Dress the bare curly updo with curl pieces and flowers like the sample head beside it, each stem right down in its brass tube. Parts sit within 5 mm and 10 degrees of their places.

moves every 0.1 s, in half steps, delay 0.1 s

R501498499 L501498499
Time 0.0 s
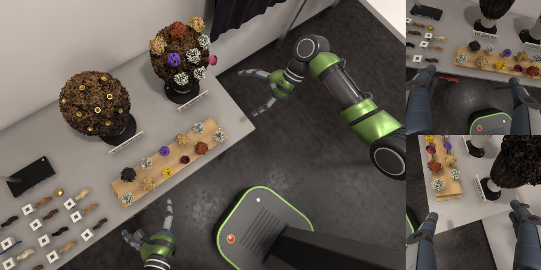C574 R550687344430571505465460585126t500425646i512574647m488574647e622627280 L471687241463575556577491563126t500575645i512426647m488426647e559629178

R501504499 L501504499
R501516499e499516501 L501516499e499518501
R501534499e499534501 L501534499e499536501
R501554499e499550501 L501552499e499552501
R501566499e499556501 L501566499e496558501
R501566499e499558501 L501566499e497558500
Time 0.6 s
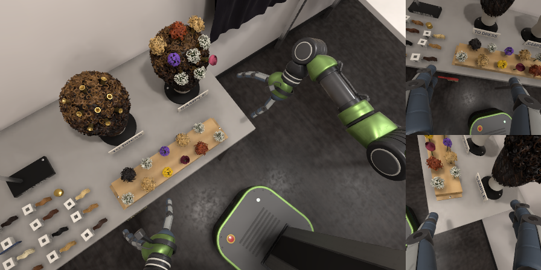C574 R550694344430571505465460585126t500425646i512574647m488574647e622633280 L471694241463575556577491563126t500575645i512426647m488426647e559635178

R501562499e499558501 L501562499e497558500
R501558499e499558501 L501558499e499558501
R501556499e499558501 L501556499e499558501
R501552499e500558500 L501554499e500558500
R501540499e501558499 L501542499e501556499
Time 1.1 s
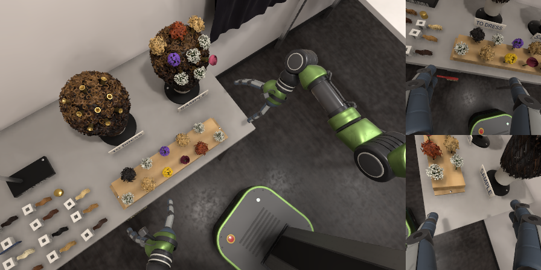C574 R551705344430571505465460585126t500425646i512574647m488574647e622644280 L471706241463575556577491563126t500575645i512426647m488426647e559646178

R501524499
hold
hold
hold
Lt500499500i500501500m500501500
L507494501497506506500t500491500i500509500m500509500
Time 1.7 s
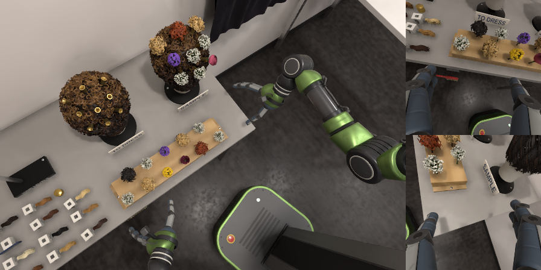C574 R551710344430571505465460585126t500425646i512574647m488574647e622649280 L471710241463575556577491563126t500575645i512426647m488426647e560651178

L513486504494512511500t500488500i500512500m500512500
L521478510489520520500t500489500i500511500m500511500
L528472514484526524500t500489500i500511500m500511500
L532468519481532530500t500489500i500511500m500511500
L534468520477534531500t500489500i500511500m500511500
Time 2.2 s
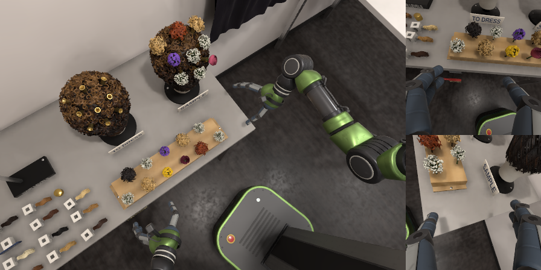C574 R551710344430571505465460585126t500425646i512574647m488574647e622649280 L474707243462574555584503554102t500560646i512441647m488441647e563651178

L535472521477536531500t500489500i500511500m500511500
L535474521477534531500t500489500i500511500m500511500
L534476523477536531500t500489500i500511500m500511500
L532478524476534532500t500498500i500502500m500502500
L531480526476536532500t500490499i500508499m500508499
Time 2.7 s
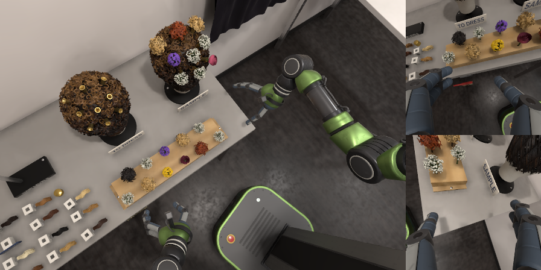C574 R551710344430571505465460585126t500425646i512574647m488574647e622649280 L481701248458574552591531528069t500543646i512458647m488458647e566651176

L531482526476534532500t500499500i500501500m500501500
L528484526474536531500t500490498i500508499m500508499
L528486526476534530500t500499500i500501500m500501500
L527486527476534530500t500501500
L527488530477534531500t500503500
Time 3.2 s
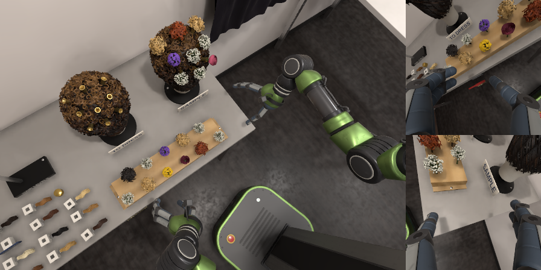C574 R551710344430571505465460585126t500425646i512574647m488574647e622649280 L486698253455574550585552500059t500538645i512462646m488462646e566651174

L527488530476534532500t500502500
L525488531476536532500
L525490531476536532500
L525490531476536532500
L525492531477534531500
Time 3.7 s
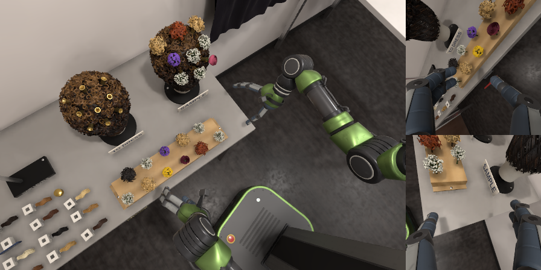C574 R551710344430571505465460585126t500425646i512574647m488574647e622649280 L491696259451572549571566474061t500540645i512462646m488462646e565651174

L527492533477534531500
L527492533477534531500
L528494531476534532500
L528494531476534532500
L528496531476534532500
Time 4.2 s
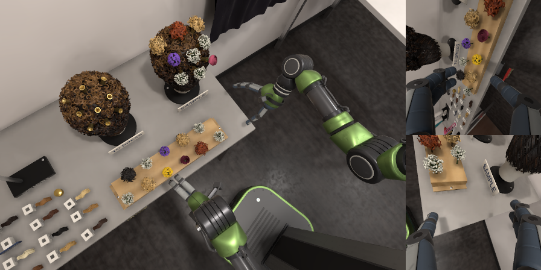C574 R551710344430571505465460585126t500425646i512574647m488574647e622649280 L496695266447569549544572446061t500540645i512462646m488462646e563651175

L527496533476536532500
L527496533477536531500
L527496533477534531500
L528498531476534532500
L529500533474534531500
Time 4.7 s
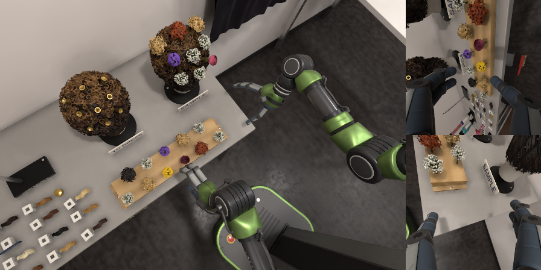C574 R551710344430571505465460585126t500425646i512574647m488574647e622649280 L501694273445566551517569429061t500540645i512462646m488462646e561651177

L529500533474534531500
L529500533474534531500
L528500531476534532500
L529502530476534532500
L528502531476534532500
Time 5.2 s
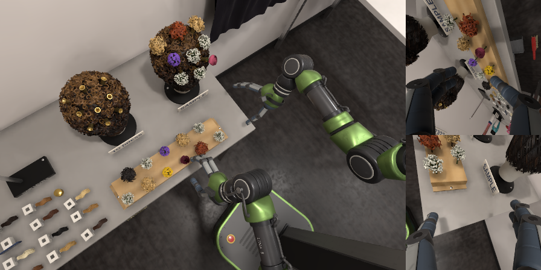C574 R551710344430571505465460585126t500425646i512574647m488574647e622649280 L506694279443563553485555418061t500540645i512462646m488462646e560651180

L528502531474534531500
L528504531474532531500
L528504531474532531500
L527506533474532531500
L528506534474534531500
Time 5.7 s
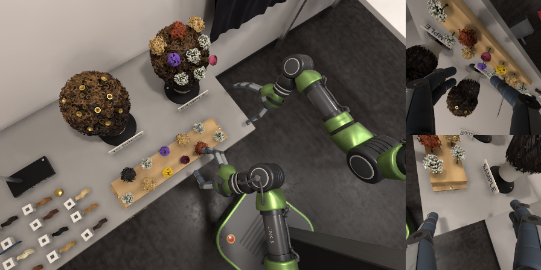C574 R551710344430571505465460585126t500425646i512574647m488574647e622649280 L511695286442560555457534417061t500540645i512462646m488462646e560651185

L525506534474534531500
L525506534474534531500
L525506534476532530500
L521506530480526525500
L517506523486522520500
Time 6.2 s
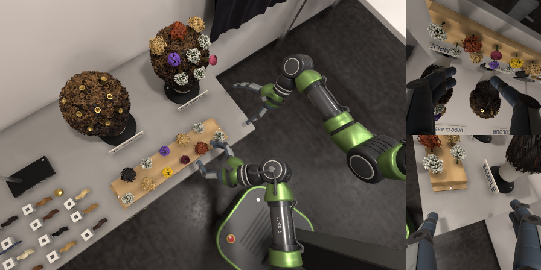C574 R551710344430571505465460585126t500425646i512574647m488574647e622649280 L517697294443558558433507426061t500540645i512462646m488462646e561650189

L511502514490514513500
hold
hold
hold
hold
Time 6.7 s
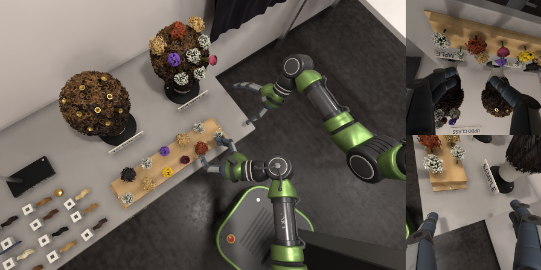C574 R551710344430571505465460585126t500425646i512574647m488574647e622649280 L518697296443558558428500430061t500540645i512462646m488462646e561650190

hold
hold
L500498494
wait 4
L496512501
L491526503
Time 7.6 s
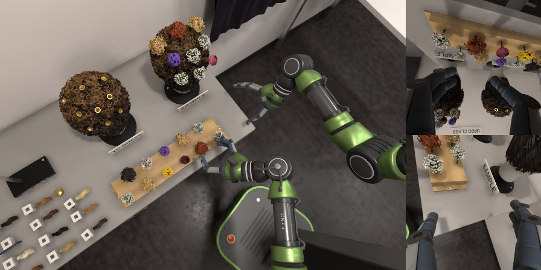C574 R551710344430571505465460585126t500425646i512574647m488574647e622649280 L518697296443558558428500430061t500540645i512462646m488462646e561650190

L487542507
L484554510
L482564513
L480568514501500499500
L480566511
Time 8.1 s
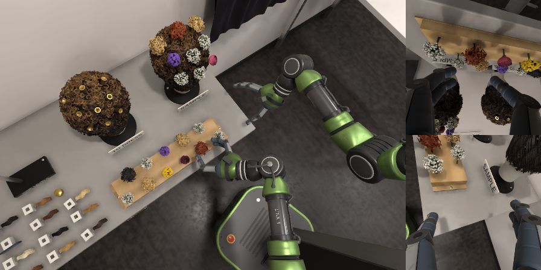C574 R551710344430571505465460585126t500425646i512574647m488574647e622649280 L515708298443557558428500430061t500540645i512462646m488462646e561649195

L483558511
L487548507t500496500i500503500m500503500
L490534507t500497500i500502500m500502500
L493522501t500497500i500503500m500503500
Lt500500501i500500501m500500501
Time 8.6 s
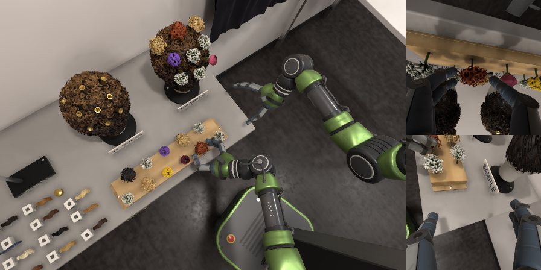C574 R551710344430571505465460585126t500425646i512574647m488574647e622649280 L512717300443557559428500430057t500537645i512463646m488463646e560648202

Li500501500m500501500
L500500497t500496500i500501500m500504500
Lt500495500i500501500m500505500
Lt500495500m500505500
Lt500495500m500501500
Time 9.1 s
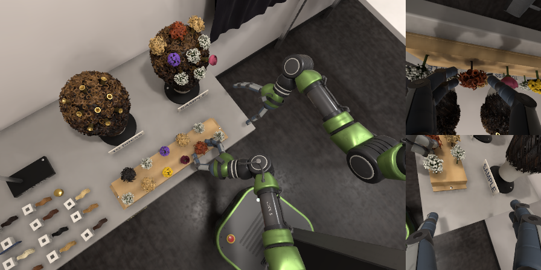C574 R551710344430571505465460585126t500425646i512574647m488574647e622649280 L512718300443558559428500430051t500533646i512463647m488467647e560648202

Lt500495500m500499500
Lt500498500
Lt500497499i500503499m500505499
Lt500497499i500505499m500507499
L500496497t500496499
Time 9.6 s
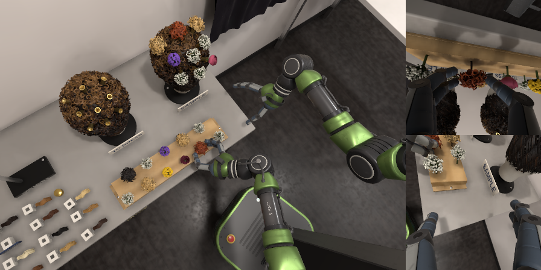C574 R551710344430571505465460585126t500425646i512574647m488574647e622649280 L512718300443558559428500430047t500530646i512465646m488468646e560648202

L500476497
L499450499
L490416501
L479390504t500495499
L456376510
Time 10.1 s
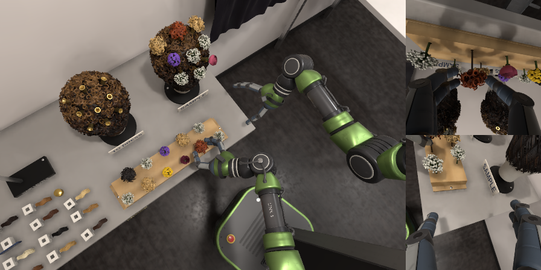C574 R551710344430571505465460585126t500425646i512574647m488574647e622649280 L510708301443558559428500430046t500530645i512466646m488469646e560649198

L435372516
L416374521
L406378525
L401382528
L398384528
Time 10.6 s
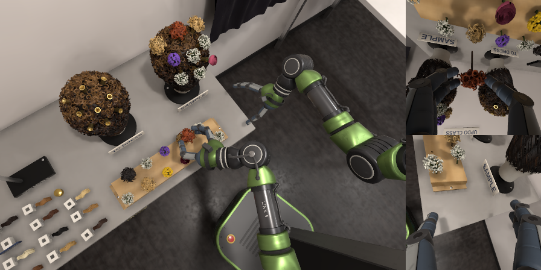C574 R551710344430571505465460585126t500425646i512574647m488574647e622649280 L495684305444558559428501430045t500529645i512466646m488469646e556648200

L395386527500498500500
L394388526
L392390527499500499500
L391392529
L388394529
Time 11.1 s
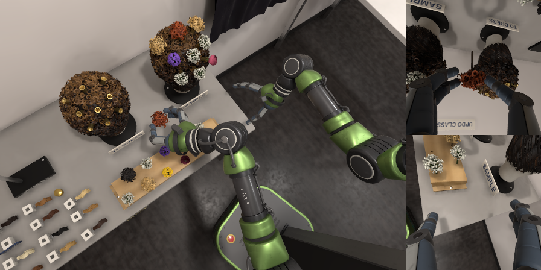C574 R551710344430571505465460585126t500425646i512574647m488574647e622649280 L474662311444559558428501430044t500529645i512466646m488469646e548644211

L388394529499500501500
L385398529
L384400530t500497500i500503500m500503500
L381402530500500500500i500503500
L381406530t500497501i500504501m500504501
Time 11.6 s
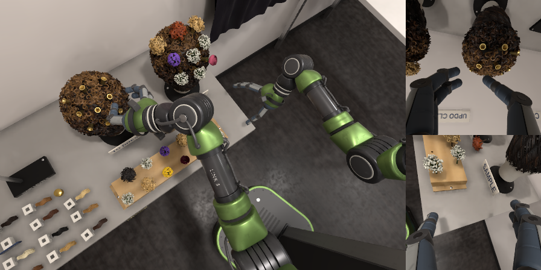C574 R551710344430571505465460585126t500425646i512574647m488574647e622649280 L449641318444559558428500430036t500524645i512470646m488474646e535635225

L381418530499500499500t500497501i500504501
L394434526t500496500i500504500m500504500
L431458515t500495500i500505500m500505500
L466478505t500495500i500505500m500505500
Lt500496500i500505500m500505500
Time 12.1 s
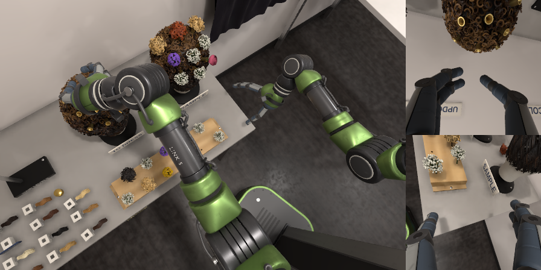C574 R550710344430571505465460585126t500425646i512574647m488574647e622649280 L433631322444560557428500430023t500518645i512476647m488480647e524623234

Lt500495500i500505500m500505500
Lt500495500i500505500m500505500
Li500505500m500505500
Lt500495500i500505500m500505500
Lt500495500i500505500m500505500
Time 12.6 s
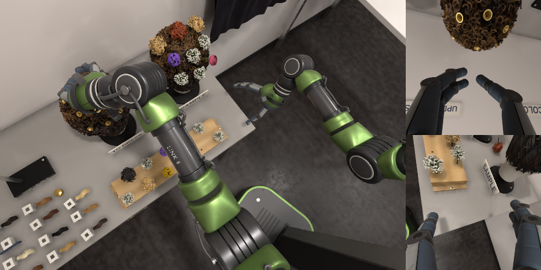C574 R551710344430571505465460585126t500425646i512574647m488574647e622649280 L433631322444560557428500430012t500513645i512482647m488486647e523623234

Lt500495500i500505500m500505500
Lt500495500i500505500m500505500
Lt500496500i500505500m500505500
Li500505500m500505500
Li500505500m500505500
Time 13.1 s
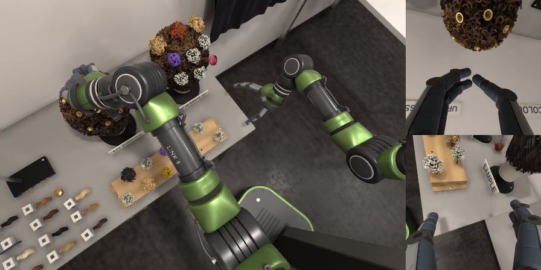C574 R551710344430571505465460585126t500425646i512574647m488574647e622649280 L433631322444560557428500430000t500506645i512489647m488493647e523623234

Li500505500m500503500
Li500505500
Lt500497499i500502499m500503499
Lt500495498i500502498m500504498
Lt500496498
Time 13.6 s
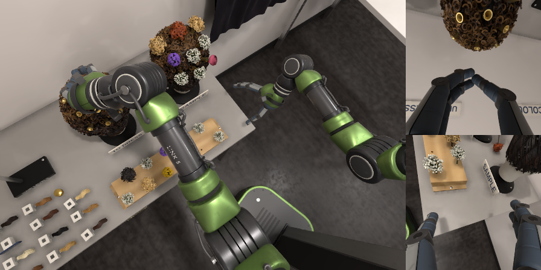C574 R551710344430571505465460585126t500425646i512574647m488574647e622649280 L433631322444560557428500430000t500504645i512494646m488496647e523623234

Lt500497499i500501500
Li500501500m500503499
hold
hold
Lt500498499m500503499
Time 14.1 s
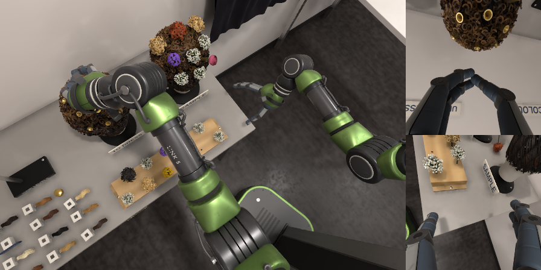C574 R551710344430571505465460585126t500425646i512574647m488574647e622649280 L433631322444560557428500430000t500504645i512494646m488496647e523623234

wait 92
R490484487500506503500t500504500i500496500m500496500 L504498487504500493500i500501500m500502499
R478470474499514507500t500512500i500488500m500488500 L510498479510500487500t500507501i500493501m500494500
R457450453499522510500 L517498463517500478500t500520501i500481501m500479501
R441436435498530513500t500511499i500489499m500489499 L524498454523500469500t500531501i500476501m500474501
R428424419498534513500t500511499i500490499m500490499 L530498445526500463500t500525500i500474500m500472500
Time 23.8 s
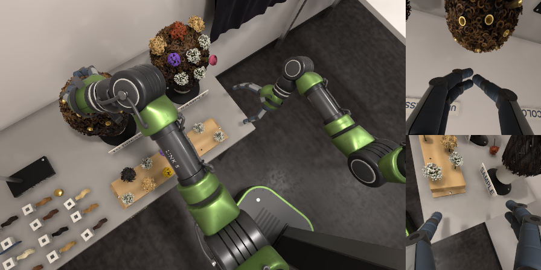C574 R545704339428569511475459588107t500437646i512561647m488561647e624650274 L436631319450561562429512431023t500520646i512480647m488481648e523626230

R424416409497536514500t500511500i500489500m500489500 L534498441529500461500t500519499i500482499m500481499
R423412407497536514500t500512500i500488500m500488500 L536498439529502458500i500489499
R424408409496536516500t500513500i500487500m500487500 L537498438530502456500
R423406413494538517500t500504500i500497500m500497500 L537500438530502456500
R423402419493540518500t500512500i500491500m500491500 L539500439529502458500
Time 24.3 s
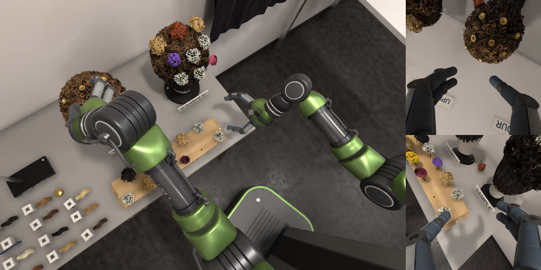C574 R530687323428563528501460592074t500454645i512545646m488545646e632651262 L443631307467559574436544436060t500539645i512462647m488462647e523632221

R417400427490540518500t500501500i500499500m500499500 L539498439529502458500
R413396440490540518500t500510500i500492500m500492500 L539498437529502458500
R406398455489540520500t500499500i500499500m500499500 L539498437530502456500
R400398470490540521500 L537498435530502456500
R393400485490540521500 L539498437530502456500
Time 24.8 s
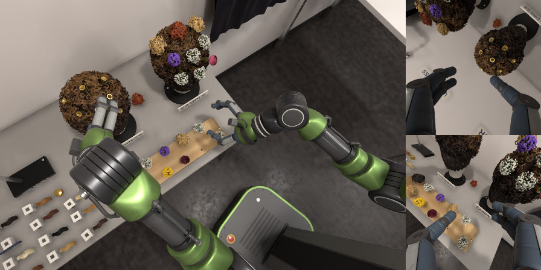C574 R513667312431557545531468589065t500459646i512541647m488541647e631651264 L450631296483550585453572449061t500539645i512462647m488462647e523637210

R390404496491538520500 L539498437529502458500
R387406508491538517500 L540498435530502459500
R388408515491536517500 L540498435530502459500
R394410518491536517500 L539498437531502458500
R402414518493532516500 L540498438533502459500
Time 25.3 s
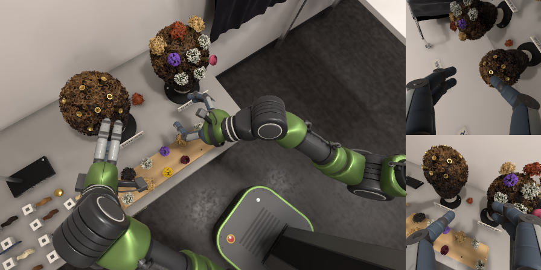C574 R493651313437553557554477581067t500457646i512541647m488541647e611649270 L457631285495536593473589464061t500539645i512462647m488462647e527642199

R421428514494526514500 L540498441533502459500
R439444509494520511500 L541498442534502461500
R465464504497512508500 L541496445534502461500
L541496445536502462500
L541496448537502464500
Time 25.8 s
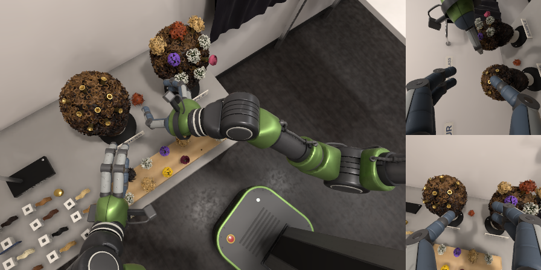C574 R479639316443550565568485572067t500457646i512541647m488541647e598645272 L465630274503514599499599486061t500539645i512461647m488462647e534646190

L540496449536502465500
L537496452537502466500
L534496455534500469500
L527498462530500473500
L521498470524500479500
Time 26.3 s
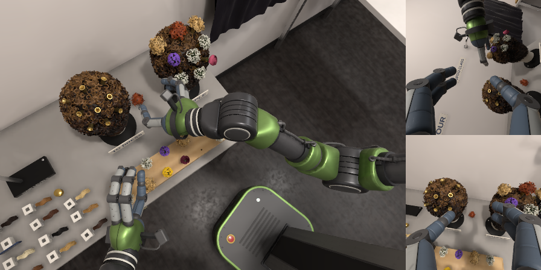C574 R478639316443550565568485572067t500457646i512541647m488541647e598645272 L472629263503487599524596512061t500539645i512461647m488462647e544649183

L514498480
hold
hold
hold
hold
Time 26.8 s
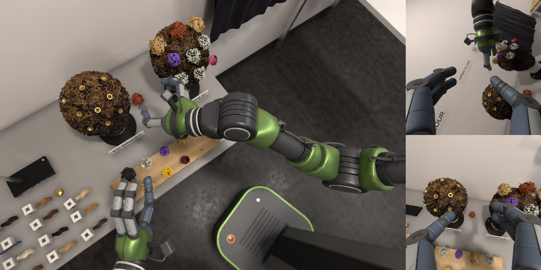C574 R478639316443550565568485572067t500457646i512541647m488541647e598645272 L474629261503481598529594518061t500539645i512461647m488462647e547650182

hold
L504498501
R506498500 L508498503
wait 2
L504498501
hold
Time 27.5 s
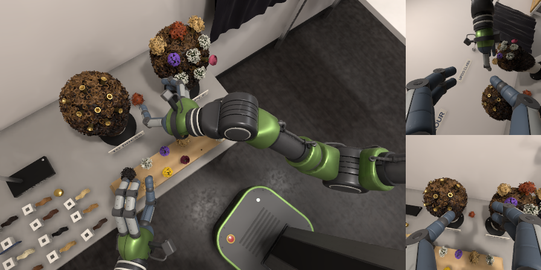C574 R479639316443550565568485572067t500457646i512541647m488541647e598645272 L474629262503481598529594518061t500539645i512461647m488462647e547650182

R503498500
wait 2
R503502500 L503502500
R503510500e497512500 L503512500e499512501
R503522500e497524500 L503524500e499526501
R503536500e496540501 L503538500e499542501
R503548500e497550500 L503548500e499550501
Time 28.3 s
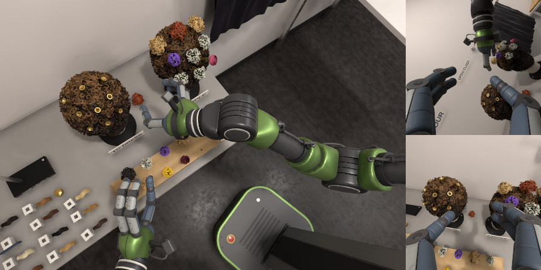C574 R479642316443550565568485572067t500457646i512541647m488541647e598648272 L475632262503481598529594518061t500539645i512461647m488462647e547653182

R503562500e500556500 L501560499e500556500
R503568500e503558500 L501566499e501558499
R503564500e501558499 L503564500e501558499
R503558500e500556500 L503560500e500558500
R503556500e497556500 L503556500e500556500
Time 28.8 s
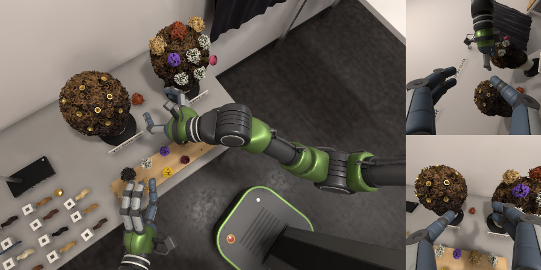C574 R479655316443550565568485572067t500457646i512541647m488541647e599659272 L474645262503481598529594518061t500539645i512461647m488462647e547664182

R503558500e499556501 L503558500e500556500
R503556500e497556500 L503554500e499556501
R503556500e497556500 L503556500e500556500
R503552500e497556500 L503554500e499556501
R503554500e497556500 L503556500e499556501
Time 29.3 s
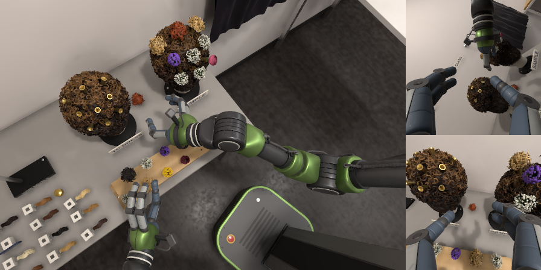C574 R479665316443550565568485572067t500457646i512541647m488541647e599671272 L474655262503481598529594518061t500539645i512461647m488462647e548675182

R501554499e497556500 L503554500e499556501
R501556499e497556500 L503554500e499556501
R501556499e497556500 L503554500e499556501
R503554500e497556500 L501554499e499556501
R503554500e497556500 L501554499e499556501
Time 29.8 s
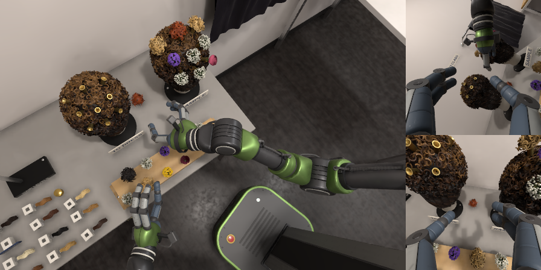C574 R479678316443550565568485572067t500457646i512541647m488541647e599682272 L474668262503481598529594518061t500539645i512461647m488462647e548686182

R503554500e497556500 L501554499e499556501
R503554500e497556500 L503554500e499556501
R503552500e497556500 L503554500e499556501
R503554500e497556500 L503554500e499556501
R503550500e496556501 L503550500e499556501
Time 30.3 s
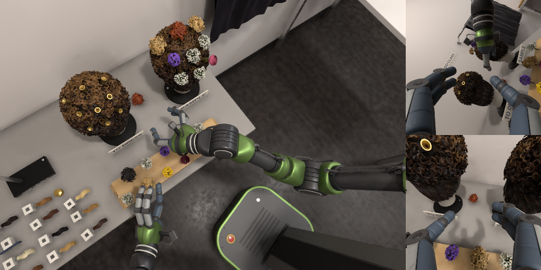C574 R479687316443550565568485572067t500457646i512541647m488541647e599693272 L474677262503481598529594518061t500539645i512461647m488462647e547697182

R503542500e493554501 L503542500e496556501
R503530500e493542501 L503530500e496544501
hold
hold
hold
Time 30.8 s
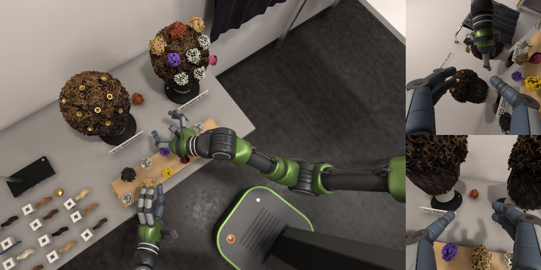C574 R479693316443550565568485572067t500457646i512541647m488541647e598700273 L475683262503481598529594518061t500539645i512461647m488462647e547705182

hold
R494512508
R484526521
R471542537
R460556551
R449568565
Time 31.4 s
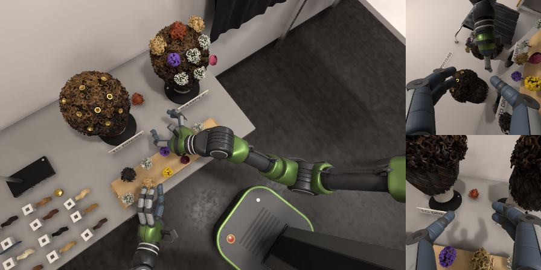C574 R475699320443550565568485572067t500457646i512541647m488541647e596699274 L475683262503481598529594518061t500539645i512461647m488462647e547705182

R439580577
R431586584
R426588590
R426584590t500504500i500497500m500497500
R429578590500502500500t500503500
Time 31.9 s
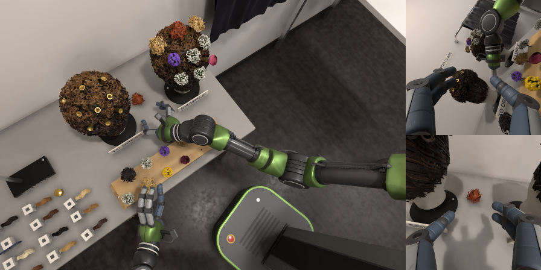C574 R462713334443550565568485572067t500457646i512541647m488541647e585693282 L474683262503481598529594518061t500539645i512461647m488462647e547705182

R437566579i500498500m500498500
R446554567t500504500i500496500m500496500
R459540552t500502500i500499500m500499500
R470528538t500505500i500496500m500496500
R484516524t500500499i500499500m500499500
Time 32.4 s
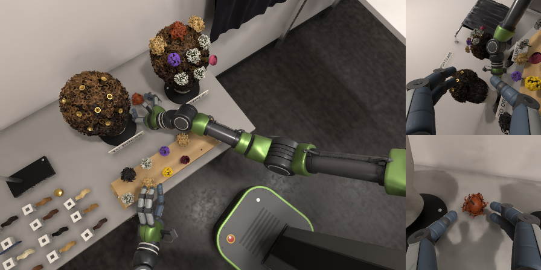C574 R450726349443550565569485571058t500462646i512538647m488538647e572681290 L474684262503481598529594518061t500539645i512461647m488462647e547705182

Rt500499500
Rt500498500
Rt500504500i500496500m500496500
Rt500505500i500495500m500495500
Rt500505500i500495500m500495500
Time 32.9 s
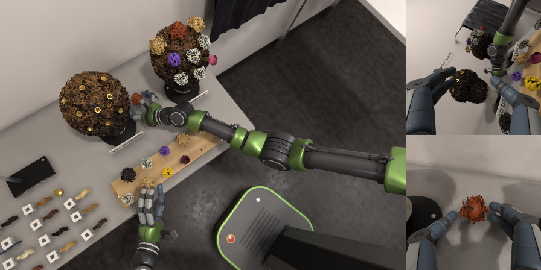C574 R449727351443550565569485571054t500464645i512535647m488535647e570679292 L475683262503481598529594518061t500539645i512461647m488462647e547705182

Rt500505500i500499500m500495500
Rt500499500m500495500
Rt500499500m500495500
Rt500501500m500499500
Rt500507499i500496499m500499499
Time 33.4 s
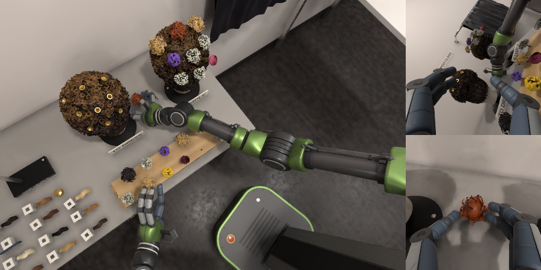C574 R449727351443550565569485571050t500465646i512534647m488529647e570679292 L475684262503481598529594518061t500539645i512461647m488462647e547705182

R501494499m500499499
R507480493m500498499
R514460483m500497499
R531436466i500496500m500496500
R550420451
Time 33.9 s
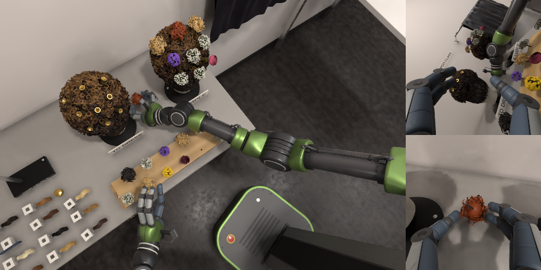C574 R450723349443550565568485571047t500468645i512534646m488530646e573682290 L474684262503481598529594518061t500539645i512461647m488462647e547705182

R568410438
R581410431500498503500
R583420433501488510500
R580432438501476518500
R573444448501468527500
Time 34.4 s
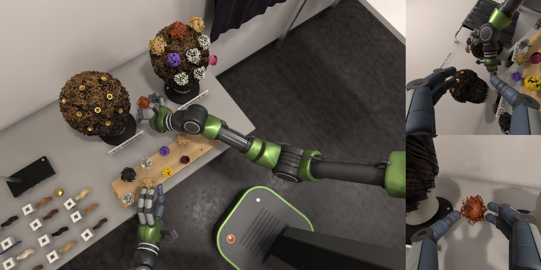C574 R464707336438548562565487575046t500468645i512533647m488529647e588695282 L475684261503481598529594518061t500539645i512461647m488462647e547705182

R568452455501462530500
R564458462501462533500
R561462465501460533500
R560464469501460533500i500496499m500496499
R560466472501460533500 L503500503
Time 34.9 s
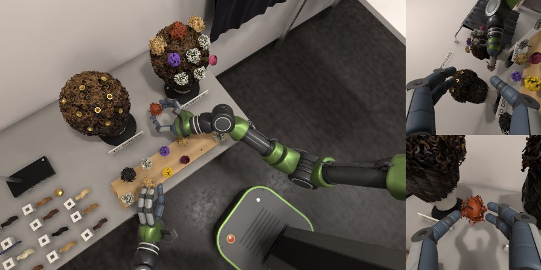C574 R475699329418535546548497588045t500469645i512533647m488529647e604701279 L475684262503481598529594518061t500539645i512461647m488462647e547705182

R558466474501460533500 L513500516501504499500
R558466474500462534500 L524502536501508499500
R560468475500462534500 L536502554501514499500
R561470476500460534500 L545502568501520499500
R561472479501460533500 L549504575501524499500
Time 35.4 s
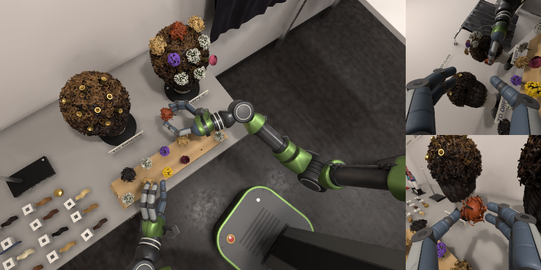C574 R486692323404515522523505597044t500469645i512532646m488528646e612703278 L478684267507480598530594517061t500539645i512461647m488462647e546705183

R562472481501460533500 L550504577501526499500
R567472482501460533500 L552504578501526499500
R569470482501462533500 L552504578501528499500
R572472485500462531500 L552504578500528497500
R572474488500464528500 L552504578500528497500
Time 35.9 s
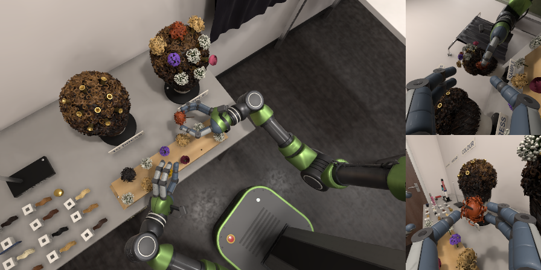C574 R498687319400493495495506600044t500469645i512532646m488528646e615704279 L488685283524479595534593512061t500539645i512461647m488462647e541703189

R565478492501470524500 L550504577500526497500
R554482495501476518500 L550504577501524499500
R534486497 L545502568501520499500
R517492497500492506500 L539502557500516500500
L525500537
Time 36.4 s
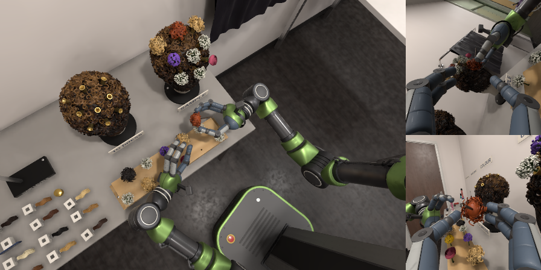C574 R509683317404480478477504597043t500469645i512531646m488528646e615703281 L498686298539478589537593507061t500539645i512461647m488462647e537701197

R503498497
hold
hold
hold
hold
Rt500504500
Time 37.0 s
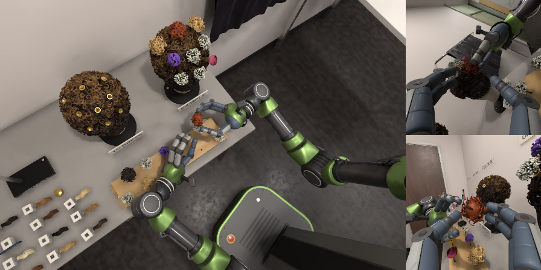C574 R509683317405480478476504597043t500469645i512531646m488528646e615703281 L500686301542478588537593505061t500539645i512461647m488462647e536700198

L500498497
R500498497 L499498496
Rt500504499i500497500m500496500
hold
hold
hold
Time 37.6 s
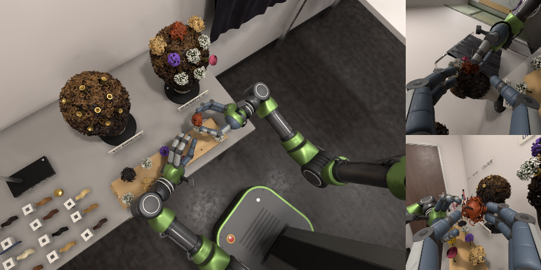C574 R509682317405480478476504597042t500470645i512531646m488528647e615703281 L500686301542478588537593505061t500539645i512461647m488462647e536700198

L506494511
L510490524497502503500
L517484540494504503500
R500500500 L519480548491504503500
L522480551491504503500
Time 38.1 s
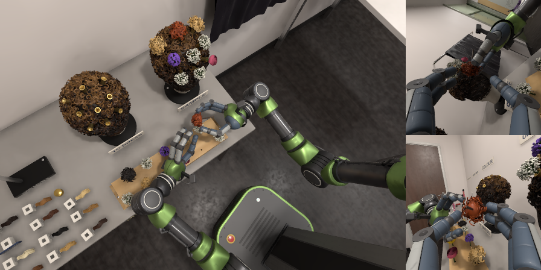C574 R509682317405480478476504597042t500470645i512531646m488528647e615703281 L501684306543480588536593503061t500539645i512461647m488462647e534699201

L522480548
L520486540t500496500i500503500m500503500
L515488530t500498500m500502500
L511494517t500497500m500503500
Lt500499500i500501500m500501500
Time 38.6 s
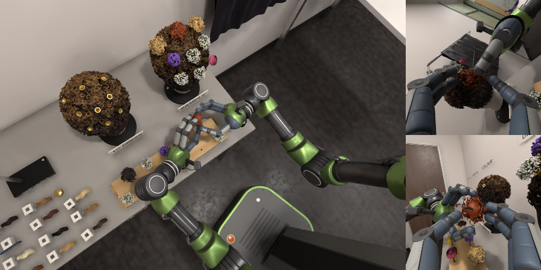C574 R509683317405480478476504597041t500471645i512531646m488527647e615703282 L505682314544483588536593500056t500537645i512464647m488464647e533697206

Lt500500501
Lt500496500i500504500m500504500
Lt500495500i500505500m500505500
Lt500495500i500505500m500505500
Lt500499500i500501500m500505500
Lm500506500
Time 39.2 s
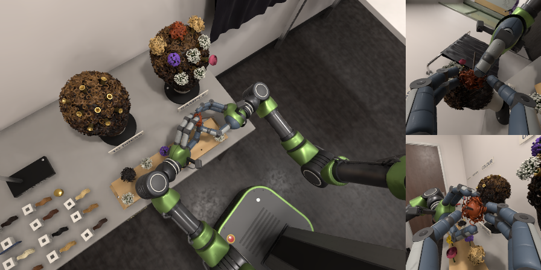C574 R509683317405480478476504597041t500471645i512531646m488528647e615703282 L505682314544483588536593500049t500534646i512467647m488469647e533697206

Lt500498500m500501500
Lt500494498i500504499m500502499
hold
Lt500494499m500503499
Li500504500
Lt500496500
Li500505500m500503500
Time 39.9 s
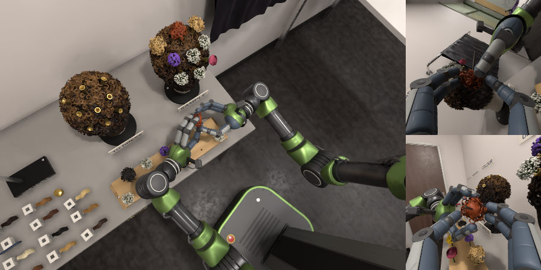C574 R509683317405480478476504597043t500469645i512531647m488528647e615703282 L505682314544483588536593500043t500531645i512469647m488472646e533697206

Lm500504499
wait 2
Rt500502500i500498500m500498499
Rt500501500i500500501m500499500
Rt500498500i500502500m500501500
Rt500497500i500503500m500503500 Lt500496499i500505499m500502500
Rt500496500i500504500m500504500 Lm500503500
Rt500492500i500508500m500511500
Rt500492500i500506500
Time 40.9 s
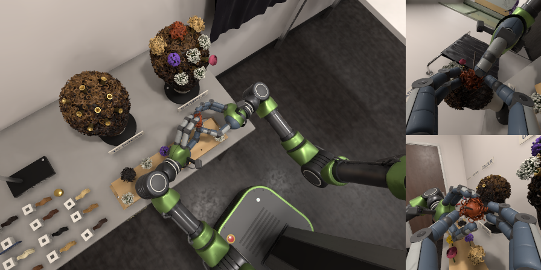C574 R509683317405480478476504597056t500463645i512537647m488535647e615703282 L505682314544483588536593500042t500530645i512470646m488472646e533697206

Rt500495500i500503499
Rm500502499
hold
hold
hold
R523502503
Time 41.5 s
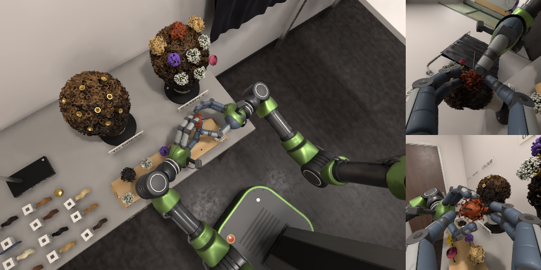C574 R509683317405480478476504597062t500460645i512538646m488539646e615703282 L505682314544483588536593500041t500529645i512470646m488472646e533697206

R547508510
R579514523499502499500
R600518533496506496500 L500496500499500501500
R609518542492516489500 L493490499497500508500
R607514546487526482500 L484480498496498516500
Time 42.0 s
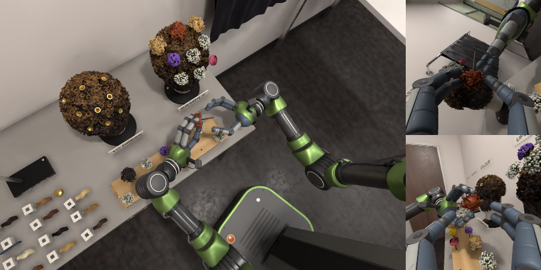C574 R523685322404481481479506598062t500460645i512538646m488539646e621705278 L505682314544484588535594499041t500529645i512471646m488472646e533697206

R599512549483532474500 L473468498493496527500
R590510549480534472500 L463458500490492535500
R580508550480536472500 L458450503488490542500
R573506551480536472500 L455446505487488547500
R569504553480536472500 L455444508488488548500
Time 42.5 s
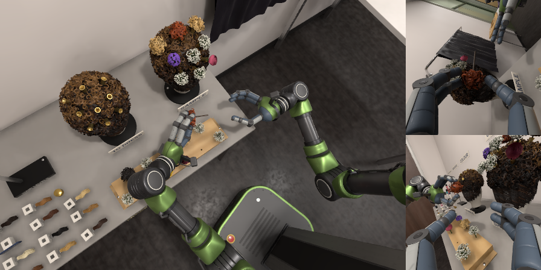C574 R540688333400499504504520598062t500460645i512539646m488539646e628706268 L498675315542500591513599494041t500529645i512471646m488472646e528694210

R567502554480536472500 L456440512488486548500
R566502556480536472500 L456438515490486549500
R563502558480538472500 L457436517491486548500
R563502561480538472500 L457432517493486549500
R563502564480536472500 L457430519493486549500
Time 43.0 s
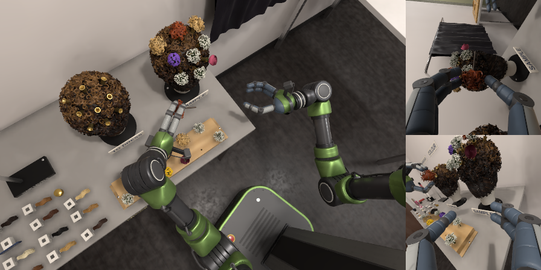C574 R553690345406520527532529590062t500460645i512539646m488539646e630706264 L489663318531519593481597487041t500529645i512471646m488472646e522688218

R563500567480534472500 L457428519493484549500
R560500567482532473500 L457428519491484551500
R553500560486528477500 L456426518490486549500
R543500547489522483500 L453424518490486549500
R528500528 L452424517488486548500
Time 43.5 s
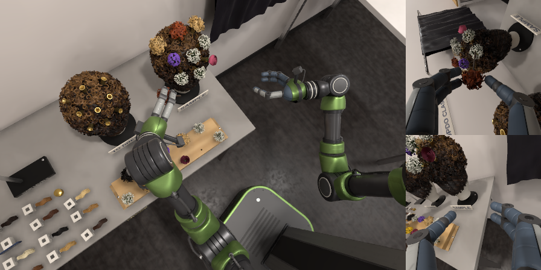C574 R564690358418540542555531578062t500460645i512539646m488539646e629706268 L479650322513532594451584478041t500529645i512471646m488472646e519680228

L448426515485486548500
L445428512484484547500
L441430508480484545500
L435436505478482544500
L431440501474482542500
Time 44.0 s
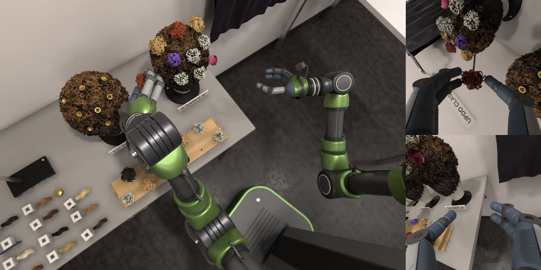C574 R566691360420542543558531576062t500460645i512539646m488539646e629706269 L468637325492544589431562463040t500529645i512471646m488472646e516669238

L424446499473480541500
L418452497471480539500
L414460492470480538500t500497500m500503500
L410466491469478537500
L405476489467478535500
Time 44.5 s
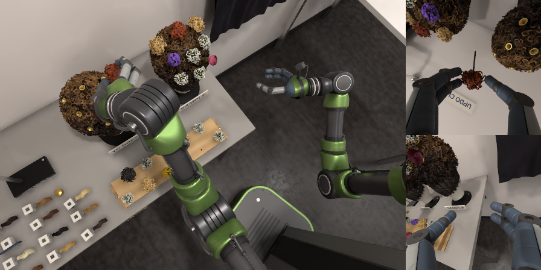C574 R566691360420542543558531576062t500460645i512539646m488539646e629706269 L449628324466556575424531442040t500529645i512471646m488473647e514657246

L401484491469478537500t500496499i500503499
R501498499 L402498495470480535500m500503499
L408512498476484532500
L428526504483488522500
L450536507
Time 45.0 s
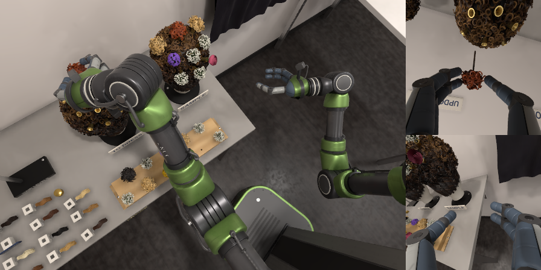C574 R566691360420542543557531576062t500460645i512539646m488539646e629706269 L431629324446560559428504431039t500528645i512471646m488473646e512651249

L473530504
hold
hold
hold
hold
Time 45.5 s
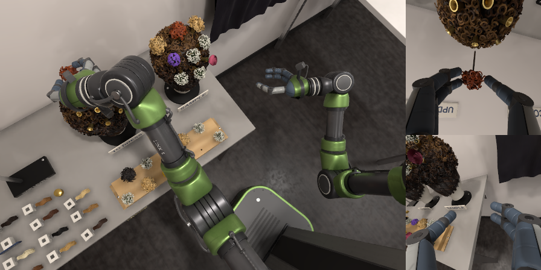C574 R566691360420542543557531576062t500460645i512539646m488539646e629706269 L428632324445559559429503430039t500528645i512471646m488473646e511651248

L509510492504500507500
L513520487508500511500
L510526493
L500522500
L491516508
L489514508
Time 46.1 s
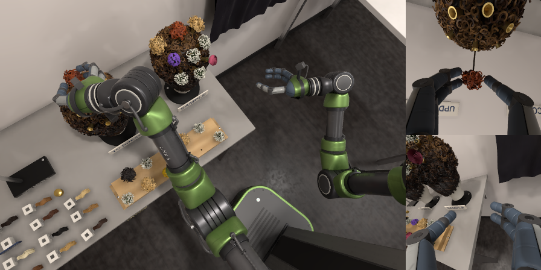C574 R566691360420542543557531576062t500460645i512539646m488539646e629706270 L429636324442554561429501430039t500528645i512471646m488473646e514657246

L491514506
L497516500
L501524496
L504532493
R500498497 L504542493
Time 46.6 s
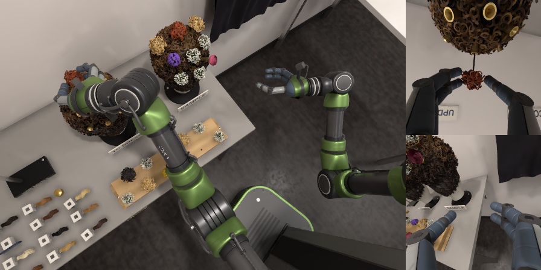C574 R566691360420542543557531576062t500460645i512539646m488539646e629706270 L428640325442554561429501430039t500528645i512471646m488473646e514659245

L504548493
L503538494
hold
hold
hold
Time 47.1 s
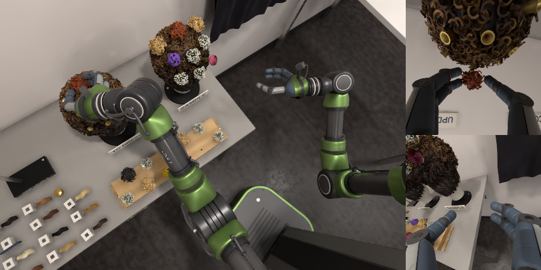C574 R566691360420542543557531576062t500460645i512539646m488539646e629706269 L429646325442554561429501430039t500528645i512472646m488473646e515662243

Lt500498500
Lt500499500i500501500m500501500
Lt500501500i500499500m500499500
Lt500502500i500497500m500498500
Lt500504500i500496500m500496500
Lt500505500i500495500m500495500
Lt500505500m500494500
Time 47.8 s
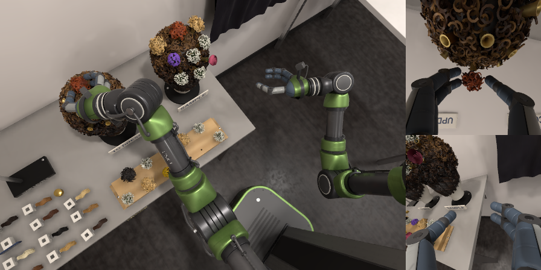C574 R566691360420542543557531576062t500460645i512539646m488539646e629706270 L429647325442554561429501430046t500532645i512468646m488470646e516663243

hold
Lt500503500
Li500499501
L501496496t500503501i500497501m500497501
L511484486m500497500
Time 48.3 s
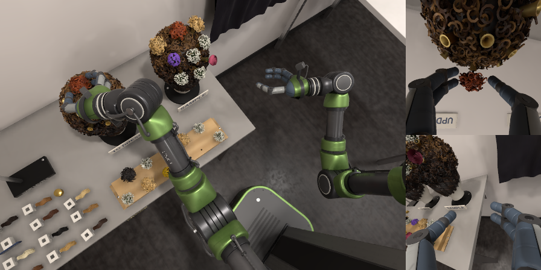C574 R566691360420542543557531576062t500460645i512539646m488539646e629706270 L429647325442554561429501430054t500536645i512465646m488465646e516663243

L527472473m500498500
L558478457500504500500
L587496445499506501500t500502500i500498500m500498500
L608530441499510501500
L616556444497512500500
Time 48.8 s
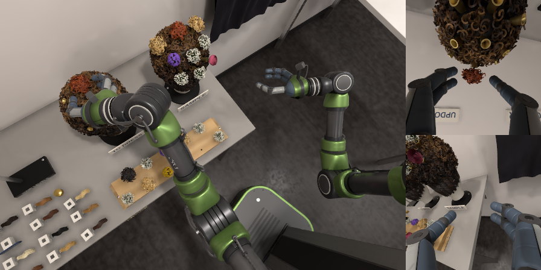C574 R566691360420542543557531576062t500460645i512539646m488539646e629706269 L440645318443554562427501432060t500539646i512463647m488462647e521671240

L616580450499512499500
L612594457499514499500
L609604463499514499500
L606608465499514499500
L603612468497514500500
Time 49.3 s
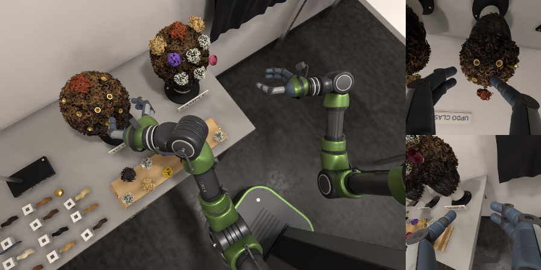C574 R566691360420542543557531576062t500460645i512539646m488539646e629706270 L460661310448555566422501438061t500540646i512462647m488462647e535689226

L602614470497516500500
L598616471497516500500
L595618474499516499500
L594620475497514497500
L591622478499514499500
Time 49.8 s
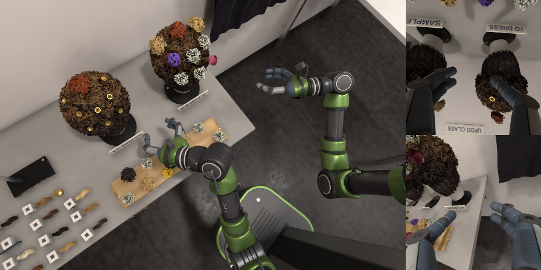C574 R566691360420542543557531576062t500460645i512539646m488539646e629706270 L480683305455556570416500446061t500540646i512462647m488462647e549700208

L585620481499512499500
L576614484499512499500
L559596489
L541574493499506499500
L523546497
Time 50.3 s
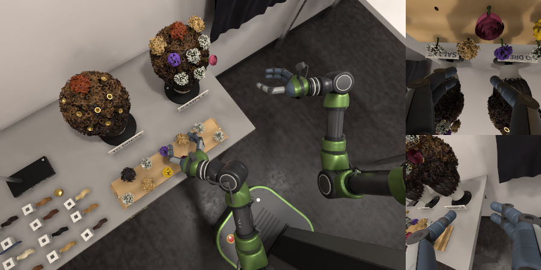C574 R566691360420542543557531576062t500460645i512539646m488539646e629706270 L495706303461557572412500453061t500540646i512462647m488462647e556705193

hold
hold
hold
hold
L497510506
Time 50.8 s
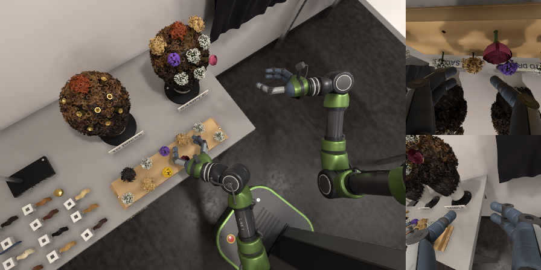C574 R566691360420542543557531576062t500460645i512539646m488539646e629706270 L497710303462558572411500453061t500540646i512462647m488462647e557705192

L493520513
L489532520
L489538523
L490536521t500496500i500503500m500503500
L493530516t500498500i500502500m500502500
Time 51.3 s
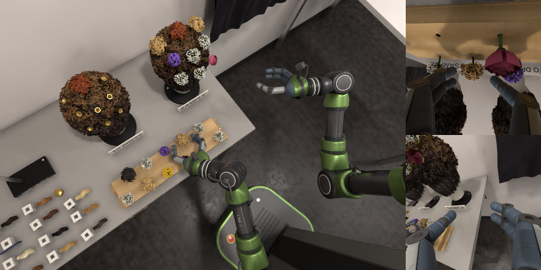C574 R566691360420542543557531576062t500460645i512539646m488539646e629706270 L495716307462558572412500453058t500538646i512463647m488462647e556704194

L496518510t500496500i500503500m500503500
Lt500499500i500501500m500501500
hold
Lt500496500i500504500m500504500
Lt500495500i500505500m500505500
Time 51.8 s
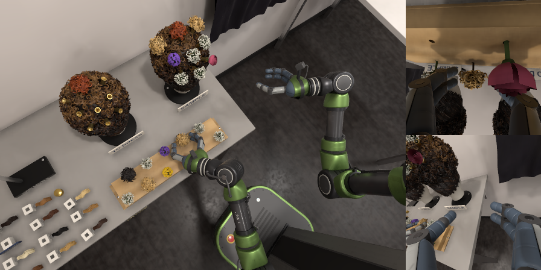C574 R566691360420542543557531576062t500460645i512539646m488539646e629706270 L494718308462558572411500453053t500535646i512466647m488465647e556704195

Lt500495500i500505500m500505500
Lt500500499i500500499m500505500
Lt500497499i500502500m500502500
Lt500494498i500504499m500503499
L500494497t500494499m500502499
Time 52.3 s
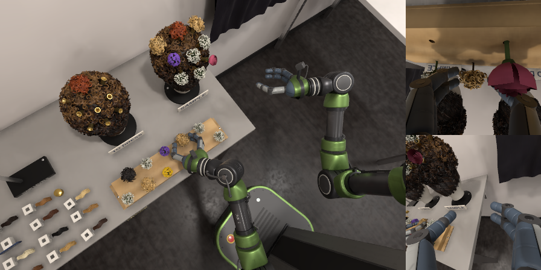C574 R566691360420542543557531576062t500460645i512539646m488539646e629706270 L494718308462558572411500453049t500533645i512467647m488468647e556704195

L500478497m500503499
L499454499
L493422504500500503500
L484396513497500506500
L469380525493500510500
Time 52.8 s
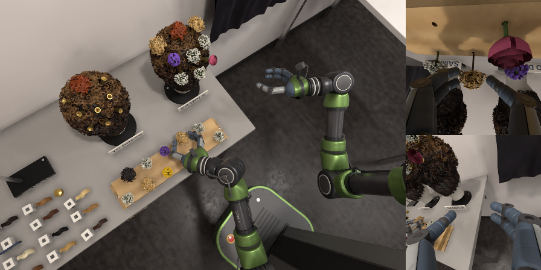C574 R566691360420542543557531576062t500460645i512539646m488539646e629706270 L493709308461558572412499453047t500532645i512467646m488468646e555704198

L454374536486500514500
L442374546481500518500
L436376552479500521500
L433378555479500524500
L430380555479500524500
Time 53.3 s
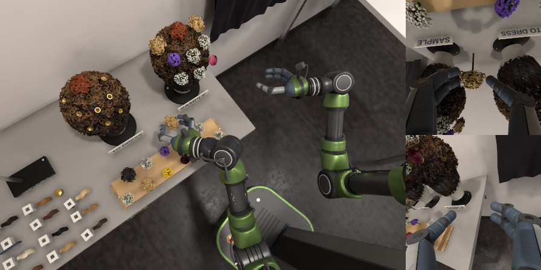C574 R566691360420542543558531576062t500460645i512539646m488539646e629706270 L481683319454561564413481455046t500531645i512468646m488468646e547696218

L429382556477500525500
L427382555477498525500
L426384556476500527500i500504500m500504500
L426384556477500525500
L423386556477500525500t500497500
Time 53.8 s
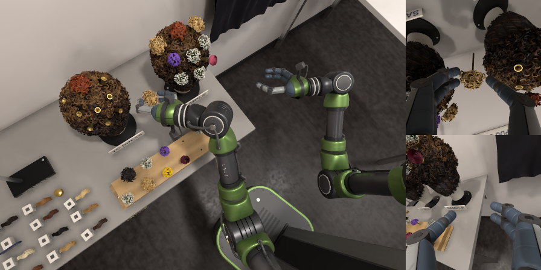C574 R566691360420542543558531576062t500460645i512539646m488539646e629706270 L466660330443562554418460460045t500531645i512469647m488469647e539682237

L422388555480500525500t500496500
L422394552481500521500i500504499
L426404548484500518500
L435426536489500514500
L447452524493500510500
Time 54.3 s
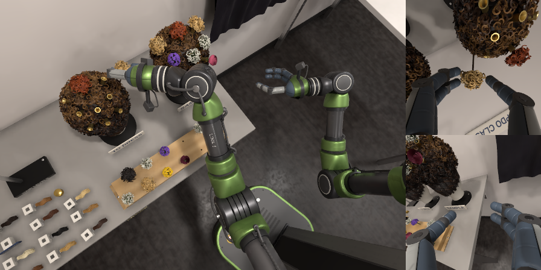C574 R566691360420542543558531576062t500460645i512539646m488539646e629706269 L453643339436560547424446465044t500531645i512469646m488470647e531664251

L466474511
hold
hold
Lt500496499m500504499
hold
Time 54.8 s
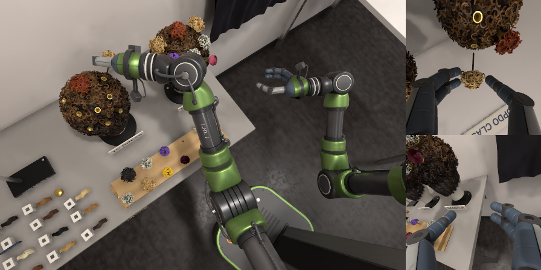C574 R566691360420542543557531576062t500460645i512539646m488539646e629706269 L448640341434560546425443466043t500530645i512470646m488470647e528660253

hold
hold
hold
L501498496
hold
L500498494
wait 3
L496512496494498503500
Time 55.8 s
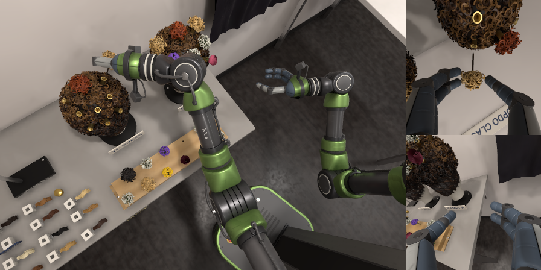C574 R566691360420542543557531576062t500460645i512539646m488539646e629706269 L448640341434560546425443466042t500529645i512470646m488471646e528660252

L489526494489496506500
L486530497
L483528497
L480528491
L479534481
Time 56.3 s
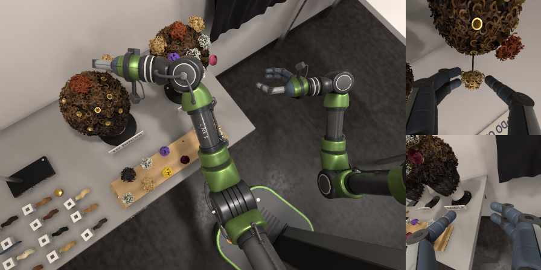C574 R566691360420542543557531576062t500460645i512539646m488539646e629706269 L446645341432560542427440468042t500529645i512470646m488471646e528660252

L478542474
L479544473
L485532479
L492516486500500500500
hold
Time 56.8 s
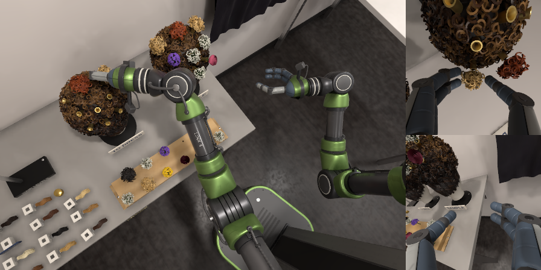C574 R566691360420542543557531576062t500460645i512539646m488539646e629706269 L442652337432560542427440468041t500529645i512470646m488471646e527665248

L499502496
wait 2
Lt500498500m500502500
Lt500499500i500501500m500501500
Lt500501500i500499500m500499500
Lt500502500i500497500m500497500
Lt500504500i500496500m500496500
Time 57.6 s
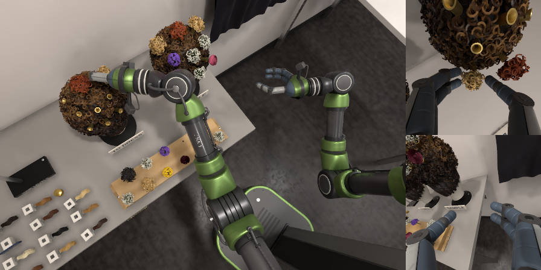C574 R566691360420542543557531576062t500460645i512539646m488539646e629706269 L442653337432560542427440468043t500530645i512470646m488470646e527665248

Lt500504500i500496500m500496500
Lm500497500
Lm500498500
L504494496t500504500i500497500m500497500
L516484487m500497500
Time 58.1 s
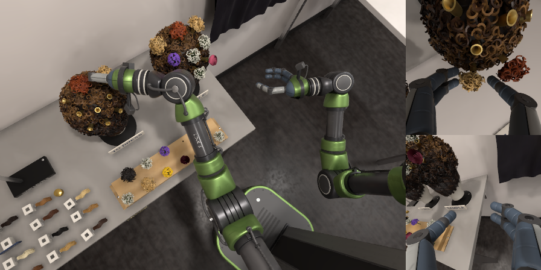C574 R566691360420542543557531576062t500460645i512539646m488539646e629706270 L442653337432560542427440468052t500534645i512466646m488466646e527665248

L531478475
L546488444504500496500i500498501
L554508413510500490500t500503501i500497501m500497501
L556536386516500485500
L550556372519500482500t500502500
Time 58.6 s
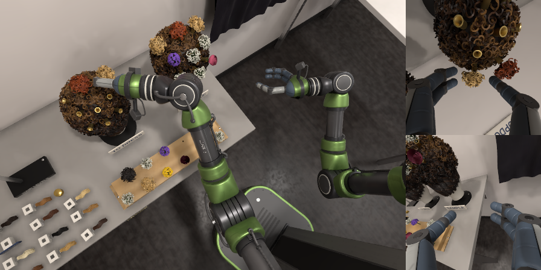C574 R566691360420542543557531576062t500460645i512539646m488539646e629706270 L449651328434561543425443466059t500538645i512462647m488463646e531675242

L546570367521500479500m500499500
L541578367523500478500
L538584367524500476500
L535588370523500475500
L532592370523500475500
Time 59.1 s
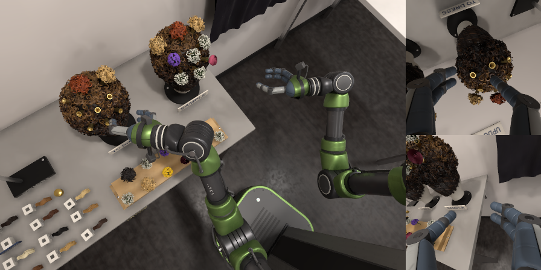C574 R566691360420542543557531576062t500460645i512539646m488539646e629706270 L458667301444562554417462459061t500540645i512462647m488461647e537693219

L531594374524500473500
L529596376526500475500
L528598380524500476500
L526604381524500476500
L525608388523500478500
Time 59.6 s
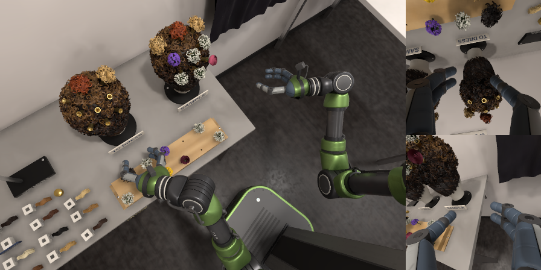C574 R566691360420542543557531576062t500460645i512539646m488539646e629706270 L464687278454561565413483454061t500540645i512462647m488461647e549704193

L521610398521500479500
L518608412519500482500
L510594436514500486500
L505578462
L502548482504500496500
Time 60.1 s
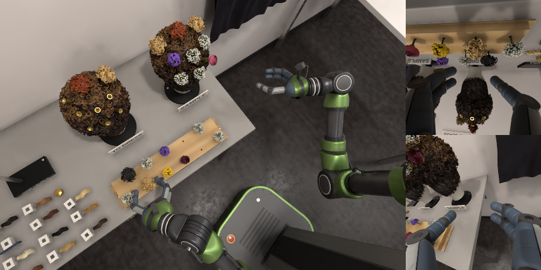C574 R566691360420542543557531576062t500460645i512539646m488539646e629706270 L467706262462558572412499453061t500540645i512462647m488461647e563706176

L501526493
hold
hold
hold
hold
hold
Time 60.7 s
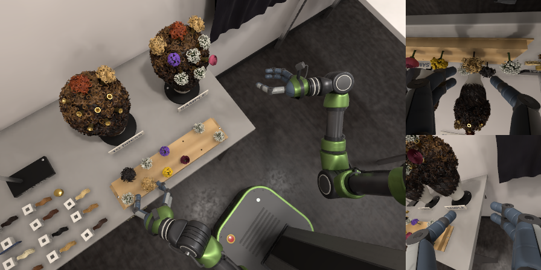C574 R566691360420542543557531576062t500460645i512539646m488539646e629706270 L467710262462558572412500453061t500540645i512462647m488461647e565706174

hold
L500498500
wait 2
L497510506
L493522513
L490534521
L489538523
L490534521t500496500i500503500m500503500
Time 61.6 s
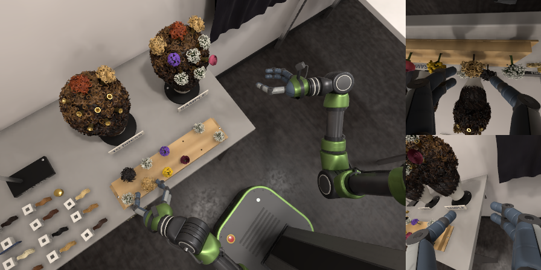C574 R566691360420542543558531576062t500460645i512539646m488539646e629706270 L466715265462558572412500453061t500540645i512462647m488461647e563706176

L491528517t500498500i500502500
L496518510t500496500i500503500
Lt500499500i500501500m500501500
hold
Lt500496500i500504500m500504500
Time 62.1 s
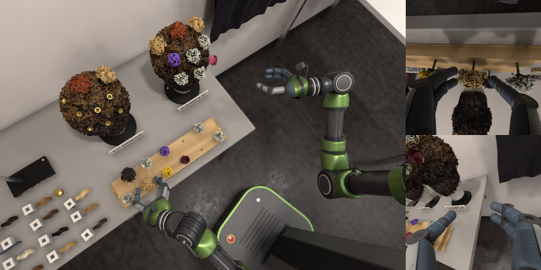C574 R566691360420542543557531576062t500460645i512539646m488539646e629706270 L465718267462558572412500453055t500536645i512464647m488464647e562706177

Lt500495500i500505500m500505500
Li500505500m500505500
Lt500501500i500501500m500505500
Lt500499500i500502500m500501500
Lt500495499i500504499m500503499
L500496500m500502499
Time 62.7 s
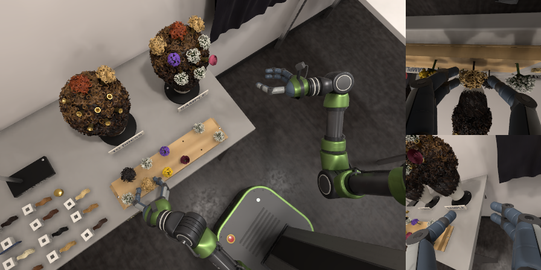C574 R566691360420542543557531576062t500460645i512539646m488539646e629706270 L465718267462558572412500453050t500534645i512467647m488468647e562706177

L500476500t500494499
L500450500i500504499m500503499
L497412500501500499500
L493384504504500496500t500496500
L479364510507500490500
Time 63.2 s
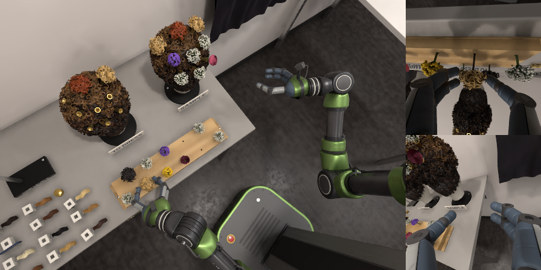C574 R566691360420542543557531576062t500460645i512539646m488539646e629706270 L464707267462557573412501453047t500532645i512468646m488469646e559706179

L466358520509500486500
L447358529511500480500
L433364538511500477500
L423370545512502475500
L416376549512502475500
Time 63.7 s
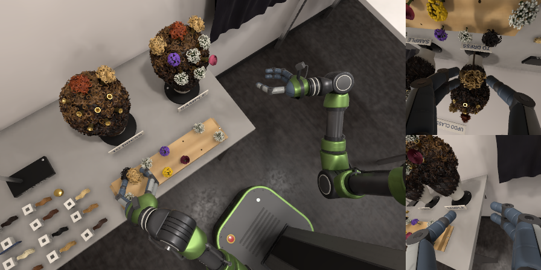C574 R566691360420542543558531576062t500460645i512539646m488539646e629706270 L454681273469556577413515454046t500531645i512468646m488469646e538701196

L411382552514500475500
L406386556514500475500
L401392559516500473500t500496499i500504500m500503500
L399396563514500472500
L395402564513500473500
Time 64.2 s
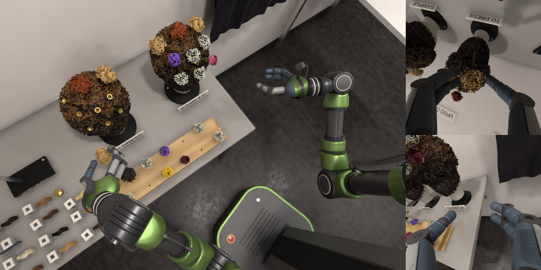C574 R566691360420542543558531576062t500460645i512539646m488539646e629706270 L438661284479554581416533456045t500531645i512468646m488469646e511684212

L395408567514500475500
L393414571513498476500
L392420576513498476500
L396432580513498479500
L405448583510498482500
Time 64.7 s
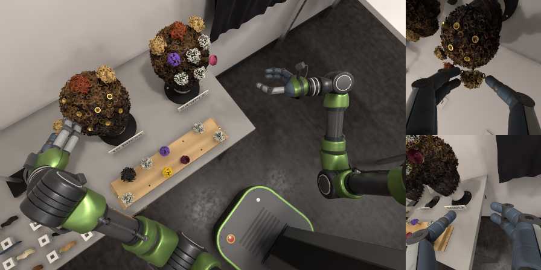C574 R566691360420542543558531576062t500460645i512539646m488539646e629706269 L414643300489549586425552460044t500530645i512469647m488470646e492659222

L432474573509498486500
L457498559
L483508537
Lt500496500i500504500m500503500
L500504506
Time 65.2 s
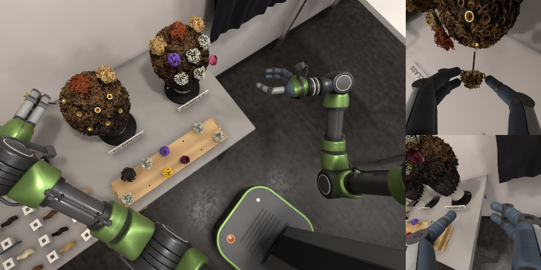C574 R566691360420542543558531576062t500460645i512539646m488539646e629706269 L405641311491547588429559462043t500530645i512469647m488470646e487645226

hold
hold
hold
L508512503504498499500
L514524506t500496499i500505499m500504500
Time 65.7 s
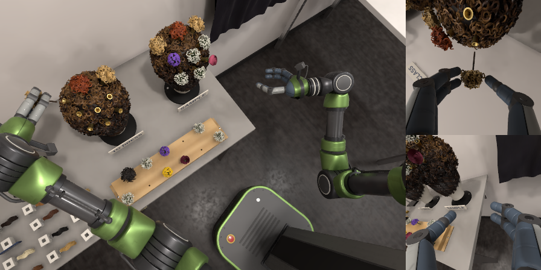C574 R566691360420542543557531576062t500460645i512539646m488539646e629706269 L405641311491546588429559462042t500529645i512470647m488471647e487645226

L517530511506498500500
L514526514
L517526514
L523534514
L530542513
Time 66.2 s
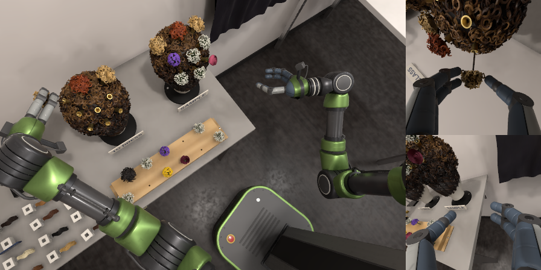C574 R566691360420542543557531576062t500460645i512539646m488539646e629706269 L408646314490544589429560463041t500529645i512470647m488472647e490651227

L531542512
L524532507
hold
L506506500
hold
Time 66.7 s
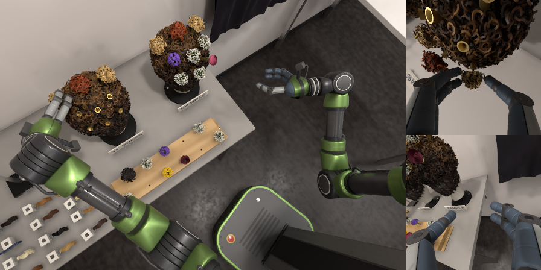C574 R566691360420542543557531576062t500460645i512539646m488539646e629706269 L412653315490544589429560463040t500529645i512471647m488472647e493656227

hold
Lt500498500i500502500m500501500
Lt500501500i500499500m500499500
Lt500502500i500498500m500498500
Lt500503500i500497500m500497500
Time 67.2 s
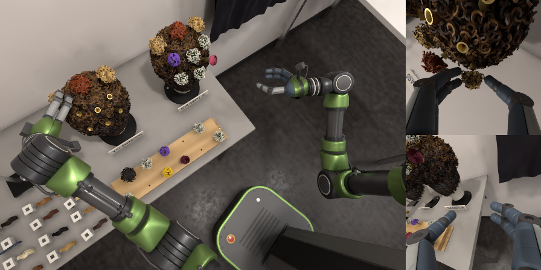C574 R566691360420542543557531576062t500460645i512539646m488539646e629706269 L412653316490544589429560463042t500530645i512470647m488471647e493656227

Lt500504500i500496500m500496500
Lt500505500i500495500m500494500
hold
Li500498500m500497500
hold
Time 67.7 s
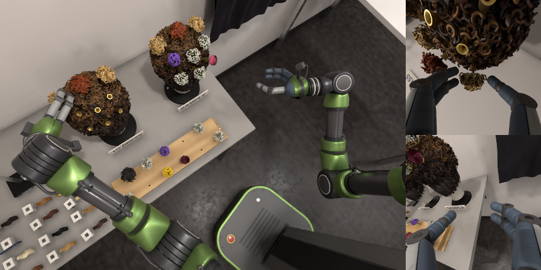C574 R566691360420542543558531576062t500460645i512539646m488539646e629706269 L412653316490544589429560463053t500535645i512465647m488465647e493656227

hold
L500490489t500503501i500498500m500498500
L502480473
L513470451
L536466428499502504500t500501500
L567478420496502507500t500497499i500502499m500502499
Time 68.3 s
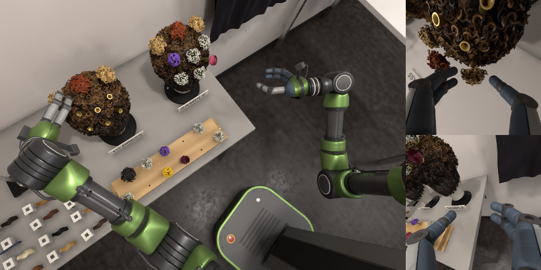C574 R566691360420542543557531576062t500460645i512539646m488539646e629706269 L413650310490544589429559462057t500538646i512463647m488464647e493658224

L598496429494504511500t500494499i500504499m500504499
L622520444491504514500t500498500i500502500m500502500
L635538463491506517500t500496500i500504500m500504500
L640548474491506517500t500501500i500500501m500500501
L640554483491506517500t500501500
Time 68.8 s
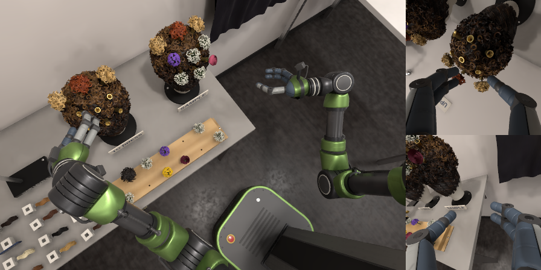C574 R566691360420542543557531576062t500460645i512539646m488539646e629706270 L438654299487548587422549461050t500533645i512467647m488467647e506676219

L640560488491506517500i500499500m500499500
L637562494491506520500
L637564497491506520500
L636566501491506520500
L634568502490506518500
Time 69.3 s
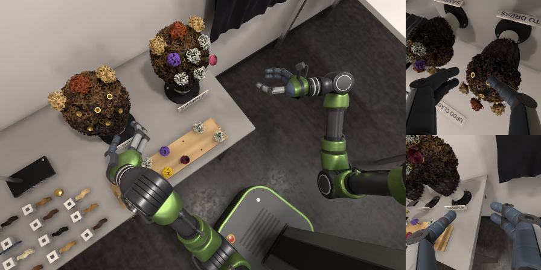C574 R566691360420542543557531576062t500460645i512539646m488539646e629706270 L462666298484551585416537461051t500535645i512466646m488466647e527692214

L633570504489506520500
L631570505489506520500
L630570507490506521500
L629572508491506520500
L629572511491506520500
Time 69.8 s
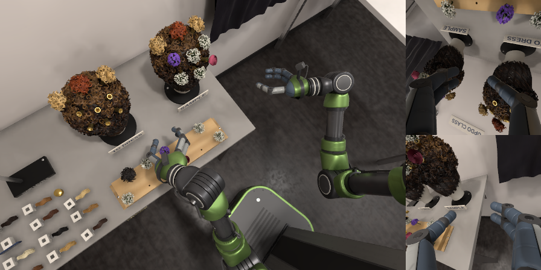C574 R566691360420542543557531576062t500460645i512539646m488539646e629706270 L490681300479555581410521462051t500535645i512466646m488466647e546701204

L629574511490506518500
L627576512490506518500
L626578514491504517500
L626580514493504516500
L622578515493504516500
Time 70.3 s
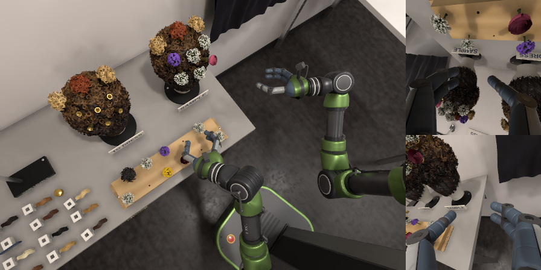C574 R566691360420542543557531576062t500460645i512539646m488539646e629706270 L514697303475557578407508464051t500535645i512466646m488466647e558705193

L613576515494506514500
L595568516496504513500
L572558513497504508500
L545540509
L524522504
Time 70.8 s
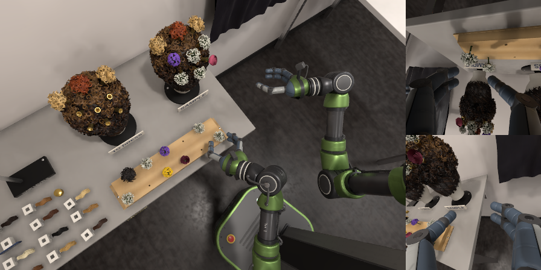C574 R566691360420542543557531576062t500460645i512539646m488539646e629706270 L530708307472558577406500466051t500535645i512466646m488466647e561705188

hold
hold
hold
L499510504
L496522510
L493534518
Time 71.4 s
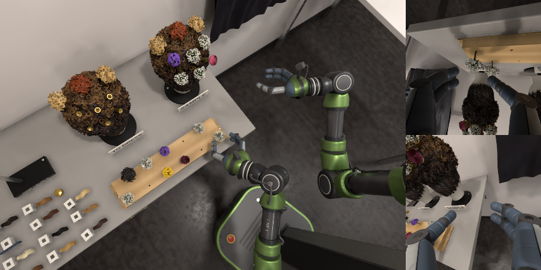C574 R566691360420542543557531576062t500460645i512539646m488539646e629706270 L531710308473558577406501466051t500535645i512466646m488466647e561705189

L491540520
L491536520t500496500i500503500m500503500
L494530514t500498500i500502500m500502500
L497518508t500497500i500503500m500503500
Lt500499500i500501500m500501500
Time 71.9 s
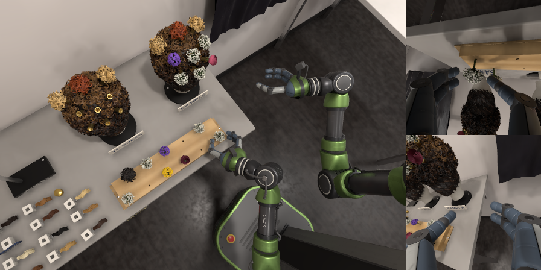C574 R566691360420542543557531576062t500460645i512539646m488539646e629706270 L529717311473558577406501466047t500533645i512468647m488468647e561705190

L500502500t500501500
Lt500496500i500504500m500504500
Lt500495500i500505500m500505500
Li500505500m500505500
Lt500495500i500505500m500505500
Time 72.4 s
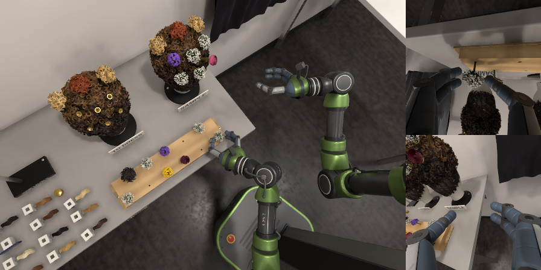C574 R566691360420542543557531576062t500460645i512539646m488539646e629706270 L529718312473558577406501466038t500528646i512473647m488473647e561705190

Lt500499500i500505500m500501500
Li500505500
Lt500497499i500502499m500503499
Lt500495499
L500496497
L500476497
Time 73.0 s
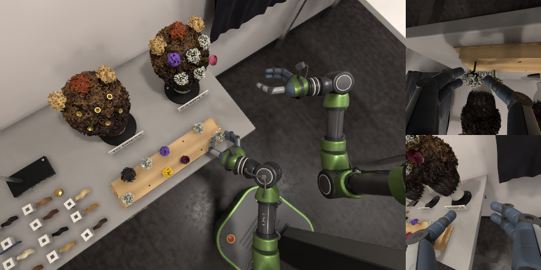C574 R566691360420542543557531576062t500460645i512539646m488539646e629706270 L529718312473558577406501466036t500527645i512474646m488474647e561705190

L497450497
L486418497503500503500
L469396494504500504500
L442388487510500507500
L415388482515500510500
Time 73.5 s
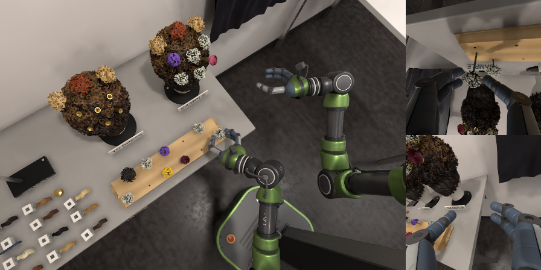C574 R566691360420542543557531576062t500460645i512539646m488539646e629706270 L525703311472556578406500466035t500526645i512474646m488473647e560705194

L397394478520500514500
L388398475522500517500
L386402475524500519500i500503499m500504499
L384404477524500519500
L381404476527500519500t500497499i500503500
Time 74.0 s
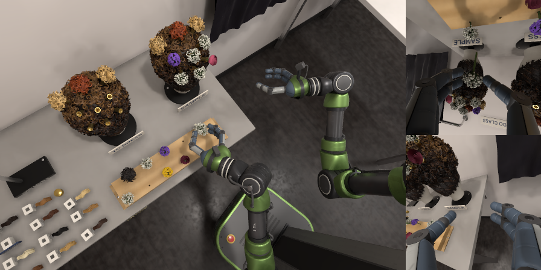C574 R566691360420542543557531576062t500460645i512539646m488539646e629706270 L504683307467541585406495466035t500526645i512475646m488474646e557705194

L380406478527498519500t500496499
L379406476528498520500
L379408476528498520500
L379410476528500520500
L377412478527500519500
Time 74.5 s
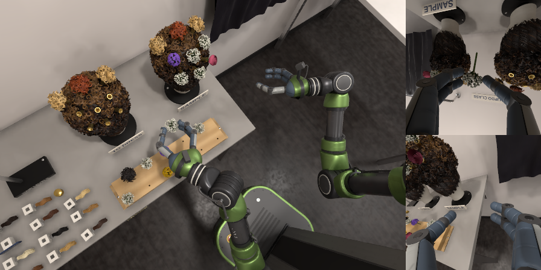C574 R566691360420542543557531576062t500460645i512539646m488539646e629706270 L480665304463521591407489465034t500525645i512475647m488474646e551704196

L376412479527500519500
L374414478524498519500
L377420481521498516500
L384428482520498514500
L402446489515498510500
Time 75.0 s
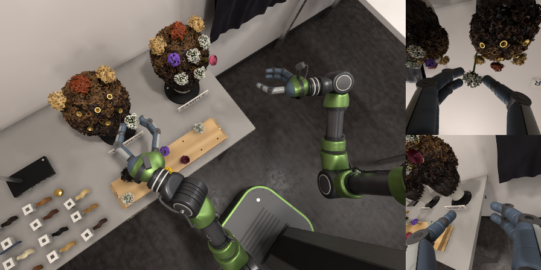C574 R566691360420542543557531576062t500460645i512539646m488539646e629706270 L456648300462502592409484463034t500525645i512475647m488474646e539700203

L427466494
L455482497
L477492497501500501500i500504499
L493494499501500501500
hold
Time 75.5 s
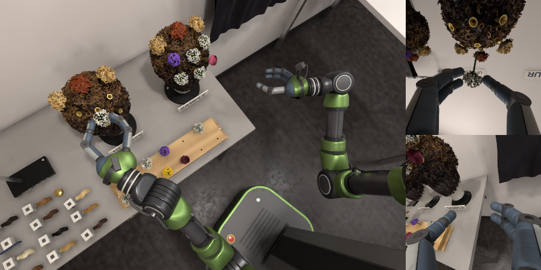C574 R566691360420542543557531576062t500460645i512539646m488539646e629706270 L446644300462498592409483462033t500525645i512475646m488474646e533698205

hold
hold
L491510506500506492500
L483518514500510483500
L480518520
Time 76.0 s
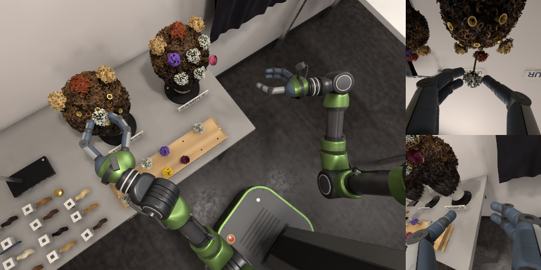C574 R566691360420542543557531576062t500460645i512539646m488539646e629706270 L445645301463498593408486464033t500525645i512476646m488475646e532697206

L483514522
L486520523
L486530523
L483540525500502500500
L481542524
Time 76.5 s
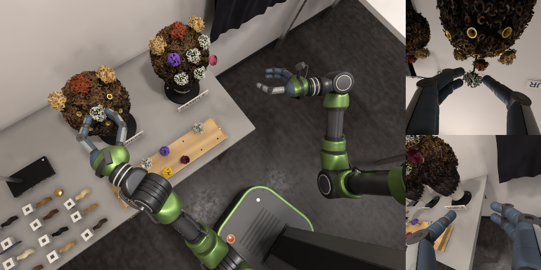C574 R566691360420542543557531576062t500460645i512539646m488539646e629706270 L441651306466500594406490466033t500525645i512476646m488475646e530696207

L487532518
hold
hold
hold
hold
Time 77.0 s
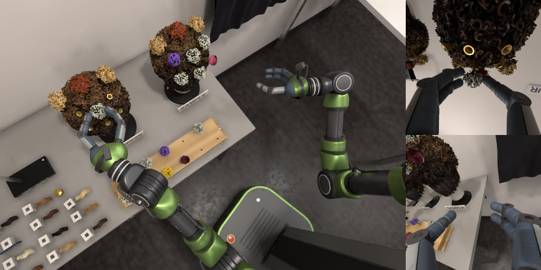C574 R566691360420542543557531576062t500460645i512539646m488539646e629706270 L440654308466500594406490466033t500525645i512476646m488475646e530696208

hold
Lt500498500i500501500m500502500
Lt500501500i500499500m500499500
Lt500502500i500498500m500498500
Lt500503500i500497500m500497500
Lt500504500i500496500m500496500
L500498497
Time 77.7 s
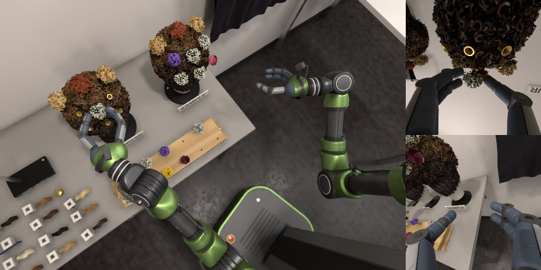C574 R566691360420542543557531576062t500460645i512539646m488539646e629706270 L439655308466500594406490466040t500529645i512473646m488471646e530696208

hold
Lt500502500i500498500
L507496487t500503500i500496500m500497500
L517494469t500503500
L543506458496502499500
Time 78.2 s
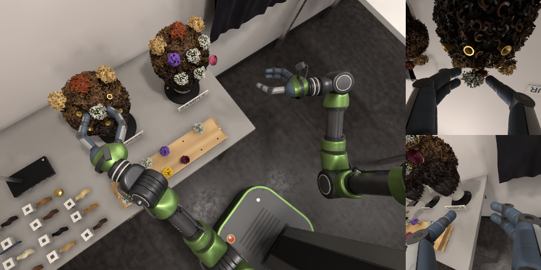C574 R566691360420542543557531576062t500460645i512539646m488539646e629706270 L440654307466500594406490466046t500532645i512469646m488469646e531696207

L572526457490506496500
L601550468483510494500t500503500i500498500m500498500
L618568482476516493500i500498500
L623580497472518491500
L624588507469520491500
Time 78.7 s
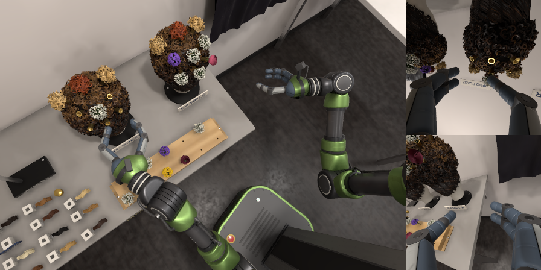C574 R566691360420542543557531576062t500460645i512539646m488539646e629706270 L460666302474514595404490475052t500535645i512467646m488466646e542702198

L623592514468522490500
L621592518465524490500
L619594521465524490500
L617594525463524488500
L616596526465522490500
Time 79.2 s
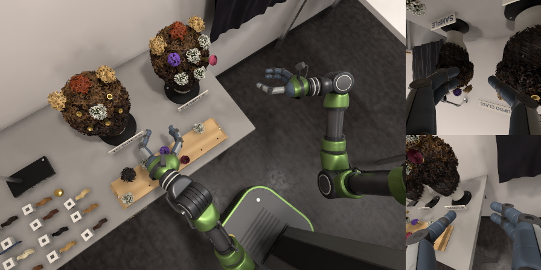C574 R566691360420542543557531576062t500460645i512539646m488539646e629706270 L482683306488535593401493490052t500535645i512466646m488466646e550704193

L614598528466522488500
L610598529468520490500
L603596530472518491500
L589586528476516493500
L566572522
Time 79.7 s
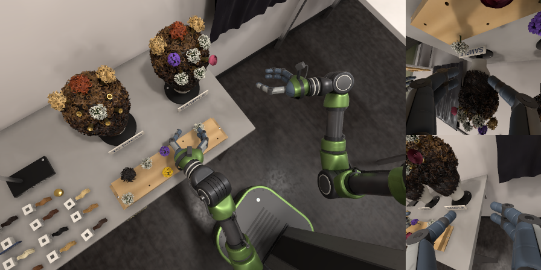C574 R566691360420542543558531576062t500460645i512539646m488539646e629706270 L505704312503555583400499505052t500535645i512466646m488466646e554705192

L542550514490506496500
L523530509
L508512503
hold
hold
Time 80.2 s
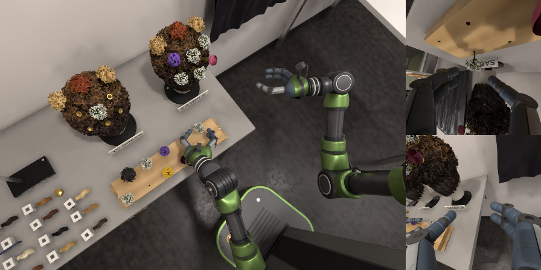C574 R566691360420542543557531576062t500460645i512539646m488539646e629706270 L509709314506558582400501507052t500535645i512466646m488466646e555705192

L500510506
L501522513501502501500
L501534521
L501540524t500497500i500502500m500502500
L503538523
L501532518
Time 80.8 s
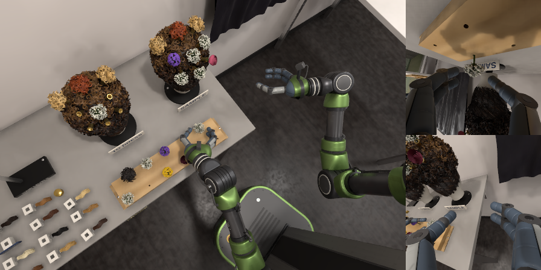C574 R566691360420542543557531576062t500460645i512539646m488539646e629706270 L509715318506557582400500508049t500534645i512467646m488467646e555705193

Lt500497500i500502500m500502500
Lt500500501i500500501m500500501
Li500501500
Lt500496500i500504500m500504500
Lt500494500i500506500m500506500
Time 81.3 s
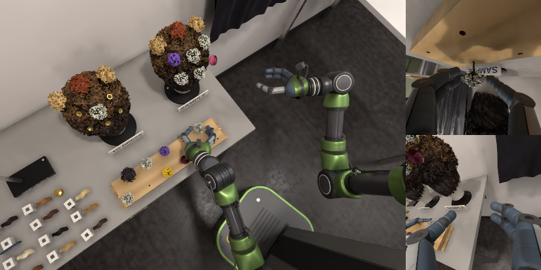C574 R566691360420542543557531576062t500460645i512539646m488539646e629706270 L509718319506557582400500507046t500532646i512469647m488468647e554704194

hold
Lt500494500i500505500m500506500
Lt500500499i500505500m500500499
Li500506500
Lt500496499i500502499m500504499
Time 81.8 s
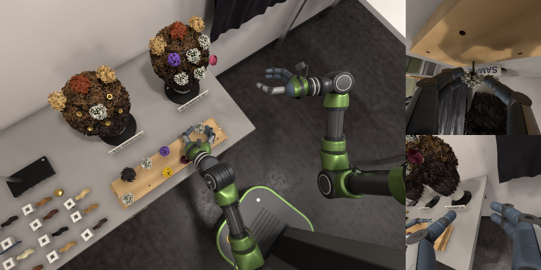C574 R566691360420542543557531576062t500460645i512539646m488539646e629706270 L509718319506557582400500507038t500529646i512476647m488471647e554704194

Lt500493499m500505499
L501496499
L501480499t500495499
L499456499
L493424499500500503500i500502500
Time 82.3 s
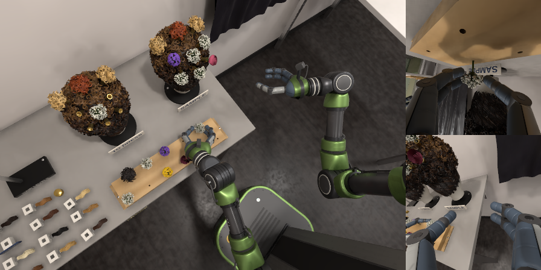C574 R566691360420542543557531576062t500460645i512539646m488539646e629706270 L509716319506557582400500507036t500526645i512475646m488472646e554704195

L483398497501500504500
L466384494501500513500
L446378494503500520500
L432378494504500527500
L424380494505500531500
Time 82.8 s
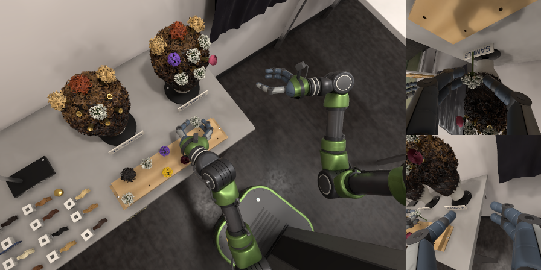C574 R566691360420542543557531576062t500460645i512539646m488539646e629706270 L500692319500556583401489507035t500526645i512476647m488472646e550703201

L419382492507500535500
L418382494508500537500
L415384494507500538500
L415386494507500538500
L412388494507500538500
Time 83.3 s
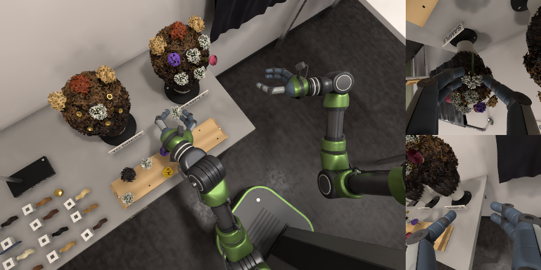C574 R566691360420542543557531576062t500460645i512539646m488539646e629706270 L485672318488552585406467507034t500526645i512476647m488473646e543699209

L411388492507500538500
L408390492508500537500
L407392494507500535500
L408400492505500531500
L412412494504498527500
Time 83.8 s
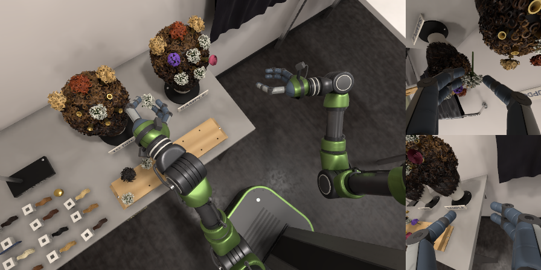C574 R566691360420542543557531576062t500460645i512539646m488539646e629706270 L467651318477544587417445506034t500526645i512476647m488473646e533693216

L425434495506498520500
L442458498504500513500
L463478497
L483488497501500504500
hold
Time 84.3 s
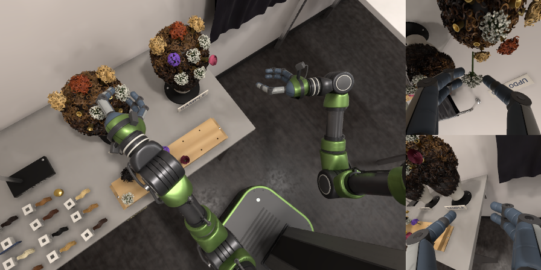C574 R566691360420542543557531576062t500460645i512539646m488539646e629706270 L456642317473540587422437505034t500526645i512476647m488473646e526689219

hold
hold
hold
L494512503497498506500
L489522508497496511500
L486528514497496511500
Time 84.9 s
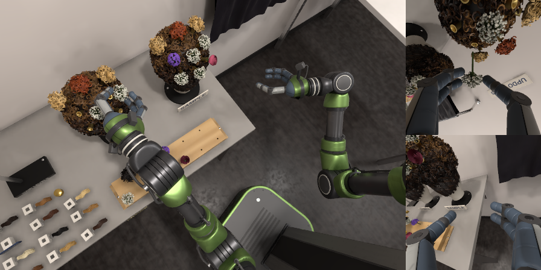C574 R566691360420542543557531576062t500460645i512539646m488539646e629706270 L455643318470540587424435504034t500526645i512476647m488473646e526689219

L484524515499496507500
L480526511
L474532508
L469540503
L467542501
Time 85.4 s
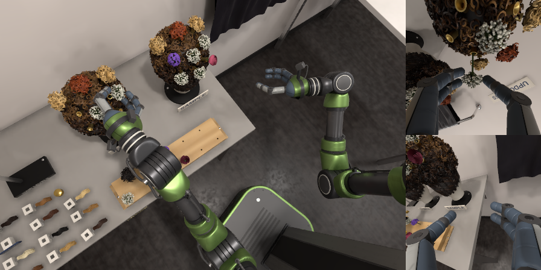C574 R566691360420542543557531576062t500460645i512539646m488539646e629706270 L451648320468540586426433504034t500526645i512476647m488473646e526690219

L475530500
hold
L496506499
hold
hold
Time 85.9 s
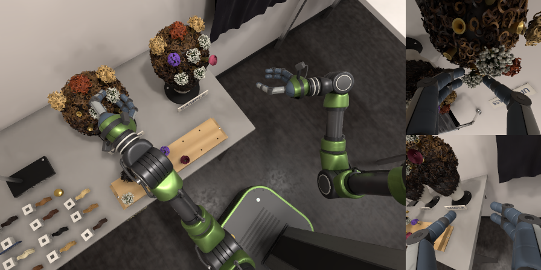C574 R566691360420542543557531576062t500460645i512539646m488539646e629706270 L447653321468540586426433503034t500526645i512477647m488473646e526690218

Lt500498500
Lt500499500m500501500
Lt500501500i500499500m500499500
Lt500502500i500497500m500497500
Lt500504500i500496500m500496500
L500498497i500496500m500496500
Lt500503500i500495500m500498500
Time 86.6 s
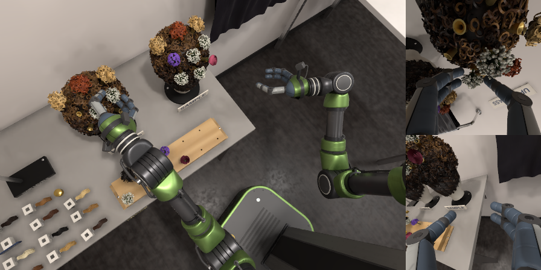C574 R566691360420542543557531576062t500460645i512539646m488539646e629706270 L447654321468540586426433503041t500529645i512473647m488470646e526690218

Lt500502500m500500501
L503496494t500504500i500495500m500499500
L511488483i500497500
L521484468
L540496449501492493500m500499500
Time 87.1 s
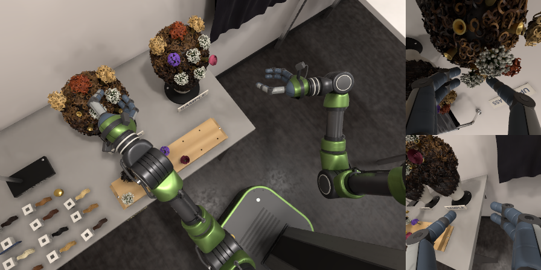C574 R566691360420542543557531576062t500460645i512539646m488539646e629706270 L448652319468540586426433503048t500533645i512468647m488468646e526690217

L558516437506482486500t500499500i500501500m500501500
L568540435509472477500t500496500i500503500m500503500
L571554441510466473500t500499500i500501500m500500501
L565562447512462472500t500497500i500503500m500503500
L560566455512462472500t500501500i500499500m500499500
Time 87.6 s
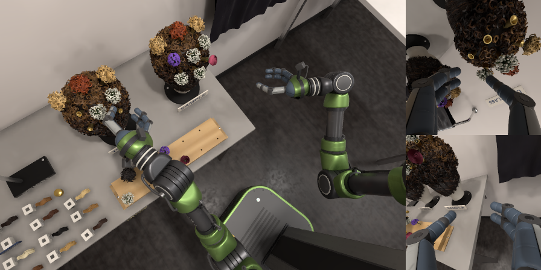C574 R566691360420542543557531576062t500460645i512539646m488539646e629706270 L460659308459541582418444487045t500531645i512470647m488469647e538698209

L555568459512462472500
L551568464512462472500t500501500i500499500m500499500
L550570465512460472500
L547570468512460472500
L547572471510462470500
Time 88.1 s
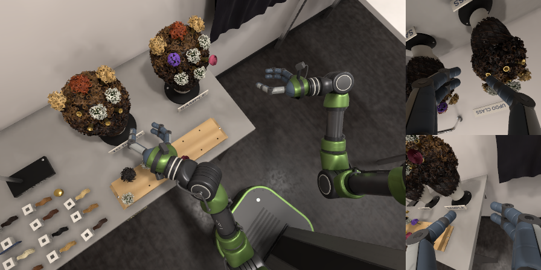C574 R566691360420542543557531576062t500460645i512539646m488539646e629706270 L469672301448543574416460464046t500532645i512469647m488469647e548702202

L544572473512462469500
L543576475512462469500
L541578476510462470500
L541584476510462470500
L538588476510462470500
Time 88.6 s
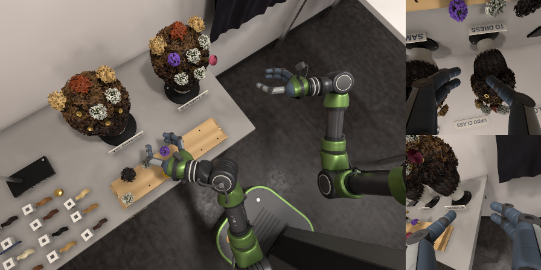C574 R566691360420542543557531576062t500460645i512539646m488539646e629706270 L478689296439550562423482438046t500532645i512469647m488469647e552703200

L534592480512464472500
L527592485510466473500
L517582492507474479500
L509566497504482484500
L503542500
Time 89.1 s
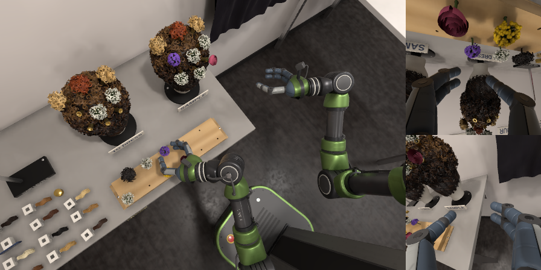C574 R566691360420542543557531576062t500460645i512539646m488539646e629706270 L483706293436557552436498423046t500532645i512469647m488469647e554703200

hold
hold
hold
hold
L494510503
L489522508
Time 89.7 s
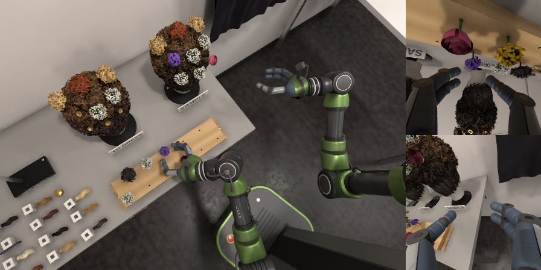C574 R566691360420542543557531576062t500460645i512539646m488539646e629706270 L483709294436558551438500422046t500532645i512469647m488469647e554703200

L482534513500498500500
L480538514
L482536513t500496499i500503499m500503499
L486530511t500498500i500502500m500503500
L490518507t500497500i500503500
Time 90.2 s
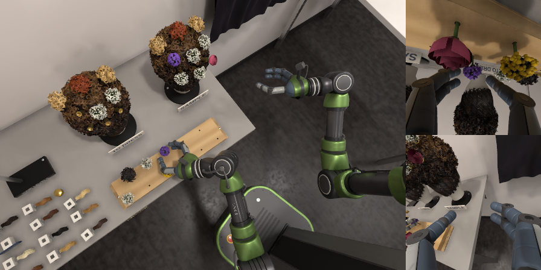C574 R566691360420542543557531576062t500460645i512539646m488539646e629706270 L479716297436558550438500421042t500530645i512471646m488471646e553702202

Lt500501500i500499500m500499500
Lt500500501i500501500m500501500
Lt500496500i500504500m500504500
hold
Lt500495500i500505500m500505500
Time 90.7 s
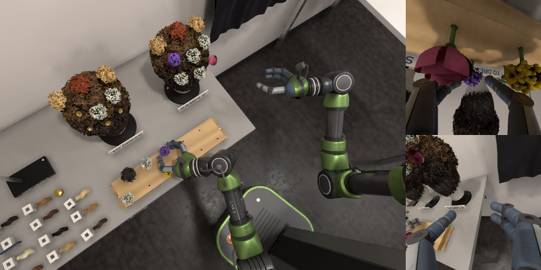C574 R566691360420542543557531576062t500460645i512539646m488539646e629706270 L479717297436558550438500421038t500528646i512473646m488473646e552702203

Lt500495500i500505500m500505500
Lt500495500i500504500m500505500
Lt500498500i500505500m500505500
Li500501500m500501500
Lt500495498i500503499m500503499
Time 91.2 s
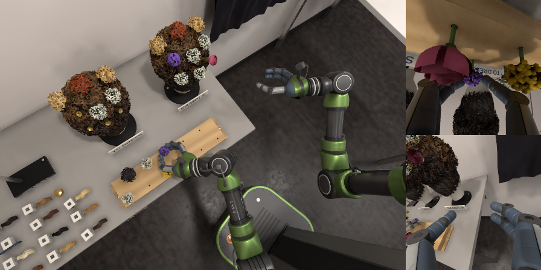C574 R566691360420542543557531576062t500460645i512539646m488539646e629706270 L479717297436558550438500421029t500524646i512478647m488478647e552702203

L501496499m500502499
L500478497t500494499i500504499m500504499
L500454497
L493422496503500500500t500496499
L483400494507498499500
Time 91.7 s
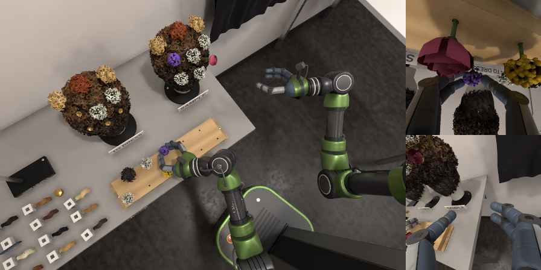C574 R566691360420542543557531576062t500460645i512539646m488539646e629706270 L479713297436558550438500421027t500522645i512477647m488478647e552702204

L465384490514496497500
L445378487520492494500
L431376484526490492500
L421378482530488490500
L417380481533486490500
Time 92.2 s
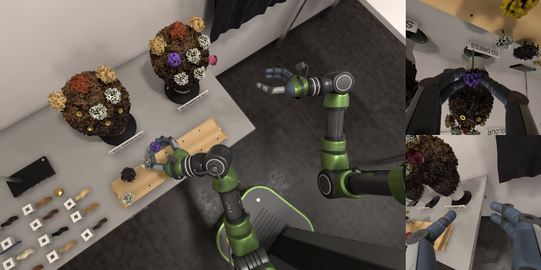C574 R566691360420542543557531576062t500460645i512539646m488539646e629706270 L470691296435554554442511419026t500521645i512478647m488479647e546699211

L415382482535486490500
L414382481538486490500
L412384482538486490500
L411384484537486489500
L410386488537486489500
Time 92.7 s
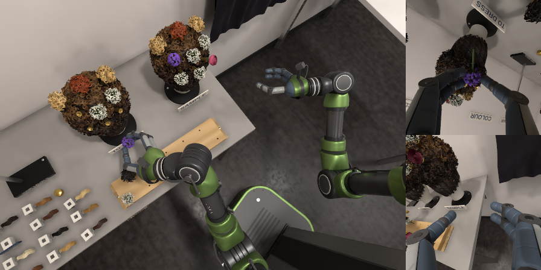C574 R566691360420542543557531576062t500460645i512539646m488539646e629706270 L453668293434545560451534420026t500521645i512478647m488479647e533692219

L407388491535486490500
L405392492533486490500
L405400498531488492500
L408414504527490493500
L425446512520492494500
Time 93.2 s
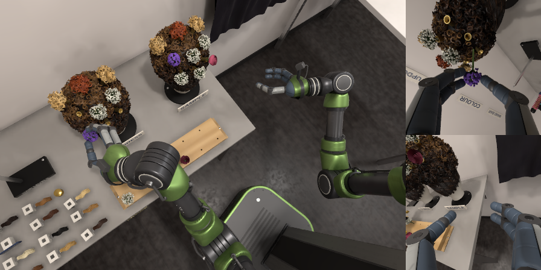C574 R566691360420542543557531576062t500460645i512539646m488539646e629706270 L434647292431535563461555426026t500521645i512478647m488479647e517680226

L446474519513494496500
L472494517
L487498510
hold
Lt500497500i500505499m500503499
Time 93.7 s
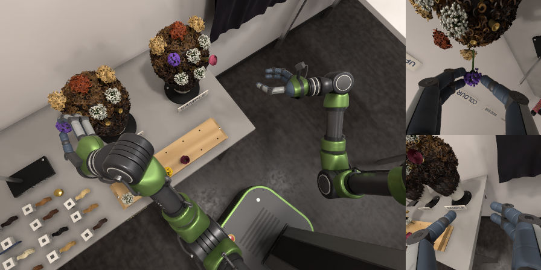C574 R566691360420542543557531576062t500460645i512539646m488539646e629706270 L426642295429532563465561429026t500521645i512478647m488479647e513675229

hold
hold
L501510510499498504500
L503518523496496507500
L500522528496496507500
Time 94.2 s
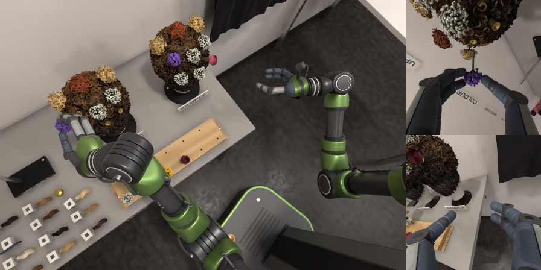C574 R566691360420542543557531576062t500460645i512539646m488539646e629706270 L425644296428532562464560428025t500522646i512479647m488480646e514676229

L497520525
L498524524
L501530527
L507540530
L508540531
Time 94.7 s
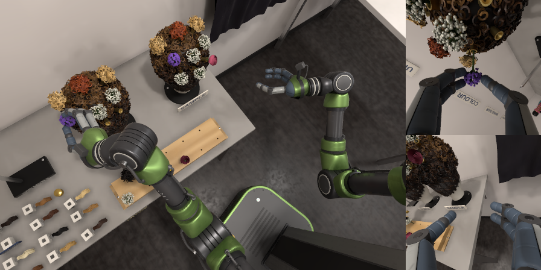C574 R566691360420542543557531576062t500460645i512539646m488539646e629706270 L425649302427531561464558427025t500522646i512479647m488480646e516676230

L508532523
hold
hold
hold
hold
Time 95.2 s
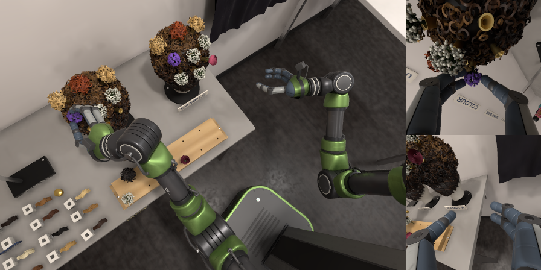C574 R566691360420542543557531576062t500460645i512539646m488539646e629706270 L426653305427531561464558427025t500522646i512479647m488480646e517677231

hold
L500500500t500497499i500502499m500502499
Lt500499500i500501500m500501500
Lt500501500i500499500m500499500
Lt500503500i500498500m500498500
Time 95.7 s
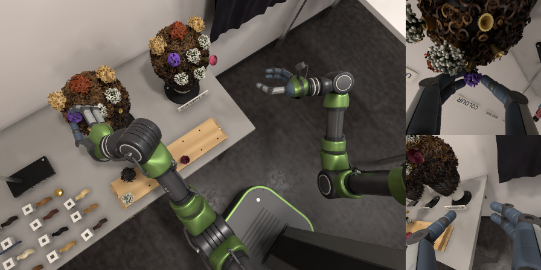C574 R566691360420542543557531576062t500460645i512539646m488539646e629706270 L426653305427531561464558427026t500522646i512478647m488479646e517677231

Lt500504500i500496500m500496500
Lt500505500i500495500m500495500
Lt500504500i500495500m500495500
Lt500503500i500496500
Li500497500
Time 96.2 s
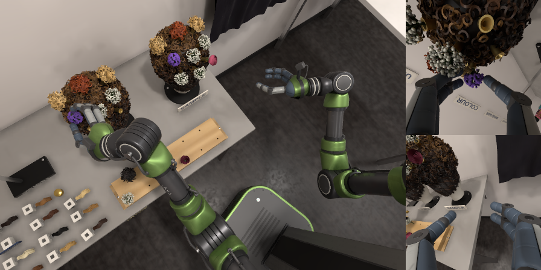C574 R566691360420542543557531576062t500460645i512539646m488539646e629706270 L426653306427531561464558427038t500528646i512472647m488473646e517677231

Li500499500
L503496494t500502500i500499500m500497500
L513488482
L529480463499500501500
L549476435493500501500
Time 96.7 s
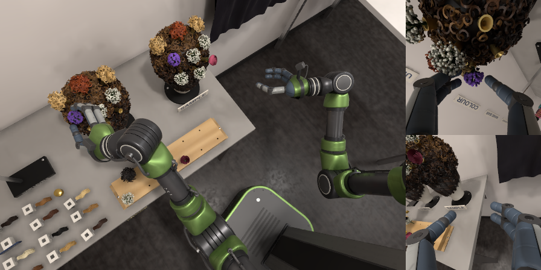C574 R566691360420542543557531576062t500460645i512539646m488539646e629706270 L428652303427531561464558427042t500530646i512471647m488471646e518678230

L566482410484500501500t500504500i500496500m500496500
L576506392477500503500t500505500i500495500m500495500
L577534385472500503500
L573564386466500503500
L564586392463498503500
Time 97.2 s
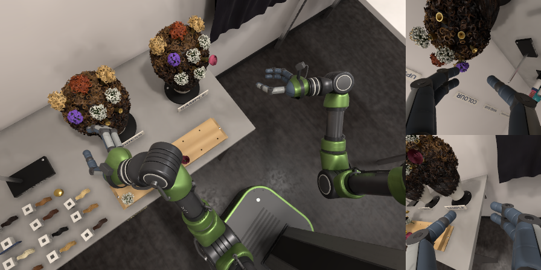C574 R566691360420542543557531576062t500460645i512539646m488539646e629706270 L442656282427540555463544419051t500535646i512466647m488466646e526688221

L556604400462498504500
L549616407462498504500
L542624414462500504500
L536628420462500504500
L532632427462500504500
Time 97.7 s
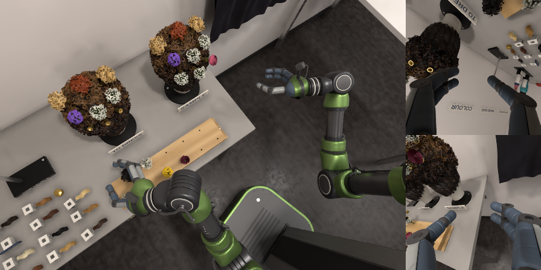C574 R566691360420542543557531576062t500460645i512539646m488539646e629706270 L450677267425550545462524410052t500535646i512466647m488466646e540700205

L529636432463500503500
L524634439466500503500
L517628446472500503500
L512606460480500503500
L504582473486500503500
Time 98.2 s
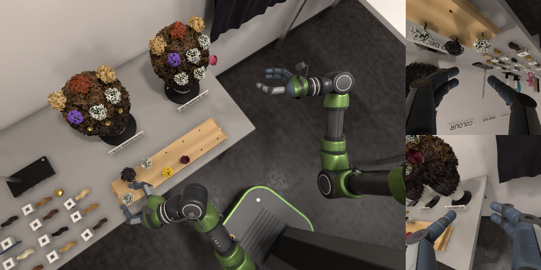C574 R566691360420542543557531576062t500460645i512539646m488539646e629706270 L455703255424556533462503408052t500535646i512466647m488466646e552705190

L502550484
hold
L501510496
hold
hold
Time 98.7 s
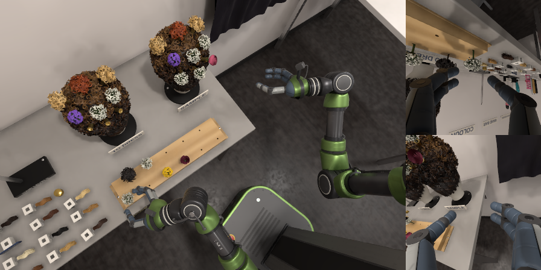C574 R566691360420542543557531576062t500460645i512539646m488539646e629706270 L455709253424557531462500408052t500535646i512466647m488466646e554705187

hold
L493510501
L487520504
L480532508501500499500
L477538508t500498500i500502500m500503500
L479534507t500496499i500503499m500502500
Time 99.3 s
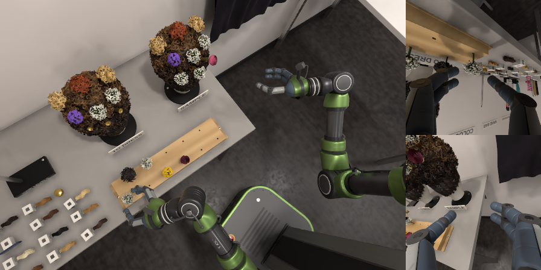C574 R566691360420542543557531576062t500460645i512539646m488539646e629706270 L452714255424557531462500408050t500534646i512467647m488467646e553705188

L483530506t500498500i500502500m500502500
Lt500497500i500502500m500502500
L496508501t500501500i500500501m500501500
L499502499
Lt500496500i500504500m500504500
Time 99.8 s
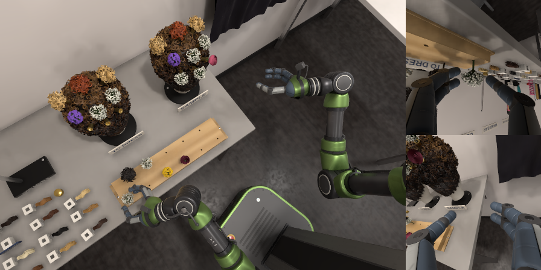C574 R566691360420542543557531576062t500460645i512539646m488539646e629706270 L450717255424557531462500408047t500532645i512468647m488468646e552705189

Li500506499
Lm500504500
Lt500495500i500505500m500504500
Lt500501500i500504500m500499500
Lt500498499i500501500m500501500
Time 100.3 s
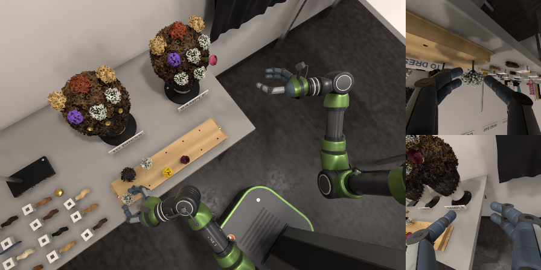C574 R566691360420542543557531576062t500460645i512539646m488539646e629706270 L450717255424557531462500408038t500528646i512474647m488472647e552705189

Lt500495498i500502499m500503499
Lt500496499i500501500m500502500
L501496499m500502500
L501478499i500502500m500502500
L500454500i500503499
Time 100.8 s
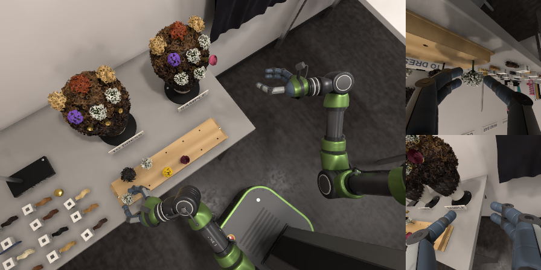C574 R566691360420542543557531576062t500460645i512539646m488539646e629706270 L450717255424557531462500408038t500527645i512473647m488472647e552705189

L501424504504498501500m500503499
L504404510508498506500
L507400521518500513500
L511406531530500521500
L511418537537500526500
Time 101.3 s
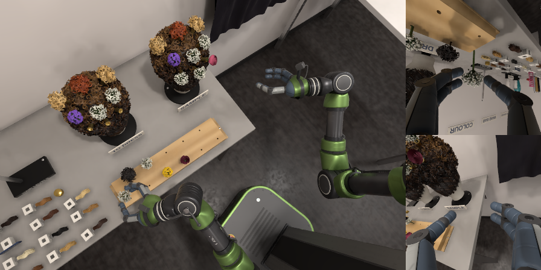C574 R566691360420542543557531576062t500460645i512539646m488539646e629706270 L450700258421551535462505408037t500527645i512474646m488473646e550704192

L512426541539500529500
L511434543541500530500
L511438543541500530500
L511440543542500531500
L511442543542500531500
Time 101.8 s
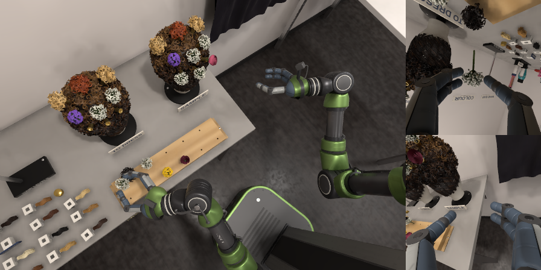C574 R566691360420542543557531576062t500460645i512539646m488539646e629706270 L452685268413520545459524412037t500527645i512474646m488473646e551704192

L511444543542502529500
L510446544542502529500
L508446545542502529500
L510446547541500530500
L507444550541500530500
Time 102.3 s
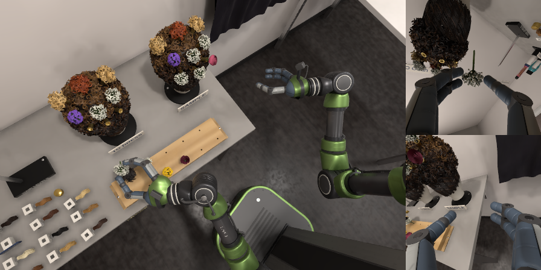C574 R566691360420542543558531576062t500460645i512539646m488539646e629706270 L454674277412489547453539421036t500527645i512474646m488473646e551704194

L508442554541500530500
L505442557539500529500
L504448558537500526500
L501458555528500520500
L497470545520502514500
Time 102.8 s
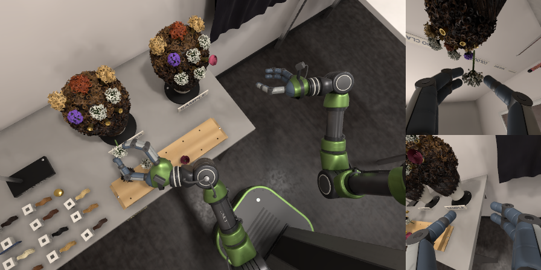C574 R566691360420542543558531576062t500460645i512539646m488539646e629706270 L455663289416464541445548431036t500527645i512474646m488473646e548702203

L498482530
hold
L500496503501500501500
hold
hold
hold
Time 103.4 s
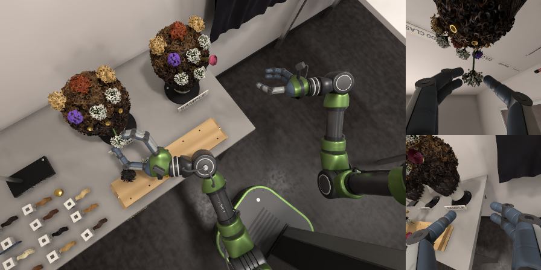C574 R566691360420542543557531576062t500460645i512539646m488539646e629706270 L454662291418460540444548433036t500527645i512474646m488473646e547700207

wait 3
L501500496
hold
Lm500501500
L500498497
hold
hold
L490502510499496501500
L481504521499494501500
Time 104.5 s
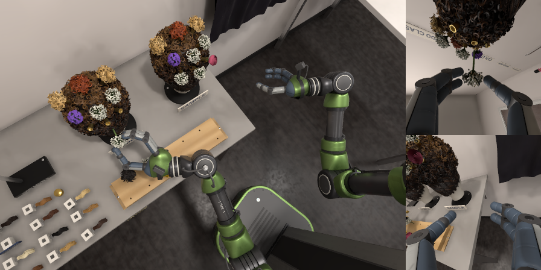C574 R566691360420542543557531576062t500460645i512539646m488539646e629706270 L454662292418460540444548433036t500527645i512474646m488473646e547700207

L477504525
L476502524
L476506524
L474512531
L471518537
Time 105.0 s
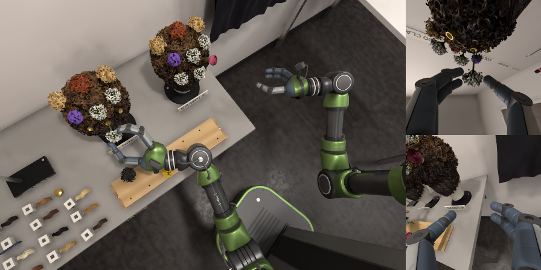C574 R566691360420542543557531576062t500460645i512539646m488539646e629706270 L449663297417460538445548431036t500527645i512474646m488473646e543698213

L473522538
L480516528
L489510514499500499500
hold
L499500499
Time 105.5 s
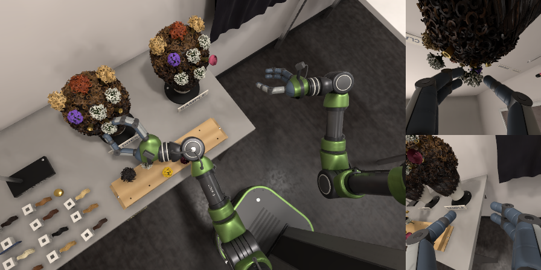C574 R566691360420542543557531576062t500460645i512539646m488539646e629706270 L445666302417460538445547431036t500527645i512474646m488473646e541695217

hold
hold
hold
Lt500499500i500501500m500501500
Lt500501500i500499500m500499500
Lt500503500i500497500m500498500
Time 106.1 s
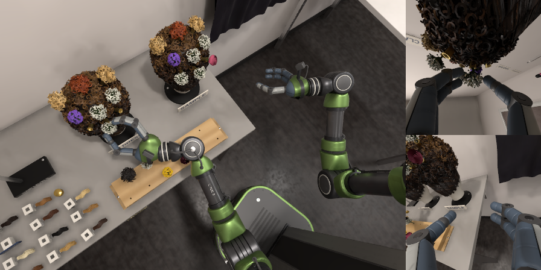C574 R566691360420542543557531576062t500460645i512539646m488539646e629706270 L445666302417460538446547431037t500527645i512474646m488472646e541695217

Lt500503500m500497500
Li500497500
Lt500502500i500498500m500499500
Li500498500
L504500496t500504500i500496500m500497500
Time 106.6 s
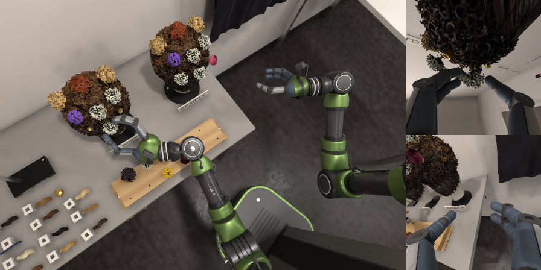C574 R566691360420542543557531576062t500460645i512539646m488539646e629706270 L445666303417461539446547431043t500530645i512471646m488470646e540695218

L518504487
L536512476499500501500
L555522468490506499500
L568532464479514496500
L572540462468522493500t500496500i500503500m500503500
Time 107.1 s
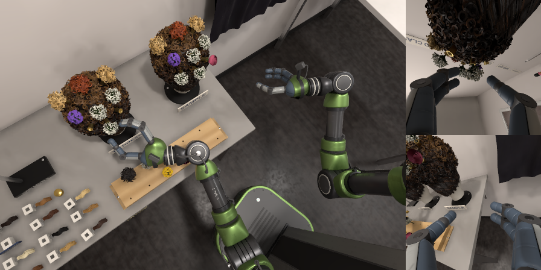C574 R566691360420542543557531576062t500460645i512539646m488539646e629706270 L454670298418464544444544430049t500533645i512468646m488468646e545699211

L571544464462526493500t500498500i500502500m500502500
L565542467459528493500t500497500
L562540469459528493500t500501500
L560540472458528491500
L558538474459528490500
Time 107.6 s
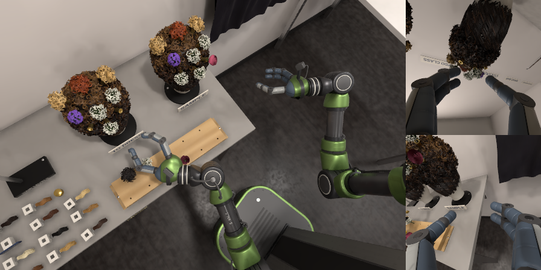C574 R566691360420542543557531576062t500460645i512539646m488539646e629706270 L465679294425482564434529431045t500532645i512469646m488469646e554704194

L554538475459528490500
L553538476459528490500
L553538476458528491500
L554538478458528491500
L552538479458528491500
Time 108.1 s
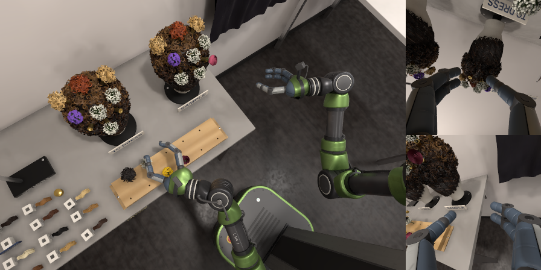C574 R566691360420542543557531576062t500460645i512539646m488539646e629706270 L476687290439508579423516438046t500532645i512469646m488469646e559706182

L552540479458530491500
L552542479458530491500
L552544479458530491500
L554546481459528490500
L557548481459528490500
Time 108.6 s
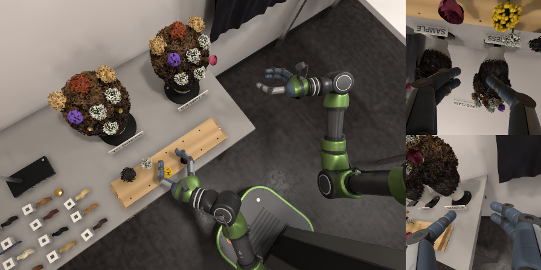C574 R566691360420542543557531576062t500460645i512539646m488539646e629706270 L488697286458537583412504453046t500532645i512469646m488469646e562706176

L555552482460526491500
L554552483463526491500
L543550489470520493500
L533544493479514496500
L520530497
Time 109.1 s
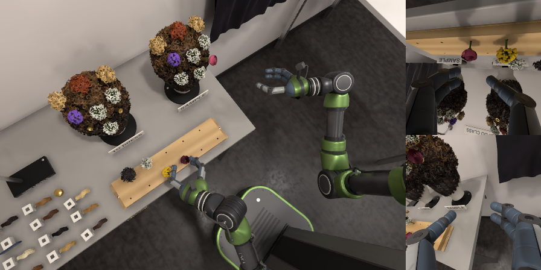C574 R566691360420542543557531576062t500460645i512539646m488539646e629706270 L497707284471555578406500465046t500532645i512469646m488469646e563706173

hold
hold
hold
hold
L499510504
L496522513
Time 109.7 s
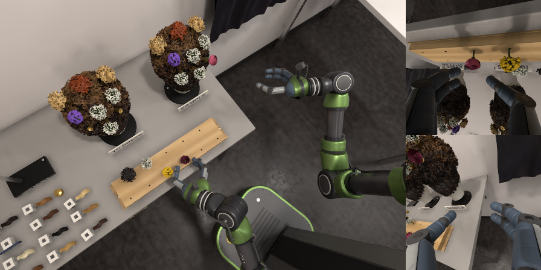C574 R566691360420542543557531576062t500460645i512539646m488539646e629706270 L498710284472557577406500466046t500532645i512469646m488469646e563706172

L494532520
L494538523t500497500i500502500m500502500
L494536520499500499500
L496530516
L497518511t500498500i500502500m500502500
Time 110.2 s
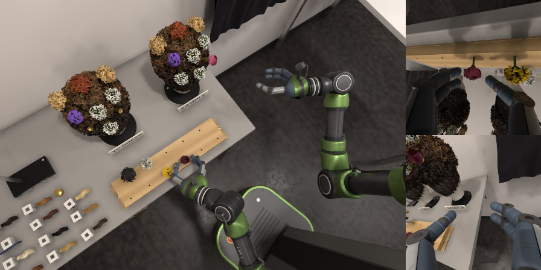C574 R566691360420542543557531576062t500460645i512539646m488539646e629706270 L497716288472558577406500466041t500529645i512471646m488471646e562706175

Lt500501500i500499500m500499500
Lt500497500i500502500m500502500
Li500503500m500503500
Lt500496500i500504500m500504500
Lt500496500i500504500m500504500
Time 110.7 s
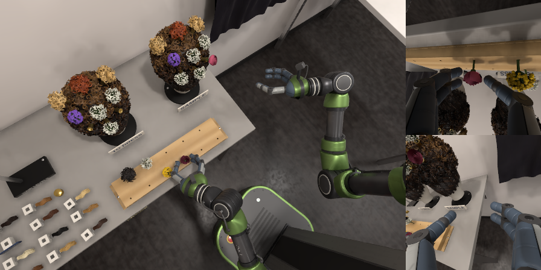C574 R566691360420542543557531576062t500460645i512539646m488539646e629706270 L496717289472558577406500466035t500526645i512474646m488474646e562706175

Lt500496500i500504500m500504500
Lt500496500i500504500m500504500
Lt500501500i500499500m500504500
Lm500504500
Lt500499500i500501500m500499500
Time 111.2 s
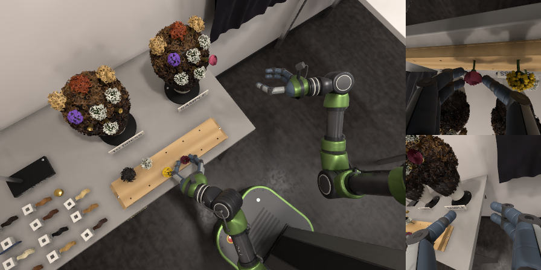C574 R566691360420542543557531576062t500460645i512539646m488539646e629706270 L496717289472558577406500466032t500525645i512475646m488478646e562706175

Lt500495499i500503500m500501500
Lm500499500
L500496497m500501500
L500478497i500503499m500502499
L500454497t500498500m500503499
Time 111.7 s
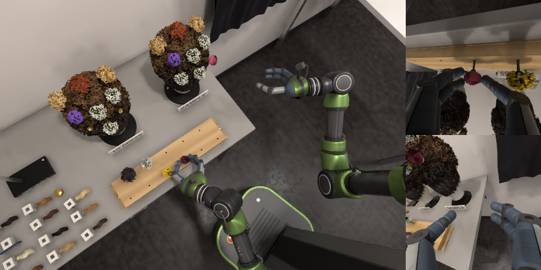C574 R566691360420542543557531576062t500460645i512539646m488539646e629706270 L496716289472558577406500466029t500523645i512476647m488477646e562706175

L496424501503500506500i500504499
L491402506506500511500
L483398511510500521500
L474404514515500533500
L469416517518500541500
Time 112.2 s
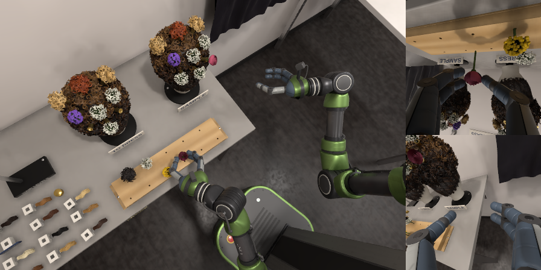C574 R566691360420542543557531576062t500460645i512539646m488539646e629706270 L494700290467552579406493466028t500523645i512477646m488478646e560706179

L467424518519500545500
L466432520521500547500t500497499
L466436520521500547500t500496499
L466440520521500547500
L466440520521500547500i500503499m500502500
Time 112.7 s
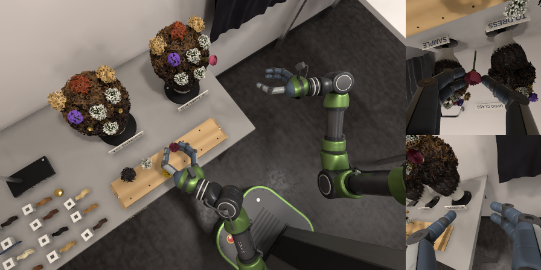C574 R566691360420542543557531576062t500460645i512539646m488539646e629706270 L487686295455529584412469463028t500522645i512477646m488478646e560706180

L466442520521500547500i500504499
L466444520521500547500
L464444521521502547500
L463444522521502547500
L459442524521502547500
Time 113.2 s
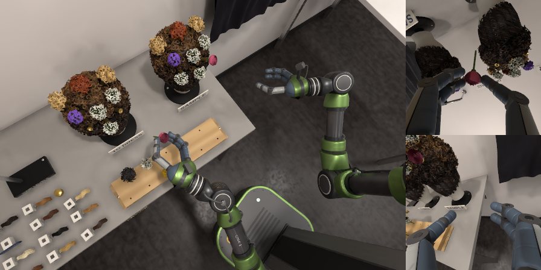C574 R566691360420542543557531576062t500460645i512539646m488539646e629706270 L479674299450502586425449458027t500522645i512477646m488479646e558706184

L457442525521500547500
L453444527519500545500
L452448528518500541500
L455458525512502533500
L462470521508502523500
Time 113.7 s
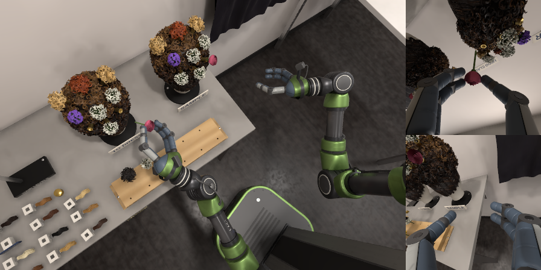C574 R566691360420542543558531576062t500460645i512539646m488539646e629706270 L469663305454476585443434451027t500522645i512477646m488479646e551704194

L474482511
L486490506503500506500
hold
hold
hold
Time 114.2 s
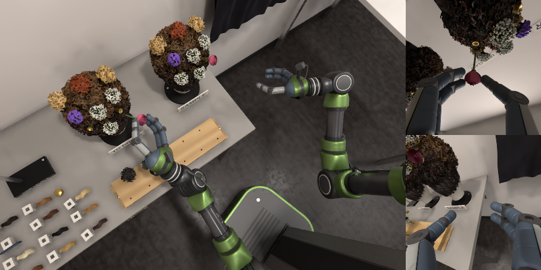C574 R566691360420542543557531576062t500460645i512539646m488539646e629706270 L466661306455473585446433450027t500522645i512477646m488479646e548703197

L489500506500500497500
L477502511499502493500
L472502517
L473502518
L472506517
L465512518
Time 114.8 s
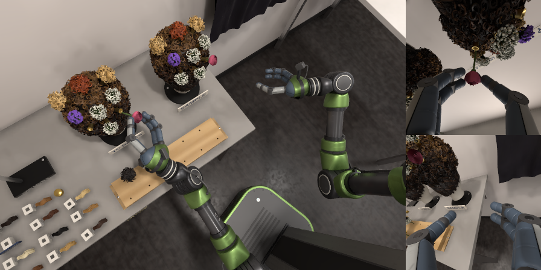C574 R566691360420542543557531576062t500460645i512539646m488539646e629706270 L462662309455475586443434451027t500522645i512477646m488479646e545702200

L457520517
L455522517
L466516511
hold
hold
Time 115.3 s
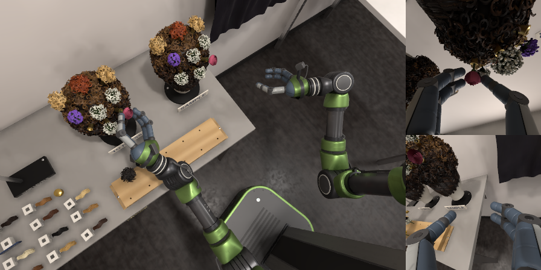C574 R566691360420542543558531576062t500460645i512539646m488539646e629706270 L455665313455475586443434451027t500522645i512477646m488479646e541700205

Lm500503499
hold
hold
Li500503500m500502500
Lt500499500i500501500m500501500
Lt500501500i500499500m500499500
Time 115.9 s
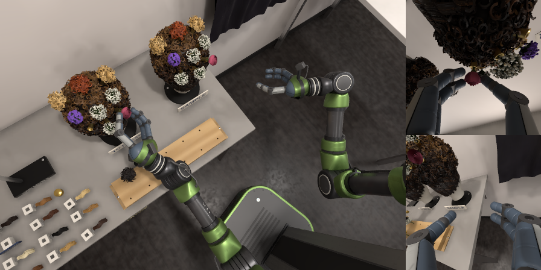C574 R566691360420542543557531576062t500460645i512539646m488539646e629706270 L454665313455475586443434451026t500522645i512477647m488479646e541700205

Lt500502500i500498500m500497500
Lt500504500i500496500m500496500
Lt500504500i500496500m500496500
Li500498500
hold
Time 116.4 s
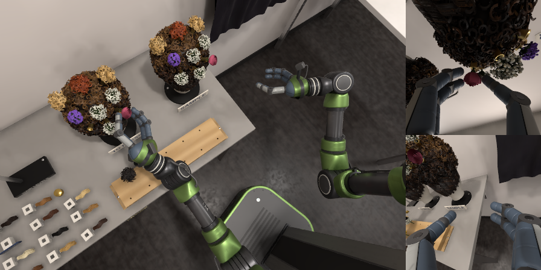C574 R566691360420542543557531576062t500460645i512539646m488539646e629706270 L454666313455475586443434451035t500526645i512473647m488475646e541700205

L503498494t500503500i500498500m500497500
L513502482t500503500m500497500
L523510466501500499500t500503500m500497500
L531522455500492489500
L534532449502486479500t500504500i500496500m500495500
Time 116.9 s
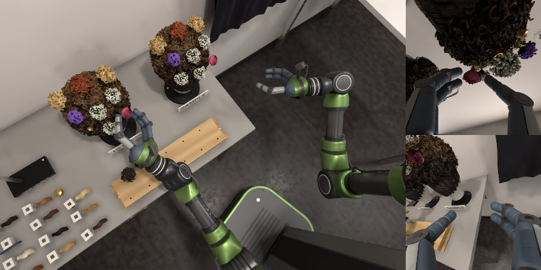C574 R566691360420542543557531576062t500460645i512539646m488539646e629706270 L456666310454475586443434451041t500529645i512472647m488472646e544701201

L531540452500478469500t500506500i500495500m500494500
L529546455502476462500t500505500i500495500
L523546461500472458500
L521548465500472458500
L520546469499472456500
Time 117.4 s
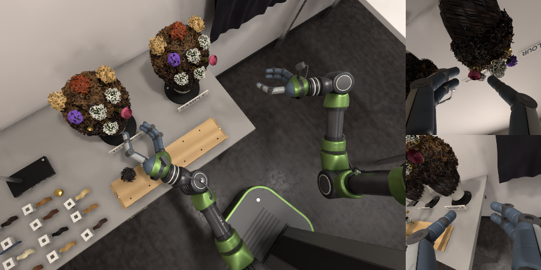C574 R566691360420542543557531576062t500460645i512539646m488539646e629706270 L462676301436488576438450440052t500535645i512466647m488466646e551704195

L519546470499472456500
L517544472499472456500
L517544472499472456500
L516542473500472458500
L514544472500472458500
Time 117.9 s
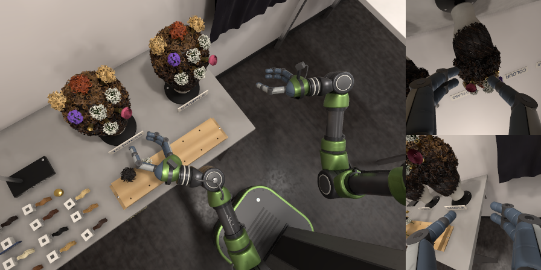C574 R566691360420542543557531576062t500460645i512539646m488539646e629706270 L465685295422509563438468428052t500535645i512466647m488466646e553704196

L513542473500472458500
L513542473500472458500
L513544473499472456500
L513546473499472456500
L512548475499472456500
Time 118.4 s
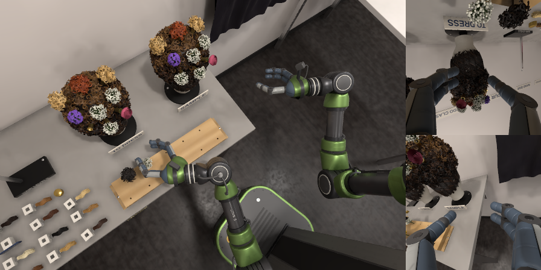C574 R566691360420542543557531576062t500460645i512539646m488539646e629706270 L467693290418530549445483418052t500535645i512466647m488466646e552703200

L512550475500472458500
L509552475500474458500
L507552476499476462500
L503550480499480470500
L500542486500486480500
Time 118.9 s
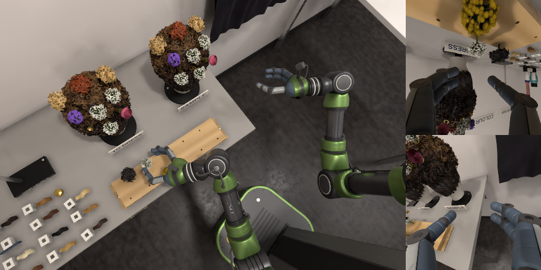C574 R566691360420542543557531576062t500460645i512539646m488539646e629706270 L469705285422553533459498409052t500535645i512466647m488466646e550701206

L499528490500492489500
hold
hold
hold
hold
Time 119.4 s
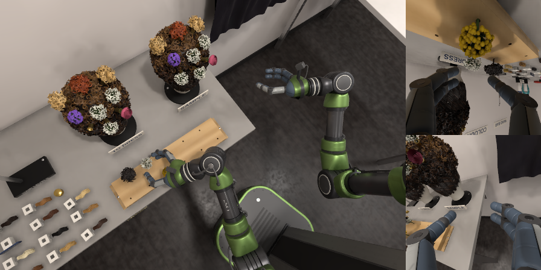C574 R566691360420542543557531576062t500460645i512539646m488539646e629706270 L468709284424557531462500407052t500535645i512466647m488466646e549701206

L494510503
L487522504
L482534507501500499500
L479540507t500498500i500502500m500502500
L479536507t500497500
L483530506t500498500
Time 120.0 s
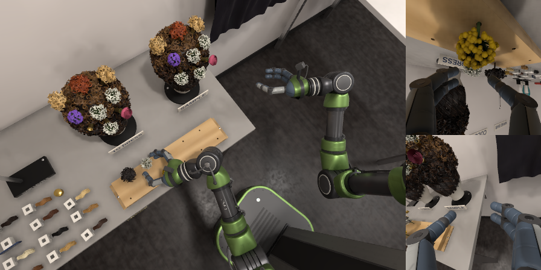C574 R566691360420542543557531576062t500460645i512539646m488539646e629706270 L465715286424558531462500407050t500534645i512467647m488467646e548700207

L489518503t500497500i500502500m500502500
Lt500500501i500501500m500500501
Lm500501500
L500500497t500496500i500504500m500504500
Lt500494500i500505500m500505500
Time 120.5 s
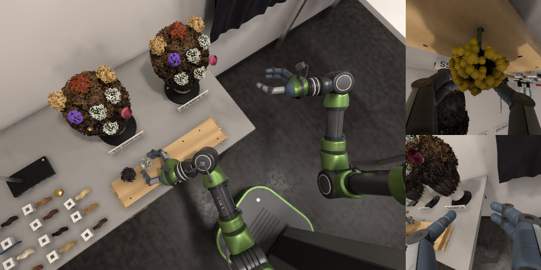C574 R566691360420542543557531576062t500460645i512539646m488539646e629706270 L464717286424558531462500407044t500531646i512470647m488470646e548700208

Li500505500m500505500
Lt500494500i500505500m500505500
Lt500500499i500505500m500500499
Lt500498499i500501500m500501500
Lt500495498i500502499m500503499
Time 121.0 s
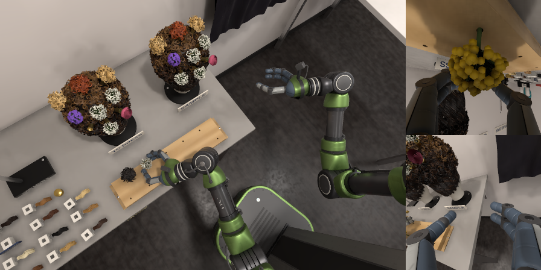C574 R566691360420542543557531576062t500460645i512539646m488539646e629706270 L464718286424558531462500407039t500528646i512474647m488471646e548700207

Lt500494499
L500496497t500495499
L500478497
L500454497t500497500
L494424497506500500500
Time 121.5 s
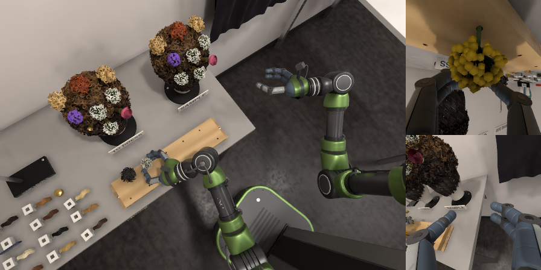C574 R566691360420542543557531576062t500460645i512539646m488539646e629706270 L464714286424558531462500407037t500526645i512474646m488472646e547700208

L490404496511500500500
L480400491524498502500
L470406487535498505500
L463418486544500505500
L462426484549500505500
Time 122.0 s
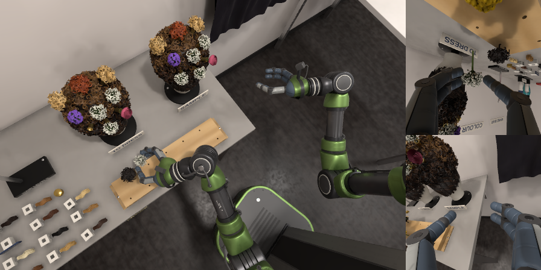C574 R566691360420542543557531576062t500460645i512539646m488539646e629706270 L459696285424550541462518409036t500526646i512474646m488472646e545700208

L463432486551500503500
L463436486552500505500
L462440487551500506500
L462442487551500506500
L462442487549500505500
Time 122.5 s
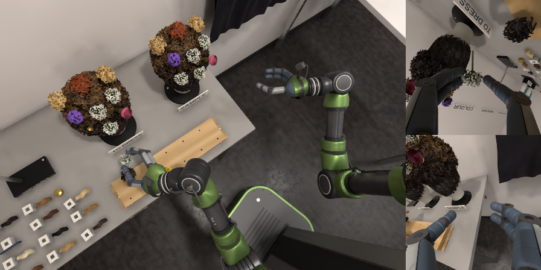C574 R566691360420542543557531576062t500460645i512539646m488539646e629706270 L451684283422530555461546420036t500526646i512474646m488472646e544701204

L462442487551500503500
L462442490551500503500
L460442491552500505500
L458440491549500505500
L456440493549500505500
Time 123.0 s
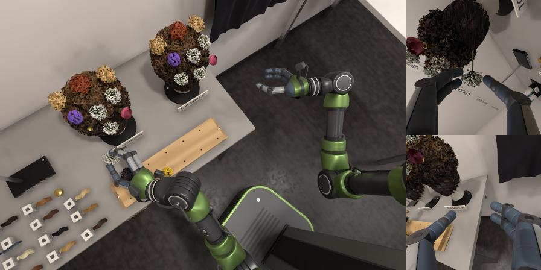C574 R566691360420542543557531576062t500460645i512539646m488539646e629706270 L444673282422510561460567438036t500526646i512474646m488472646e541701202

L453438495547500505500
L453440498544500505500
L458452505535500505500
L466466508524500502500
L477480508514500500500
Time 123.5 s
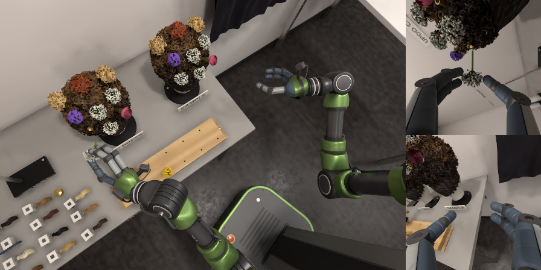C574 R566691360420542543557531576062t500460645i512539646m488539646e629706270 L435662283422491561458581459036t500526646i512474646m488472646e537699203

hold
hold
hold
hold
L500502514494496503500
L500504528489494503500
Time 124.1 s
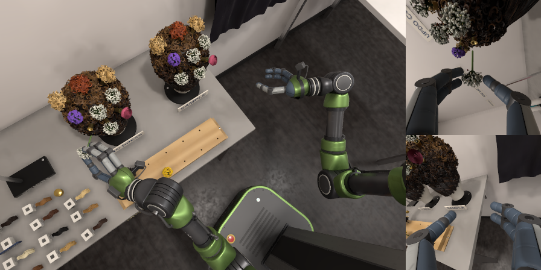C574 R566691360420542543557531576062t500460645i512539646m488539646e629706270 L434661284421490561458581459036t500526646i512474646m488472646e536699204

L495504535489494503500
L491502531
L490508532
L493514538
L497520545
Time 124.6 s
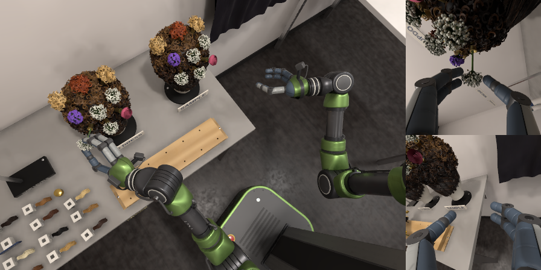C574 R566691360420542543557531576062t500460645i512539646m488539646e629706270 L432663291420492559459579455036t500526646i512474646m488472646e533696209

L500522548
L501516535
hold
hold
hold
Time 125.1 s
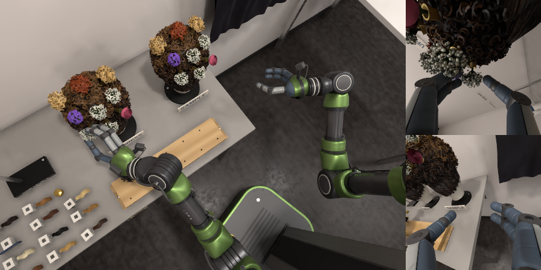C574 R566691360420542543557531576062t500460645i512539646m488539646e629706270 L432666297420492559458579455036t500526646i512474646m488472646e533695212

hold
L500500500t500496499i500503500m500504500
Lt500497499m500503500
Lt500499500i500501500m500501500
Lt500501500i500499500m500499500
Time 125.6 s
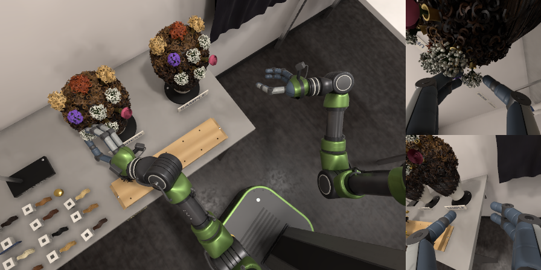C574 R566691360420542543557531576062t500460645i512539646m488539646e629706270 L432666297420492559459579455035t500526645i512474646m488472647e533695212

Lt500503500i500497500m500497500
Lt500504500i500496500m500496500
hold
Li500498500m500499500
Li500499500m500501500
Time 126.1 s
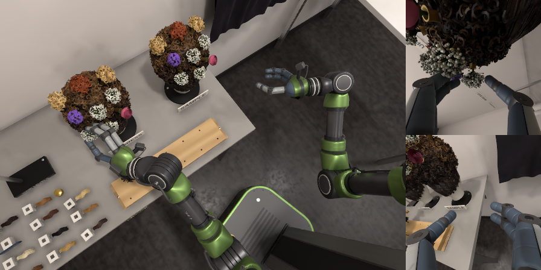C574 R566691360420542543557531576062t500460645i512539646m488539646e629706270 L432666297420492559459579455043t500530646i512470647m488469647e533695212

L503498494t500504500i500497500m500499500
L516496482i500496500
L531494463
L550486440487500498500i500499500
L563476421475500497500t500504500i500497500m500496500
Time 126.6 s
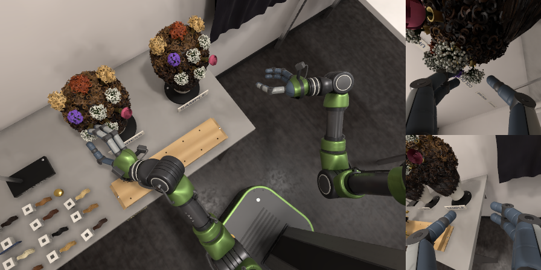C574 R566691360420542543557531576062t500460645i512539646m488539646e629706270 L437665292420494560459578453049t500533646i512467647m488468647e535697209

L567468411463500497500t500508500i500493500m500492500
L564466411459500495500
L554468424466500497500
L541474439475500497500i500498500
L526482461
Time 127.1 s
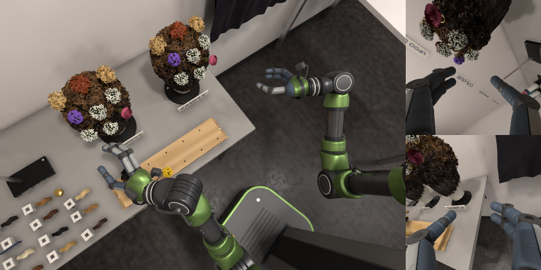C574 R566691360420542543557531576062t500460645i512539646m488539646e629706270 L448660277420509560460566436064t500541646i512460647m488460647e540700204

hold
L504496490
hold
hold
hold
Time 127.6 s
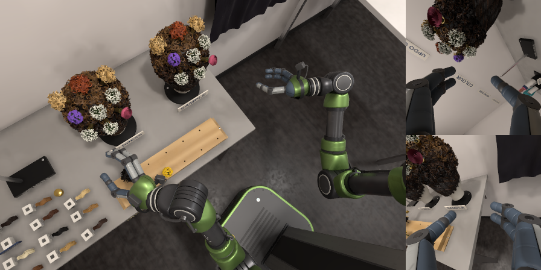C574 R566691360420542543557531576062t500460645i512539646m488539646e629706270 L449659275420511559461565435064t500541646i512460647m488460647e540700204

hold
hold
hold
hold
hold
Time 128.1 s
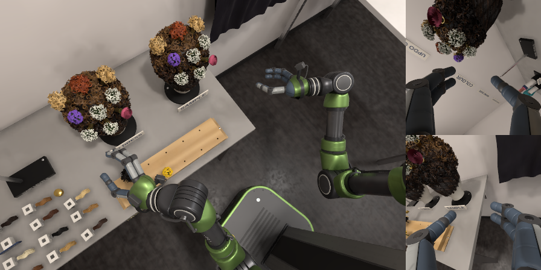C574 R566691360420542543557531576062t500460645i512539646m488539646e629706270 L449659275420511559461565435064t500541646i512460647m488460647e540700204

done
